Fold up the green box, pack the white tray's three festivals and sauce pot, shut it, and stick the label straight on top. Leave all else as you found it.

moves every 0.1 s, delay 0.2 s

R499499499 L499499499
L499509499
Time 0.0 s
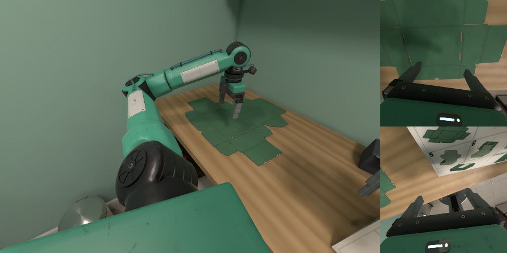C539 R582566271500600500530500405110e616527185 L539589389499600499530500405110e452565382 E573538

L499525499
Re500501502 L500537499e494513497
L500541499
L500537499
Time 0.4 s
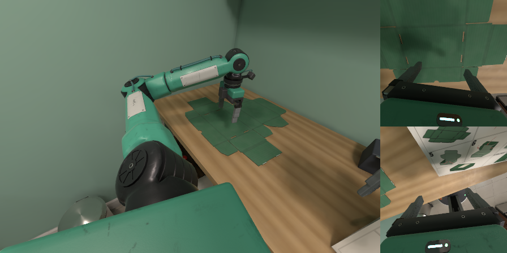C539 R581566271500600499530499405110e616527186 L539599389499600499530500405110e450568382 E573538

L499530499e497508498
L499518499e499506499
Le499505499
hold
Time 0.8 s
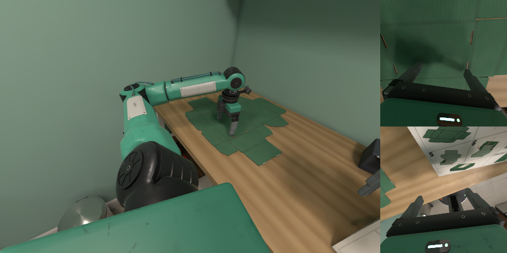C539 R582566271500600499530499405110e616527186 L539612389499600499530499405110e448571380 E573538

L500499498
L499500498
hold
hold
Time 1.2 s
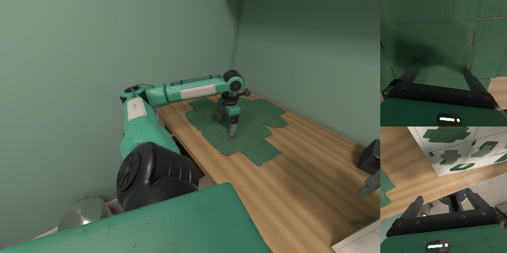C539 R582567271500600499530499405110e616527186 L539613389499600499530500404110e448573380 E573538

hold
L499497498
hold
hold
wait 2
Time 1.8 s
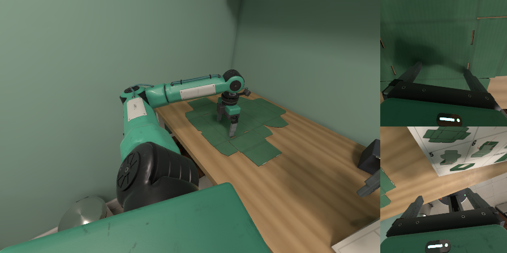C539 R582567271500600499530499405110e616527186 L539612388499600499530499404110e448573380 E573538

L499500499
hold
L499501499
hold
L500501499
L498501494
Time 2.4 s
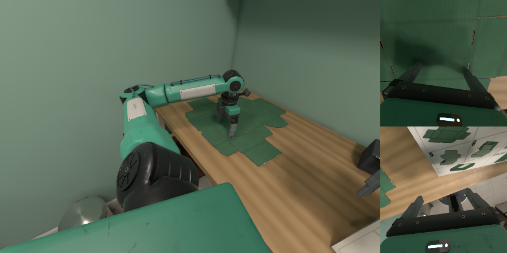C539 R582567271500600499530499405110e616527186 L539613388499600499530499404110e448573380 E573538

L495501486
L491501478
L489501471
L488502468
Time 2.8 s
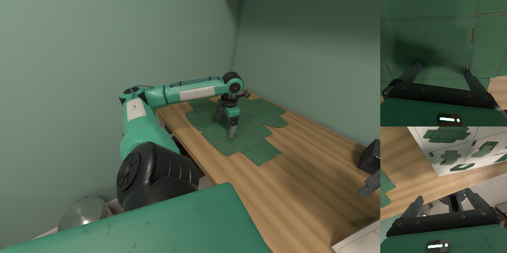C539 R581567271500600499530499405110e616527186 L538614385499600499530500405110e446575379 E573538

L488503467
L489502470
L490502475
L493502483
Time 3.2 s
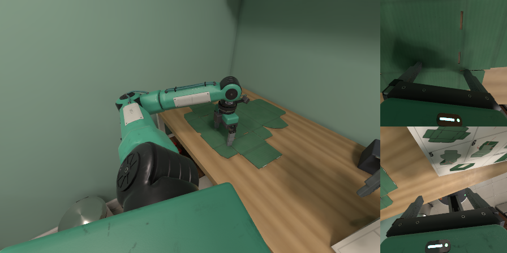C539 R582567271500600499530499405110e616527186 L533614372500600500530500404110e443579377 E573538

L496502491
L498502496
hold
hold
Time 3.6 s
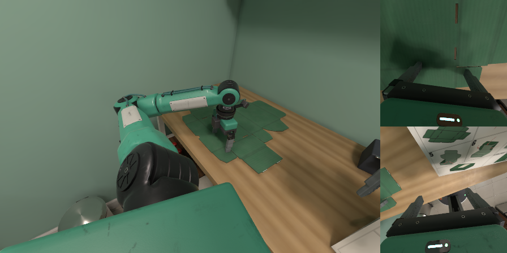C539 R582567271500600499530499405110e616527186 L531614367500600499530500405110e442581376 E573538

L498502494
L495501486
L492501479
L491501475
L491501475
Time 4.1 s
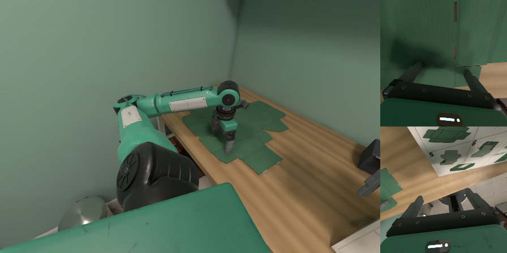C539 R582567271500600499530499405110e616527186 L530614363500600499530499404110e441582375 E573538

L492501477
L494501484
L497502492
hold
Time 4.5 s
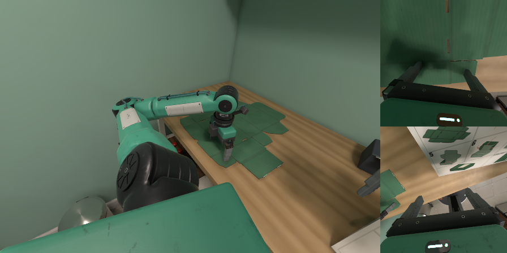C539 R582567271500600499530499405110e616527186 L527614354500600499530499404110e440583375 E573538

hold
L499501498
R500496498 L499498498
R499491498e500493500 L500493499e501491501
R499486499e500487500 L500487500e501484501
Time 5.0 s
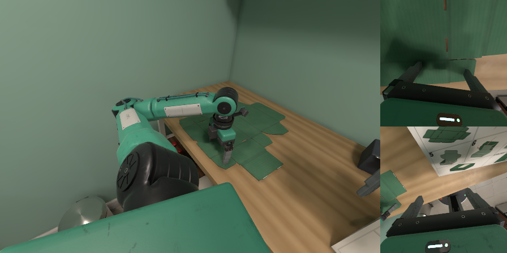C539 R582567271500600499530499405110e616527186 L527614353500600499530499404110e440583375 E573538

R499482499e500483501 L500482499e500480501
R499479498e500481501 L499478499e501480501
R499475498e500478501 L500474499e502478501
R500473499e499477501 L500473499e502477502
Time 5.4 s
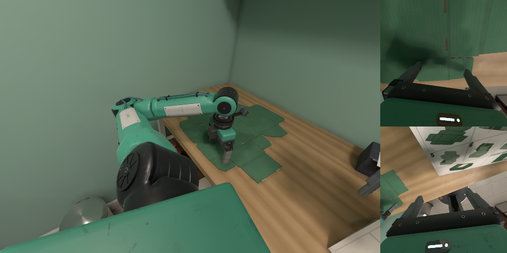C539 R582566271500600499530499405110e616525186 L527614353499600499530499404110e440581375 E573538

R500477499e500480501 L499477499e501478501
R499480499e500481501 L499480499e501480500
R499480499e500481501 L499479499e501479500
R499480498e500481501 L499479499e501479501
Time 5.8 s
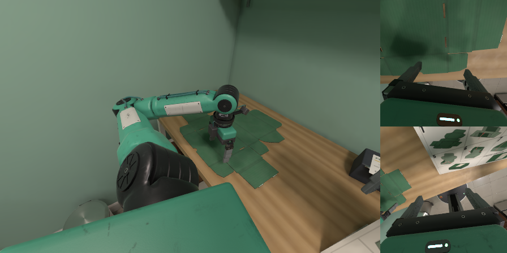C539 R582564271500600499530499405110e615525186 L527612353499600499530499404110e440581375 E573538

R499481498e500482501 L499481499e501480501
R499483498e501483501 L500483499e501482500
R499479499e501481501 L500478499e501479501
R499478499e500480501 L499477499e501478501
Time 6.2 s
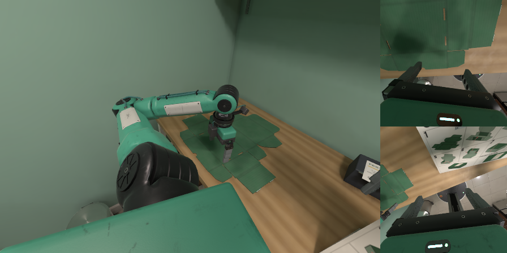C539 R582564271500600499530499405110e615525186 L527612353499600499530499404110e440581375 E573538

R499480498e500481501 L499480498e501480501
R499482498e501482501 L499482498e501481500
R500479499e501480501 L499479499e501478500
R500477499e500479501 L499476499e501477501
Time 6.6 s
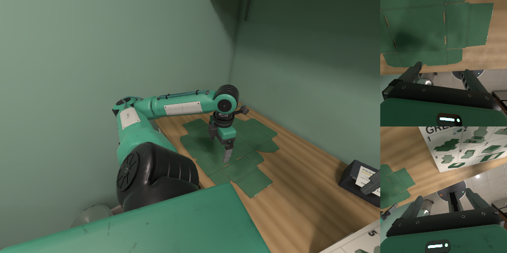C539 R582564271500600499530499405110e615525185 L527612353499600499530499404110e441581375 E573538

R499478498e500480501 L499477499e501478501
R499480498e500481501 L499480499e501479501
R499481499e500482501 L500481499e501480501
R499481499e500483501 L500481498e501481501
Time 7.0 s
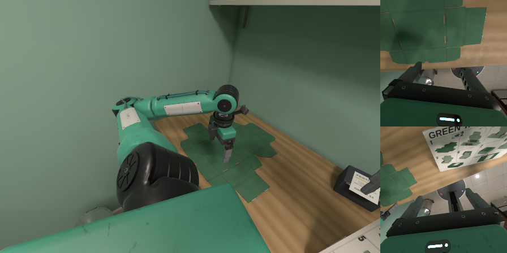C539 R582564271500600499530499405110e615525185 L527612353499600499530499404110e440581375 E573538

R499481498e501483501 L499481498e501481500
R499480498e501481501 L499479499e501479500
R499478498e500479501 L499477499e501477501
R499479498e500480501 L499479498e501478501
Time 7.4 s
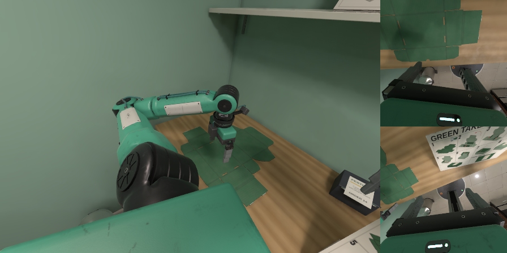C539 R582565271500600499530499405110e615525185 L527612353499600499530499404110e440581375 E573538

R499480499e500481501 L499480498e501480500
R499479499e500480501 L499479499e501479500
R499479498e500480501 L499479499e501478501
R499481498e501482501 L499481499e501479501
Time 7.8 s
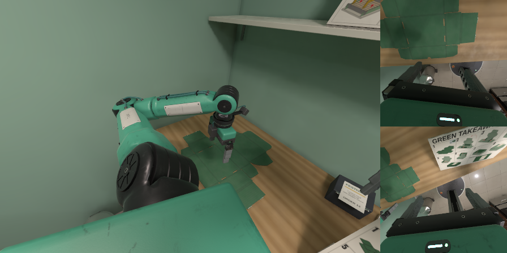C539 R582565271500600500530499405110e615525185 L527612353499600499530499404110e440581375 E573538

R499484498e501484501 L499484498e500480500
R499488499e501487501 L500488498e500483500
R500493498e501493501 L499493498e500490500
Le500496500
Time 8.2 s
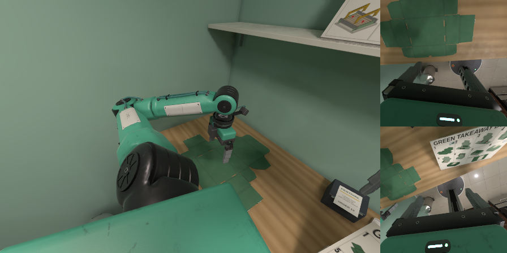C539 R581566271500600500530499405110e616526185 L527613353499600499530499404110e440582374 E573538

R499499498 L499498499
hold
hold
hold
hold
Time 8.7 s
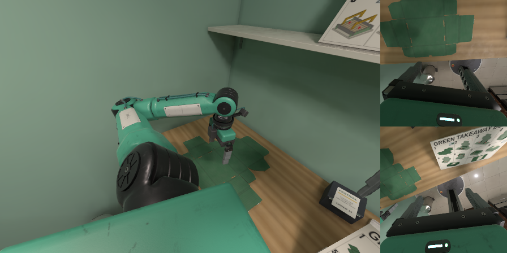C539 R581566271500600499530499405110e616527185 L527614353499600499530499404110e440582374 E573538

L500499498
L501500498
L502501498499500500500e503503501
L503502498498500499500e504505500
L505503498498500499500e504505501
L506504497497500499500e506506501
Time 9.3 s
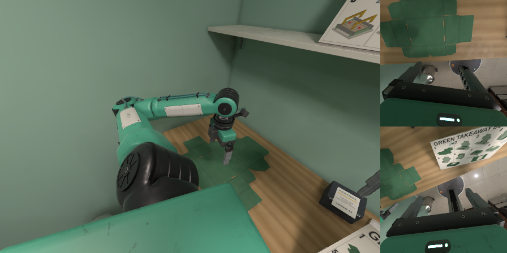C539 R581566271500600499530499405110e616527185 L528615353500600498530498404110e440584374 E573538

L508504496497500499500e507506502
L509506496497500498500e506504502
L511507496496500498500e507506502
L511507495495500499500e510509502
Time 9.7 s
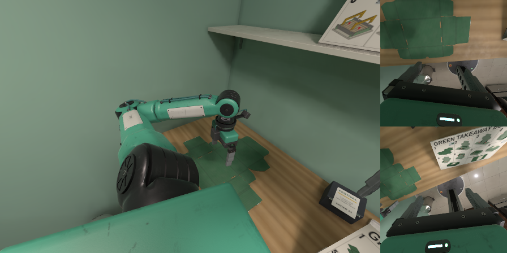C539 R581567271500600499530499405110e616527185 L531617352501600494529494405110e443586375 E573538

L513508494495500498500e511508502
L514509494495500498500e511509502
L515509494495500498500e513509502
L517509493495501498500e514508503
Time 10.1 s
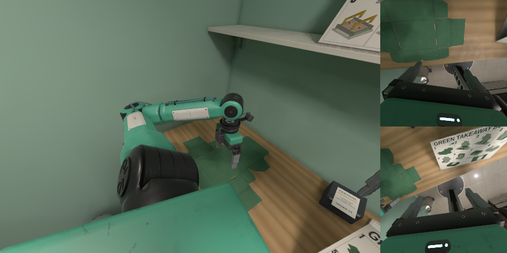C539 R581566271500600499530499405110e616527185 L536621350503599487529486405110e447590376 E573538

L518510492495501498500e516508503
L519510492495501498500e516506504
L520511491495501498500e517506504
L520511491496502499500e519507504
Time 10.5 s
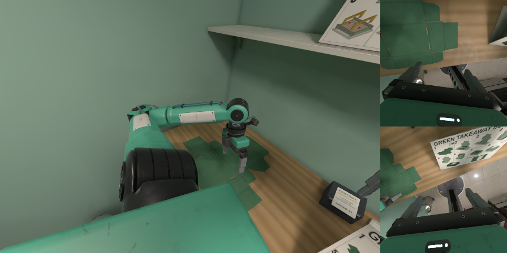C539 R581566271500600499530499405110e616527185 L544626348505598479528479406110e453593377 E573538

L520511491496502499500e520507504
L521510491496502499500e520505504
L521510491496501499500e521504504
L522510491497501499500e522503504
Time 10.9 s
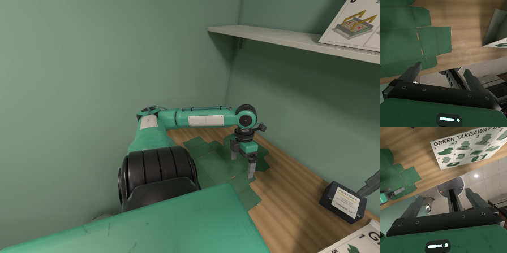C539 R581566271500600499530499405110e615527185 L553631345505596473525472407110e462595379 E573538

L521511491498502499500e522502504
L521510492498502499500e522499504
L520510493499502499500e522497504
L520510494e523496504
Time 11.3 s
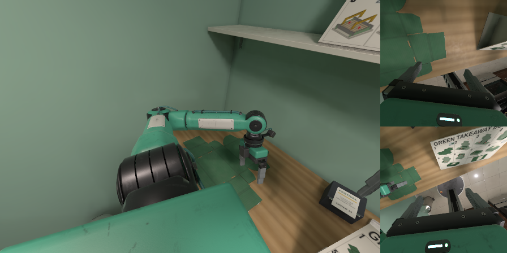C539 R581566271500600499530499405110e615527185 L562636341505595469522468408110e471595381 E573538

L519509495500502500500e523496504
L518509497e522494504
L517508499501501500500e521491504
L516508501502501500500e520490504
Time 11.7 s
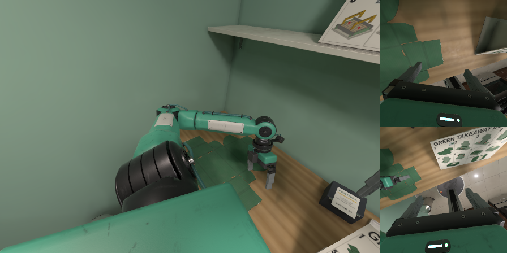C539 R581566271500600499530499405110e615527185 L571641340504595468520468407110e480593382 E573538

L515508502503501500500e520489504
L514507504503501500500e519489503
L513506506503500500500e517487503
L512506508504500500500e516486503
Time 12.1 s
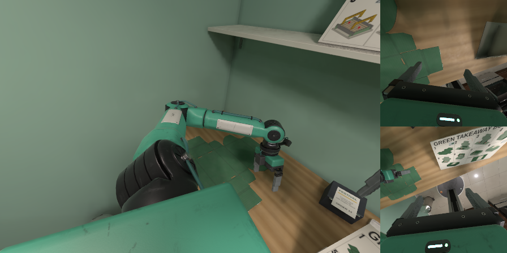C539 R581566271500600499530499405110e615526185 L578645341503596471519471406110e488588384 E573538

L510505509504500500500e515488502
L509504510504500500500e513487502
L508503511504500500500e512486502
L508502511505499500500e513489501
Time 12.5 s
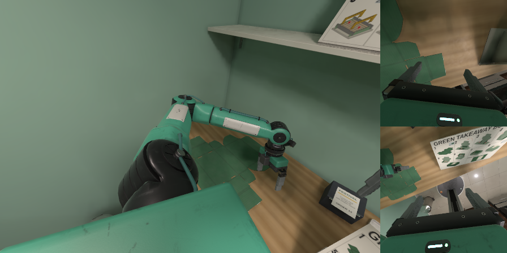C539 R581566271500600499530499405110e615527185 L583648345502597476518476405110e493582385 E573538

L507502512505499500500e511489501
L505502512504499500500e510487501
L504500512503499500500e508488501
L504500512504500500500e509492500
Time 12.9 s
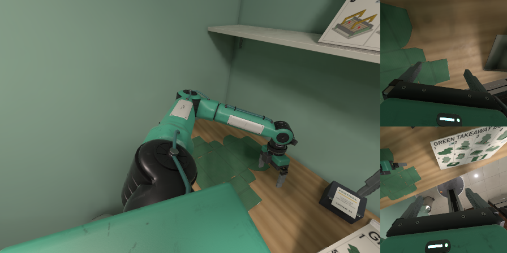C539 R581566271500600499530499405110e615527185 L586650350502598482519482404110e497577386 E573538

L503500511504500500500e507493500
L502499509503499500500e506492500
L502498508502499500500e506492500
L501498506502499500500e505494500
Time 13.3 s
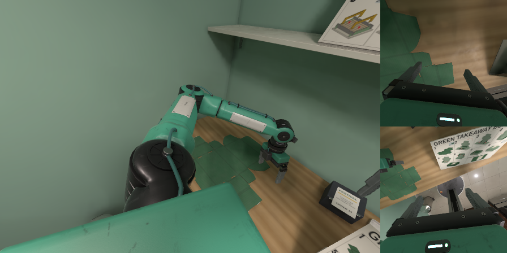C539 R581566271500600499530499405110e615527185 L588650356502599487520487403110e499573386 E573538

L500499505e503497500
L500499503501500500500e502498500
hold
L500499499501500500500
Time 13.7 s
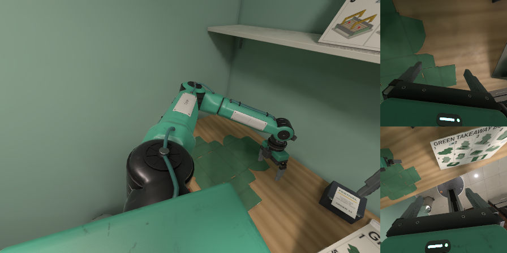C539 R581566271500600499530499405110e615527185 L588650359502599489521489403110e500571387 E573538

hold
hold
hold
B500502502
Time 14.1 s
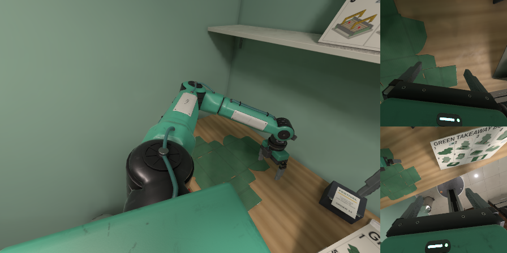C539 R581566271500600499530499405110e615527185 L589650359502599490521490403110e500570386 E573538

B499511512
B498524528
B497537543
B497547554
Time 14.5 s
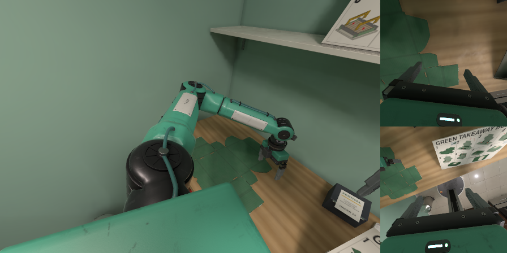C538 R581566271500600500530500405110e614527189 L588650360502600491521491403110e499571390 E573538

B496554561
B495556563
B495552560
R499498494 L499496495 B496544552
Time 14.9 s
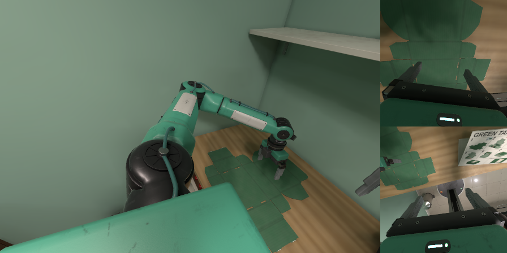C539 R581566271500600499530499405110e615526184 L588651359502599490521489403110e499570385 E573538

B497534540
B498521524
hold
hold
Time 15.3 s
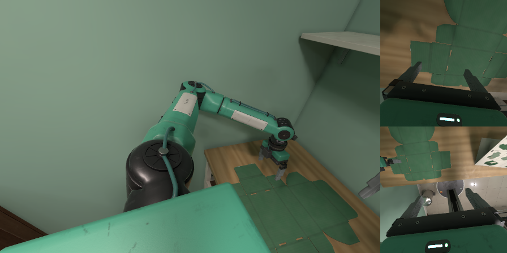C539 R582566269500600499530499405110e617527182 L589650358502599489521489403110e501570384 E573538

hold
hold
hold
hold
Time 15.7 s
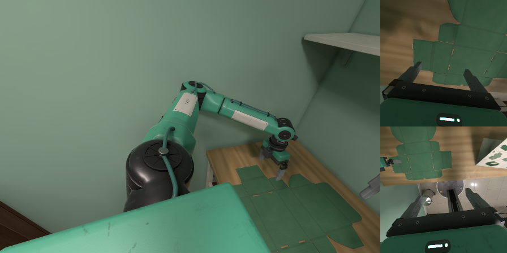C538 R581566271500600500530500405110e615527186 L589650359502599490521490403110e500571388 E573538

hold
hold
hold
hold
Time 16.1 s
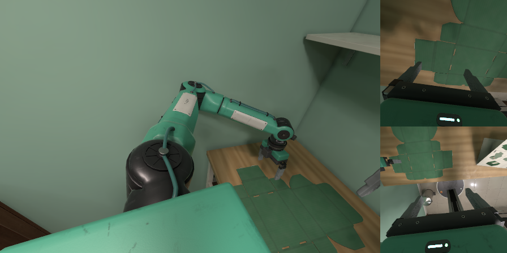C539 R581566271500600499530499405110e615527185 L589650359502599490521490403110e500570386 E573538

hold
E488503
E464508
E431515
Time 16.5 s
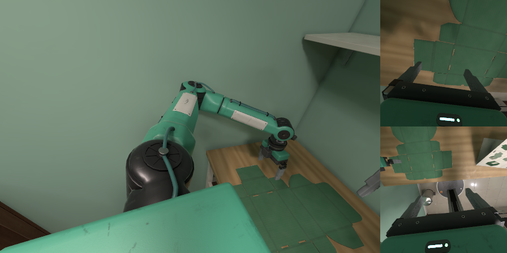C539 R581566272500600499531499405110e615527186 L588650360502599490522490403110e499570386 E572538

E398522
E372528
E356532
E353532
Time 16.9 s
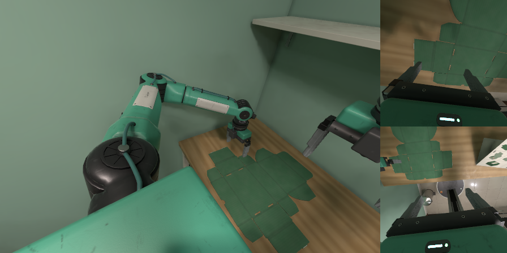C543 R560565298500600500563499422110e623525231 L535648383505599491555490417110e442569376 E551543

E362530
E382526
E413519
E448511
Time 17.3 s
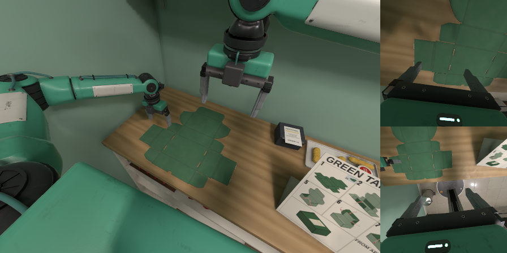C551 R511562321501600500596499471110e600522301 L442646378510599496592490463110e369566320 E517550

hold
hold
hold
hold
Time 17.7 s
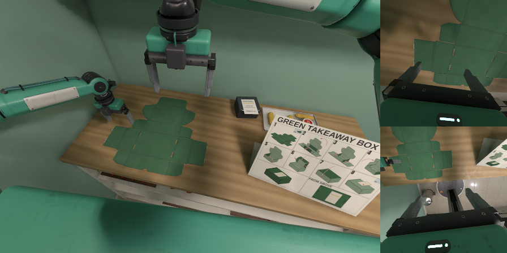C553 R494561322501600500599499489110e586521318 L417645365510599498597490480110e355565296 E507553

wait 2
R501514503500500501495 L501498497500500500473
R501530508500501501488 L502498495500500500460
R501543512500502501500 L502498495500499500460
R500548514501502502492 L502498496501499500469
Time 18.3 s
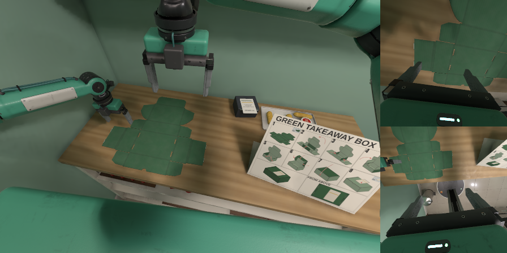C553 R494565324500600500599500489098e586525320 L416645365510599498597490480097e355565295 E507553

R500554515501501503500
R500558516501501503492e503533506 L501498497500500500500
R500559517501502502500
R500559517501502502491 L501499499
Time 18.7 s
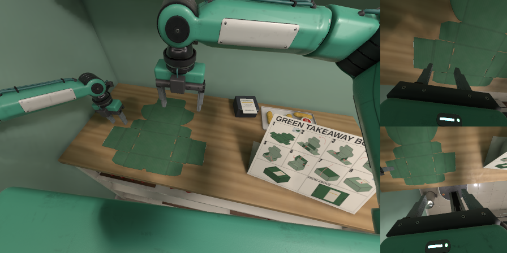C553 R493587330497600500599503487082e588539323 L417645364510599498598490481056e354565294 E507553

R499559517501502502500
R500558517501502503492
R500557517e497533501
R500556516501502502495e497530500
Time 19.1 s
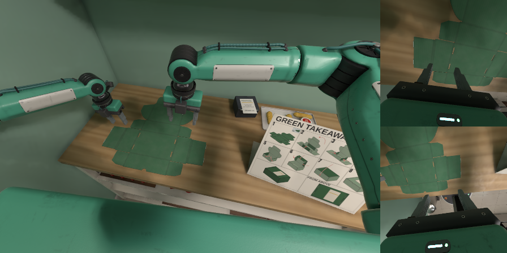C553 R493613338494600501598506484065e588554324 L417645364510599498598490481056e354565294 E507553

R500550514501502502500
R500543512501501502496
R500534510501501502500
R501526507
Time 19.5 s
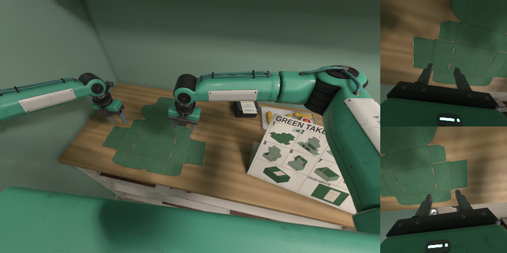C553 R492635345492600501598509481056e587566324 L417645363510599498598489481056e354565294 E507553

R501514503
hold
hold
hold
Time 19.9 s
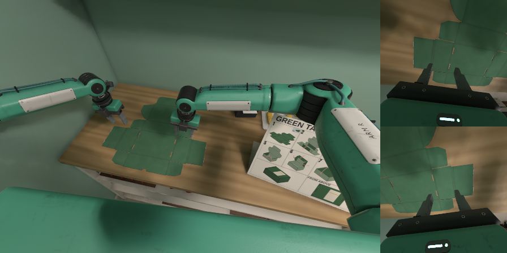C553 R492645348490599502598510481056e586571323 L417645363510599498598490481056e354565294 E507553

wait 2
R501498499
hold
R501498498
hold
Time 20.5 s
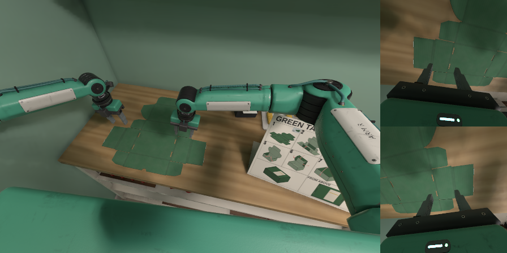C553 R492644348490599502598510481056e586571323 L417645363510599498598489481056e354565294 E507553

hold
hold
R503509509 L503509509
R506519520e494509500 L505520519
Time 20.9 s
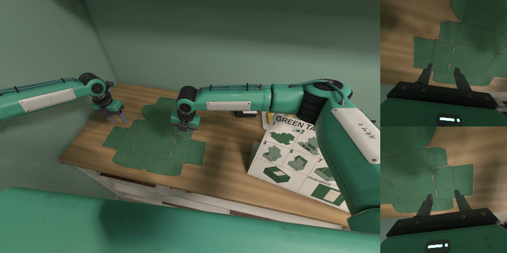C553 R492644348490599502598510481056e586571323 L417645363510599498598489481056e354565294 E507553

R507527527e493513499 L507528528
R508529531e489517499 L507532532
R508531532e486518499 L507533533
R508530530 L506533530
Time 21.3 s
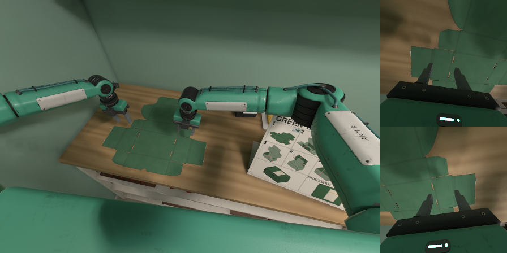C553 R494655359490599502598510481056e583576323 L419656374510599498598489481056e362570303 E507553

R506529522 L505531523
R505528513 L504530515
R502525505 L503525508
R501519501 L501519501
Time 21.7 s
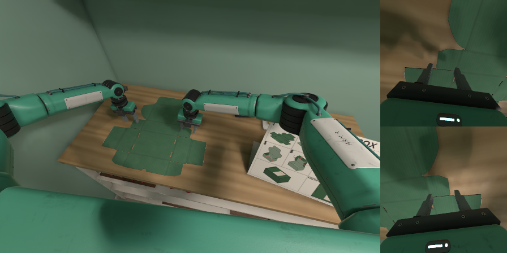C553 R496668369490599501598510480056e578583322 L420670385510599498598489481056e371578311 E507553

R501510499 L500510499
hold
hold
hold
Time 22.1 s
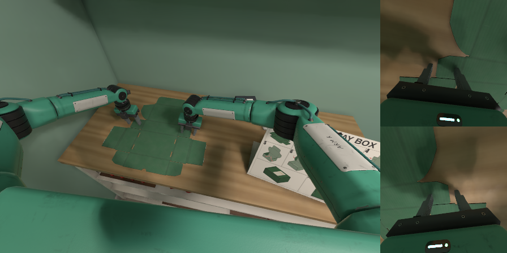C553 R496673370490599502598510480056e576587322 L420675386510600499598490480056e373581313 E507553

R501502499
R501503499
R501504499
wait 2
R494503501 L507501497
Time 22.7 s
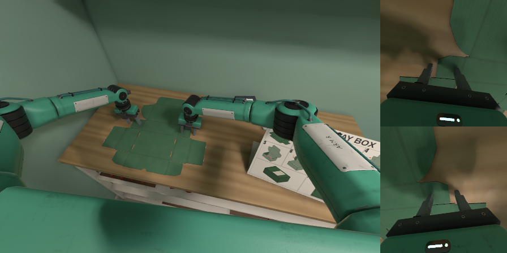C553 R496673370491600502598510480056e576587322 L421675387509600499598491480055e374581313 E507553

R488502502 L512501496e505500505
R487502502 L512501497
R491501501 L509499498
R494494500e498496501 L506493498
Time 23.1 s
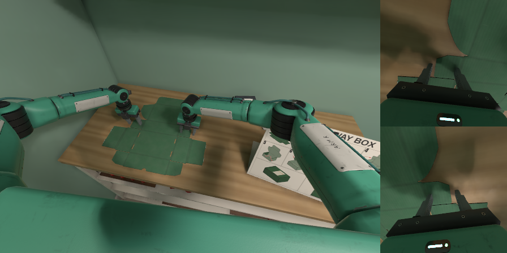C553 R494673371492600502598509480057e572587322 L423675386509600498598491480056e374580314 E507553

R495486500 L505485498
R494479500 L507479498
R494479498 L508479497
R500490497 L502490498
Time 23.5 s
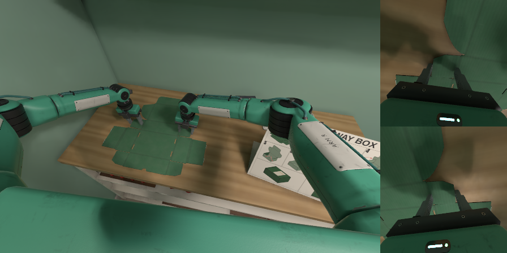C553 R493670371492600502598509480058e573584322 L424671385509600498598491481057e373578313 E507553

R507504497 L495504500
R508515498 L493515501
R504520498 L498519500
R498513499 L503512498
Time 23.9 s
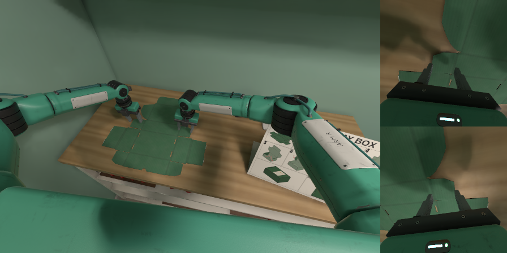C553 R493668371490600502598510480056e574585322 L423670386510600498598490481056e373579313 E507553

R494500500501500501496 L507500497500500500496
R494489500501500503500e497495502 L507488497500500498500
R492480500501500505491 L509479497499500495491
R487473501502500508500 L515474496499500492500
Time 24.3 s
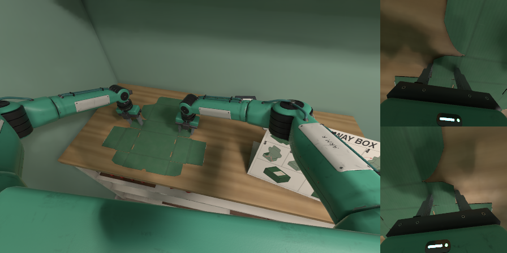C553 R493673371490599502597510480054e574586322 L423674385510600498598490481053e373580313 E507553

R481473501502499511489 L521475495498501490490
R477478502503499512500 L524480494497501488500e499497500
R479486503503500512494 L521486495497500488494
R480491503502501512500 L521490495498500489500
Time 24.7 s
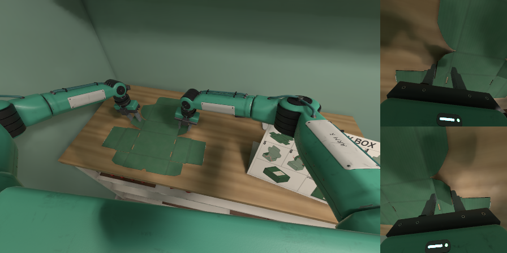C553 R488663372480598504596521481038e576584323 L428664385520598496596480480038e371577312 E507553

R481495502502500511496 L521495494498500490496
R481500503502500509500e491509498 L522500494499500491500
R480505503502500508500 L522504495499500492500
R480510503501500505500 L521509495499500495500
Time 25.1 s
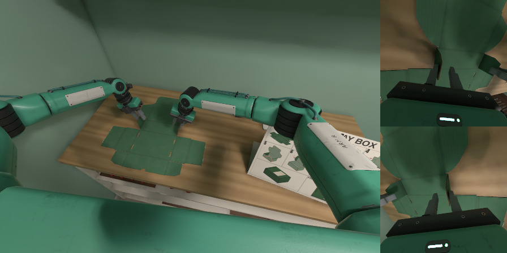C553 R480660373465593507592536482029e576587321 L437661382535594493592465482028e371579311 E507553

R481513503501500503500 L520513495499500497500
R484515502501500502500 L518515496
R488515501 L514515496
R493513500 L509513497
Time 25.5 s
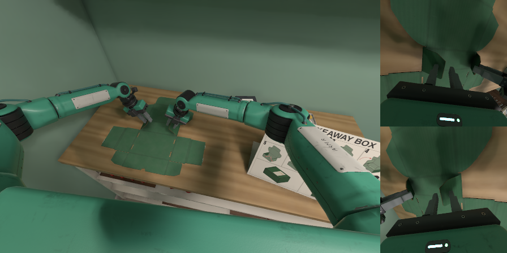C553 R471665375459591508589542482028e569592320 L445666381541591491589458482028e375584313 E507553

R497510499 L505510497
L502505498
R501499499 L500499499
R505487498499500497500 L496486500501500502500
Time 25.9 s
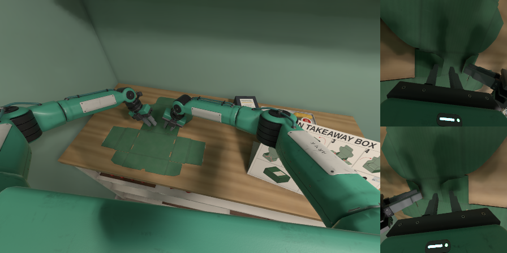C553 R468670376458591508589542482028e565594319 L448671380541591492589458482028e376586313 E507553

R511471496499500494507e507478509 L490471501501500505507e493481502
R519457493499500491500e513466512 L482457501502500510500
R524455487497500488511e514463510 L476455496503500513509
R525467469497500488500e517471507 L467467480503500513500
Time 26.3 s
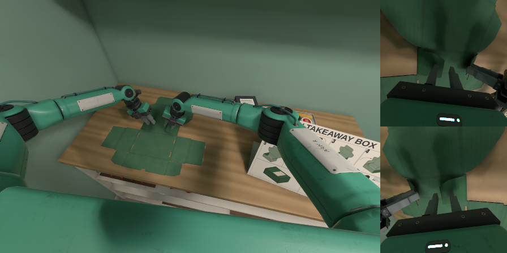C553 R471662375464593508591537482035e569586322 L445663381537593493591463482035e373578313 E507553

R523484450497500488507e521482502 L460485463502500512507
R520498439497500490500e519490500 L459499452501500510500
R516506436498500492503e514495499 L462506449501500508503
R512515437498500494500e511504497 L467514447501500506500
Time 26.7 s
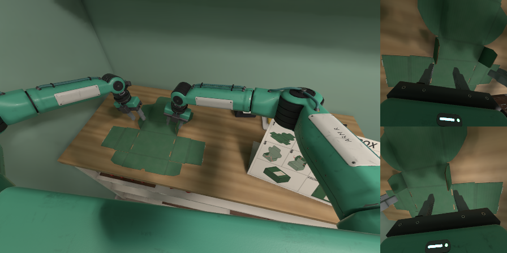C553 R481651360480598505596520481050e578576324 L430652371519598497596481481050e361570302 E507553

R507520439498500496500e507512496 L472520447
R505524441e502515496 L476523449500500502500
R503524446499500498503 L479524453500500502503
R502525459 L484525464500500502500
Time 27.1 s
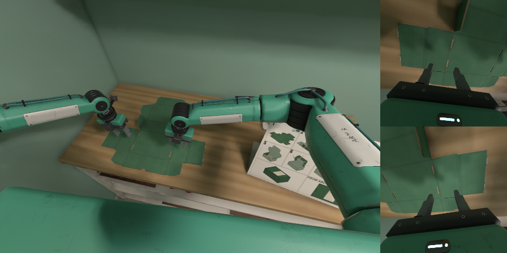C553 R485658335488599503597513480053e582579323 L417659349513599498597487480053e350568286 E507553

R502528472 L489528476
R502527486 L495526488
R502521495 L499521496
R501511499 L501511499
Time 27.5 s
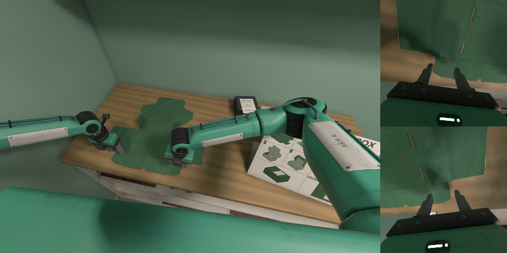C553 R486669320489599502597511480056e581587321 L411671336510599498597489480056e348569281 E507553

R501503499
hold
R501502499500500500500
R499502499
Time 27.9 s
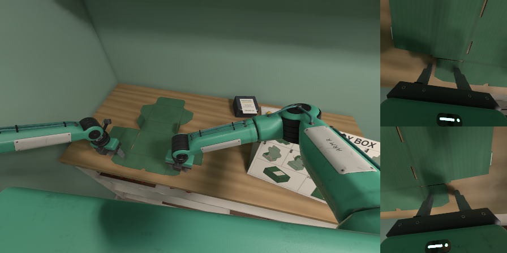C553 R486673320490599502597511480056e580589320 L410675336510599498598490480056e348570282 E507553

R492502501e491500502 L505501498
R486502502 L509501497
R484502502 L510501497
R489501501 L508500498
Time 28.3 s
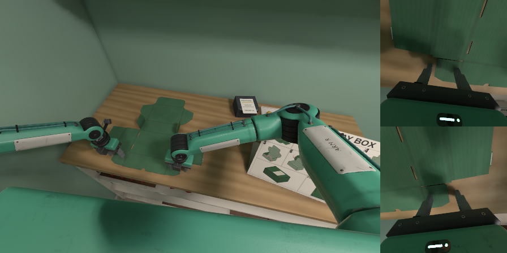C553 R484673320491600502598509480057e576588321 L410675336509600498598491480057e348571282 E507553

R494495501 L506494498
R496487500 L505486498
R495480500 L507479498
R494479500 L508479497
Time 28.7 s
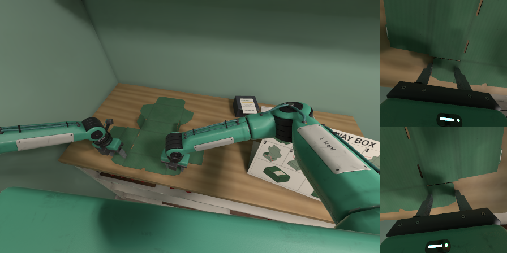C553 R482672320491600502598509480058e575588321 L412673335509600498598491480057e349570281 E507553

R500490499 L502491498
R507504497e507500499 L495505500
R509516497 L494515501
R504519499 L498519500
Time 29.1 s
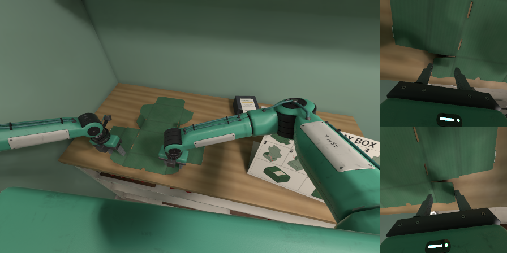C553 R481667321490599502597510480056e577586322 L413668335510600498598490480056e348569280 E507553

R498512500 L503512499
R494501500500499500496 L507501498500500500496
R494490501501499502500 L508488498500500498500
R493480501501500505489 L509479497500500495492
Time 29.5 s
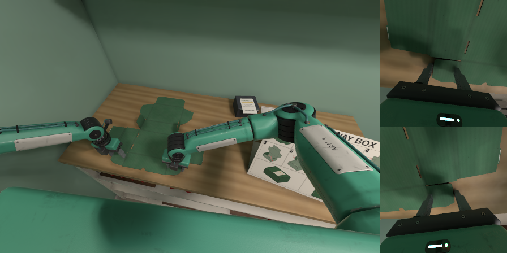C553 R482673320490599502597510480056e576589321 L412674335510599498598490480056e349571282 E507553

R488473501502500508500 L515474496499500493500e496489495
R481473502502500511488 L521475494498501490489
R478479503503500513500 L524481494497501488500
R480485504503500512494e505502499 L521486495498500488494
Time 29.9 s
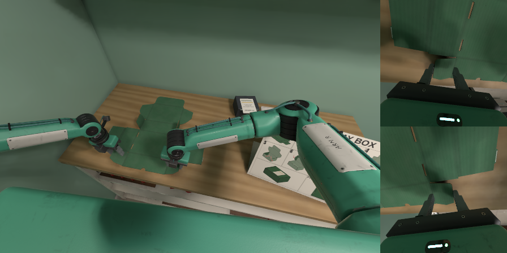C553 R479665321484599503597516481039e578586322 L415666335515599497597484481039e347567279 E507553

R481490503502500512500e502505498 L520490495498500488500
R481495503502500511496e500508497 L520495494498500489496
R481500502502500509500e496511497 L522500494498500491500
R480505503502500507500e491512497 L523504495499500493500
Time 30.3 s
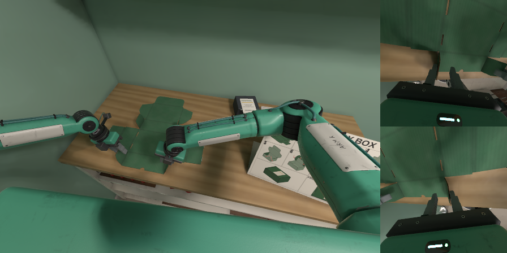C553 R471660323468595506593533481028e580588321 L423661333532595494593468481029e347567278 E507553

R480510503501500506500e487513497 L522509496499500495500
R481513503501500504500 L520513495499500496500
R485516502 L517516495
R488516501 L514516496
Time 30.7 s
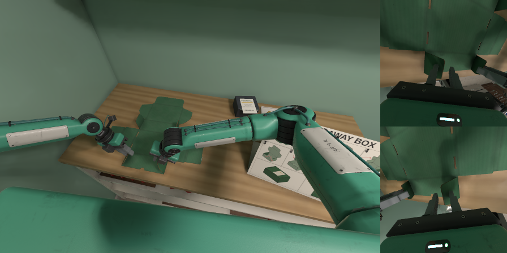C553 R462663324459591508589542482028e575593320 L432664331540591492589459482028e349570282 E507553

R493514500 L509513497
R497510500 L505509498
L502505499
R501500499 L500499499500500501503
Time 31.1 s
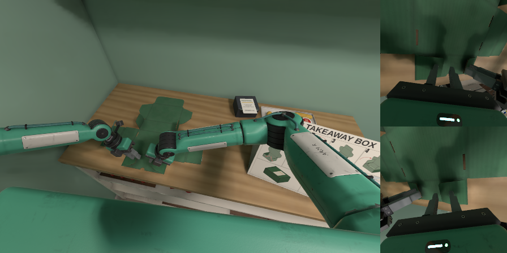C553 R457669325459591508589542482028e571597318 L437670330542591492589458482028e351574285 E507553

R503492499500500499500 L496486500501500503503
R507482498499500497503 L489470501502500506506
R510474497499500495500e502478509 L482459502506499510500
R513470496499500494506 L478458501511498512505
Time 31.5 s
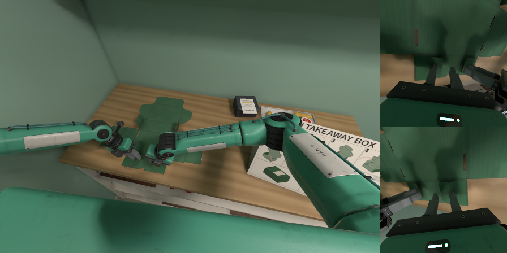C553 R458667325460591508589541482028e571595319 L436667330539592492590461482031e349571283 E507553

R517467498498500491500 L480472500518497510500
R520469501497500488500 L485488499525496507500
R520479510497500487500 L489498498527496504500
R520490517497500486504 L492501498527496503500
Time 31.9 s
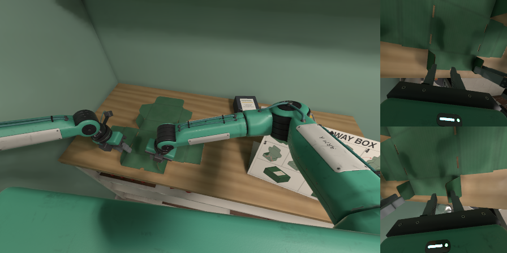C553 R464655325470595506593530481035e572583323 L427654332525596513595478479036e344564272 E507553

R519497520498500487500 L493502498526497503500
R515500518498500489500 L494501497525497502500
R513502516498500491500e489490503 L495501497524497502500
R511503514498500492500e490493502 L495501496524497502500
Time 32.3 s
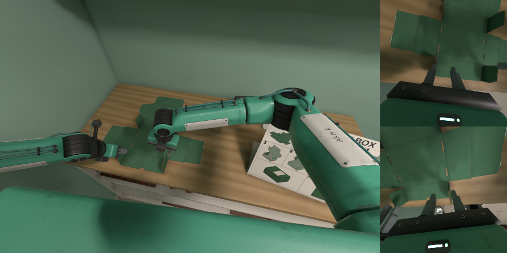C553 R472651332489599502597512481039e569577325 L423654331519585549597491478036e342563263 E507553

R510502512499500493500 L496499496523498501500
R505500506 L498498497514499501500
R502499501
L501498500501500500500
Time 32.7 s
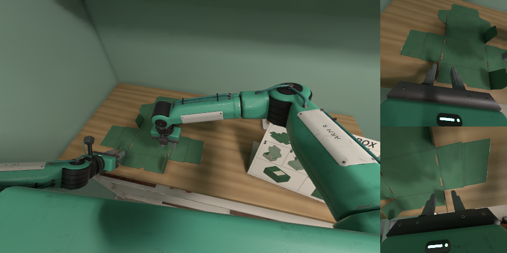C553 R476652338500600500598500480039e566575326 L421655329515566574598499480036e342565262 E507553

hold
hold
R499512501 L500514503
R497525502 L499529507
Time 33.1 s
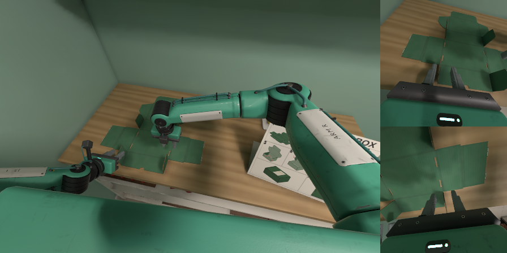C553 R476652338500600500598500480039e566575326 L421655329515565575598500480036e342565262 E507553

R496528502 L499532508e507518518
R497521502 L499525506e506512516
R499511500 L501512502
L501503499
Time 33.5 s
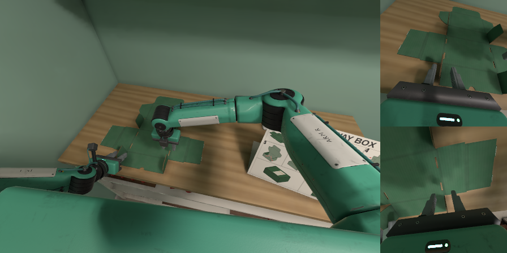C553 R474662339500600500598500480039e563581324 L421666332515564575598500480036e344572268 E507553

L501499498
L501499499500500500464
hold
hold
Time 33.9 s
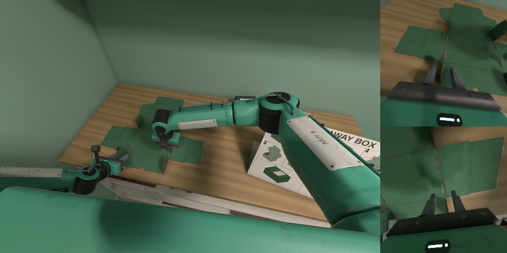C553 R474664339500600500598500480039e563582324 L420668333515564575598500480036e345573269 E507553

hold
R501499499
hold
hold
L500496502490499503500
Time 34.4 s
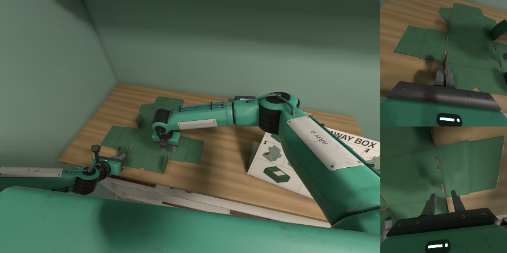C553 R474664339500600500598500480039e563582324 L421668333515565575598500480002e345573269 E507553

L501493505480499505500
L502493506476499505500
L503493506476500504500
L503494506475500505500
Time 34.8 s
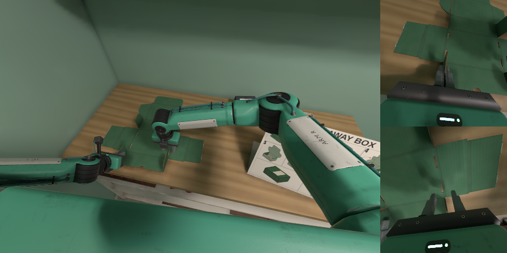C553 R474664339500600500598500480039e563582324 L420666335511580559598501481002e345569271 E507553

L504495507474500505500
L504496507473500505500
L504497508473500505500
L504498508474500505500e519500539
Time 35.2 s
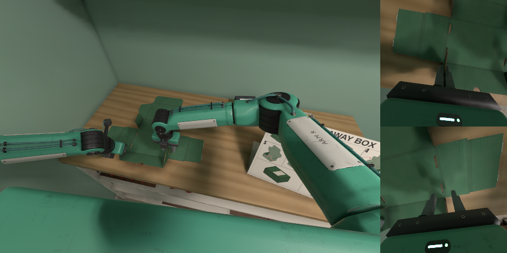C553 R474664339500600500598500480039e563582324 L421664338505596527598500481002e348568281 E507553

L503498508474500505500e523499542
L503499508474500506500e526502542
L503500508474500506500
L503501508474500506500
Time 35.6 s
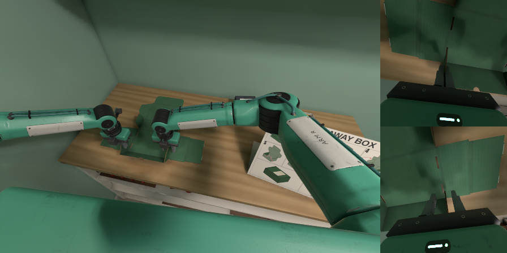C553 R474664339500600500598500480039e563582324 L422663342498599490598500480002e356568296 E507553

L503503508474500505500
L503504508475500505500
L503504508475500505500
L503504507477500505500
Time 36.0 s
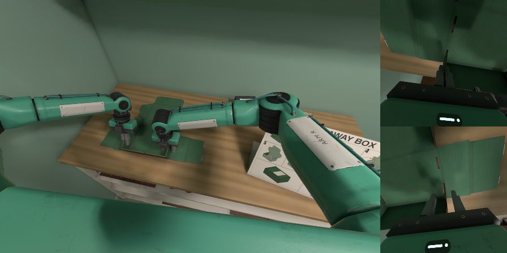C553 R474664339500600500598500480039e562582324 L423664346491588454598500481002e370573312 E507553

R501499499500500500461 L503504505479500505500
L502502502487500503500
hold
hold
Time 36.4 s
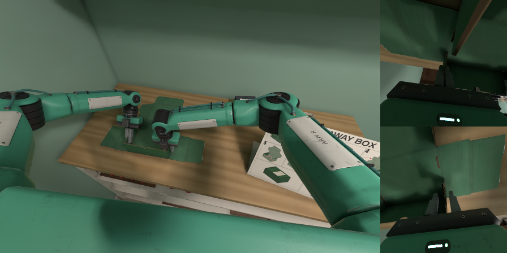C553 R474664339500600500598500480005e562582323 L423666349487572431598500481002e383579321 E507553

L501500497499500500500
L502500498
L502500498499500500528
R500501500498500501500
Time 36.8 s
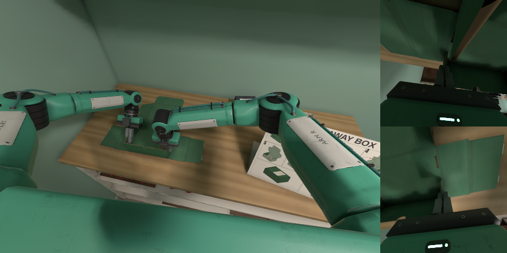C553 R474664339500600500598500481002e562582324 L423666350486571431598500480002e384579321 E507553

R500503501495500501500 L502500499499500500529
R501503500495500501500 L503498510501499500500
L506497524503499499503e517499511
L508497535505500499500e524498515
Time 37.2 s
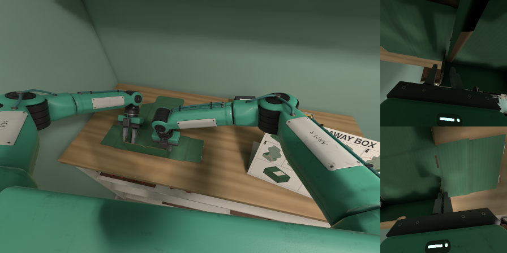C553 R474664340500600497598500481003e562582324 L424666350486571431598500480033e384580322 E507553

L509498541506500499500
L510500543507500498500
L510502543507500498500
L509503539507500498500
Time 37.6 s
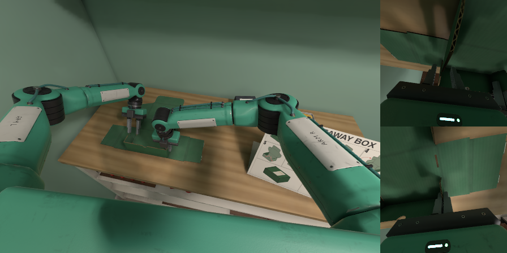C553 R474664340499600497598500481002e562583324 L427666368489577437598499481036e396580328 E507553

L508504535506500499500
L506504528505500499500
L505502521504501499500
L503501511
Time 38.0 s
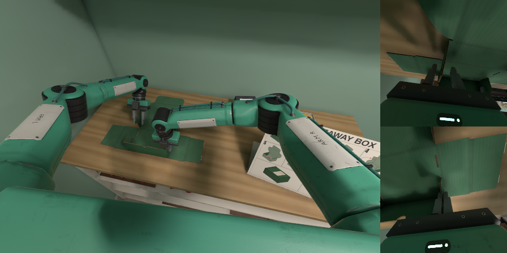C553 R474664340499600497598500481002e562583323 L430668383491582443598498481036e410584333 E507553

L502500503
hold
hold
L500499504
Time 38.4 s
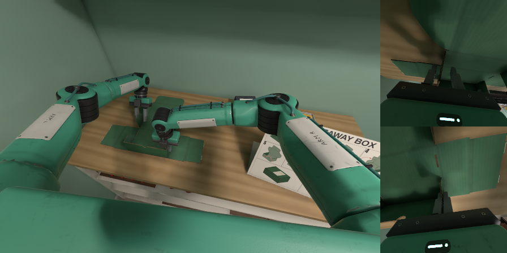C553 R474664340499600497598500481002e562583323 L431668387491583445598498480036e414584334 E507553

R501502499498500501500 L501499508500500500464
hold
hold
hold
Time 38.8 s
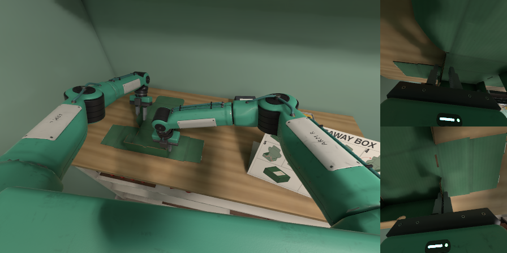C553 R473664340499600497598500481002e562583323 L431668389491583445598498480006e420586335 E507553

L501498498502500500500
L501496497507499499500e475489498
L500494495512499498500e455481493
L499493494516499497500
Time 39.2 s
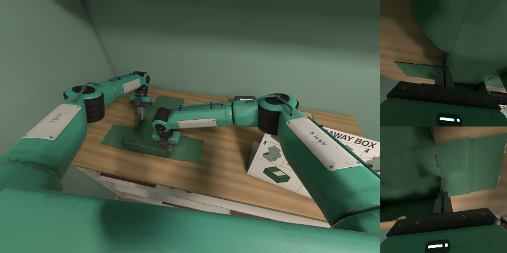C553 R474665340499600497598500481002e562583323 L430668389490585448598499480002e414583334 E507553

L499492493520499495500
L499492492523500495500
L499492491525500495500
L499493490525500494500
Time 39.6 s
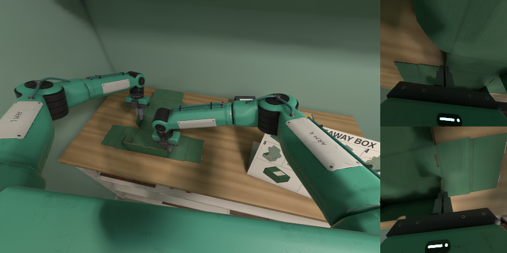C553 R474665340499600497598500481002e562583323 L430665387495596474598499480002e390575327 E507553

L499494489525500494500e458490470
L498495489525500495500e464492471
L498496489524500495500e468495471
L498498489524500495500
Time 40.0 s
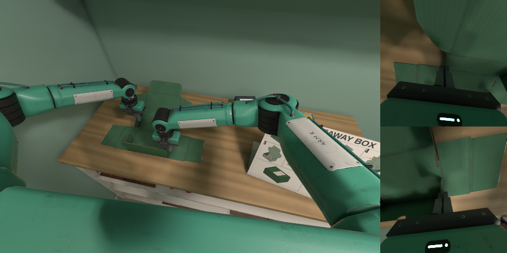C553 R474665340499600497598500481002e562583323 L430663383503599511598500480002e371570313 E507553

R501500498 L498499489524500495500
L497500489524500495500
L497502489524500495500
L497503490525500495500
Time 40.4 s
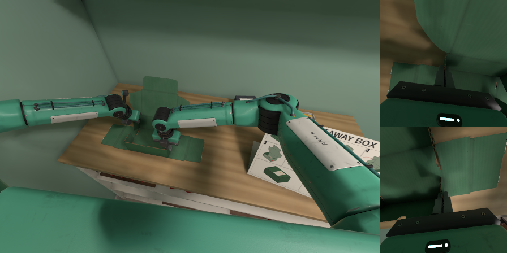C553 R474664340499600497598500481002e562583323 L429662378510589545598500479002e359571300 E507553

L497504490525500496500
L497506491523500496500
L497509493519500496500
R501499499500500500528 L497510495513500498500
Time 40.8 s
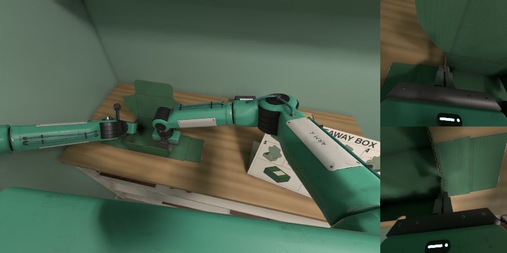C553 R474664340499600496598500481002e562583324 L429663374516566574598500479002e354579288 E507553

R502497501503500500500 L497509497506499500500
R502490503504500500500
R502476503e502484504
R504464501501500501494e510478505
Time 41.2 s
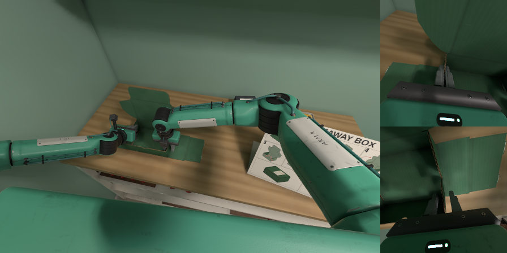C553 R474663341499600500598501480030e563582324 L428664373518556581598500478002e353583284 E507553

R512461500502500506500e528478504 L498508500500499500500
R526468500502500513487
R542483502504500521500
R554498503505500526489
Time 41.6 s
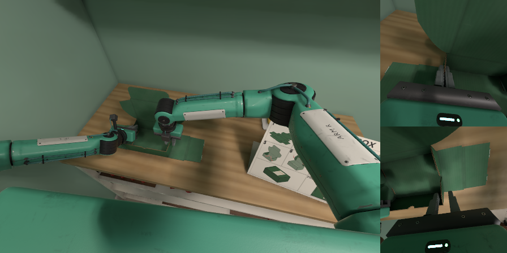C553 R480649342490599502598510480011e575574326 L429664373519556581598499478002e353584285 E507553

R558505501505500526500
R556507498504500521500e580516456
R550511494502500511500
R543513492
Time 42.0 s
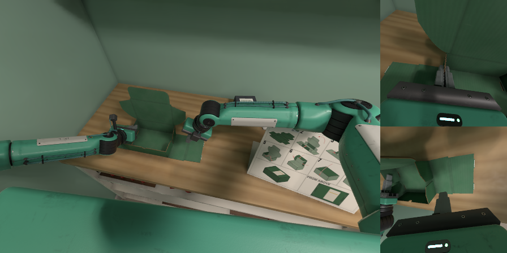C553 R502649342457590509588544482000e612581311 L427664373518556581598500478002e352583284 E507553

R534513493500500501500
R525509495
R513505497
hold
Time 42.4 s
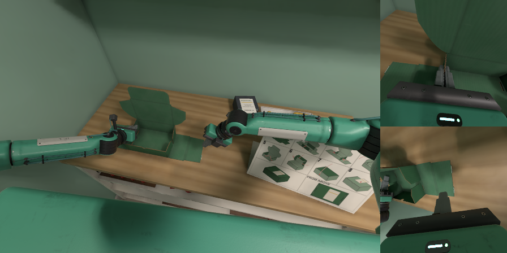C553 R517654340453588510586548483000e626583300 L428664373518556581598500478002e352584285 E507553

hold
hold
hold
hold
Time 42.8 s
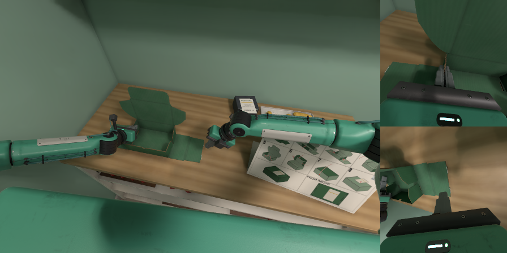C553 R518655340453588510586548483000e627583300 L428664373518556581598500478002e352584285 E507553

R499500501
hold
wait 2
R499512499500500502500 L497508500499499497500
R498525498501500505500e500515494 L496508500498499494500
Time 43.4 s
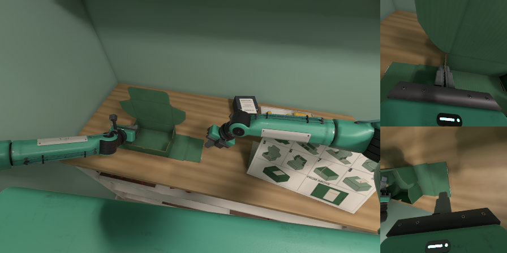C553 R518655340454588510586547483000e627583300 L428664373518556581598500478002e352584285 E507553

R498532498502500508500e501520490 L495508500498499492500
R497529500502500509500 L496508500498499493500
R491520501501500507500 L497508500499499496500
R484508503501500504500 L498508499
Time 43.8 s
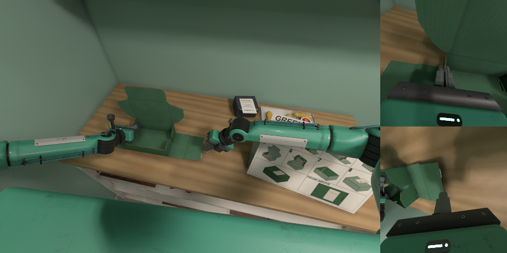C553 R517665340446584511582555483000e627590297 L427664373523555580597490478002e351583283 E507553

R485493503501500503500
R491481502502501504500
R490474502502501506500 L500508499500499502500
R485474503501500507522 L501508499501499505500
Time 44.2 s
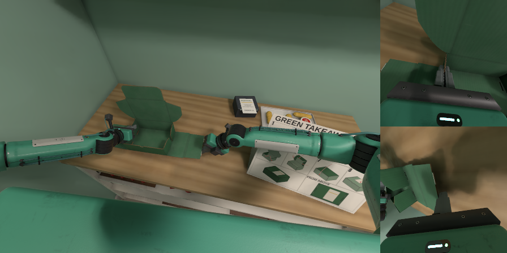C553 R512667341441580512578560484000e625593297 L427664373524555580597488479002e351583282 E507553

R477479505501499507500e492499508 L501508499501499507500
R472486507502500507540e486502511 L501508499501499507500
R470492508502500506525 L500508499501499505500
R471495508501500505509
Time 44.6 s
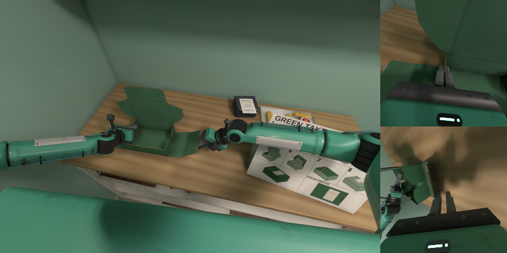C553 R505657343433573513572568485032e622592299 L427664373520556581598496479002e352583284 E507553

R470495510501500504500 L499508499500500501500
R469492512501500503500
R467490513501500504500
R467491513501500505500e476505513
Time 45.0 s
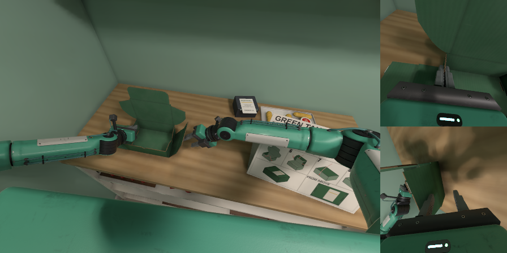C553 R492655347428568515567573487050e614596304 L428664373518556581598500479002e352584284 E507553

R469497511501501504500e475505512
R471503508500501501500
R477507506499500495500
R482508506498500489500
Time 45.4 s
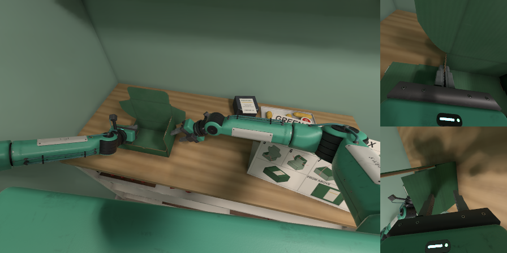C553 R479653352425564515563577487050e603598309 L428664373518556581598500478002e352584284 E507553

R488507505500502484500
R494506503502504481500
R498505502503505479500
R499506503503505478500e467481517
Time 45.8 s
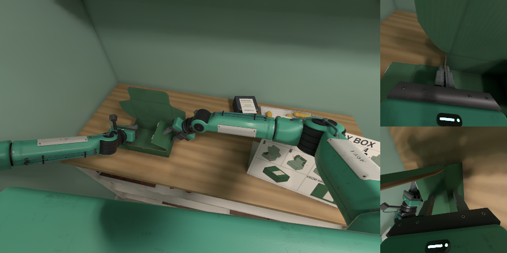C553 R472656354437576516575565485050e592594316 L428664373518556581598500478002e352584284 E507553

R498512504506506473500e453478519
R499516505509507468500
R499516504510505471500
R501516503509503477500
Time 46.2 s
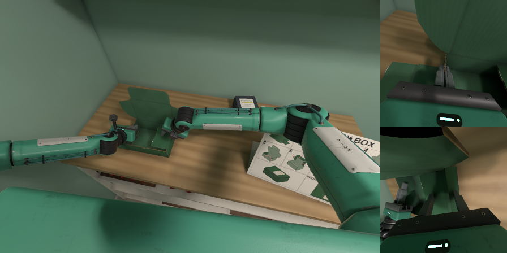C553 R472659355469591526592536482050e574585323 L428664373518556581598500478002e352584285 E507553

R502515503509502480497
R504514502509502481490e459496500
R509509501509501481500
R513506501509499482490
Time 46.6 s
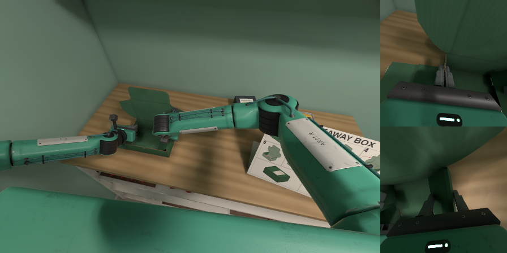C553 R472665357503592539598505480042e556583324 L428664373518556581598500479002e353584285 E507553

R515501500508499486490
R512499499507499490490
R509499499504500494480
hold
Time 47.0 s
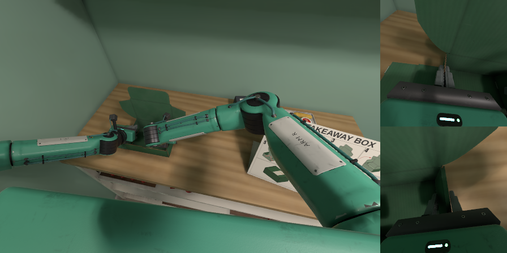C553 R477666356522584550597486481027e549581324 L428664373518555581598500478002e353584284 E507553

hold
hold
R503503500500501498494
R503505500
R504507500 L499508500
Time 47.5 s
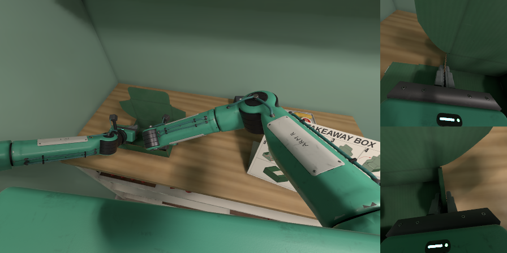C553 R478666356523582552597485481015e549581324 L428664373518555581598500478002e353584285 E507553

R504509500
R504511500
R504513500
R504514500
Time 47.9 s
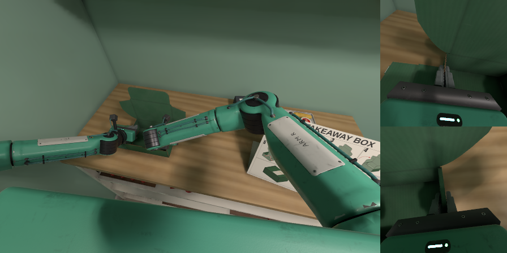C553 R477666357522582553597486481015e549581324 L428664374518555581598500478002e353584285 E507553

R504516500
R504518500
R504519500498501496504
hold
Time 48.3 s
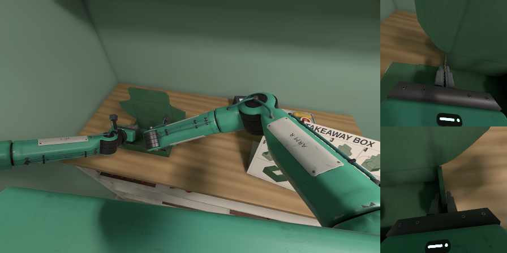C553 R477667357522581554597487481016e549583324 L428664374518555581598500478002e353584286 E507553

hold
hold
hold
hold
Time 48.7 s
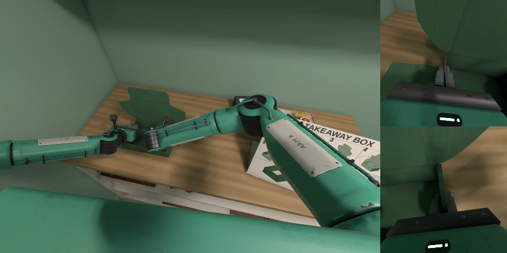C553 R477669357522582553597487481016e549583324 L428664374518556581598500478002e353584286 E507553

hold
R501506501497501506510e509501501
R498499502497501514497e523499503
R499496503498501511500
R500495502499501504496
R500497500
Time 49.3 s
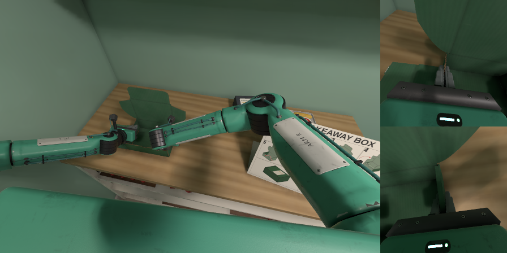C553 R477668357510585551598500481010e556583324 L428664373518556581598499478002e352584284 E507553

R500499499500500499496 L499507499500500501526
R500500499 L499506499
L499502498
L498490490
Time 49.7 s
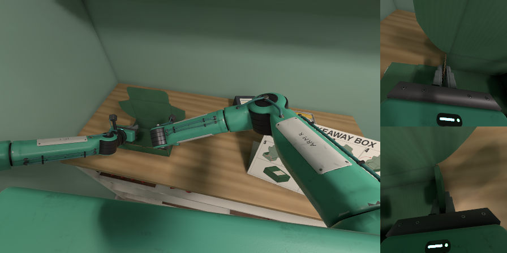C553 R477668357510586551598500481009e556583324 L428664373518556581598499478028e353584284 E507553

R501499499 L495477482500499501500e491484490
L495468478493501499500e487471487
L495467478484503497500e486463486
L497475483480505496500e490465491
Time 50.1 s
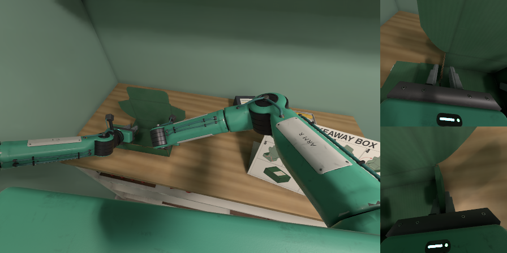C553 R477668357510586551598500480009e557583323 L427657366519560578598498478028e349576279 E507553

L497483489479505495500
R504500498 L497489492479505495492
R510499494 L497492493479505495500
R516499490 L496493494479505495492
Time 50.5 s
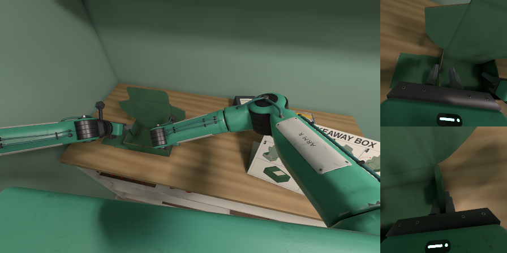C553 R478668356510586551598500480009e557583323 L425648361528578556595484474020e346564276 E507553

R523499487e519497501 L495494493477505495500
R529500485e524496501 L495495492475506494495
R533500483e528497500 L494496492473506493500
R533500482e529497499 L493497493473506493495
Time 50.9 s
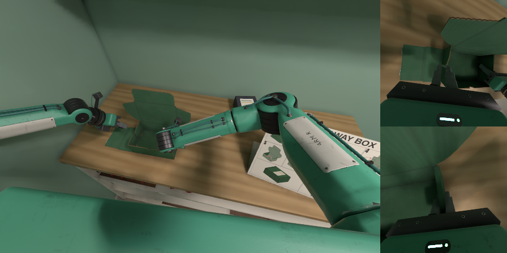C553 R487668352510585551598500480009e566582324 L422646358537589526592469475004e346561278 E507553

R533499482e528497498 L489505495478505494500
R532500482e528498497 L485517497484504496500
R528500484e524498497 L484524499490502498500
R523499487e519498497 L487523501
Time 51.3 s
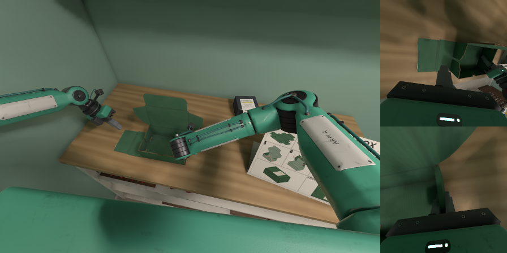C553 R500668345510585551598500480009e578580323 L416649357546589494587454481000e349562285 E507553

R514499492e512498498 L491516500
R506499496e505500499
hold
hold
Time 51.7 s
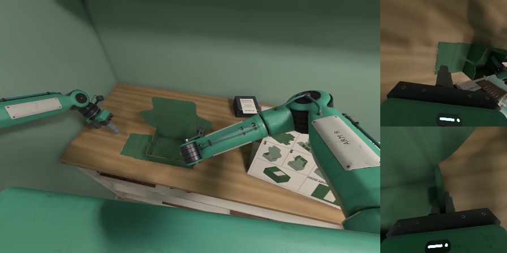C553 R506668341510585551598500480009e584579322 L412656357546588491586453483000e350565287 E507553

hold
R501500499
hold
R502500498
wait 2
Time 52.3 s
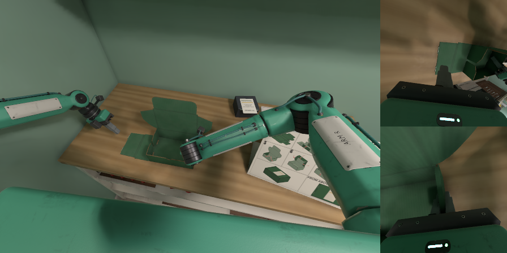C553 R507668341510586551598500480009e584580322 L412656357546588491587453483000e350564287 E507553

hold
R502499498500500504500 L500512498500500497500
R502499498501500507500 L500525497499499494500
R502499499502500508500 L501531497498499492500
R502499499502500508500e513501496 L503529498499500492500
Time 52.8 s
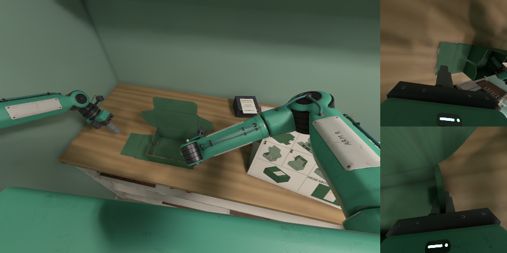C553 R507668341507586551598503480009e587580321 L412660357549587491585450483000e351567288 E507553

L510520497499500494500
R501499498 L517507496499500496500
L515491496500500497500
L509480497500500496500
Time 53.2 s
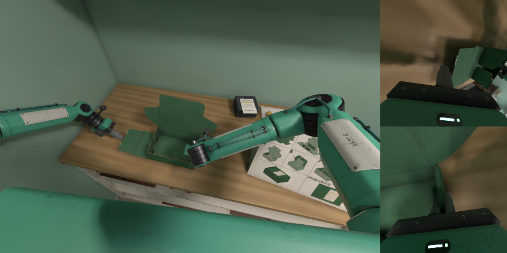C553 R507669341500585552597512480009e591581320 L415670356557581489580442485000e354573291 E507553

R500499499500500498500 L510474497499500495500
R500499499499500495500 L516474495499500494522e498493499
R499499500499500494500 L523479494499500493500
R498498500499500494500 L528485494499500493540
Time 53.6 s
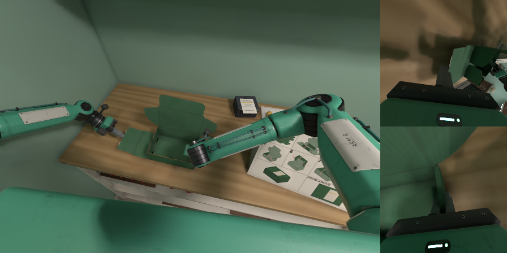C553 R507669341502585552598509480009e589580321 L419662355562577488576437485000e352570289 E507553

R499498500499500495500 L531492493498500494527
R500499500499500497500 L531494493499500495511
R500499499500500499500 L532494493499500496500
L534491492499500496500
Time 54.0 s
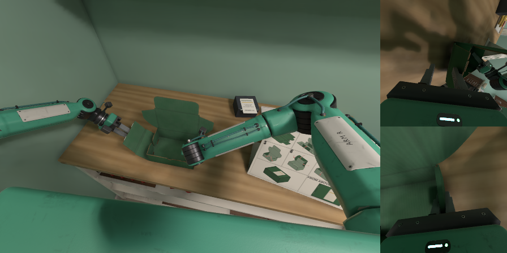C553 R507668341510586550598501480009e585579322 L431657353569571487570430487050e353571290 E507553

L535490492499500495500e507502511
L534491492500500495500
L533497493500500497500
L531503494
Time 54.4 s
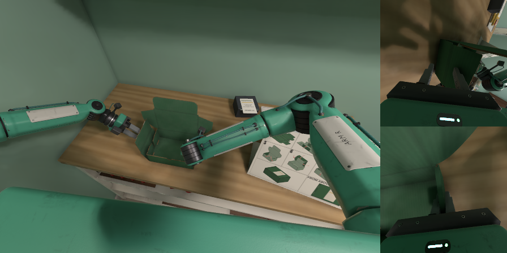C553 R507668341510586551598500480009e584579322 L445654350574566486565425488050e355572293 E507553

L526507496501500505500
R500499499 L519508497503500511500
L513507499506498516500
L508506500508496517500
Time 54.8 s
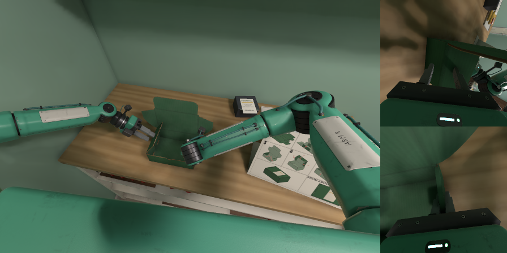C553 R507669341510586550598500480009e584580322 L456656349572568487567427487050e359573299 E507553

L505505501510495518500e510477518
R499498499500500500500 L504505501511495518500e514477521
L503507502513495519500e518476524
R500499499 L503510502515495520500e521487524
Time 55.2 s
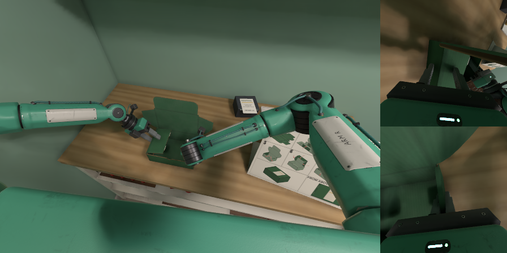C553 R507669341510586551598500480009e584580322 L459658349554584499583447484050e363564306 E507553

L502511502516495520500
L501512502516496518500
L500512502516497516497
L499512502516498515500
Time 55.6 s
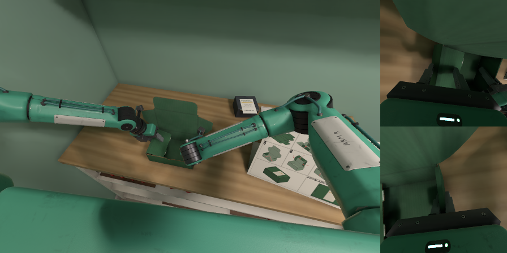C553 R506669341511586551598500480009e583580322 L459663350528594520595475481050e369563313 E507553

L498512503516498515491
L493509505516499515500
L488505506516500514483e512512508
L487500505514500511500e506508504
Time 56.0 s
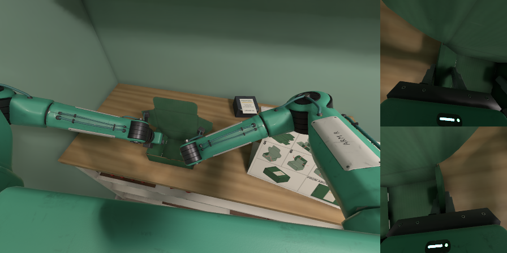C553 R507669341511586551598500480009e583580322 L459667351508590542598500481040e376571318 E507553

L488498503511500508490e504505502
L489500502507499506490
L492502502503498505490
L495504502501498504490
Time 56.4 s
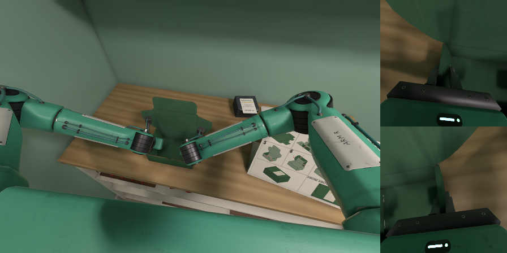C553 R506669341510586551598500480009e583580322 L456667353501583556597513479023e377572318 E507553

L496506501
L497508501501498503494
L497510501
L496511501
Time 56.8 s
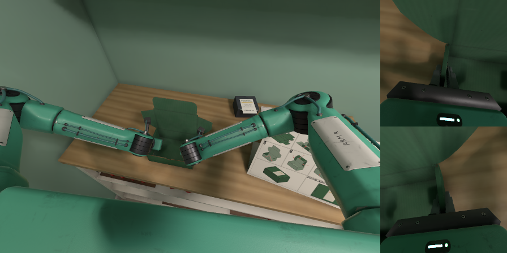C553 R506669342510586551598500480009e583580322 L455667353499582557597515480015e377573319 E507553

L496513501
L496515501
L496516501
L496518501500498504504
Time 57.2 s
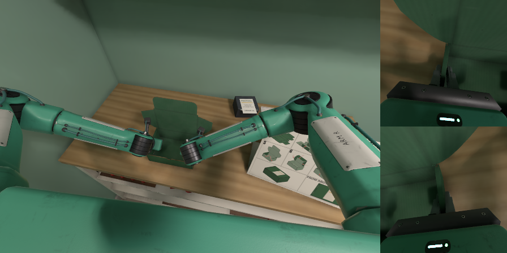C553 R506669342510586551598500480009e583580323 L455668354500582558597514480016e377573319 E507553

L496519501
L496517500
hold
L496513500
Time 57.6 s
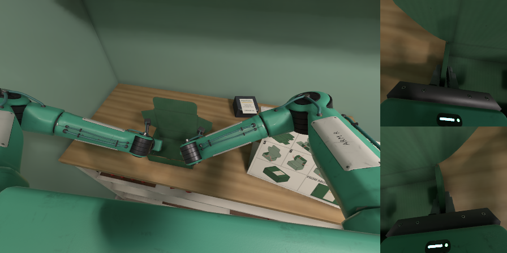C553 R506669342510586551598500480009e583580323 L455670354502582558597513479016e377574318 E507553

hold
hold
hold
R501498501500499500521 L497501500500498505519e507500506
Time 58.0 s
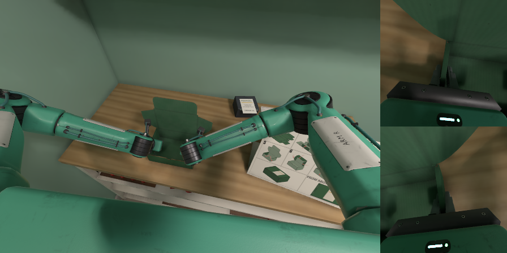C553 R506669342510586551598500480009e583580323 L455670354501582558597513479015e377575318 E507553

R499495502 L497490499
R499485499 L499476497e499488502
R499473493e502483503 L500468492e497484500
R499464490e503478504 L501463490501499501500e494482498
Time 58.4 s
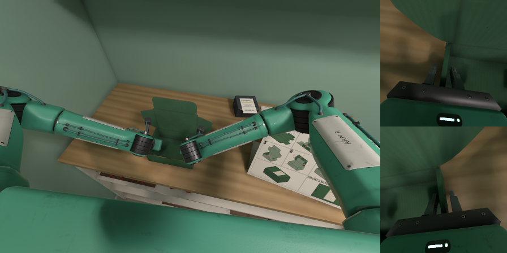C553 R506666341510586551598500481030e583578322 L454666352498582557597516480034e376571318 E507553

R499461490e504477503 L501460489e494481498
R499462492e504478503 L501462490e493482496
R500465493e503480502 L501466491e494483496
R499471494e503484501 L501472492e495486498
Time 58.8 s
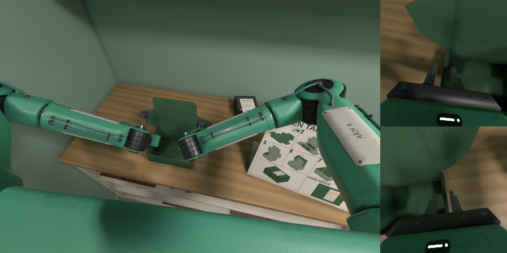C553 R505651338510586551598500481030e585569324 L454650349497582558597517481034e373564317 E507553

R499477494e501488501 L501477494
R500487496e501492501 L501487496
L501495498
hold
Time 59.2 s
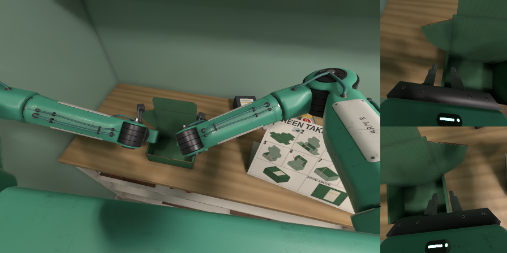C553 R505641336510586551598500481030e586563325 L454641347497582558597517481034e371559315 E507553

hold
hold
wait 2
L500500498
hold
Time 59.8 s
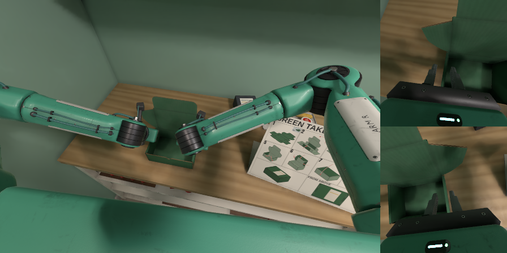C553 R505640336510586551598500481030e586562325 L454640347496582558597517481034e371558315 E507553

L501500499
hold
hold
B499497505
B497487518
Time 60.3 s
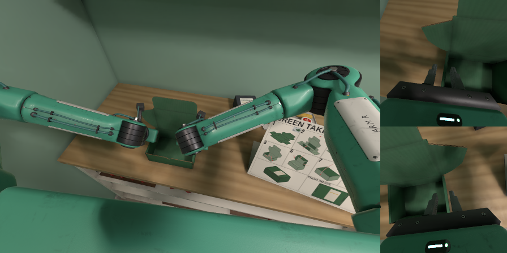C553 R505640336510586551598500481030e586562325 L454641347496582557597517481034e371558315 E507553

B495473535
B494460550
B493453560
B492451563
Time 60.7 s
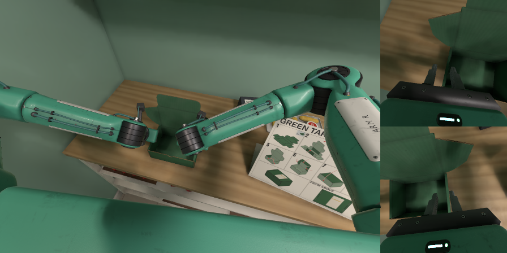C553 R506640336510586551598500481030e588562324 L455641346497582557597517481034e373558315 E507553

B493454558
B494463548
B496476532
hold
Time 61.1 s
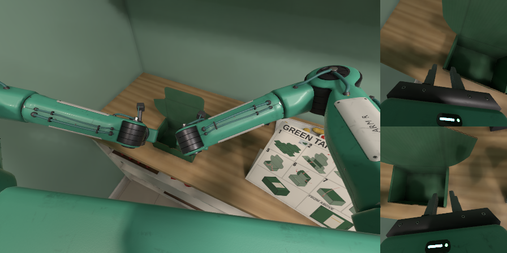C553 R504640337510586551598500481030e584562325 L454640347496582558597517482034e370559316 E507553

hold
R500498499 L497500500500501500500 B500500500
R512490496 L495497502500507499500
R528480493499501501503 L495493505500513499500
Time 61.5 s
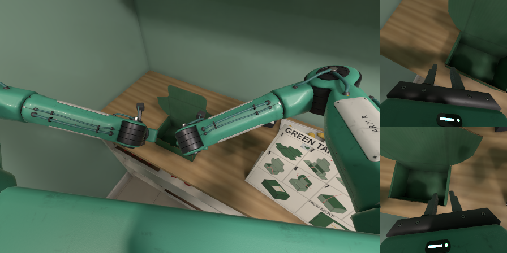C553 R505640336510586551598500481030e586562324 L454641347497582557597517481034e371558315 E507553

R541472493498502501500e542478488 L494491506499516498500
R547470496497503501503e549475481 L492493507499516498500
R550471506497503501500e556476475 L490494508499516498500
R553474517496503501503e557477469 L490494508499516499500e479497475
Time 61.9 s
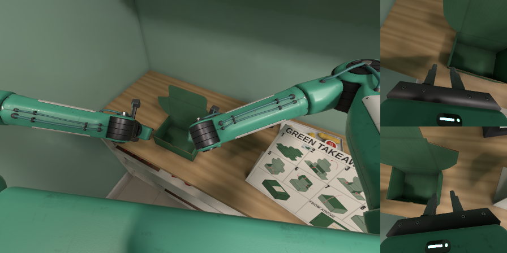C553 R520630335510587548598501479036e602553320 L451638350511582556591514461034e361554305 E507553

R553478527496504501500e550481468 L491494508499516499500e482498477
R552482534496504502503e543486468 L491495507498517498500e486495479
R551485537496504502500e536490470 L491494507499517498500e488496481
R551485538496504501504 L491493507499516498500e490500482
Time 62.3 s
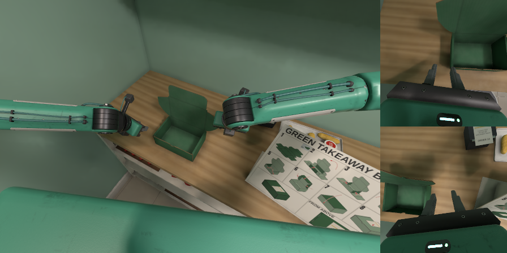C553 R541621346510590543597501474042e624546306 L446637354526583549579511440034e354553294 E507553

R550484538496504501500 L490493506499516499500e490501483
R549484538497504501503 L490493507499517499500e493500487
R550485538497504501500 L490494506499517498500
R551487536496504501504 L491494506499517498500
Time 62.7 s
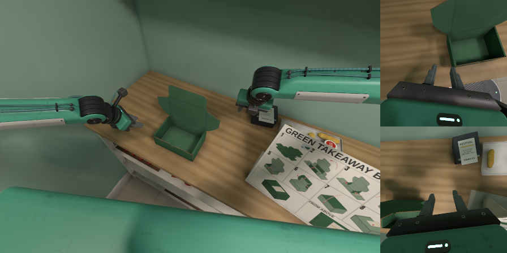C553 R562615362511593536595501468049e635543296 L442634357539583540563508423034e349553287 E507553

R554496530496504502500 L490494506499516498500
R557507522496505502503e511506488 L490493506499517498500
R557521509496505501500e512510487 L490493505499517499500
R554531498496504501503e514514484 L491493505499517499500
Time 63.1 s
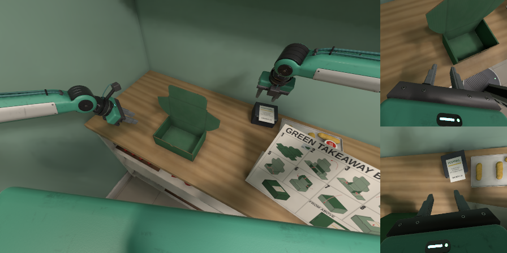C553 R585613376510595529593502462056e640544290 L437631360550582528543505410034e348552284 E507553

R552539491496504501500 L491493505499517498500
R551540490496504501503 L490493505499517498500
R550539490496504501500 L489493505499516498500
R548538490497504501500e508516489 L489493506499516498500
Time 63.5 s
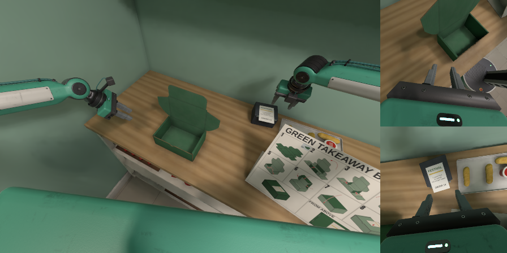C553 R607628375510597522590501457062e646551283 L433629363557581514520503402034e348553285 E507553

R544534490497503501500e505512492 L489494506499516498500
R538529491497503501504 L489494505499516498500
R530523493498502501500 L489494504499515498500
R523517495498502500500 L491494503499512499500e508498514
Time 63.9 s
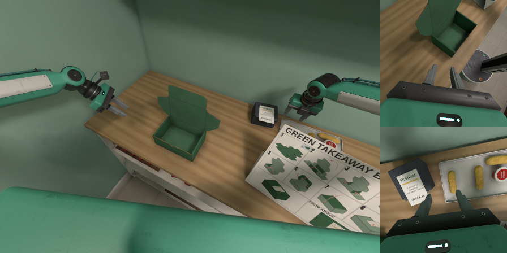C553 R625643371509598517588500452066e649556278 L428626366561579498496501400034e350553289 E507553

R513509497499501500500 L495496501500507500500e507497512
R504502498 L498498500500503500500
hold
hold
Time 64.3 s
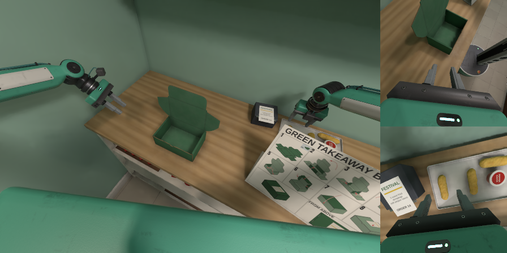C553 R632649370508599515587500451066e649559277 L425625367561579490484500401034e352553292 E507553

hold
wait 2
R499499499
hold
hold
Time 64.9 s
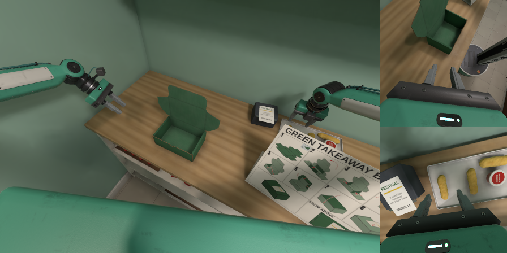C553 R632649370509598515587500451066e649559277 L425625367561579490484500401034e352553292 E507553

hold
R499514500500500500488
R498530501500499500482
R499540501
R500541500
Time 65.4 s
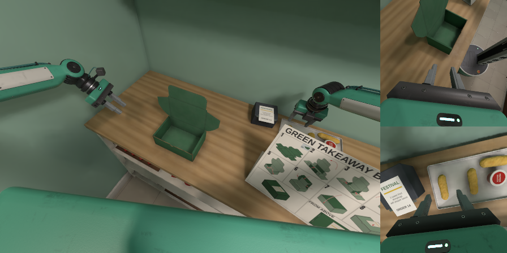C553 R631653370509599515587500451048e648562280 L425625367561579490484500401034e352553293 E507553

R499536499e490517512
R500527499e491512510
R500514499
hold
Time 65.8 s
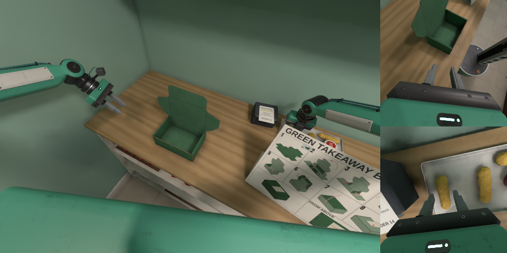C553 R631669371508599515588500452048e644569283 L425625367561579490484500401034e352553292 E507553

hold
R500499499500500500478
R500499499
hold
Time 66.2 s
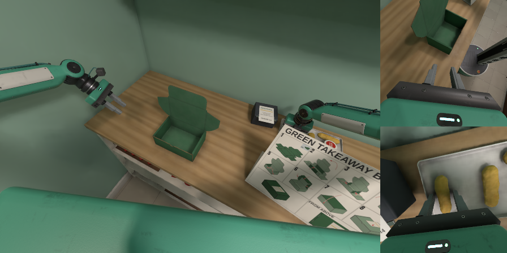C553 R631672371508599515588500452048e644570284 L425626367561579490484500401034e352553292 E507553

R500499499501500500497
hold
R500499498500500500500
R500497498
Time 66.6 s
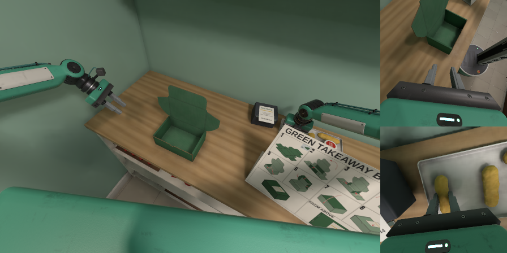C553 R631672371508598516588500452024e644570283 L425626367561579490484500401034e352553292 E507553

R500490499
R500482499
R500473499500500500503
R500468499
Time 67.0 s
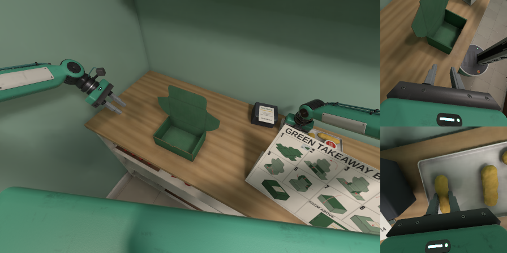C553 R631669371509598515588500452024e645568282 L425626367561579490484500401034e352553292 E507553

R500465500500500500497
R500467499e504486496
R499480499e501491500
R500493499e499495501
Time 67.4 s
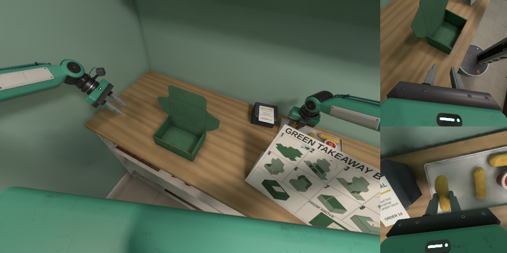C553 R631656371509598515588500452025e648562279 L425626367561579490484500401034e352553292 E507553

R500499499e498501503
Re498501503
hold
hold
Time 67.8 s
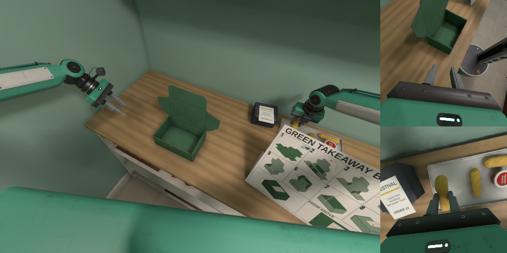C553 R631653371509598515588500452024e648561279 L425625367561579490484500401034e352553292 E507553

hold
R488487498
R476474497
R466463497
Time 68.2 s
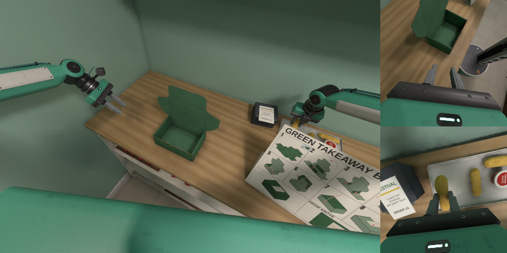C553 R631653371509598515588500452024e648560279 L425625367561579490484500401034e352553292 E507553

R461458497
R456453497e494479509
R454452496
R453451496500500501500
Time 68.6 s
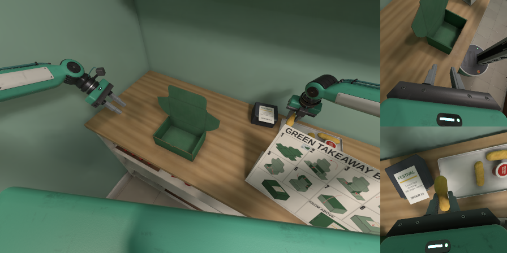C553 R616637370509598515588500452024e648553280 L425625367561579490484500401034e352553292 E507553

R452453495
R449461490e487482516
R444472484499499500500e485482518
R442488476
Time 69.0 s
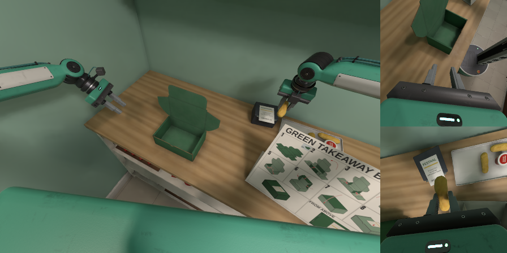C553 R596617368508598516588500452024e644545285 L425625367561579490484500401034e352553292 E507553

R442503470
R444512467
R444514466e481502523
R444515466e477503526
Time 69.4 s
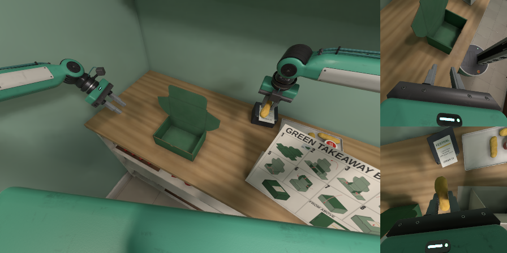C553 R571614357509598515588499453024e638543293 L426625367561578490484500401034e353553292 E507553

R444515466500499501500e470503529
R444515466
R444515468
R443518476
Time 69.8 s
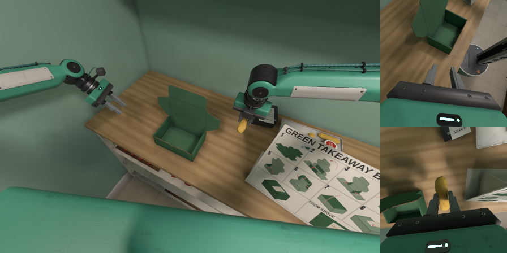C553 R548620343509598516588500453024e626544304 L426625367561579490484500401034e352553292 E507553

R442521487e448516534
R444524505e444516531
R448527521
R453532529
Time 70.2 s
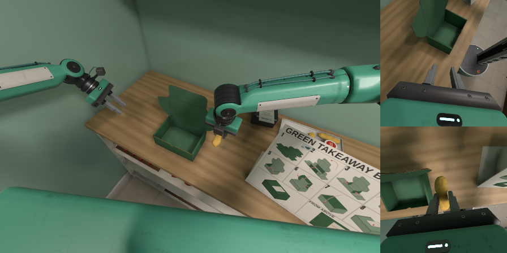C553 R523629335508598515588500453024e604550318 L426626367561579490484500401034e353553293 E507553

R459537530
R471545523e461531509
R483552515501499500500e471533504
R494552507e482533500
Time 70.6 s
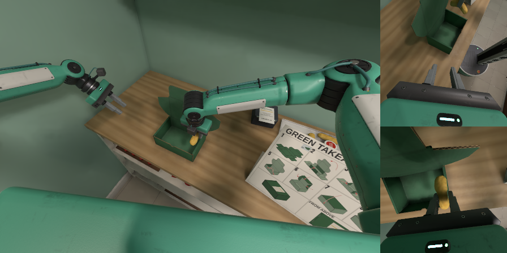C553 R503644347508599515588499453024e585562324 L426626367561578490484500401034e353553292 E507553

R500546502e489529498
R503536500e494523497
R503526499e496518497
R502514499e498510498
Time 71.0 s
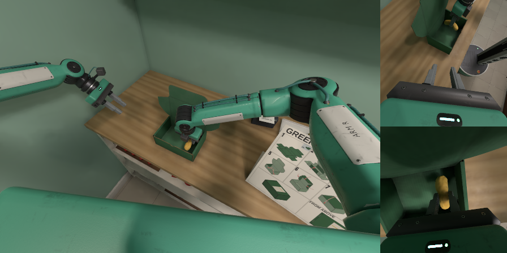C553 R500665350509598515589499454024e579574324 L426625367561579490484500401034e353553292 E507553

R501504499500500500512e497503500
hold
hold
hold
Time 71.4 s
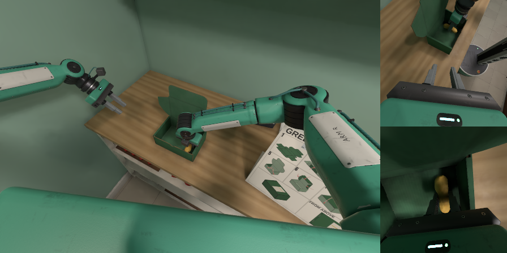C553 R500670350509598515589499454036e578576324 L426625367561578490484500401034e353553292 E507553

R502497499
R501483499
R501466499
R502450499e509472503
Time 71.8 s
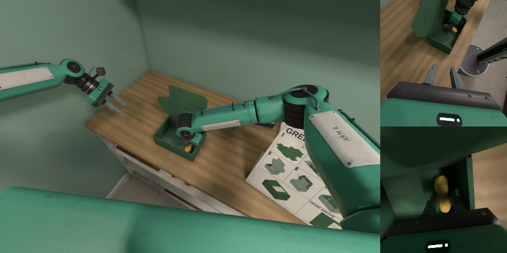C553 R500669350509598515589499454036e579575324 L426625367561578490484500401034e353553292 E507553

R504443497e513465502
R513441490e520465499
R524443481e530465494 Le502500502
R535449473e540467489 Le502501504
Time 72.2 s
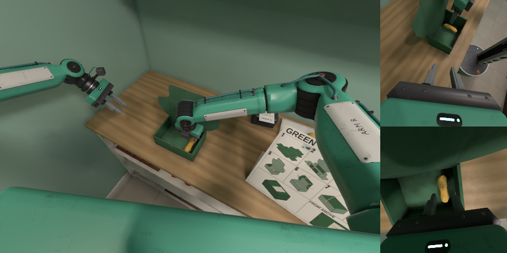C553 R501648349508598516589500454036e586561325 L426625367561578490484500401034e353553292 E507553

R542456469500500500503e546471484
R547462470e549475479 Le500500502
R552466477499500500504e551478474
R557474495e551485470
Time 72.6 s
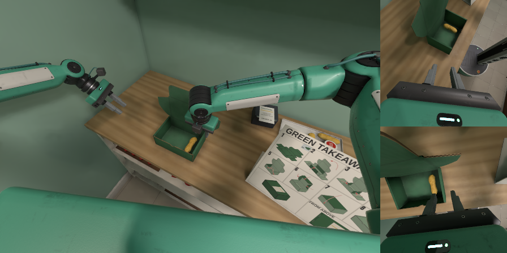C553 R516627338508598516589501454039e604547318 L426625367561578490484500401034e353553292 E507553

R560485512499500500503e550492467
R561492525e545497467
R560496531e536499470
R560498532
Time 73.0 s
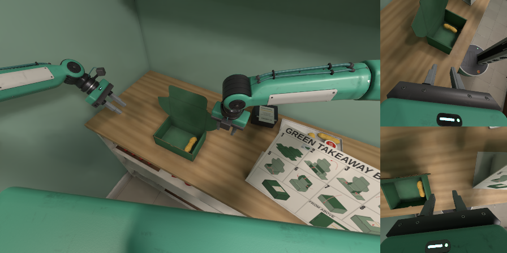C553 R540619339507598516589501455045e626543305 L426625367561578490484500401034e353553293 E507553

R560497533501500499505
R559496533
R559498532500500500503e517503481
R561501529500500500500e515502482
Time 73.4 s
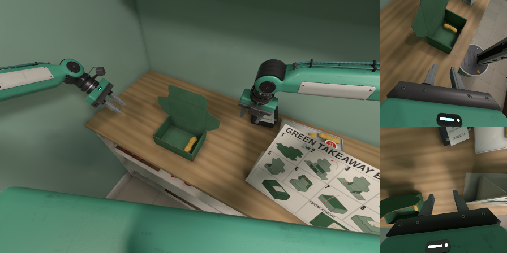C553 R565617353508598516589500455050e638544293 L426625367561578490484500401034e353553292 E507553

R562504525501500499503
R562511514
R563519502
R562525494e517513475
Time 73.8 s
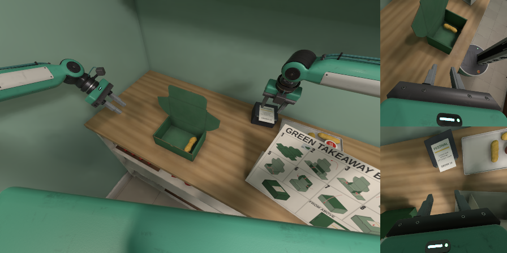C553 R590618366508599515589500455056e645547284 L426625367561578490484500401034e352553292 E507553

R561527491500500500505e515509475
R560528489
R560528490
R560528490501499499500
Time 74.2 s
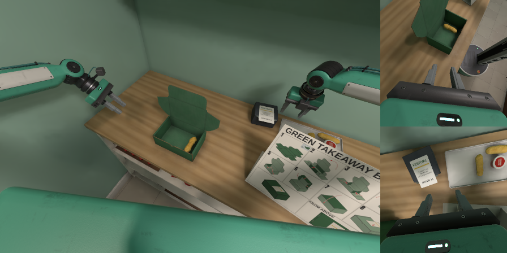C553 R616629364507599515589500455061e652551273 L425625367561579490484500401034e352553292 E507553

R558527489501499499504e507509485
R553524490
R546521492
R537518493
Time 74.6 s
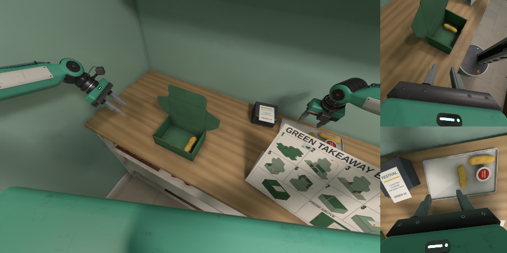C553 R641641360507598516590500456065e655556265 L425625367561579490484500401034e352553293 E507553

R527512495
R514505497
hold
R500498499
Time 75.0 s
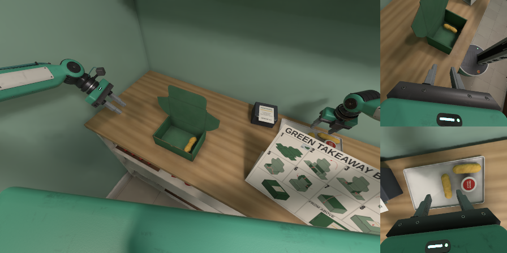C553 R655649358507598516590500456065e656559263 L425625367561579490484500401034e352553293 E507553

hold
R500502499500500500490
R500515499500499500500
R501529499500498500492
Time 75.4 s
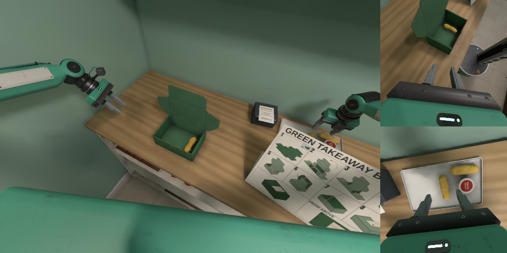C553 R656649358507598516590500456056e656559263 L425625367561579490484500401034e352553293 E507553

R501538498e493513516
R500539499500499499500
R500534499
R500527498
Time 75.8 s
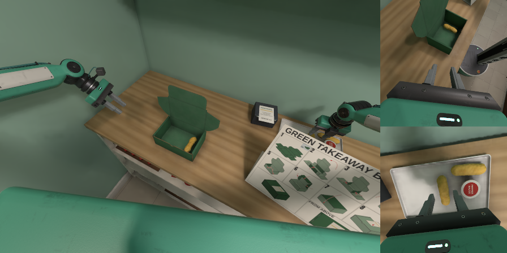C553 R656664358507598516591500457048e654564267 L425625367561579490484500401034e352553293 E507553

R500514499
R499504499
hold
hold
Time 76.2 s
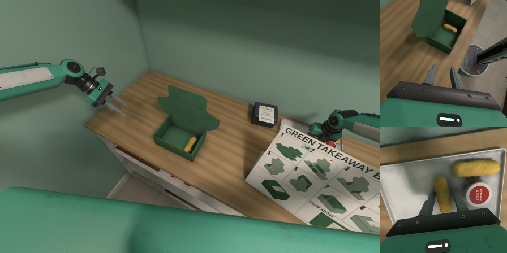C553 R656672358508598516591500458048e652568270 L425625367561579490484500401034e352553293 E507553

hold
R500499499500500500478
hold
hold
hold
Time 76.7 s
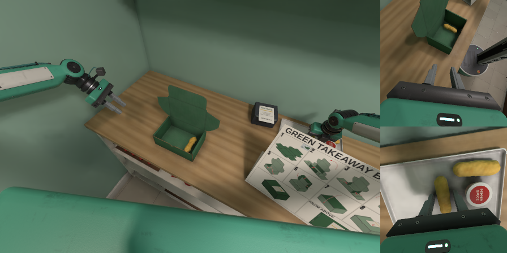C553 R656672358508598516591500458031e652568270 L425625367561579490484500401034e352553293 E507553

R500494499
R500486499
R500477499
R499470498
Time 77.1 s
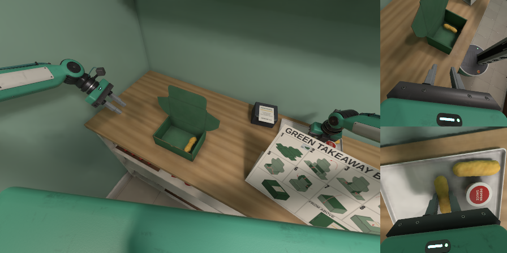C553 R656670358508598516591500458027e653567269 L425625367561579490484500401034e352553293 E507553

R499466499e504486494
R500465499e504486493
R499473500e502490496
R500487499e500496501
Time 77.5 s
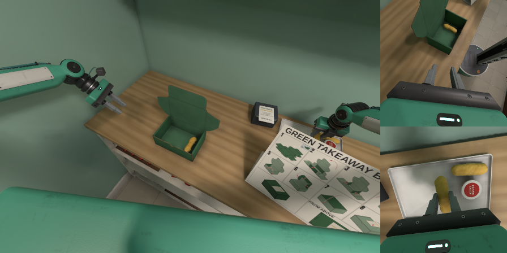C553 R656658358508598516591500458027e655561265 L425625367561579490484500401034e352553293 E507553

hold
hold
hold
hold
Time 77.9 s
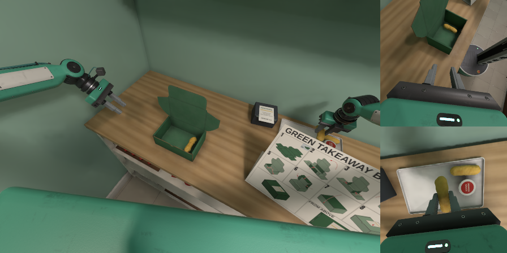C553 R656653358508598516591499458027e656560264 L425625367561579490484500401034e352553293 E507553

R485490501
R470480503
R458471506
R452467507500501501500
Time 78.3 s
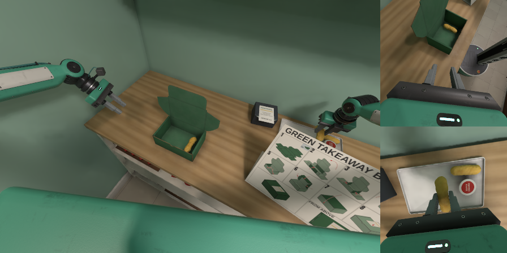C553 R652651359508598516591500458027e655559264 L425625367561579490484500401034e352553293 E507553

R446464508e495487514
R444463507e492485518
R443463508e490486521
R444463507e488485523
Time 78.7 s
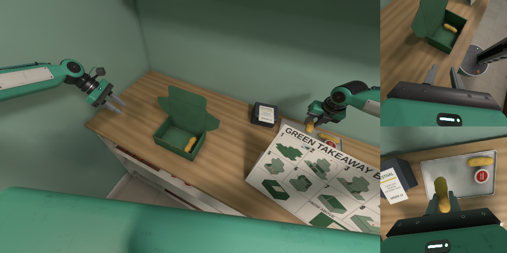C553 R631637362508598516590500457027e654554268 L425626367561579490484500401034e352553293 E507553

R444462508500501500500
R443463507
R441467504
R440472499e479486530
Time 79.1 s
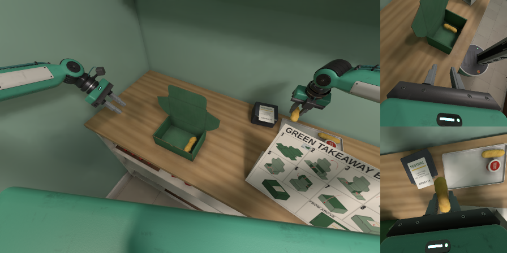C553 R608621365508598516590500456026e649547278 L425625367561579490484500401034e352553292 E507553

R439484489e481489526
R439497478500501501500e482494523
R441508470e482498522
R443513467
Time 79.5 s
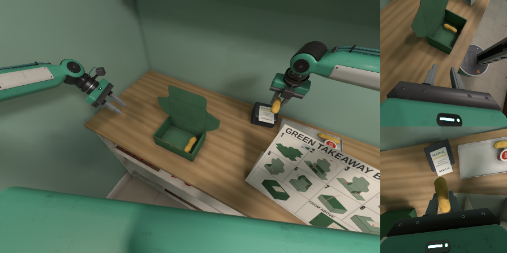C553 R582612363508598516590500456026e641543288 L426626367561578490484500401034e353553292 E507553

R444515466
R444515465
R444514466e469505530
R443515466499501500500e463505533
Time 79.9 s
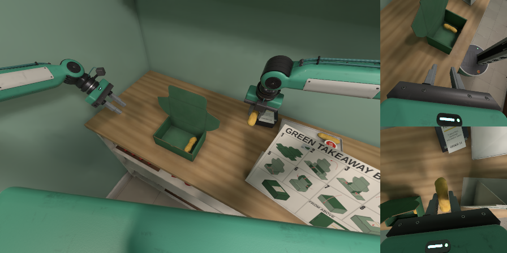C553 R558618349508598516589500455026e632544299 L426625367561579490484500401034e353553293 E507553

R442516470e456509535
R441517477e453513534
R442519494500500501500e448517532
R443521511e444517529
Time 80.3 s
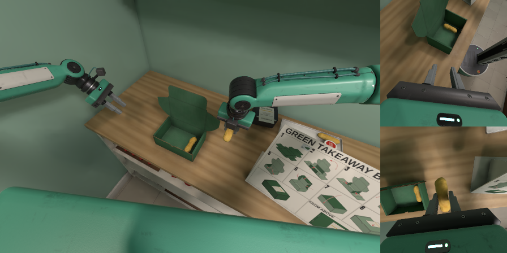C553 R533625336509598515589499454026e614548313 L426626367561578490484500401034e353553293 E507553

R445522525e442518525
R448523532e444519520
R451525534
R455530532
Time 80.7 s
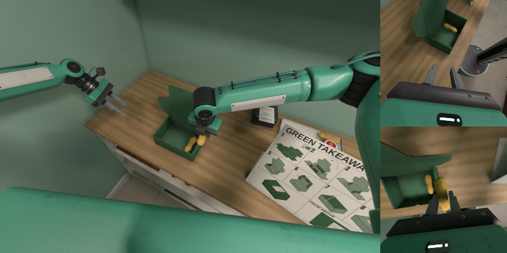C553 R509635342509599515589499454026e590555324 L426626367561578490484500401034e353553292 E507553

R466540525
R479551516e467534501
R491552508e478532498
R499546503e488529496
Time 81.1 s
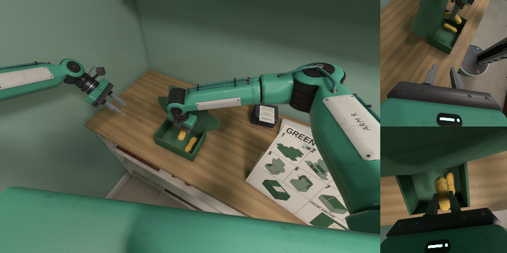C553 R491649354508599514589499454026e572567326 L426625367561578490484500401034e353553292 E507553

R503537500e493523496
R505527499501500500500
R510514495
R515504492
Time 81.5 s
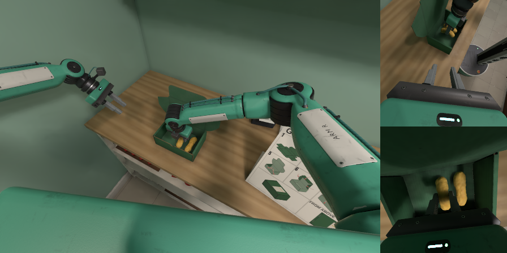C553 R489668355508599515589500454026e568577325 L426625367561579490484500401034e353553292 E507553

R513499494
R506499497500500500510
hold
hold
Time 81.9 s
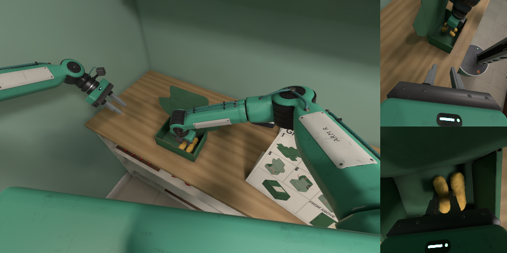C553 R494670353508598515589500454026e572577324 L426625367561578490484500401034e353553292 E507553

hold
R501496498
R501482498
R501466499
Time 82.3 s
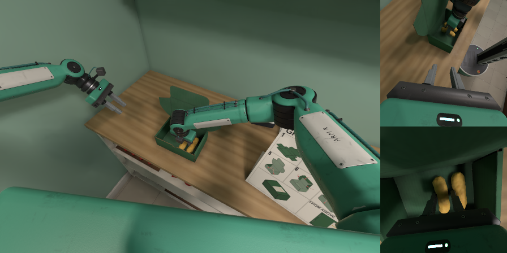C553 R494670353508598515589500454036e572577324 L426625367561578490484500401034e353553292 E507553

R502452499e508471504
R504445497e512466503
R513443490e520464501
R525446481500501500503e531467497
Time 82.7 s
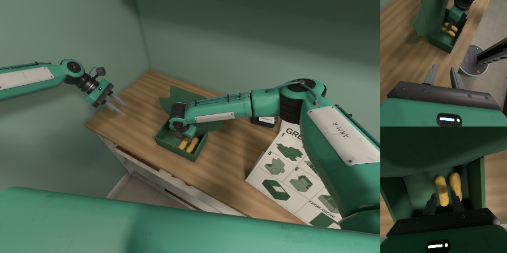C553 R494655353508598516589500454036e576566326 L426626367561578490484500401034e353553292 E507553

R537453473499501501500e543471492
R544461469e548475487
R548466466e550478483
R549468468499500500504e550479479
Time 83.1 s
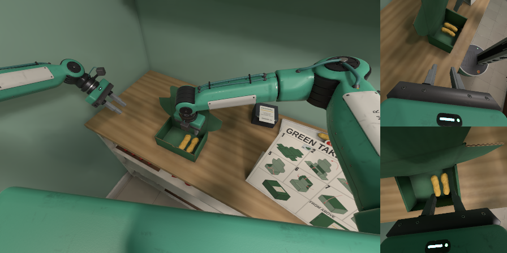C553 R506634345507599515589501453039e594553322 L426626367561578490484500401034e353553292 E507553

R553471479498500500500e552481474
R558478492498500500505e553486469
R560486509498501500500
R560493523498501501504
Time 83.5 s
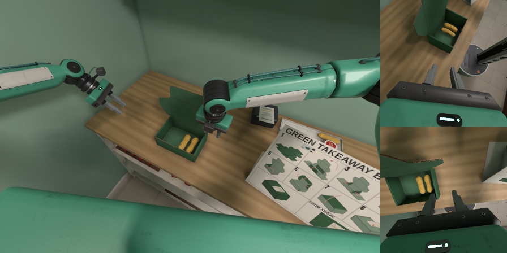C553 R527621335507599514589501454048e616544312 L426625367561578490484500401034e353553293 E507553

R559497531498501501500
R558497532498500500504
R558497531498500500500e523500477
R558497531499501500504
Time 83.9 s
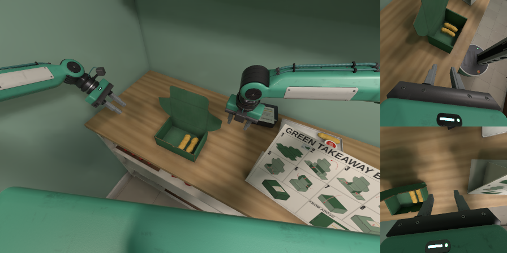C553 R551618345505599512588501453056e632545298 L426625367561578490484500401034e352553293 E507553

R558497531499501500500
R558499530499500501504
R560503524499500501500e512505486
R562507515499501500505e514504482
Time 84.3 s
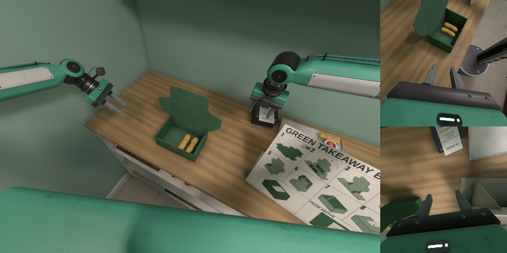C553 R575617359505600509588500453064e641546290 L426625367561578490484500401034e353553293 E507553

R563513502499501500500e517508477
R562519492499500500504e518511474
R561522486499500500500e517510473
R561523485499501501504e515512475
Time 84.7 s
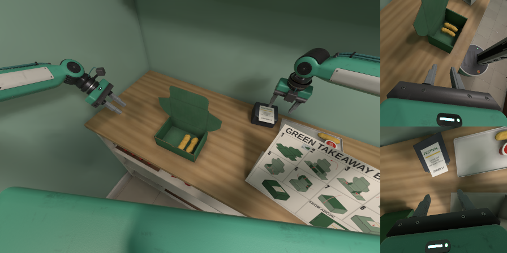C553 R601622364503600506588500452073e648549280 L426626367561578490484500401034e352553292 E507553

R560522485498501501500e513512476
R560522485498500500504e510508479
R560523485499500500500
R560522485499500500504
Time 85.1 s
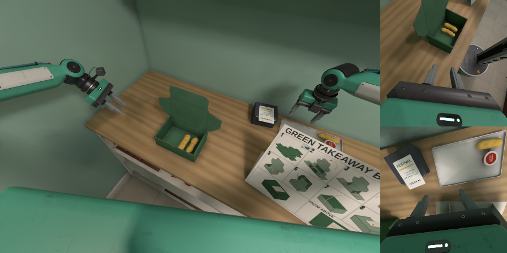C553 R624630360502600504587500452077e653553271 L425625367561579490484500401034e352553293 E507553

R559521485499500500500
R558521485499501500503
R552519487499501501500e501508499
R545516489499500500500e499505503 Le501502503
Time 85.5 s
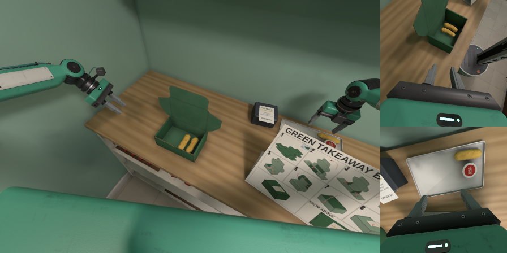C553 R652641353501600502588500452088e656558262 L425625367561579490484500401034e352553293 E507553

R536512491499500500500
R527509492
R515506495
R505500498500500499500
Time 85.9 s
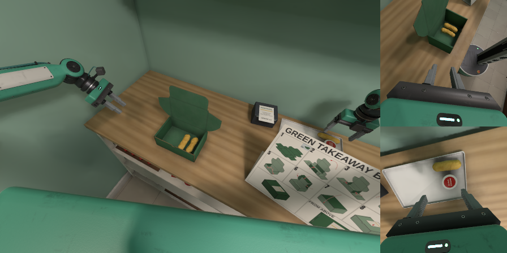C553 R670649349499600500587501451088e656561262 L425625367561579490484500401034e352553293 E507553

hold
hold
hold
hold
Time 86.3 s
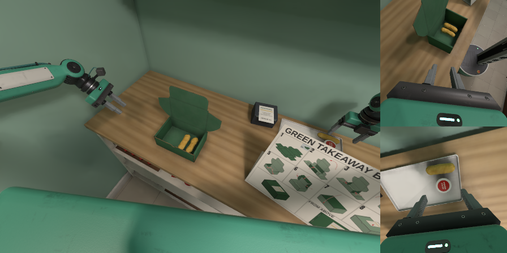C553 R673649349500600500587500451088e656561262 L425625367561579490484500401034e352553293 E507553

R500513499500500500490
R500527499500500500486
R500536498
R500536499
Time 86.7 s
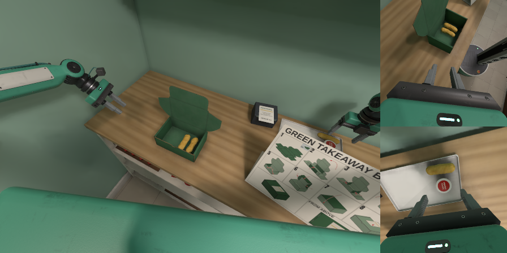C553 R673653349500600500587500451074e655563264 L425625367561579490484500401034e352553293 E507553

R500532499e492514514
R499524499
R499512498
R499503498
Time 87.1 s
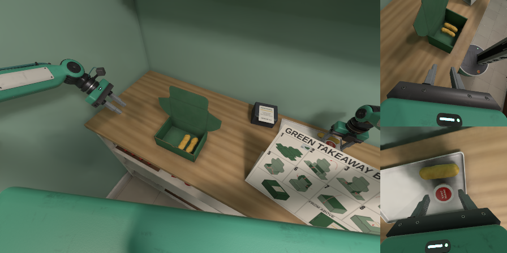C553 R673668349500600500587500451074e653569269 L425625367561579490484500401034e352553292 E507553

hold
R500499499500500500478
hold
hold
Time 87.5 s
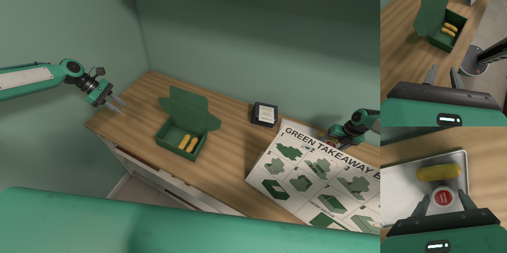C553 R673670349500600500587500451074e653569269 L425625367561579490484500401034e352553292 E507553

hold
R500497499
R500490499500500500496
R499481499
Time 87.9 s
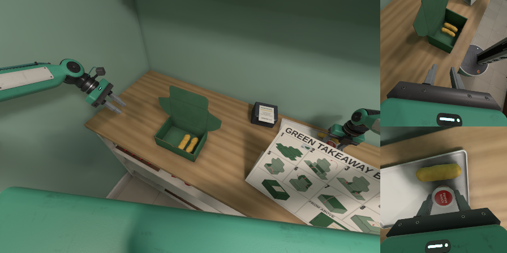C553 R673670349500600500587500451055e653569269 L425625367561579490484500401034e352553292 E507553

R499472499
R499467499
R499465499
R499468499e503487496
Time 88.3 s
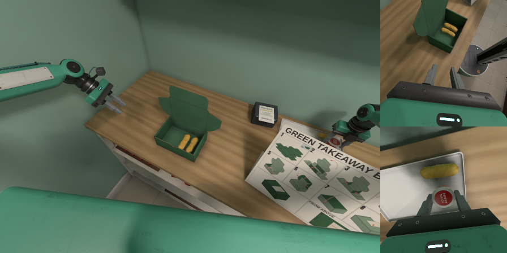C553 R673659349500600500587500451055e655565265 L425625367561579490484500401034e352553292 E507553

R500480499e501492500
Re499498503
R499499499
hold
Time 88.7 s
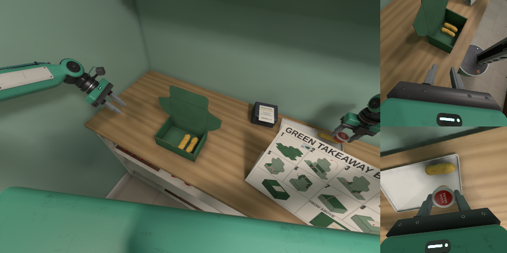C553 R673651349500600500587500451055e656561263 L425625367561579490484500401034e352553293 E507553

R497498499501499500500
R485491502501496500500
R470483506500492500500
R456477509500488500500
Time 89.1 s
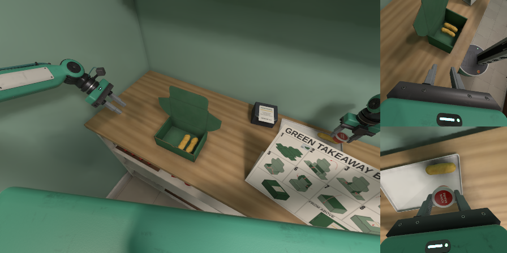C553 R670650349500600500588500453055e656561262 L425625367561579490484500401034e352553292 E507553

R448474511500486500500e498489507
R443471512500485500500e496487511
R441470512499484500500e494489515
R439469512499483501500e492489518
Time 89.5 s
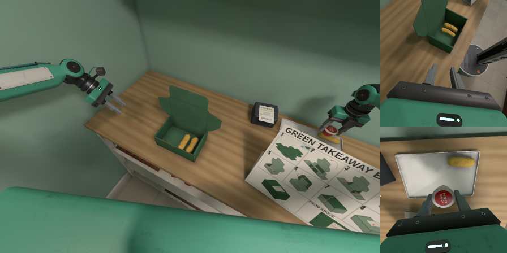C553 R650639354501600501596500471055e656556264 L425625367561579490484500401034e352553292 E507553

R440470512500483501500e490490523
R440470513500483501500e488489525
R440470512500484500500
R440469512500484500500
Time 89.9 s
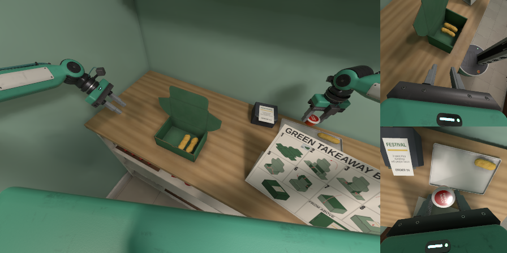C553 R625627359500600500600500496055e652552271 L425625367561579490484500401034e352553293 E507553

R440470512500483500500
R439472509500483501500e480488530
R438477503500483501500e479487529
R437488491500482500500e481492525
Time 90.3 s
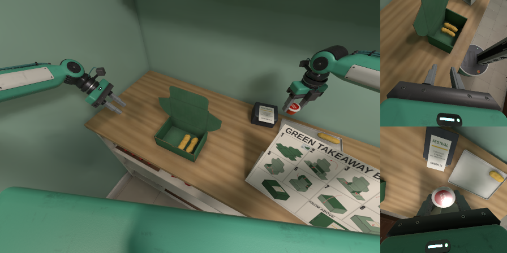C553 R599615364500600500598500520055e645547283 L425625367561579490484500401034e352553292 E507553

R438499480500482500500e483499522
R441508471500483501500e486501517
R443513467500483501500
R444515465500483501500
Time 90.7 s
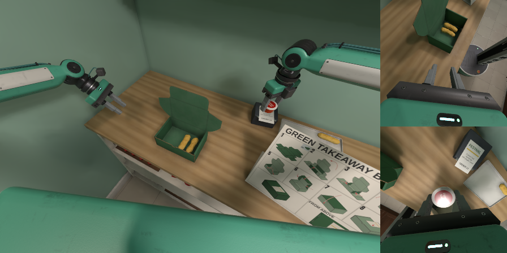C553 R573614357501600500589499545055e639545292 L426626367561578490484500401034e352553292 E507553

R444516464499483501500
R444516464499484500500e476505525
R444515465500484500500e470505528
R443515470500484500500e463507531
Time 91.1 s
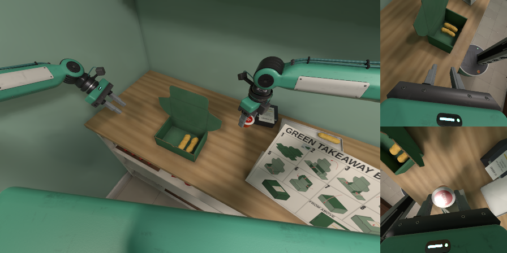C553 R549620342500600500576500565055e630547301 L426625367561579490484500401034e352553292 E507553

R441515477500485501500e455510533
R439516494500487501500e448512534
R439514511500490501500e443513532
R441514523500493501500e441515528
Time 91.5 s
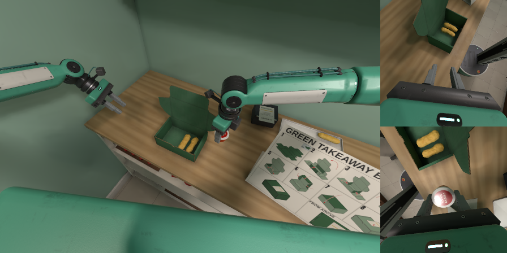C553 R524627334501600500559500580055e612550314 L426625367561579490484500401034e353553292 E507553

R443513529500495501500e441514524
R444512532501495500500
R444513533501495500500
R445516532501495501500
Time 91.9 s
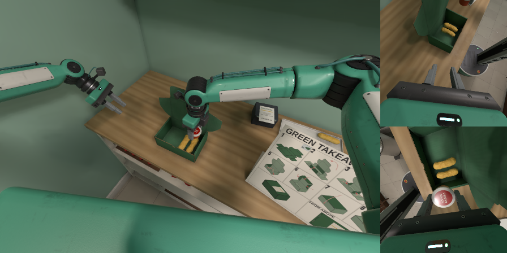C553 R499634345501600499552501586055e587556324 L426626367561579490484500401034e353553292 E507553

R449521531502496501500e439521505
R461535524502497501500e449525500
R475548516501498501500e461531496
R490551508
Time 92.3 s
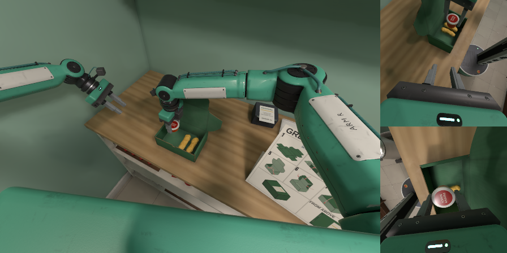C553 R478641356501600499547500588055e567562327 L426625367561578490484500401034e353553292 E507553

R500546503501500500500
R504537500
R503527499
R498516497
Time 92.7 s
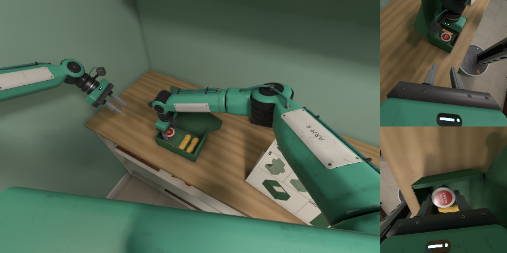C553 R474664359500600499545501589055e555577324 L426625367561579490484500401034e353553292 E507553

R494508495
R496502496
R500499497501500500510
R502499499
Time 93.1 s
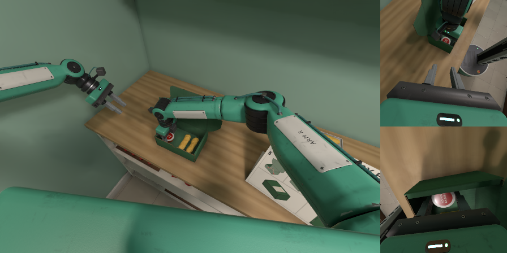C553 R472669358500600500546500589055e553581323 L426625367561578490484500401034e353553292 E507553

R502499500
hold
hold
hold
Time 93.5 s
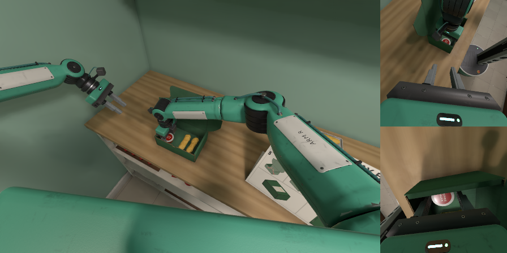C553 R472669358500600500546500589065e553581323 L426625367561578490484500401034e353553292 E507553

hold
hold
hold
R503498499
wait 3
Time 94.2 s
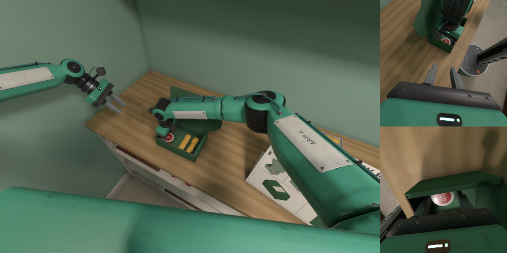C553 R473668358500600500546499589065e553580323 L426625367561578490484500401034e353553292 E507553

R500483498e501490502
R501466498e505480505
R503451498e508471507
R507446495e515468506
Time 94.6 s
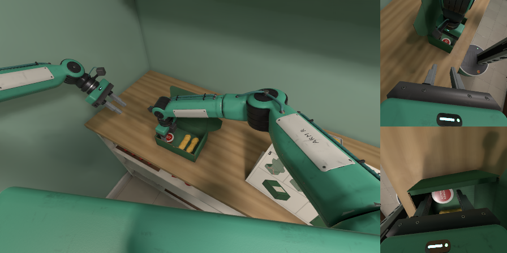C553 R473662358500600501546499589065e555576324 L426625367561578490484500401034e353553292 E507553

R520446489e529468505
R534453481e541471503
R547464475e551476499
R553472471e558480494
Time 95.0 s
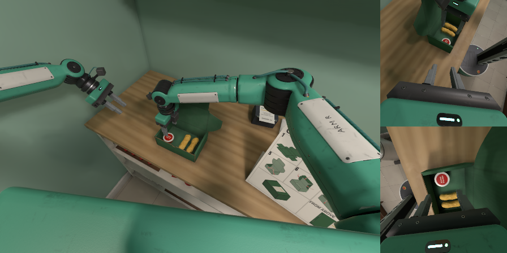C553 R480640354500600501545499589065e568562327 L426625367561578490484500401034e353553292 E507553

R555476470500500501500e559482491
R555478469e557483486
R555477469e556483482
R556476471500501500500e554485478
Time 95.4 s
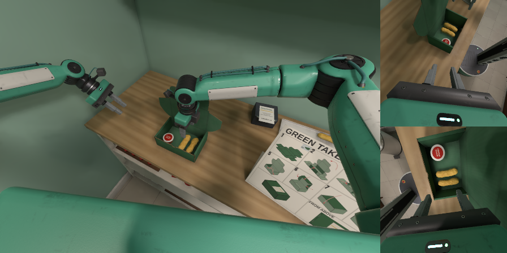C553 R502630342499600502545498589065e592553323 L426626367561578490484500401034e353553292 E507553

R558477476e555485473
R560479484e556486468
R561483500501500500500
R560486516
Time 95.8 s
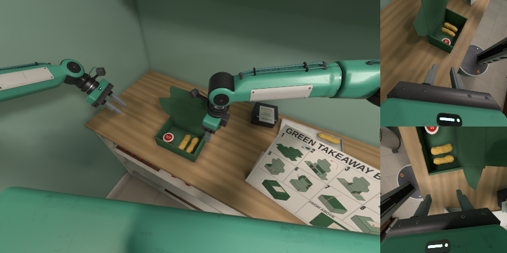C553 R526620333499600503546498589065e616546312 L426625367561578490484500401034e353553292 E507553

R559489527502501500500
R557491532502501500500e532499471
R557491533502500500500e526499474
R557491533502500500500e521499477
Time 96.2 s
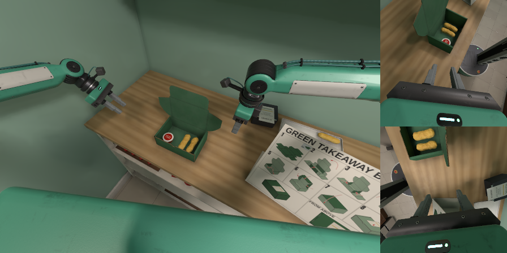C553 R550615344498600506547496588065e633545298 L426625367561578490484500401034e352553292 E507553

R557490532503501500500e518501479
R557491532503501500500e515502482
R558493530503501500500e513501483
R559498526503501500500e512504484
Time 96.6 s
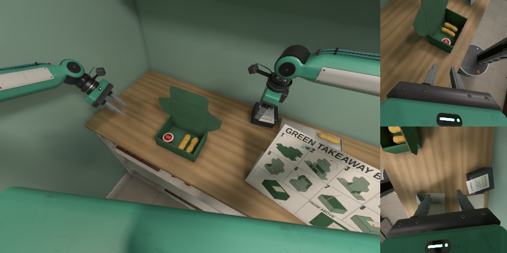C553 R574612358497600509547494588065e642546288 L426626367561578490484500401034e352553292 E507553

R560506516503501501500e515508479
R562515507503500501500e516512477
R562522499503500500500e516514475
R561524495503501500500e514513476
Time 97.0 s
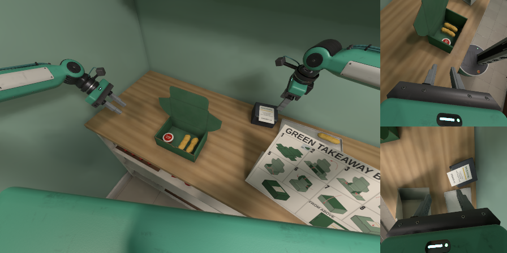C553 R599614366496599512548491587065e649548278 L426626367561578490484500401034e352553292 E507553

R560525494503501500500e513512475
R560524494503501500500e510511480
R560524494503500500500e508509482
R560525493502500500500
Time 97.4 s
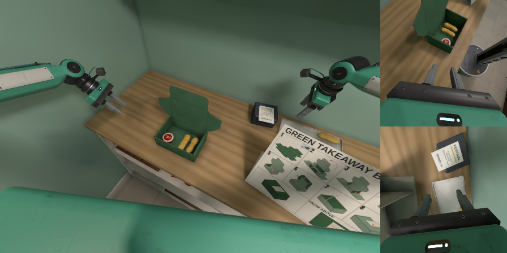C553 R625625365495599516549488587065e654553268 L425625367561579490484500401034e352553292 E507553

R560525493502501500500
R560524494503501500500
R559524494503501500500
R557523494503501500500e499509501
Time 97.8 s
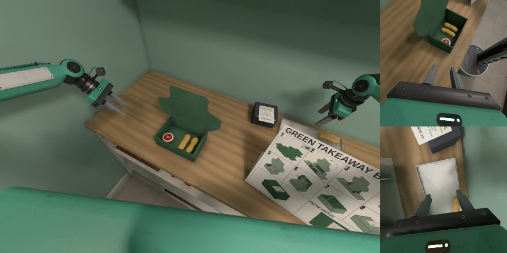C553 R650636363494598519549486586065e657558262 L425625367561579490484500401034e352553292 E507553

R551521495
R545518496502500500500
R535514496502500500500
R527509497
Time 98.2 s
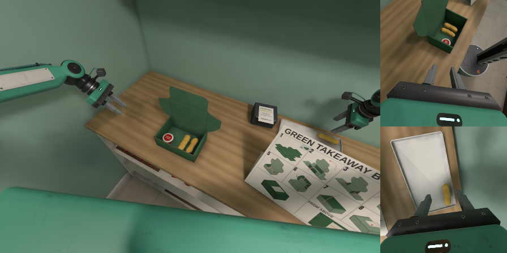C553 R673646362493597522550484585065e656563262 L425626367561579490484500401034e352554293 E507553

R514505498
hold
hold
hold
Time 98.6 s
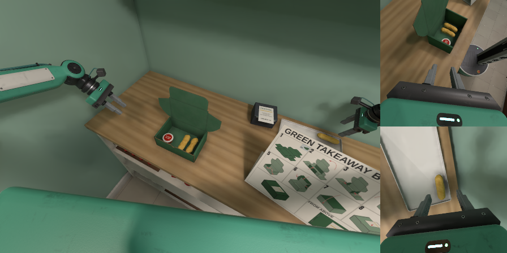C553 R680649361493597523550483585065e655566264 L425626367561579490484500401034e352554293 E507553

R500498499
hold
R499507498501501500487
R498523497500502500500
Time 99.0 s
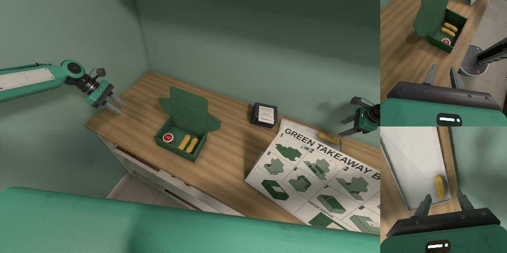C553 R680649361494597523550483585065e655566264 L425626367561579490484500401034e352554293 E507553

R499537497500502500482
R499542498500502500500e491520516
R499538498e491519515
R499529498e492517513
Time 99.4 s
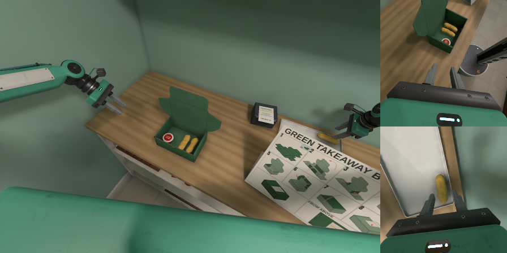C553 R680663360494597523552483583046e653571267 L425626367561579490484500401034e352554293 E507553

R499519498e493513510
hold
hold
R500501499500500499481
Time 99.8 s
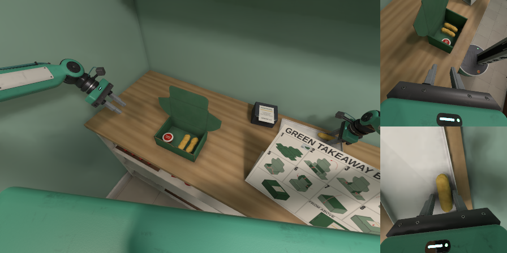C553 R680671360494597524553483583045e651575270 L425625367561579490484500401034e352553293 E507553

hold
hold
hold
R499495498
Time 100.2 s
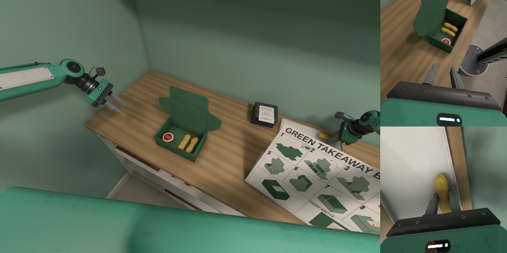C553 R680671360495597523553483583027e651575270 L425625367561579490484500401034e352553293 E507553

R499487498
R499477497
R498469496
R497465495
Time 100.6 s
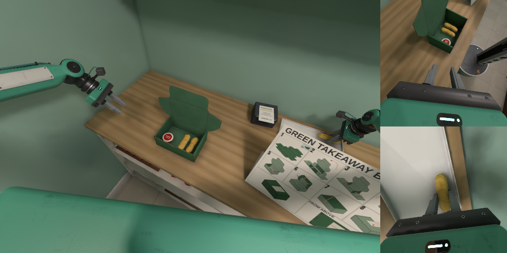C553 R679667360495597523553483583027e652572267 L425625367561579490484500401034e352553292 E507553

R497464496
R498473497e504488495
R499486498e501493501
hold
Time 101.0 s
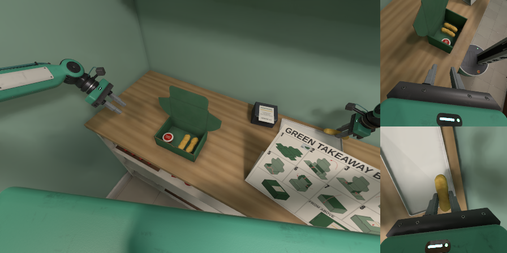C553 R679653359495597524552482583027e656566262 L425625367561579490484500401034e352553293 E507553

hold
hold
hold
hold
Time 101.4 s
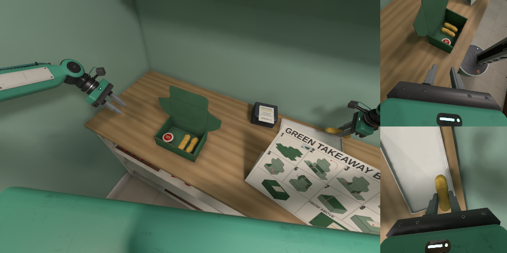C553 R679653358495597523552483583027e656565262 L425625367561579490484500401034e352553292 E507553

R498498499
hold
hold
hold
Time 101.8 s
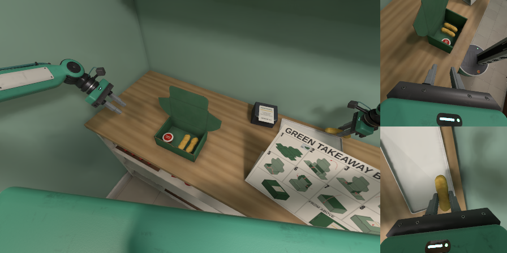C553 R678653358495597523553483583027e656565262 L425625367561579490484500401034e352553293 E507553

hold
R493509494497500503500
R487519490493500505500
R484528488491500506500
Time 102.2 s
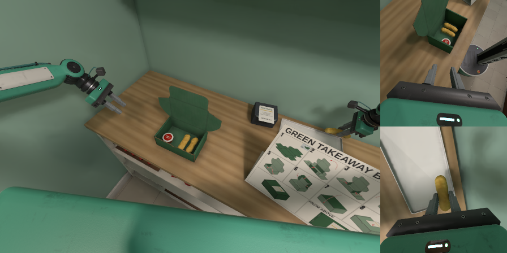C553 R678654358493597522553485584027e656566262 L425625367561579490484500401034e352553293 E507553

R484531488491500506500
R489528491494500504500
R495521496497500502517
R499511498
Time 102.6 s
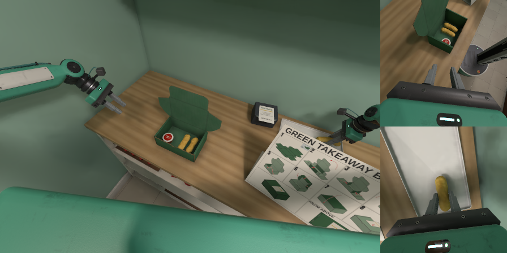C553 R672667353486598510553499585027e653572267 L425625367561579490484500401034e352553292 E507553

R499504498
hold
hold
R500503499
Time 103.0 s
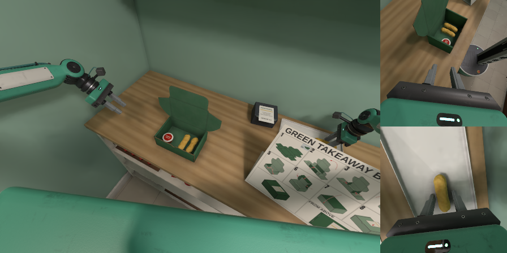C553 R671670353485598509553500585044e652574269 L425625367561579490484500401034e352553292 E507553

R500507499
R499506499
hold
R500500499
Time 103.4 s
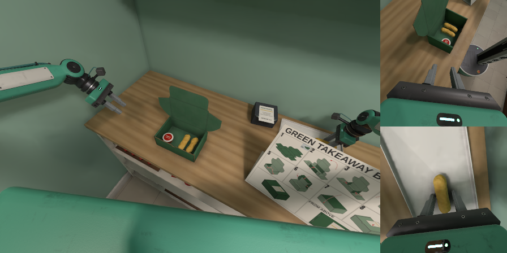C553 R672672353485598509553500585044e651575269 L425625367561579490484500401034e352553292 E507553

R500500499500500500483
hold
hold
R500500499500500500497
hold
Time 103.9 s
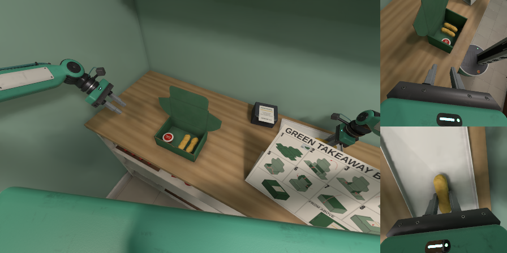C553 R672672353485598509553500585027e651575270 L425625367561579490484500401034e352553293 E507553

hold
R500495499e499495502
R500487499
R500476499
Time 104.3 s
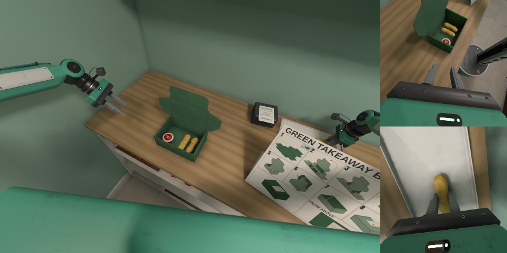C553 R672672353485598509553501585025e651575270 L425625367561579490484500401034e352553293 E507553

R499468499
R499464499
R499463499
R499471499
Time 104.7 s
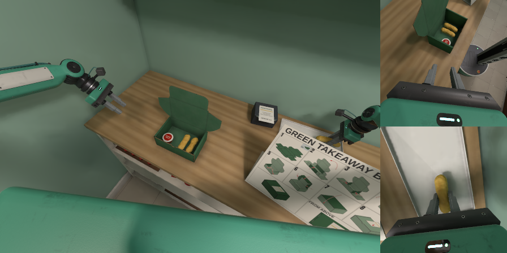C553 R672662353485598509553500585024e654569266 L425625367561579490484500401034e352553292 E507553

R499485499
hold
hold
hold
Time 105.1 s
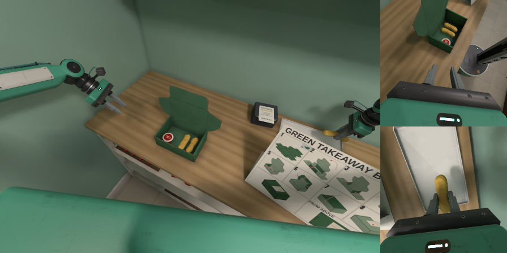C553 R672653353485599509553500585024e655566264 L425625367561579490484500401034e352553293 E507553

hold
R484493503501504500500e500493501
R468488508501508500500
R454484512500510500500
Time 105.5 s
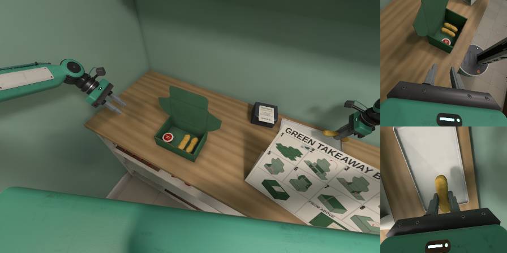C553 R671653353485598509554500584024e655565263 L425625367561579490484500401034e352553292 E507553

R447483513500511500500
R441480516500512500500
R439479516500513500500e495491515
R438480516500514501500e493489518
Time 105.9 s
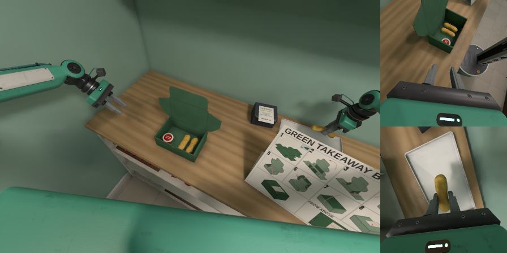C553 R652647358487599512566500575024e656562264 L425626367561579490484500401034e352554293 E507553

R439480516500514501500e491490521
R438479516500514501500e488492526
R438479515500514500500e486492529
R438479515500514500500e483491531
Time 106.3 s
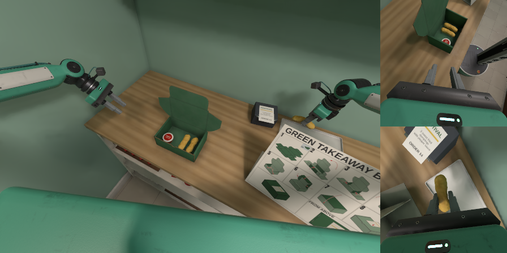C553 R626638366490599514580500560024e652556272 L425625367561579490484500401034e352553292 E507553

R439480515500514501500e480490533
R439480514500514501500
R438481510500514500503
R438484497500514500500
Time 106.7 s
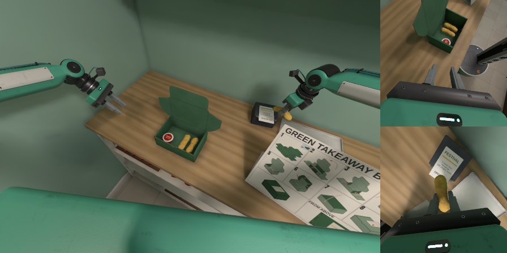C553 R600629372493599516591500542024e645552284 L425625367561579490484500401034e352553292 E507553

R439488483500515501500e482492522
R444494469500515501500e487493515
R448498460501514501500e489494512
R451500456500514500500e486497514
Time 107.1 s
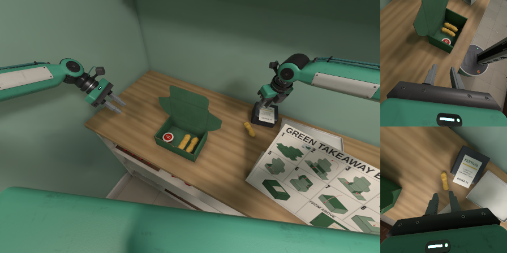C553 R574624369496599517598500522027e638549293 L426626367561578490484500401034e353554292 E507553

R451498456500514500500e483495517
R450500456499514501500
R449499456499513501500
R448501458499513501500
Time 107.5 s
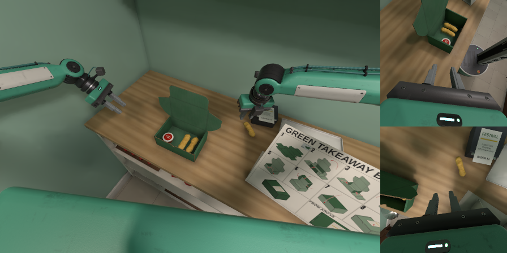C553 R552623351500598518600499502027e631546300 L426625367561579490484500401034e352553292 E507553

R447502464500513500500e459503532
R444508481500512500500e450505535
R441514500500510500500e442510535
R443518518500508500500e441518530
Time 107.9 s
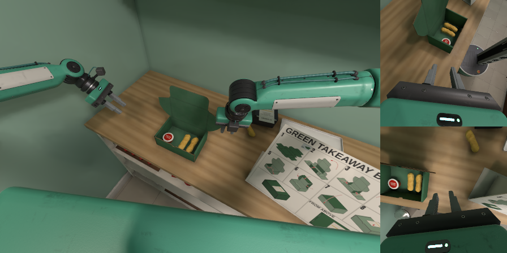C553 R530625335503598518599500483027e614548313 L426626367561579490484500401034e352553293 E507553

R446519528500506501500e443519524
R448520532500505501500e443518519
R449520533501504501500
R452525533501504501500
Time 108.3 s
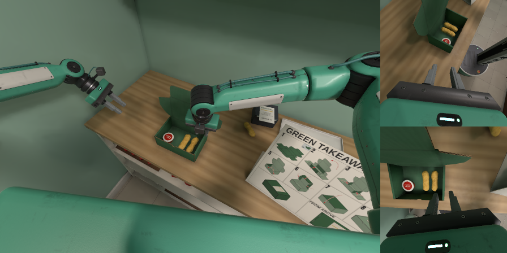C553 R506633343506599516596499472027e589555324 L426626367561578490484500401034e353553292 E507553

R458530532501504501500
R475542526e463530501
R493551519e477531498
R504551511e488531496
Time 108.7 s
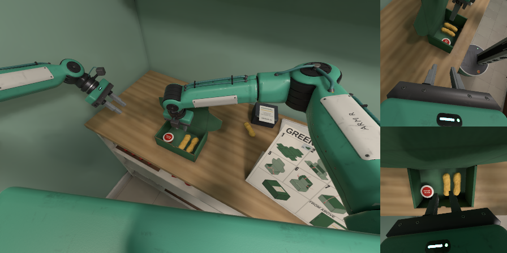C553 R486645357506599516594499466027e569566326 L426625367561578490484500401034e353553292 E507553

R505544505e492529495
R504534501e493522496
R502524500
R501512500
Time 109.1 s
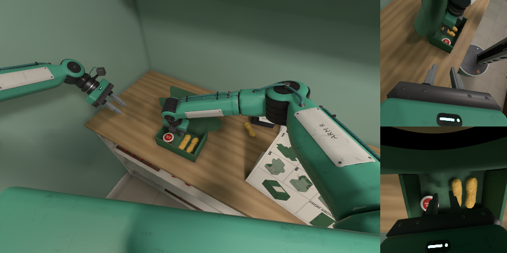C553 R485665361506599516594500466027e564577325 L426625367561579490484500401034e353553292 E507553

R502504499500500500507
R502500501
R502497504
R501484503
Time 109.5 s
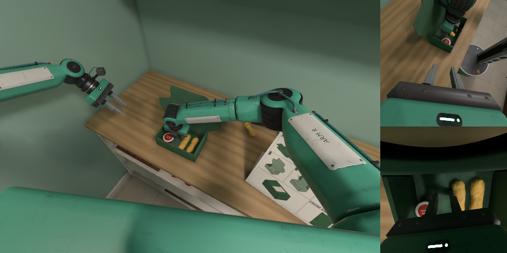C553 R486670361506599516594500466034e564579324 L426625367561578490484500401034e353553292 E507553

R501468500
R498455493e506473505
R496449488501499500500
R499449482503492501500
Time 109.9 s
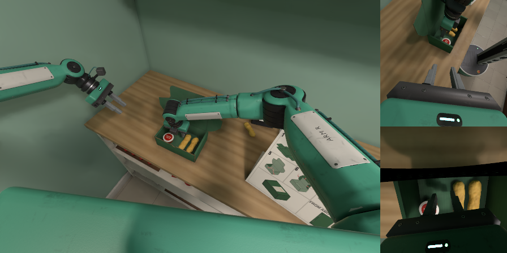C553 R486661362506599516594500466034e566572325 L426625367561578490484500401034e353553292 E507553

R506455479504484503500
R513465481506478504500e532475499
R518476483507475504500 Le502499503
R519483485507474504500
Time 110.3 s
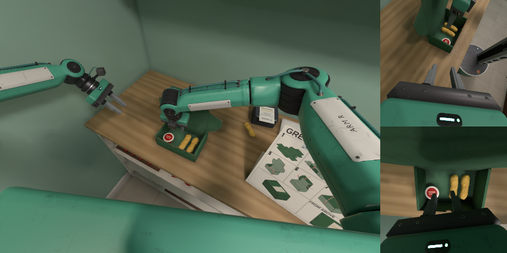C553 R486641355500598522598504481034e577560326 L426625367561578490484500401034e353554292 E507553

R519485486507474504500
R519488486507474504500
R519486487508474504500
R520486488508474504500
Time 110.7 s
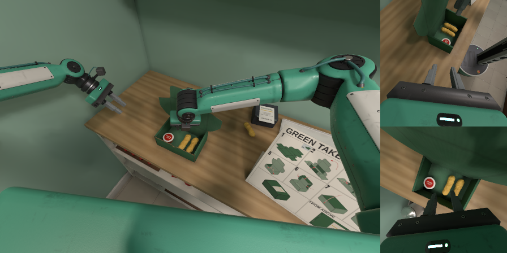C553 R494634349484594529597510520034e593555323 L426625367561578490484500401034e353553292 E507553

R522487489507474504500
R522487490507474504500e538490481
R522486491507474504500e538489479
R523485493508474504500e537487477
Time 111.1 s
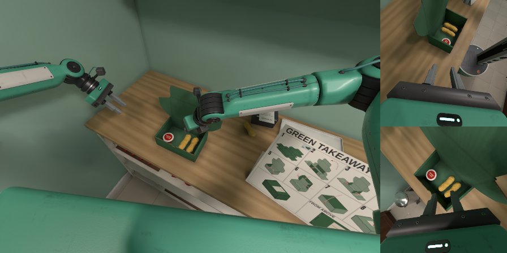C553 R501630345469590531585511552034e606552318 L426625367561578490484500401034e353553292 E507553

R524487493508474504500
R525486494507474504500
R525487494507474504500
R523487495507476504500
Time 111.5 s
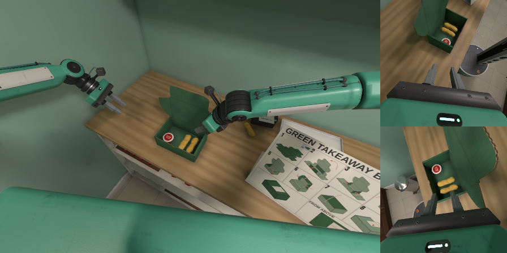C553 R511624342451584525554507584034e625546305 L426626367561578490484500401034e353553293 E507553

R521489495507479504500
R513492497504487503500
R505497498502495501500
hold
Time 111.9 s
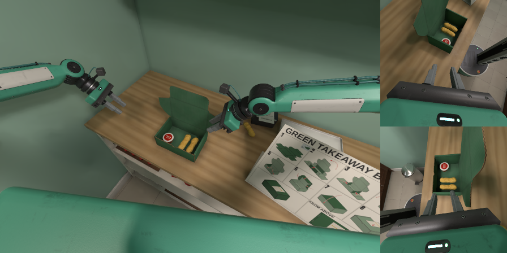C553 R520619341440579515524500597034e635547296 L426625367561578490484500401034e353553293 E507553

hold
hold
hold
R502500498
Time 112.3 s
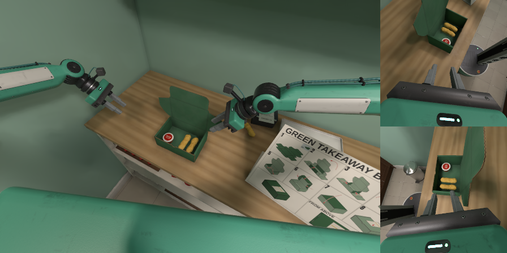C553 R521618341440579514522500598034e635547296 L426626367561578490484500401034e353553293 E507553

R502501498
R502501499
hold
R501499499
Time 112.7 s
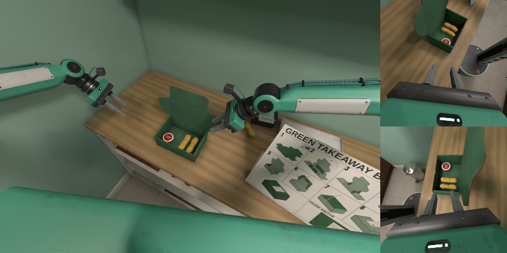C553 R521619341440579514522500598034e635547296 L426625367561578490484500401034e353553293 E507553

hold
R507498498498505497505
R519497498494514493500e500481497
R528495497492521489504
R532496497491524488500
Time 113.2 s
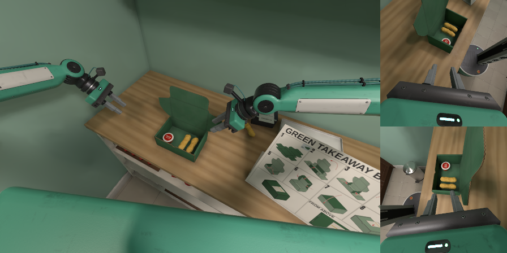C553 R523619340443581515527501596039e636543295 L426626367561578490484500401034e353553292 E507553

R533498500491525488504
R534502505491525488500
R537508513491524488504e494488503
R539514523491524488500e489492509
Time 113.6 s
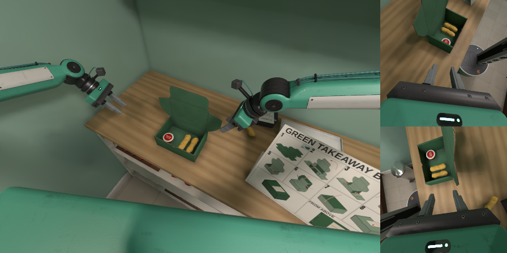C553 R536618341464591521560505580047e636536293 L426625367561578490484500401034e353553293 E507553

R542520531491524487503e486498514
R544525536491524487500e484505518
R544529538491523488504e481509521
R543530538492522489500e479514523
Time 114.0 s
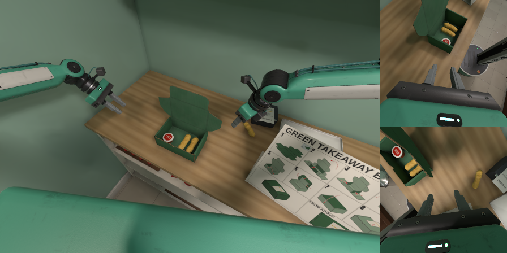C553 R553624352488598517584501554054e631534297 L426625367561579490484500401034e353553293 E507553

R538531534494519490500e479517522
R532531528496514492500e484525518
R526529521497510494500e490531513
R520525515498507496500
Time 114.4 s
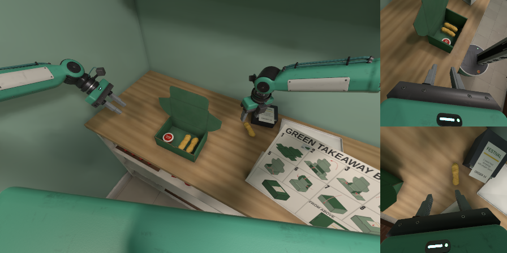C553 R570638368507600506596492526058e624541305 L426625367561579490484500401034e353553292 E507553

R513517509499505498503
R506507503
hold
hold
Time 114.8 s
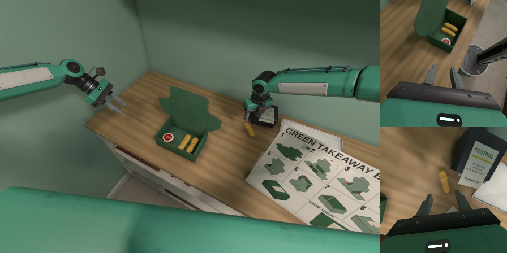C553 R576647374512599502598488517061e622548308 L425625367561579490484500401034e352553292 E507553

hold
hold
R502510500500498500481
R504522500500496500500
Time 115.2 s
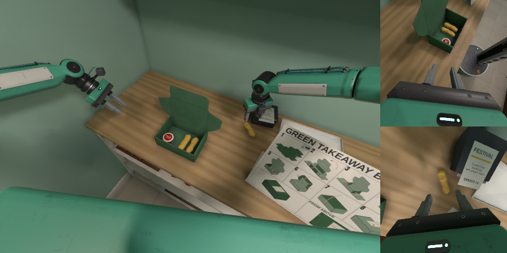C553 R577647374512599502598488517061e622548308 L426625367561578490484500401034e353553292 E507553

R506533499500494500500
R507537499500494500500e493521505
R507538499500495500500
R505534500
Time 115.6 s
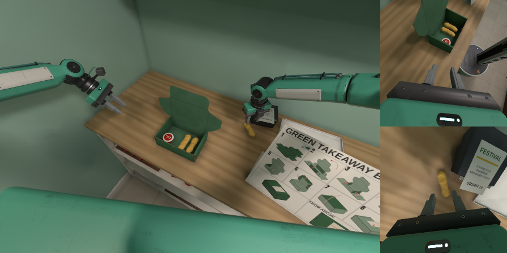C553 R578657374512599503597488523042e621556309 L426625367561578490484500401034e353553292 E507553

R504528499
R503520499
R502510499501500500500
hold
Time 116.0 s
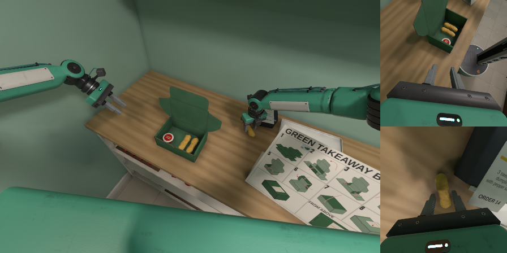C553 R580672375512599503596488526042e618564310 L426626367561578490484500401034e353553292 E507553

hold
hold
R501501499500500500482
hold
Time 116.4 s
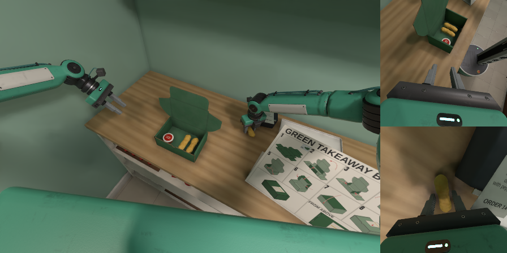C553 R580673375512599503596488526042e618565310 L426626367561578490484500401034e353553293 E507553

hold
R501499499500500500497
hold
R501499499
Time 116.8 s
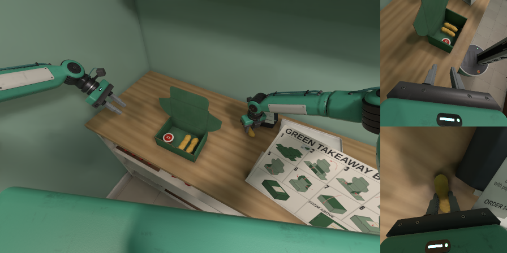C553 R580673375511599503596488526022e618565310 L426626367561578490484500401034e353553293 E507553

R501495499
R500487498
R498479498e501488501
R497472498e502482500
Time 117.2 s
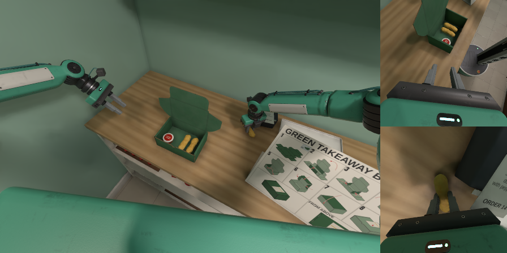C553 R580671374512599503596488526022e619563310 L426626367561578490484500401034e353553292 E507553

R496468498
R497467498
R498476498
R499488499
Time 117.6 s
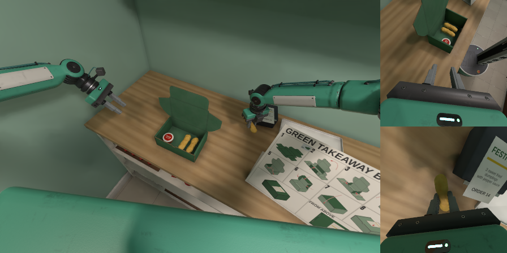C553 R578658374512599503596488526022e621555309 L426625367561578490484500401034e353553292 E507553

R500497499
hold
R501499499500500500503
hold
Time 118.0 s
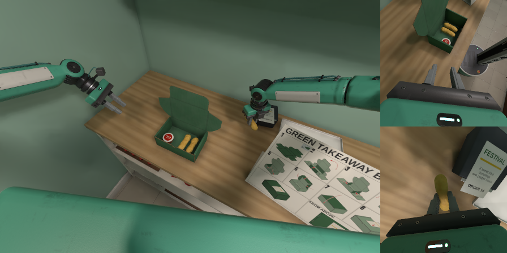C553 R578656374512599503596488526022e622553308 L426625367561578490484500401034e353553292 E507553

R499494498501501500500
R496484496502504501500
R491472493502506501500e503485497
R487463490502509502500e503478496
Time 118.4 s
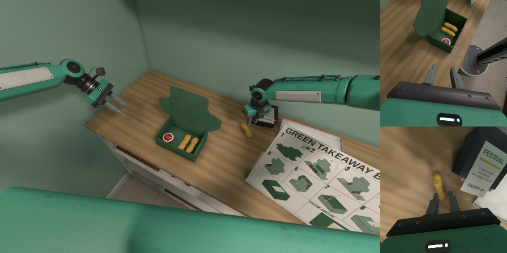C553 R577653374511599504596488524025e622552307 L426625367561578490484500401034e353553292 E507553

R482461485503510502500e503476495
R477467478503511502500
R473476471503511502500
R471484466503511503500
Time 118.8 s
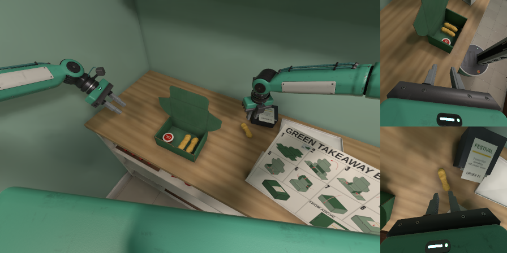C553 R570638368510599507599490510025e625542305 L426625367561578490484500401034e353553292 E507553

R469490463503511503500e498491500
R469494463503510502500e494491503
R468496463503510502500
R467497463502510502500
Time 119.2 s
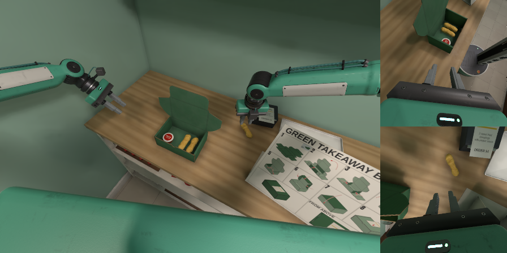C553 R558633355508599510600493495025e625538304 L426625367561578490484500401034e352553292 E507553

R467498465502510503500
R466500466503510503500
R463502470503510502500e474501518
R459504480502509502500e467503522
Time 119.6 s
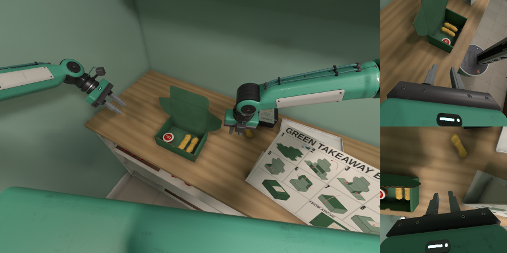C553 R543632338506599514598497478025e620537308 L426625367561578490484500401034e353553292 E507553

R456506492501507501500e461508524
R456508506501504501500e459512523
R457509515501502501500e457513521
R459509521e459514518
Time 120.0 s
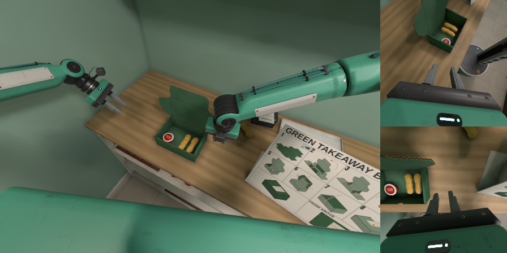C553 R524635335507599516595498468025e604539317 L426625367561578490484500401034e353553293 E507553

R460509523e461513515
R461509523501501501500
R460509523
R460508523
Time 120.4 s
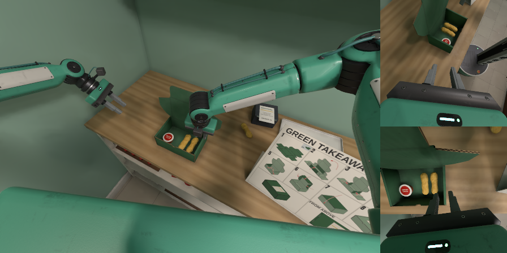C553 R507639344506599516594499467025e587544324 L426625367561579490484500401034e353553292 E507553

R462510524e460516507
R464515525501501500500e458517505
R471522523
R486533519
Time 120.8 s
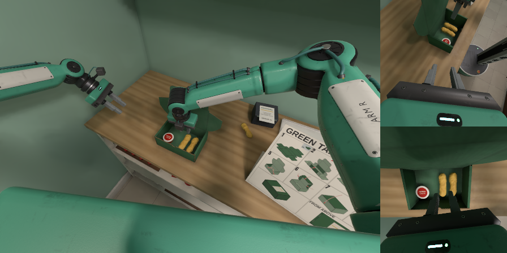C553 R490644355507599516594499466025e569551327 L426625367561579490484500401034e353553292 E507553

R498540514
R504543508e490530498
R504539502e492526497
R503531500e494522497
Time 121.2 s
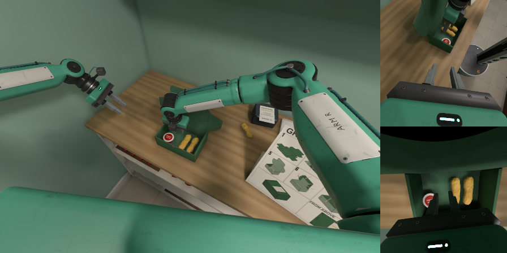C553 R486660361507599516594499465025e562564327 L426625367561579490484500401034e353553292 E507553

R501521499e496517497
R501510499e498509498
Re499503499
hold
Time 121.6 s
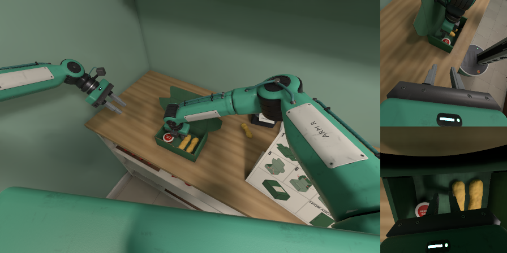C553 R486671361506598516594500465025e560571326 L426626367561578490484500401034e353553292 E507553

hold
hold
R501483499
R500466498
R499452495e507470503
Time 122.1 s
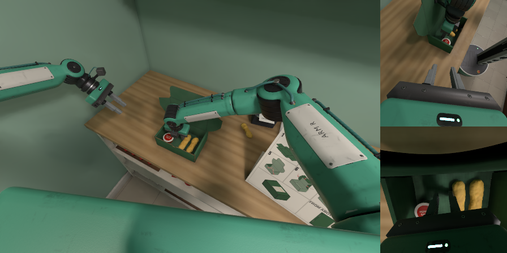C553 R486670361506598516594500466025e561569326 L426625367561578490484500401034e353553292 E507553

R500448490e510466502
R514452480499497500500e522465501 Le502502503
R530461471498494500503e536469498
R545472467497492500500e549473494
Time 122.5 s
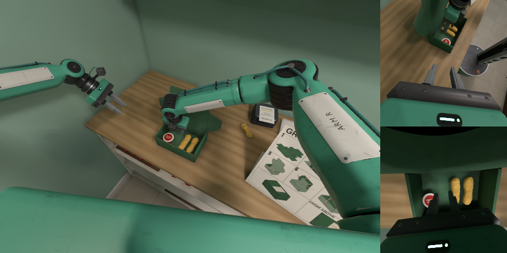C553 R486650359506598517594500466025e567555327 L426625367561578490484500401034e353553292 E507553

R553481466497491499503
R556486465496491499500
R556487465496491499500e555485483
R557487468496491499500e554484479
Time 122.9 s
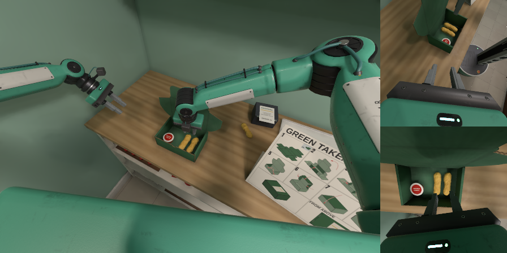C553 R505639345505599514598499478031e589545323 L426625367561578490484500401034e353553292 E507553

R558487473497490499505e553487475
R560490489496489498500e553489472
R561492507496489498503e548494471
R556495526496490499500e538499475
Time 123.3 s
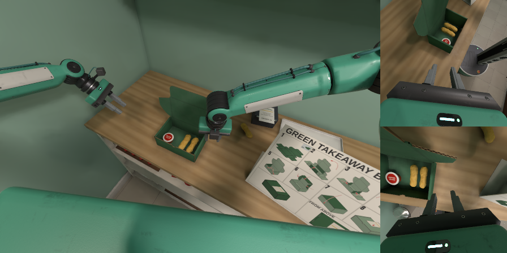C553 R528634334504599511600497492036e612538313 L426625367561578490484500401034e353553292 E507553

R551499538497491499500e526503482
R546502545497491499500e516506489
R544505547497491499505e507509496
R543509547498491499500e504512499
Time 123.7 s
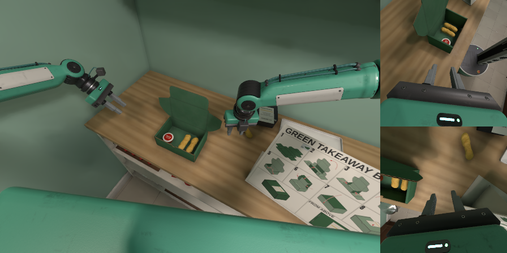C553 R551633347504600506600496507039e625539304 L425626367561579490484500401034e352553293 E507553

R541513544498491499500e498514504
R534521535499492499500e495519507
R526529525499494499500
R517531515500496499500
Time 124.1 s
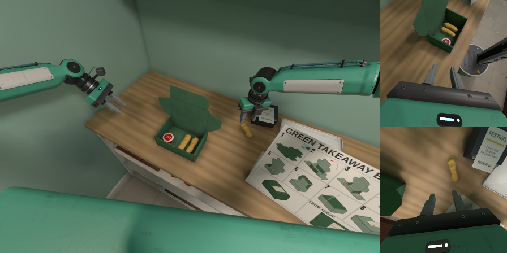C553 R568637366504600502598496520044e625544305 L426625367561579490484500401034e352553292 E507553

R510528508
R505516502501499499500
R502505499
hold
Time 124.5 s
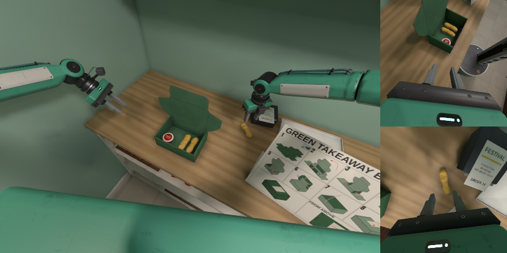C553 R574649372505600501597495525044e624552306 L426625367561579490484500401034e352553292 E507553

hold
hold
hold
R502510499
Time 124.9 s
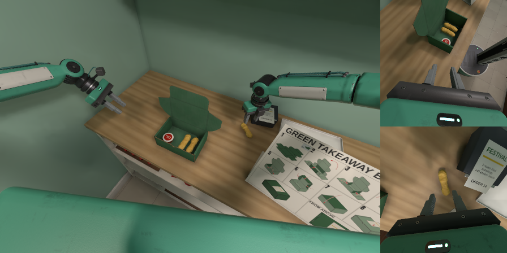C553 R574650372505600502597494525044e624552307 L426625367561578490484500401034e352553292 E507553

R504521499500499500500
R505530499500498500500e493516505
R505533500500498500500
R503533499
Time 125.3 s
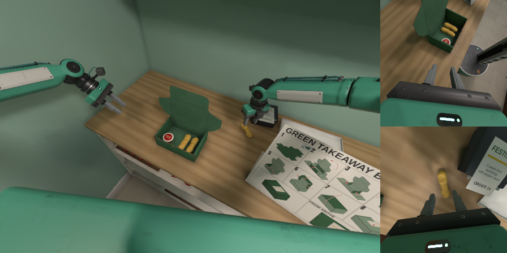C553 R575658373505600501596495527044e623556308 L426625367561578490484500401034e352553292 E507553

R502530499
R502523499
R502517499
R501508499
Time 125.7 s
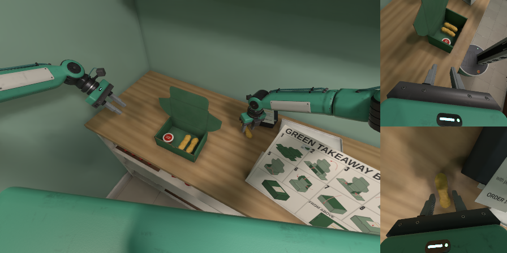C553 R576671373505600501596495527044e620565309 L426626367561578490484500401034e353553292 E507553

hold
hold
R501499499500500500479
hold
hold
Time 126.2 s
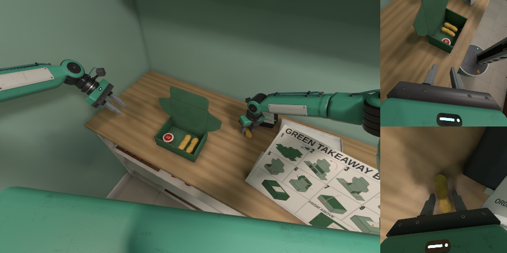C553 R576673373505600501596495527044e619566309 L426626367561578490484500401034e353553292 E507553

hold
R500495498
R500488498e500492501
R500479499e502486500
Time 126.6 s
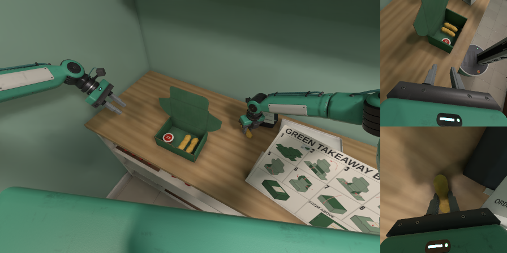C553 R576673373505600501596495527023e620566309 L426626367561578490484500401034e353553292 E507553

R499472499e504483498
R499468498
R499467498
R500475498
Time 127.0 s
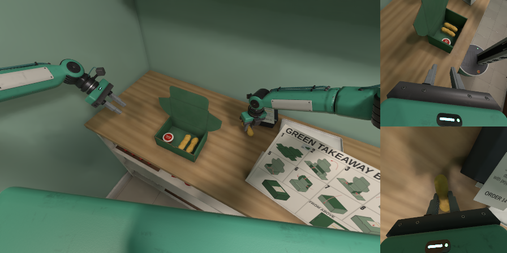C553 R576664373505600501596495527023e622559308 L426626367561578490484500401034e353553292 E507553

hold
R500497499
hold
hold
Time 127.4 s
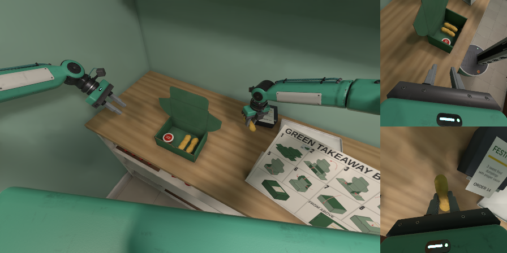C553 R575656373505600501596494527023e623556307 L426626367561578490484500401034e353553292 E507553

hold
R498487497501503501500
R494474495502506501500e503484497
R490463491503508501500
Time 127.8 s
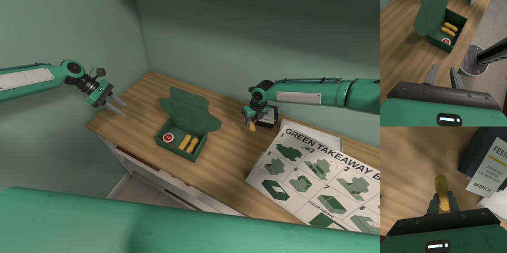C553 R575656372505600501596495527023e624555307 L426626367561578490484500401034e352553292 E507553

R486460487503510501500
R481464481503512501500
R476473473503512501500
R472482467503511501500e500485498
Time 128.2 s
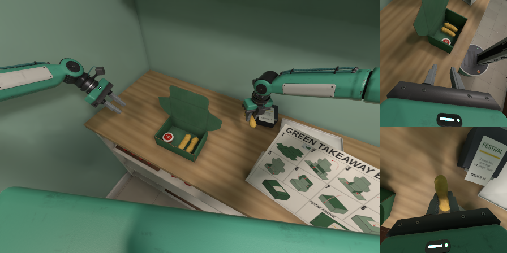C553 R570639369504600505599495514023e627544304 L426625367561578490484500401034e352553292 E507553

R471488465503511501500e496487501
R470493463503511501500e494490503
R469495463502511501500
R468496464502510501500
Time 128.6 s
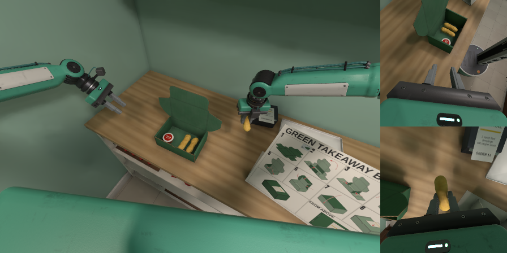C553 R558633355505599509600496497023e626538303 L426625367561578490484500401034e352553292 E507553

R468498465503510501500
R466500466503511501500
R464501470502511501500e475500518
R460504480502509501500e468502522
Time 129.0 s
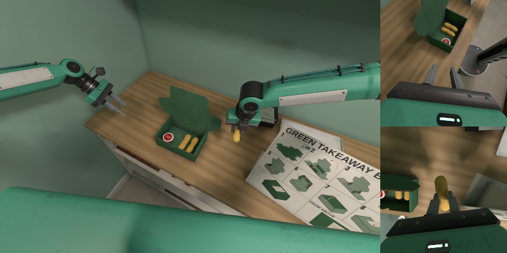C553 R545632340505599513598497481023e621538307 L426625367561578490484500401034e353553292 E507553

R457506491502507501500e462507524
R456508504501505501500e458511524
R458508514e458511521
R459509520501501501500
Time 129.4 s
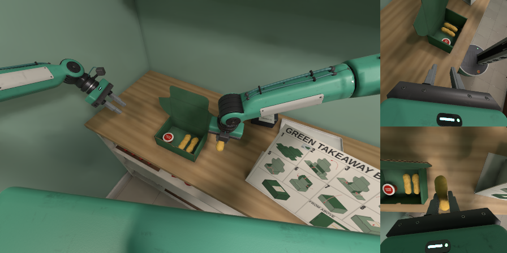C553 R527634334506599515595499469023e605540317 L426625367561578490484500401034e353553292 E507553

R461509522
R461509523
R461508523501501500500e458514512
R461508523e456513510
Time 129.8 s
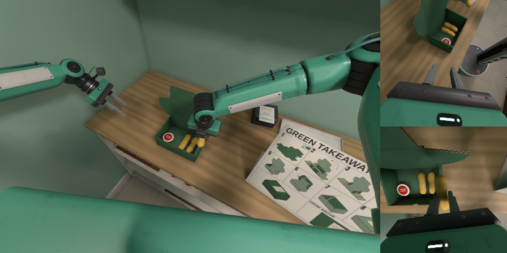C553 R510639342506599516594499467023e588545324 L426625367561578490484500401034e353553292 E507553

R461509523e460514507
R464514524e462519505
R469519524501501501500
R483530520
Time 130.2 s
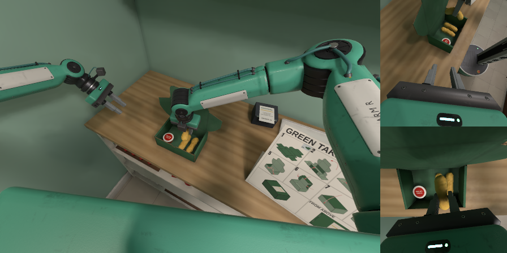C553 R492643352506599516594499466023e571551327 L426625367561578490484500401034e353553292 E507553

R496539515
R503542509e490528498
R504540503501499500500
R503533500
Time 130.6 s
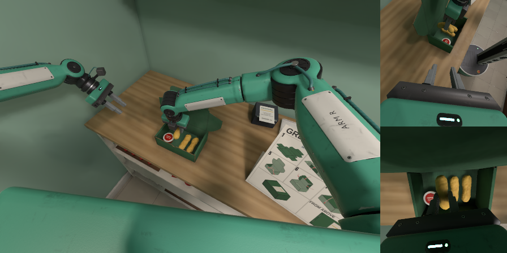C553 R486657361506599516594500465023e563564327 L426625367561578490484500401034e353553292 E507553

R502524499
R501512499
hold
hold
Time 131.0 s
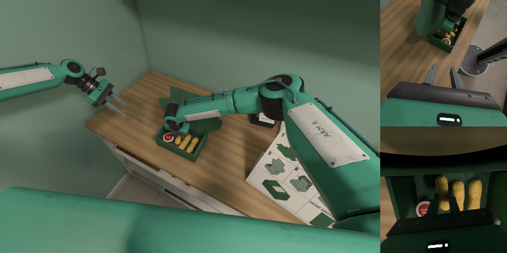C553 R486670361506599516594500466023e561571326 L426626367561578490484500401034e353553292 E507553

hold
hold
R501499501500500500511
R501497504
R501484503
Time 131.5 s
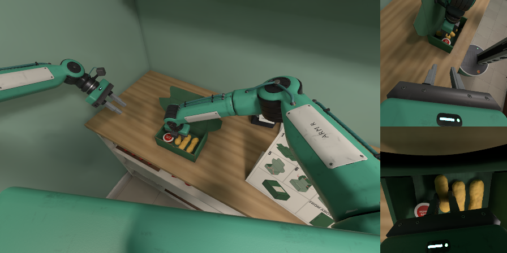C553 R486671361506598516594500466023e561571326 L426626367561578490484500401034e353553292 E507553

R500468499e503480503
R498455493e506469503
R496449487501499501500e505466503
R500450482502492501500
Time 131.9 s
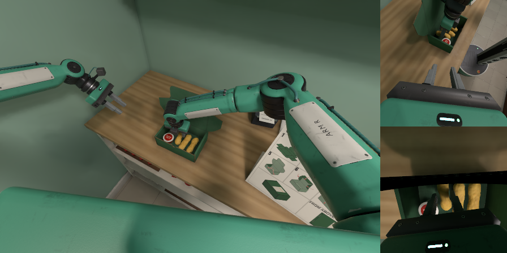C553 R486662362506598516594500466034e562563327 L426625367561578490484500401034e353553292 E507553

R506455479504484502500
R513465481506478503500
R517475483507475504500
R519483485507474504500e538484493
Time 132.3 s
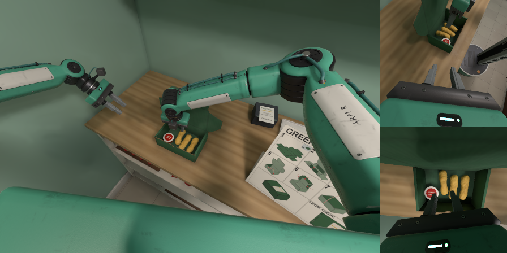C553 R487642355501598522598503481034e573549327 L426626367561578490484500401034e353553292 E507553

R519486486507474504500e536486492
R518486487507474504500e538488490
R519486487507474504500e540490488
R521487488507474504500e540492486
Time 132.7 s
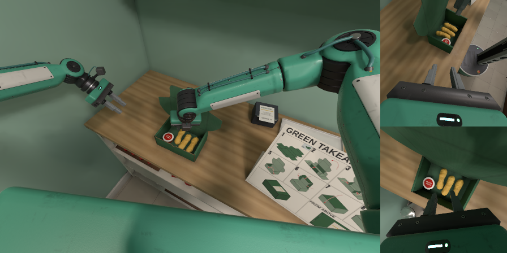C553 R494634349485594530597509520034e588542323 L426625367561578490484500401034e353553292 E507553

R521487489508474505500e540492484
R522487490508474505500
R522487490507474504500
R523486492507475504500
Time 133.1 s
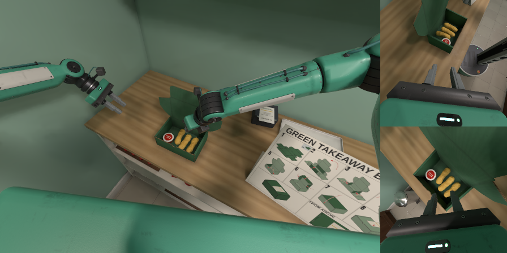C553 R501630346469590531584511552034e602539318 L426625367561578490484500401034e353553292 E507553

R524486493508474504503
R525486494508474504500
R525486494508474504500e531499476
R523487495507476504500e534512476
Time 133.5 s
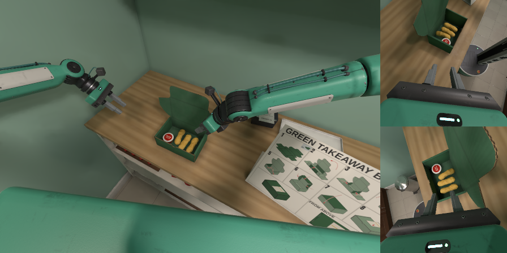C553 R512624342451584525554507584037e620533306 L426625367561578490484500401034e353553292 E507553

R521490495506479504500e529519479
R513493496504487502500
hold
hold
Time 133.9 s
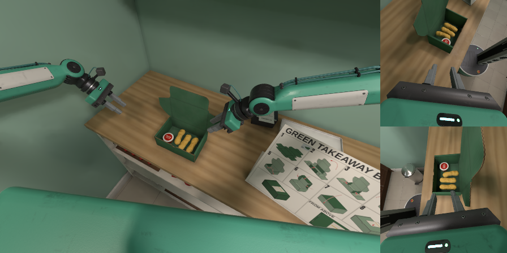C553 R521619341440579514524501597037e632538298 L426625367561579490484500401034e352553293 E507553

R499500499500499500500
hold
hold
B500501499
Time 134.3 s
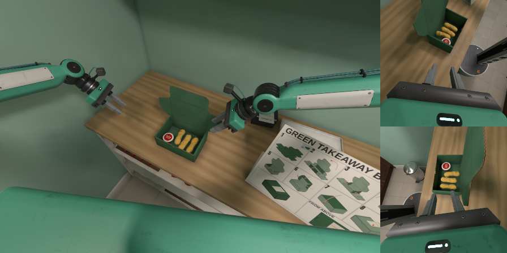C553 R521619341440579513522500598037e633538298 L426626367561578490484500401034e353553292 E507553

B496506490
B490515473
B485525456
B481532444
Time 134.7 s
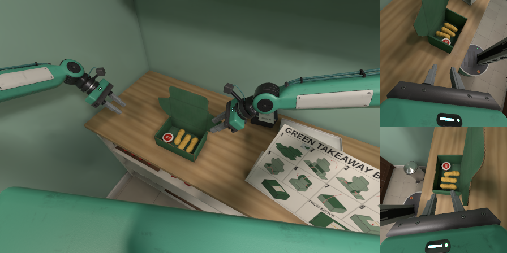C553 R521619340440579513522500598037e631538294 L425626367561579490484500401034e352553293 E507553

B479535440
B481533444
B485526455
B490516471
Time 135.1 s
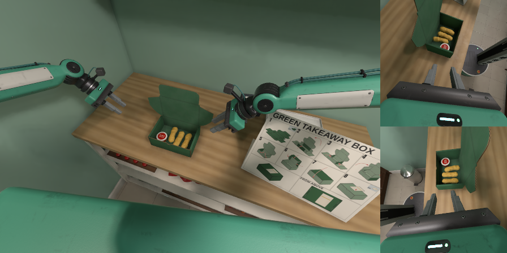C553 R521619341440579513522500598037e632538295 L426625367561578490484500401034e352553295 E507553

hold
hold
hold
hold
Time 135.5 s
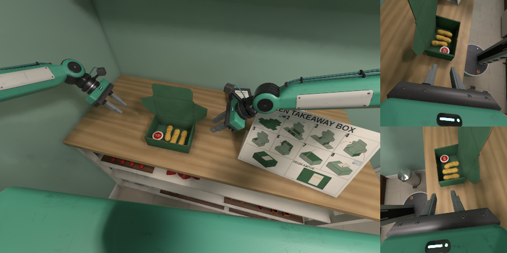C553 R522619341440579513522500598037e633539298 L426626368561578490484500401034e354553293 E507553

hold
hold
hold
hold
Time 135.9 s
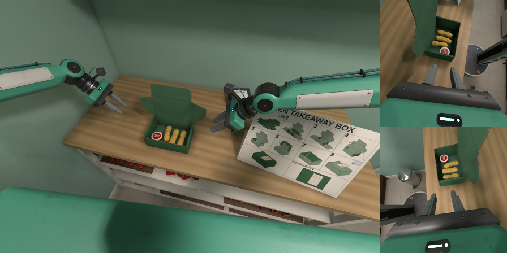C553 R521619341440579513522500598037e632538298 L426625367561578490484500401034e353553292 E507553

hold
hold
R502503513 L505500511500501500500
R503507529 L510501525500502500500
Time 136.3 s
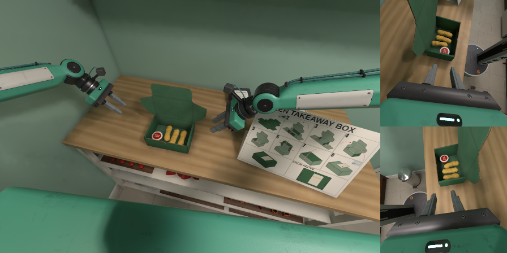C553 R521619341440579513522500598037e632538298 L426626367561579490484500401034e352553292 E507553

R504510542499500500500 L514503536499502501500
R505512548e487523515 L516505540499502501500e530503541
R505513549e483522517 L518506538500503500500e534505541
R502514544500500500500e481524518 L519510532500503500500e534508537
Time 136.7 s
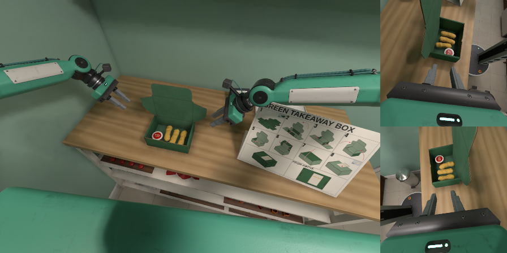C553 R522622354440579512521501598037e629547302 L430627379561579488482499402034e362554306 E507553

R491521530e478525519 L521518517
R481528516e476522518 L522524502
R479527506 L519524494
R483521502 L515518494
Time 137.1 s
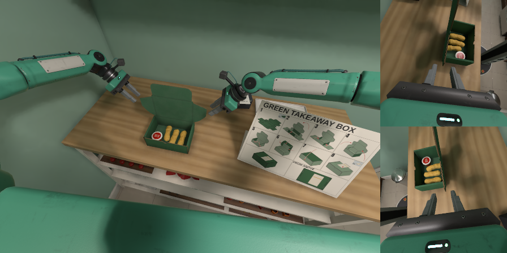C553 R519631370439579511521502598037e620556309 L438633390560579485478498402034e372558316 E507553

R491511500 L510508497
L505503498
hold
R501499498500500500463 L500499498500500500466
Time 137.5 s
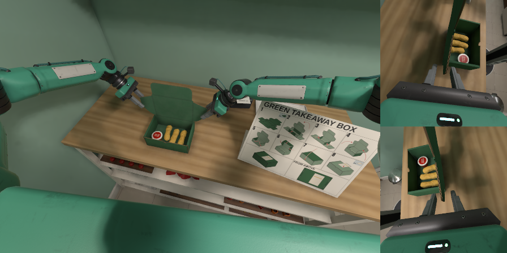C553 R514637372440579512521502598037e616558312 L443639389560579486479498402034e374560317 E507553

hold
hold
R501499499
hold
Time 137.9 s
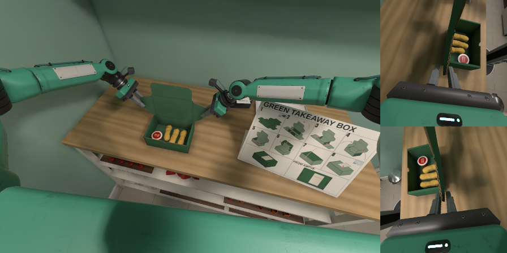C553 R514637372440579512521502598002e616558312 L443639389560579485479498402003e374560317 E507553

hold
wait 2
R499499495500511500500 L501498496500489501500
R497498491500521500500 L501498492500479501500
R495498489501521500500e477447510 L500498490501479500500
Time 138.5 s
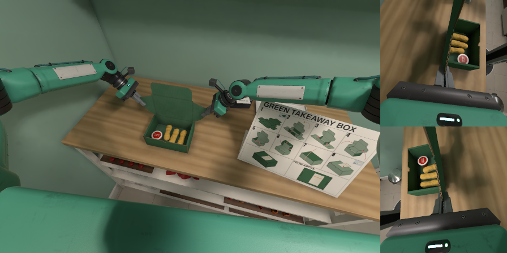C553 R514637372440579512523502597002e615556312 L443639389560579486480498402002e372560316 E507553

R495498492501516499500 L501499492501484500500
R496498493499513499500e468459509 L502499494500487500500
R497500493498513499500e483483505 L503500495499487501500e495492495
R495501489499517499500e509523500 L504499493500483501500e494487493
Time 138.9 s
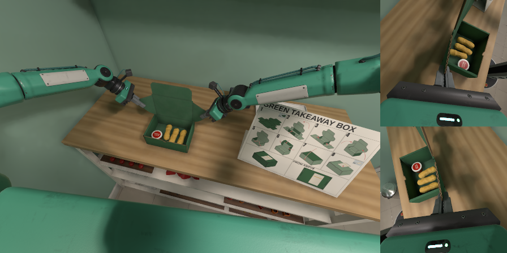C553 R513637369446579529549501587002e605535316 L443639386562579504508499400002e365558309 E507553

R494501487499523499500 L505499489501477502500
R493501489500526499500 L506500487501475501500
R491500492501525499500 L505500488502476500500e496484494
R490501493501523499500 L504501490502478500500e501484500
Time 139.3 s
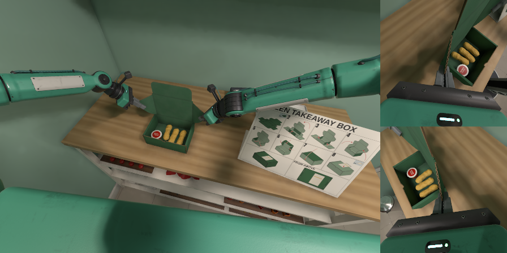C553 R510637365456579543571502570002e610549315 L444639382557580521536499407002e361550305 E507553

R491501494501519499500 L504501491502482499500e504485503
R493501495501516499500 L505501492502485499500e502493502
R494501495501515500500 L506501492501486499500e496510497
R493502495502517500500 L507502491502483499500e491530492
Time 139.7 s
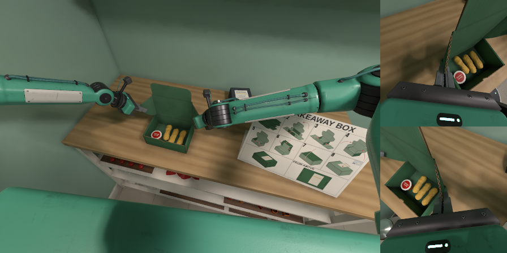C553 R507637363473578557590499544002e606558318 L445639379548578540562501422002e361545304 E507553

R491502495504520500500 L507503490504480498500
R489503494505523500500 L507504489505478497500
R488504495506525501500e458521511 L508504490506476496500
R488505494508525501500 L509505490507475495500
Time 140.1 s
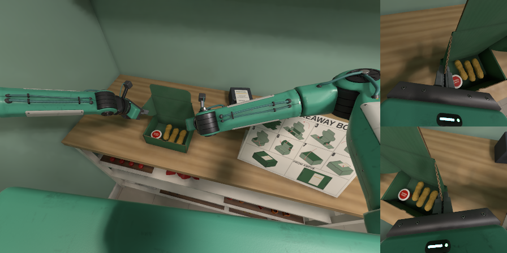C553 R504638361490574566598497518002e595565322 L448640376537575555581503441002e357558300 E507553

R488506494510524501500 L509506490509476494500
R489508493514521501500 L507508490512479493500
R492512491519516500500e459528499 L505512489518485492500
R494514489522510498500e463525497 L502514489521491492500
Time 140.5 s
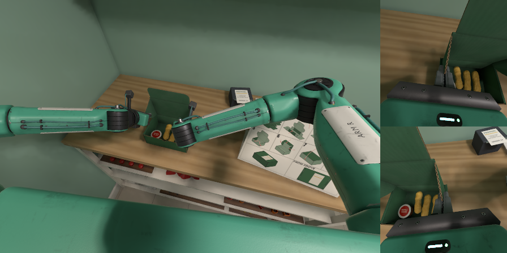C553 R499640359515564575598499481002e576575324 L451641372520564574597501474002e360573301 E507553

R496515489523504497500e468524495 L499515490522496494500
R499513491518499496514e478516496 L499513493517498496500
R503507493508494495500 L500507496509499499500
R503500489501493496500
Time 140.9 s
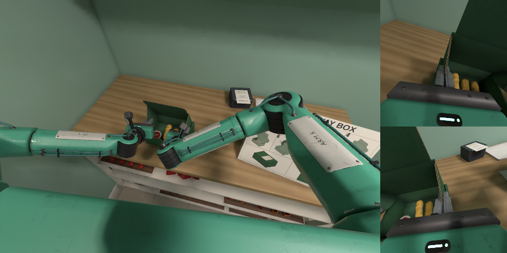C553 R496646356526537589595504470002e563584323 L452647368517536592599495484002e363587298 E507553

R500492478
R497488471497496498506e499494502
R501487476491490495500e510481505
R509487486486484492507e525467507
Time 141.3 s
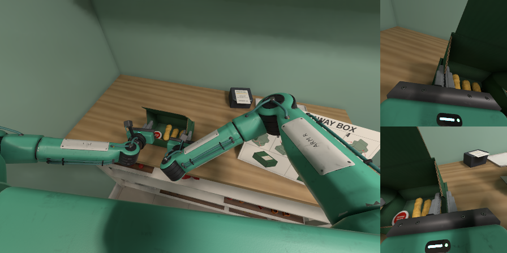C553 R496645350521533592597500478022e563582324 L452648367517532593599495484002e362588298 E507553

R515489494484481490500
R517491498483480490507
R516491498482480490500
R516491498482480490507e537454497
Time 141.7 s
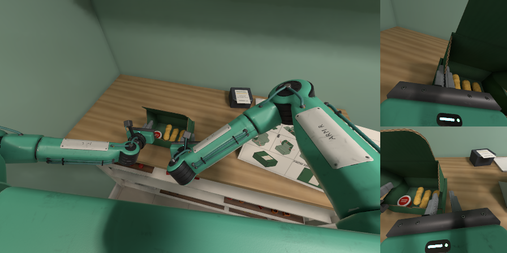C553 R500640345505549587599486503036e576567326 L452648367517532593599495484002e363588298 E507553

R516491499482480490500e534453493
R514489501482480491507e531453490
R510486505482480491500e524451489
R507483510482480491507
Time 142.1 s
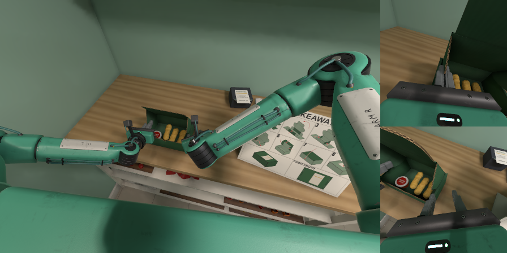C553 R506637344490570570590476536050e590548323 L452648367517532593599495484002e362588298 E507553

R504480515483481490500
R502479518483481490506
R501478518483480491500
R501477518483480491507
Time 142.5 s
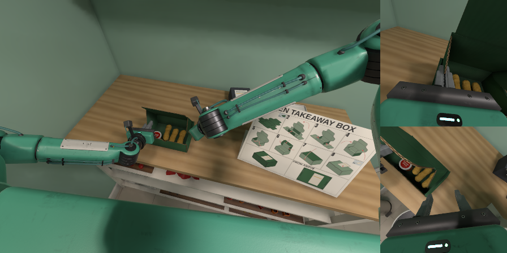C553 R508630349485587546572477566063e592527319 L452648367517532593599495484002e362588298 E507553

R503478518483480490500
R503478517482480490507
R503478516482480490500
R494480515484482492508
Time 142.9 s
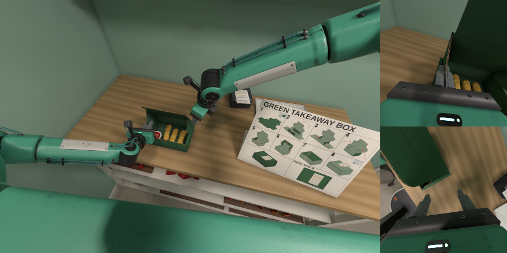C553 R509621358489598519547488588077e590521318 L452648367517532593599495484002e362588298 E507553

R475485516487486494500
R457493512492491496503
R444500505496496499500e444515511 L500500499499500500500
R448513494498499500500
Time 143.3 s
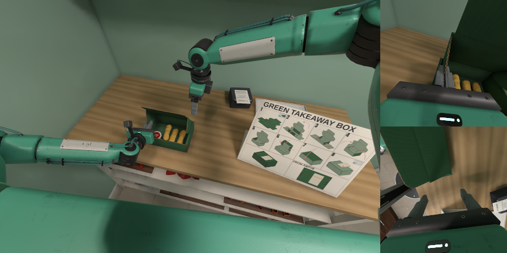C553 R501613365498600495524505597088e576529323 L452648367517532593599495484002e362588297 E507553

R467531480496500501500
R486543476494501502500e489530506
R497546485494501502500e492533506 L502500500
R501542495495500502487e493533505 L502499500
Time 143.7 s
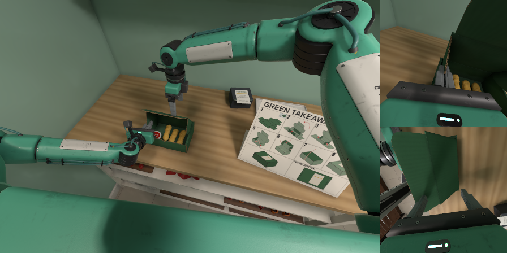C553 R484621361498599488522512597088e564537326 L452648367517531593598494484002e363588297 E507553

R502534502496500501500
R503523504498500501500
R503512502
R503504500501501500500
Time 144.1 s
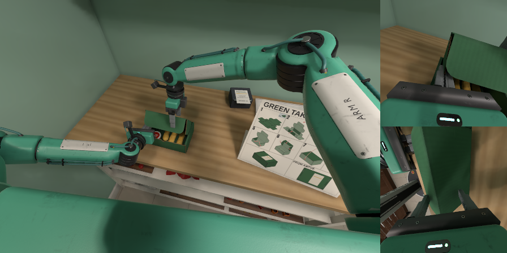C553 R483636360496598479522521595075e561548327 L452649367517532593598494484002e362588297 E507553

hold
R503502499500500500497
R502502499501500500496
hold
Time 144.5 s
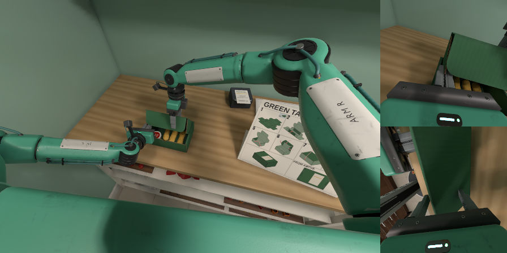C553 R483638360495598479522522595075e561549327 L452649367517533593599495484002e363588297 E507553

hold
L499499501501505504514
L496498500502509506500
R502502498500500500500 L493494486501507504500
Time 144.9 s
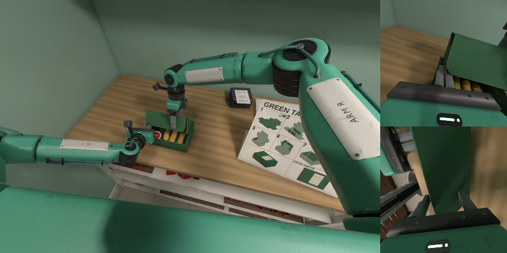C553 R483638360495598479522521595073e561549327 L452649367518533593598495483002e362587297 E507553

R502501498500500500503 L490488471e484488483
L482483464500501501500e479483475
R502501499501500500497 L472480468e475476467
R500504499504501499495 L459480485502501502500
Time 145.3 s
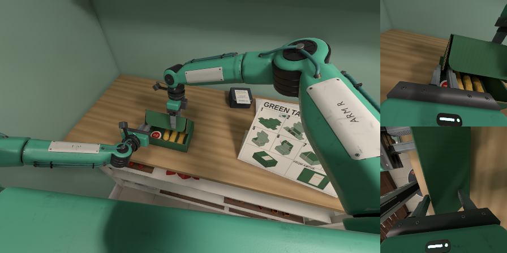C553 R483638360495598479522521595076e561549327 L448645360524533591597500475016e355581289 E507553

R499507499508502498492 L453480503503503505503
R498508497510501498500 L466484511506508512500
R498509496510501498500 L485488510509512519500
R499510496510501498500 L498491507511514522500
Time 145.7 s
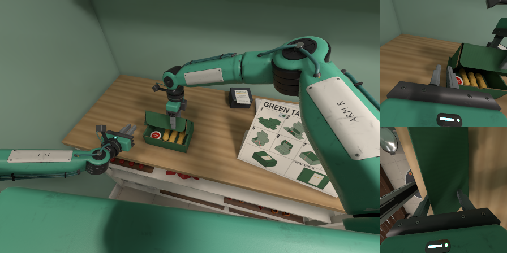C553 R483639361497599487524514596068e560547327 L431637356525531592596506472019e345569273 E507553

R500510496510500497500 L501491506511514523500
R501510494509500497500 L502492505511514523500
R500511493509500498500e495502500 L503492505511514523504
R500512493509500498500e497505500 L503492505511515523500
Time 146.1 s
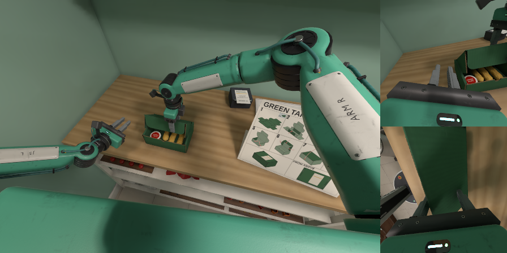C553 R482643359500600500525500597068e558544327 L429634359533527590583536458019e344567271 E507553

R500512494509500498497e495509501 L504492505511515523500
R501512494509500498500e497510501 L503493504511514523500
R500513494507499498506e499517502 L502493504511514522503
R500511492498499501500 L502493504511514522500
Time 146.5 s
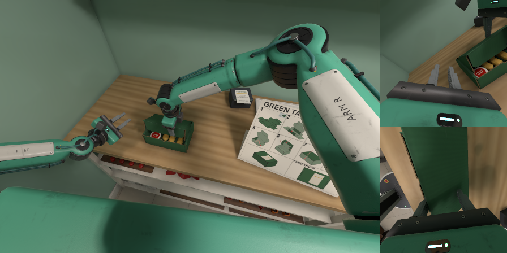C553 R482647358504599516525483595066e556544327 L430631362545526585551571451023e343565269 E507553

R500509492489500504503 L503493505511514523500
R501508493486500504500 L504494504510513522500
R502509493487500503516 L503494504509512518500
R501510492 L502496502506507511500
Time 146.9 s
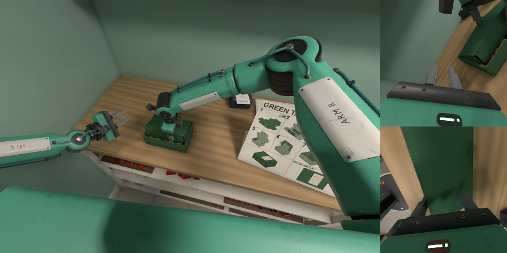C553 R481650355503599513525487596076e559551328 L431630364553529579514589457026e343563268 E507553

R500509491498500501500 L501498500502503504503
R500509491499500501500
R501507493497500501500
R502505497
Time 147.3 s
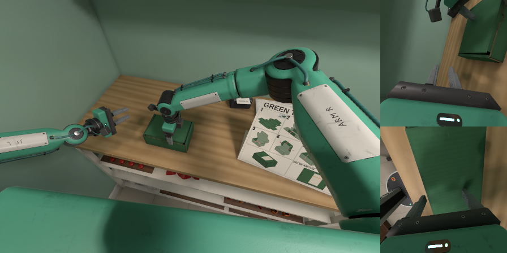C553 R480654352501600505525495597093e559554327 L431629365557532576498593463029e343562267 E507553

R502501498
R502492498498500500500
R502482499e503490500 Le500501502
R502474499e503485500
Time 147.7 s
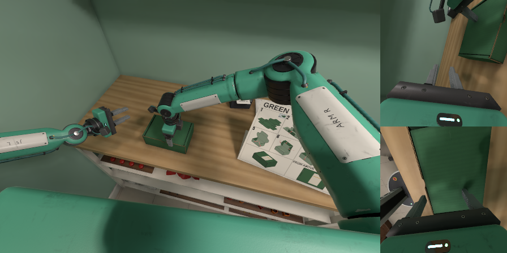C553 R480654352501600503525497597092e560555327 L431628365557532576498593463029e343563268 E507553

R501472498e505484499
R501474498e503486499
R501481499
R501489500
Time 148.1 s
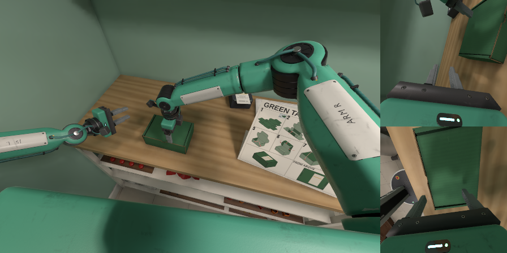C553 R480644352501600502525498597092e561548327 L431628365557532576499593463029e343562267 E507553

R501496499
hold
hold
hold
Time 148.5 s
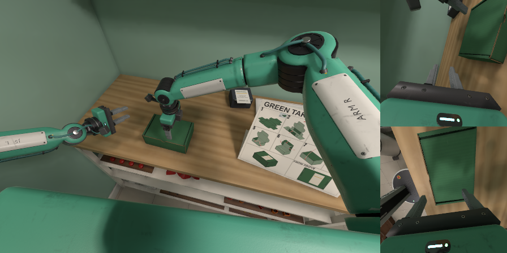C553 R480640352501600502525498597092e562546327 L431627365557532576499593463029e343562267 E507553

hold
R501499499 L502498498
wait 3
R512490495500502501494
R524480490500504501486
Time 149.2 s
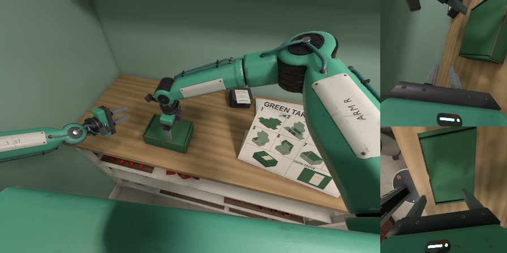C553 R480640352501600501525498597092e562546327 L431627365557532576499593463029e343562267 E507553

R535472487500506500500e534476495 L502498499
R541469485500506500490e538472492
R544465483500507500500e543470488
R547464482499508500490e546474485 L503499499
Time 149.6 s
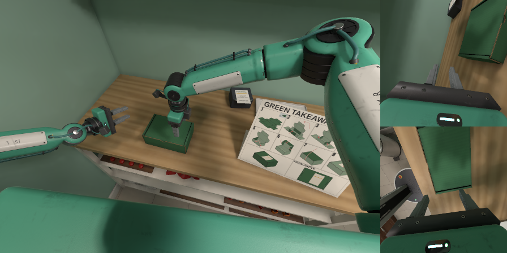C553 R493630347500600502532498595068e576536325 L431627365557532576499593463029e343562267 E507553

R549465482499508500500e548475481 L516500501
R551468481499508500489e549477477 L533500503
R554473480499508500500e550481474 L548500505
R556477480499509500488e551485470 L556500506
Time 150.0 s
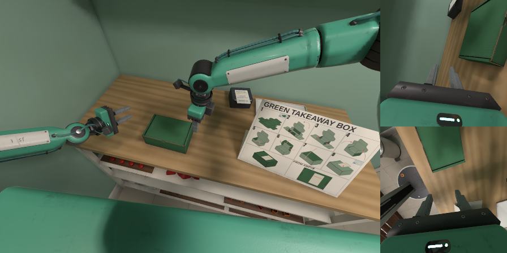C553 R513615340500600502542498591047e597525317 L438628366557531576499593463029e345563273 E507553

R558480479499509500500e551488466 L561500507500499500500e529508558
R558483478499509500489e551493463 L564501506e535509560
R558483478499509500500e550496459 L565500506e541509559
R558484478499509499489e548499455 L565501506e546510556
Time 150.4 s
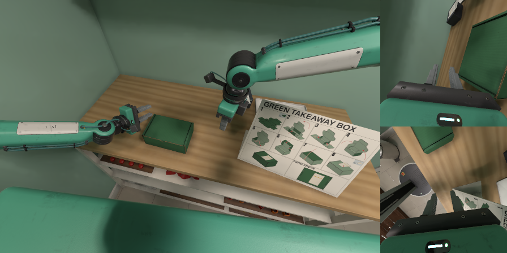C553 R536607332499600501553499585024e619519302 L462628369556531576499593463029e355567296 E507553

R556484478499509499500e546502452 L564500507e550510552
R554484479499508500494e543505451 L564500507e552510549
R549486481499508500500e537507453 L565500507e556510543
R543489484499507500495e529509458 L565501506e559510538
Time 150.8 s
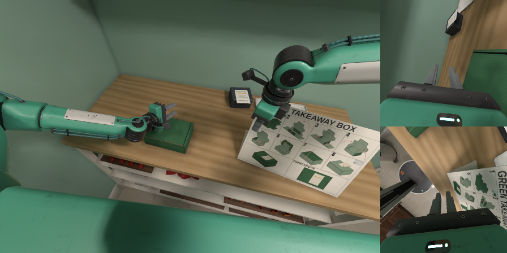C553 R557601325500600501563499578005e634519287 L486629372556531576499593463029e370570313 E507553

R534491487499505499500 L563501507499500500500e561509533
R525492490499504499500 L563501507e561508528
R513495494 L562501508e562508523
R504498497 L561504510e563509518
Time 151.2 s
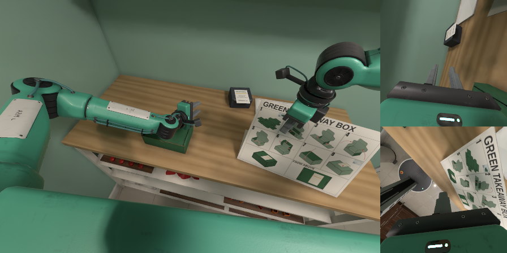C553 R574596319500600500570500572000e649523266 L517630377556532576498593463029e400575332 E507553

L559508515
L557514519
L553519523e558518502
L548521526e556516499
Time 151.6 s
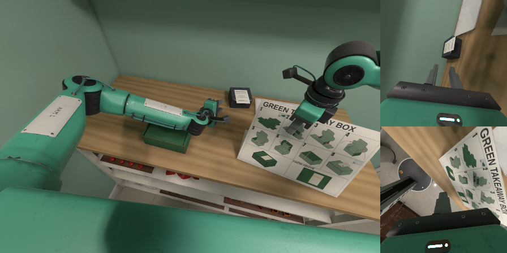C553 R576596318500600500570500571000e650523264 L543634383556532576498593463029e426580338 E507553

L541520526e551514496
L535519523
L527515518
L519512513
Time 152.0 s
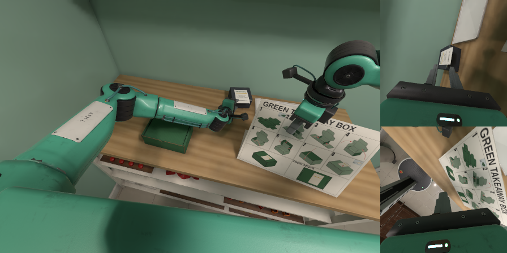C553 R575596318500600500570500571000e649523264 L562642394556531576498593463029e447586336 E507553

L509506507
L501502502500499500500
hold
hold
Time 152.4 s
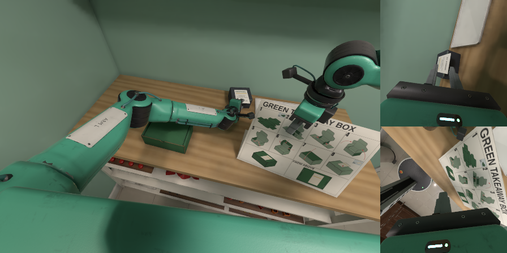C553 R575596318500600500570500571000e649523264 L568645398556531577499593463029e454589334 E507553

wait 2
L498499500
R498499499 L496499501
R497498499
hold
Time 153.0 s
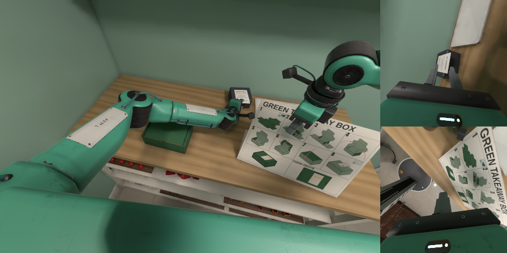C553 R575596318500600500570500571000e649523264 L568646398556532577499593463029e454589334 E507553

hold
hold
L505509505506500500496
L511518512512500499495
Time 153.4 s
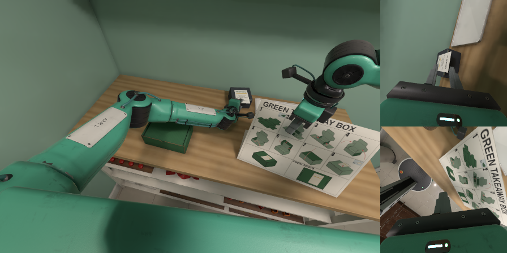C553 R575596318500600500570500571000e649523265 L567646398556532577499593463029e454589334 E507553

R499500500 L515522517513500499500
L515517520511500500500
L512511519508500500500
L508505515505500500500
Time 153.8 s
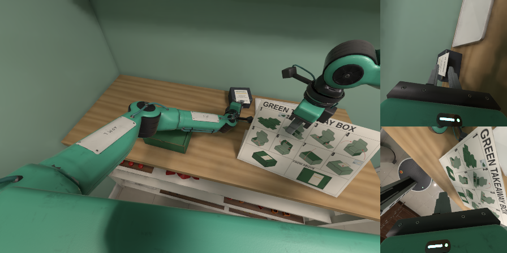C553 R575596318500600500570500571000e649523265 L572653404556520580499597477024e467600326 E507553

L504500508
L500498502
hold
L498499499
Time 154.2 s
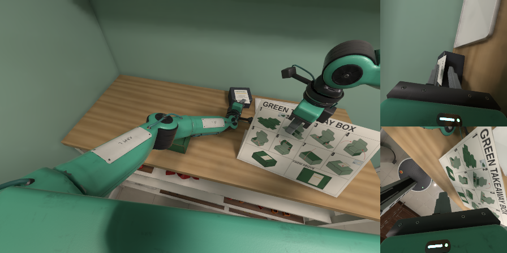C553 R575596318500600500570500571000e649523265 L576655410556515581499599483024e475602322 E507553

hold
hold
hold
hold
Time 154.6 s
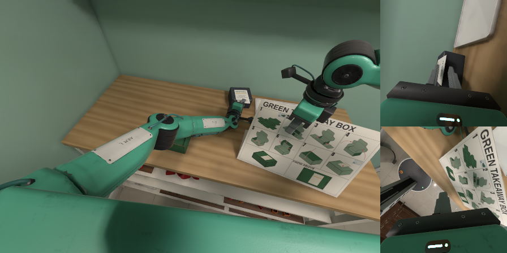C553 R575596318500600500570500571000e649523265 L576655410556515581499599483024e475602322 E507553

L498497498
L498497497
hold
hold
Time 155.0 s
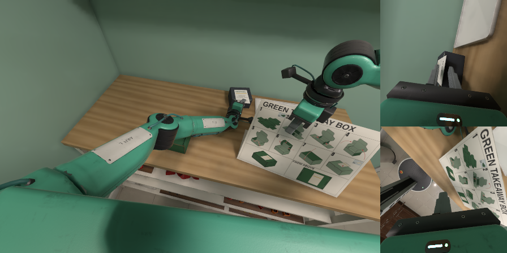C553 R575596318500600500570500571000e649523265 L576655410556515581499598483024e475602322 E507553

hold
L499498499500500500476
hold
hold
hold
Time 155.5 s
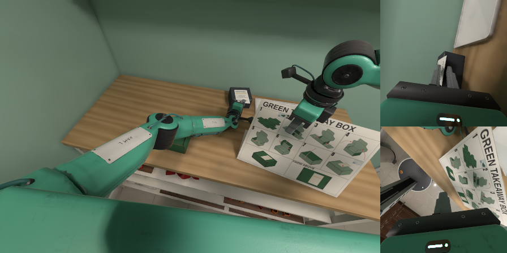C553 R575596318500600500570500571000e649523265 L576655410556515582499599483002e475602322 E507553

hold
hold
L497498495
L494491489498500499500e485493511
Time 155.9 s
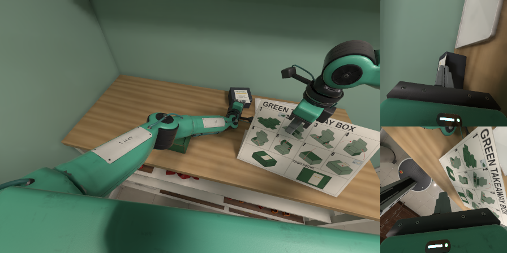C553 R575596319500600500570500571000e649523265 L576654410556514582499599484000e475602322 E507553

L489482482
L482473479
L476470476498500500500
L470469475497500500500e455479520
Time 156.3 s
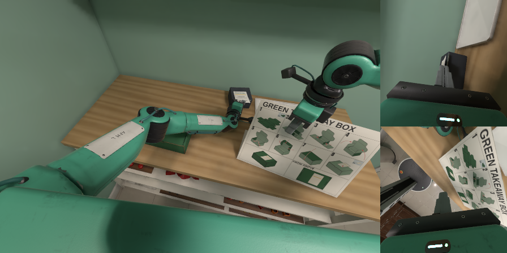C553 R575596318500600500570500571000e649523265 L572648404556515581499598483000e463598328 E507553

L468470475497500500500
L470473477497500500500
L475477480
L480481484498501499500
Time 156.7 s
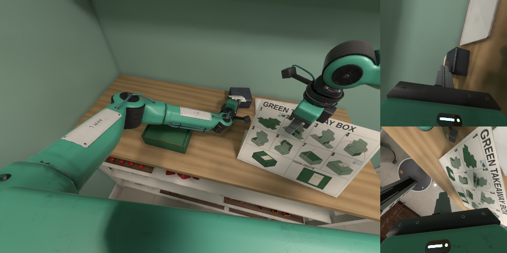C553 R575596318500600500570500571000e649523265 L561638395556519581499598478000e448591334 E507553

L486487489
L493493495500500500500
R499499499 L498498498
hold
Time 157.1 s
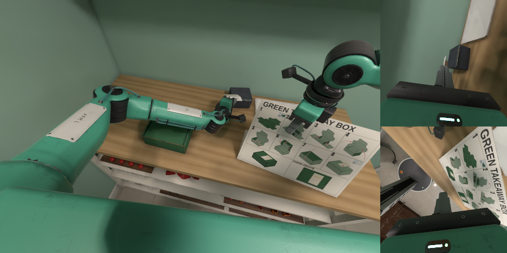C553 R575596318500600500570500571000e649523265 L554632389556520580499597476000e437586337 E507553

hold
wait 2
L498500499
hold
hold
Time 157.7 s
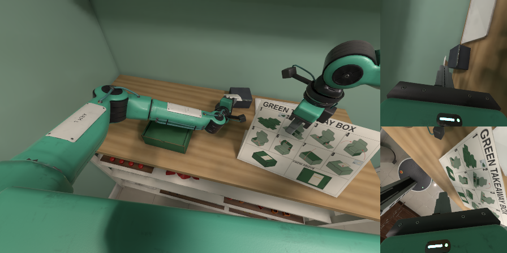C553 R575596318500600500570500571000e649523265 L554632390556520580499597476000e437586337 E507553

hold
L486499493499501500500e487495501
R496500500 L471499486499502500500e472493501
R484504506501497500500 L458498481499503500500
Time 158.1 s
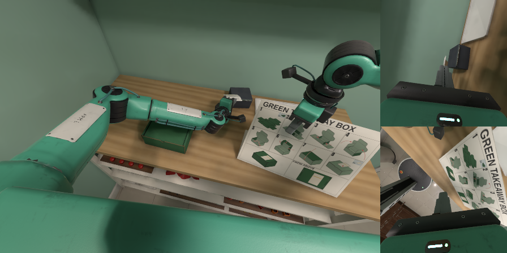C553 R575596318500600500570500571000e649523265 L554632389556520580499597476000e435586337 E507553

R471508513501494500500 L453498478499504500500
R460513520500492499500 L448499477498505500500e446493491
R453516525501490499500 L445500475498505500500e444490488
R448518527501489500500 L444499474499505500500e442491483
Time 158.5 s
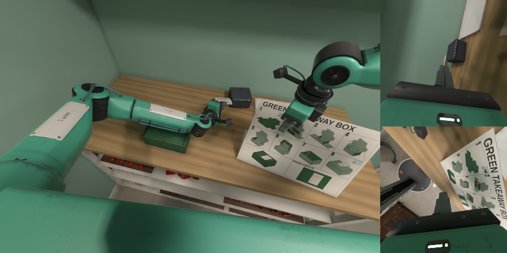C553 R567598323500600500566500575000e642520277 L536632381560523577497596474000e414583335 E507553

R446519528501488500500 L444500472499505500500e442493478
R445519528502488500500 L444499472498505500500e442490474
R445519528502488500500 L444500472498505501500
R446519529501488500500e448513542 L445500473498505501500
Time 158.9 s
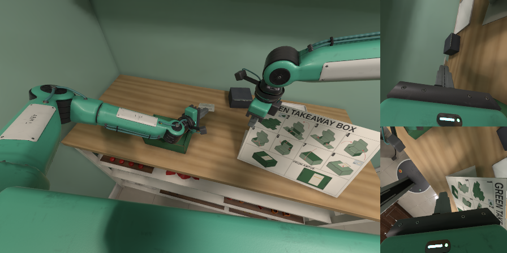C553 R546607334501600501553499585000e623521299 L513633370565525572495596471000e390579326 E507553

R447519529501488500500e447515537 L447500474498505500500
R452517526502489500500e452516530 L452500476499505500500
R458515522502490500500e458517524 L458500478499504500500
R467512518502492500500e466515518 L467499482499503501500
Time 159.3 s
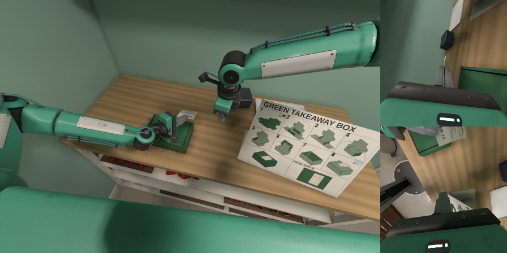C553 R523615346501600502537498593000e601526315 L491632359570528566493595468000e368575309 E507553

R475509514501494501500e473514513 L475499486499502501500
R487504509501497501500e486507506 L487499492
L496500497
R502499500
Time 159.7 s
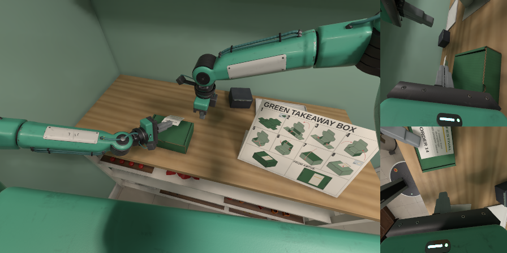C553 R510620354501600503527497596000e590531321 L477633352572529563491594467000e358572298 E507553

hold
hold
hold
L502499499
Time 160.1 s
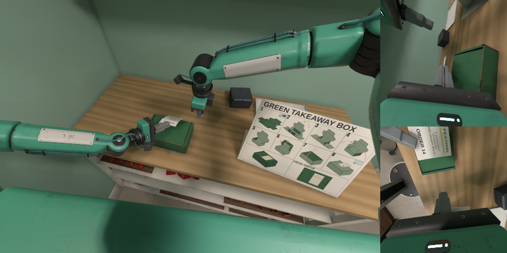C553 R509620354501600503527497596000e590531320 L477633352572529563491594467000e358572298 E507553

R502499498 L503499499
R503499499
hold
hold
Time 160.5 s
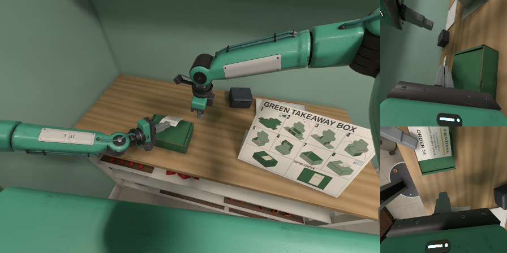C553 R510620354501600503527497596000e590531320 L477633352572529563491594467000e358572298 E507553

hold
L500511497
R499500499 L499525495
R489506502 L499533495
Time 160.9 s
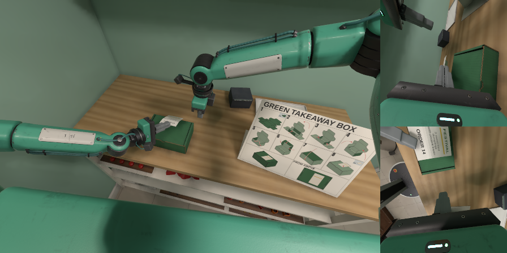C553 R510620354501600503527497596000e590531320 L477634352572529563491594467000e358573298 E507553

R477514506 L499534495e507518503
R467520509 L499530494
R462523510 L499523495
R460524510e456523510 L500513496
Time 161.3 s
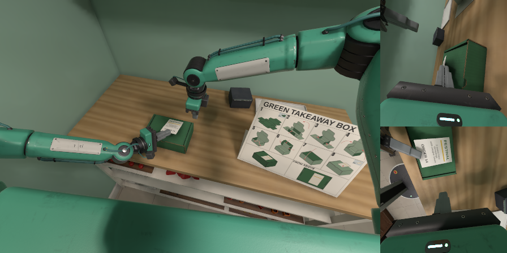C553 R501626357501600503527497596000e581536324 L476649350572529563491594467000e361582298 E507553

R461526510e456523507
R464529509
R469533508
R479534505501500500500
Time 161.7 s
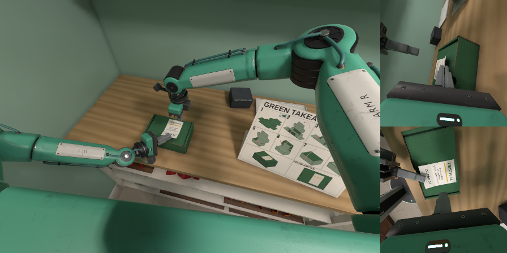C553 R484637361501600503527497596000e564545327 L476652349572529563491594467000e362584298 E507553

R488534502 L501499499
R496529501e487521499
R500523500 L501498499500500500510
R501512499 L501497498
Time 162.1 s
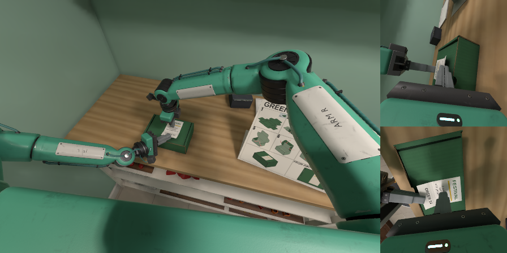C553 R478652363501600503527497596000e555557327 L476652349572529563491594467000e362584298 E507553

L499496496500500500503
L491494487
L481493480500500500509
R501505498 L471489479
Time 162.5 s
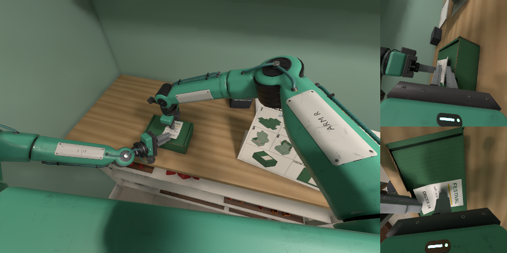C553 R477654364501600504527496596000e554558327 L476651349572529563491594467013e361583298 E507553

L463485486500500500511
L459481497e476474465
L459479507501501500512e479472467
R501501497 L459478512
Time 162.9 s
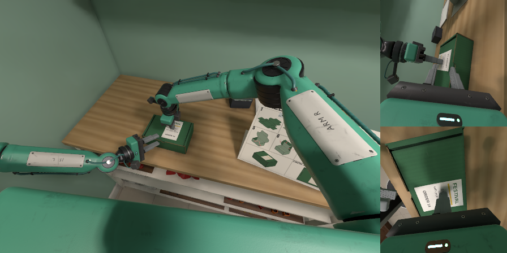C553 R477653364501600504527496596000e554558328 L460645342572529563491594467033e350574283 E507553

R501498496500500500530 L459479511500500500510
R500496494 L461479510
R500495493500500500540 L465480508500500500505
R500496495502500500537 L472483506
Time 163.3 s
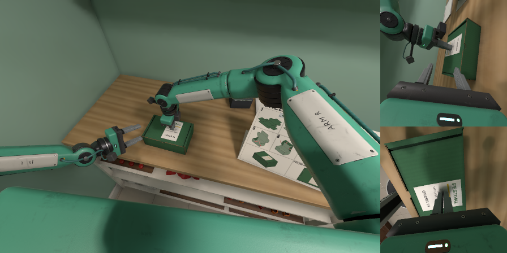C553 R477653362501600504527496596026e555557327 L442637347572529563491594467055e343564267 E507553

R500498496503500500528 L479488504
R501500498503500499500 L489493502
R501501499 L497498500
R501504499
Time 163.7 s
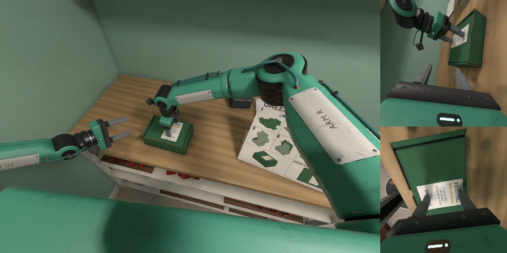C553 R477653362502600507527493596072e554556327 L432632349572529563491594467060e341560260 E507553

R501507499
R501507499 L501499499
R501506499500500500500
R501506499497500501500
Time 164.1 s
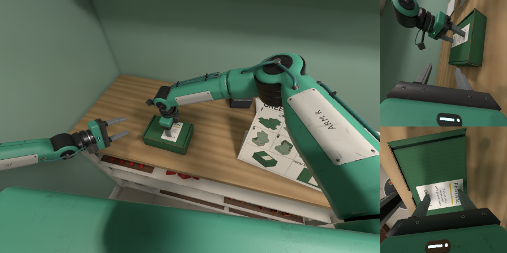C553 R477653362502600507527493596071e554557327 L432632350572529563491594467060e341560261 E507553

R501506499494500502500
R501505498495500502500
hold
hold
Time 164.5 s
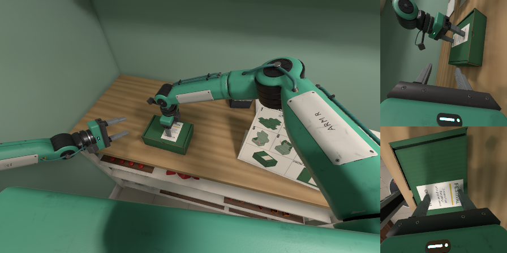C553 R477653362500600501527500596072e555560328 L432632350572529563491594467060e341560261 E507553

hold
R501506498499500500500
L502499500
hold
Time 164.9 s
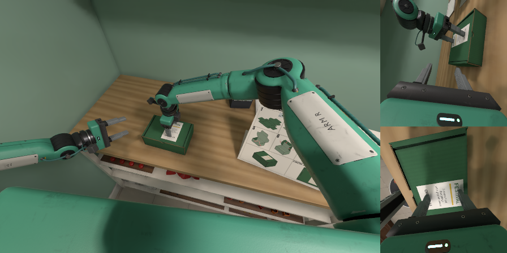C553 R477654362500600502527498596072e555559328 L432632350572529563491594467060e341560261 E507553

L502499500
hold
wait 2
R502490498499500500500e501493500
R504475497500500500500e505481501 Le500501501
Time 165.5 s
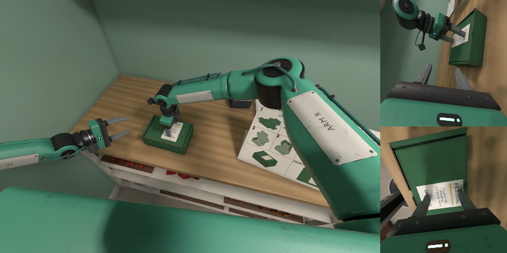C553 R477654362500600502527498596072e555559328 L433632350572529563491594467060e341560261 E507553

R513463491501500500500e519470500
R526461481501500500500e532466499
R538464475e542467497
R545469471e546469494
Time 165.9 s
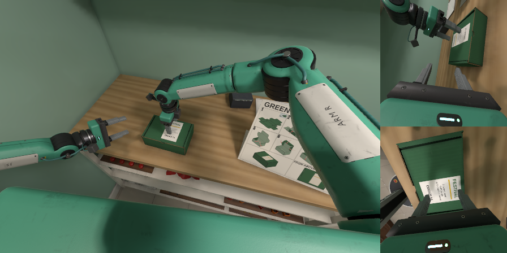C553 R481642359501600503527497596072e563546327 L433631350572529563491594467060e341560260 E507553

R548473469e547473491
R546474470e546475488
R541477473e541479487
R535480476e535483487
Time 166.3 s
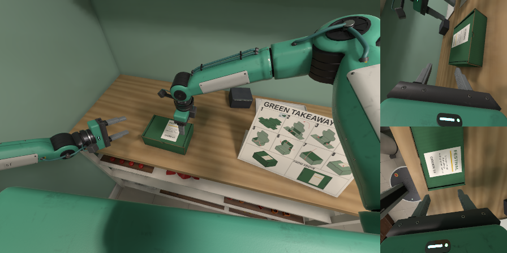C553 R499630348501600504527496596072e583534323 L432631350572529563491594467060e341560260 E507553

R529484481e528487488
R523487485e521490490
R513493491
R505497496
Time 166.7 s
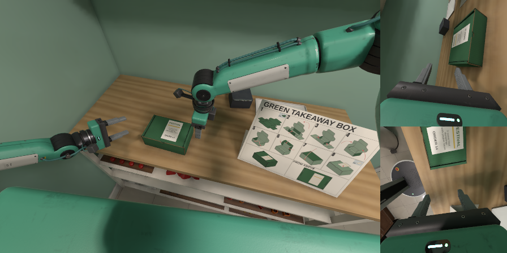C553 R512622339501600504527496596072e596527318 L432631350572529563491594467060e341560261 E507553

hold
hold
hold
hold
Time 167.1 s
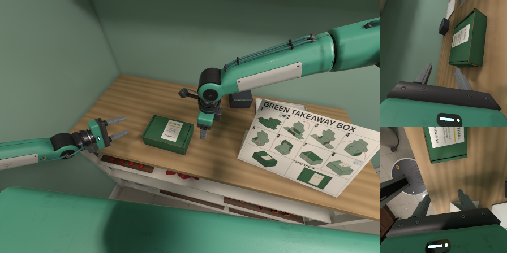C553 R514621338501600504527496596072e597527317 L432632350572529563491594467060e341560261 E507553

hold
hold
hold
hold
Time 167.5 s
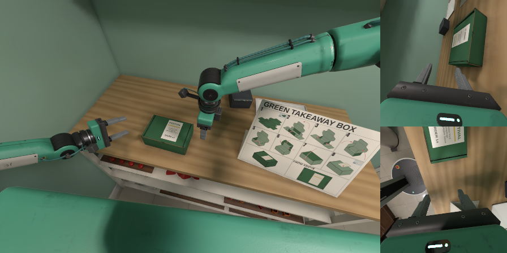C553 R514621338501600503527496596072e596527318 L432631350572529563491594467060e341560261 E507553

hold
hold
hold
hold
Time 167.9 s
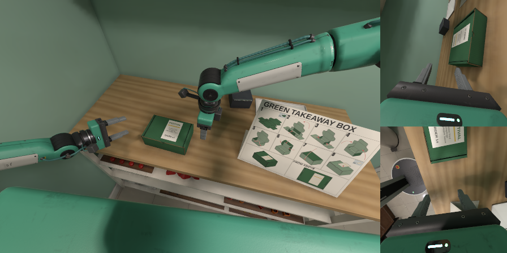C553 R514621338501600503527496596072e597527317 L432631350572529563491594467060e341560261 E507553

done
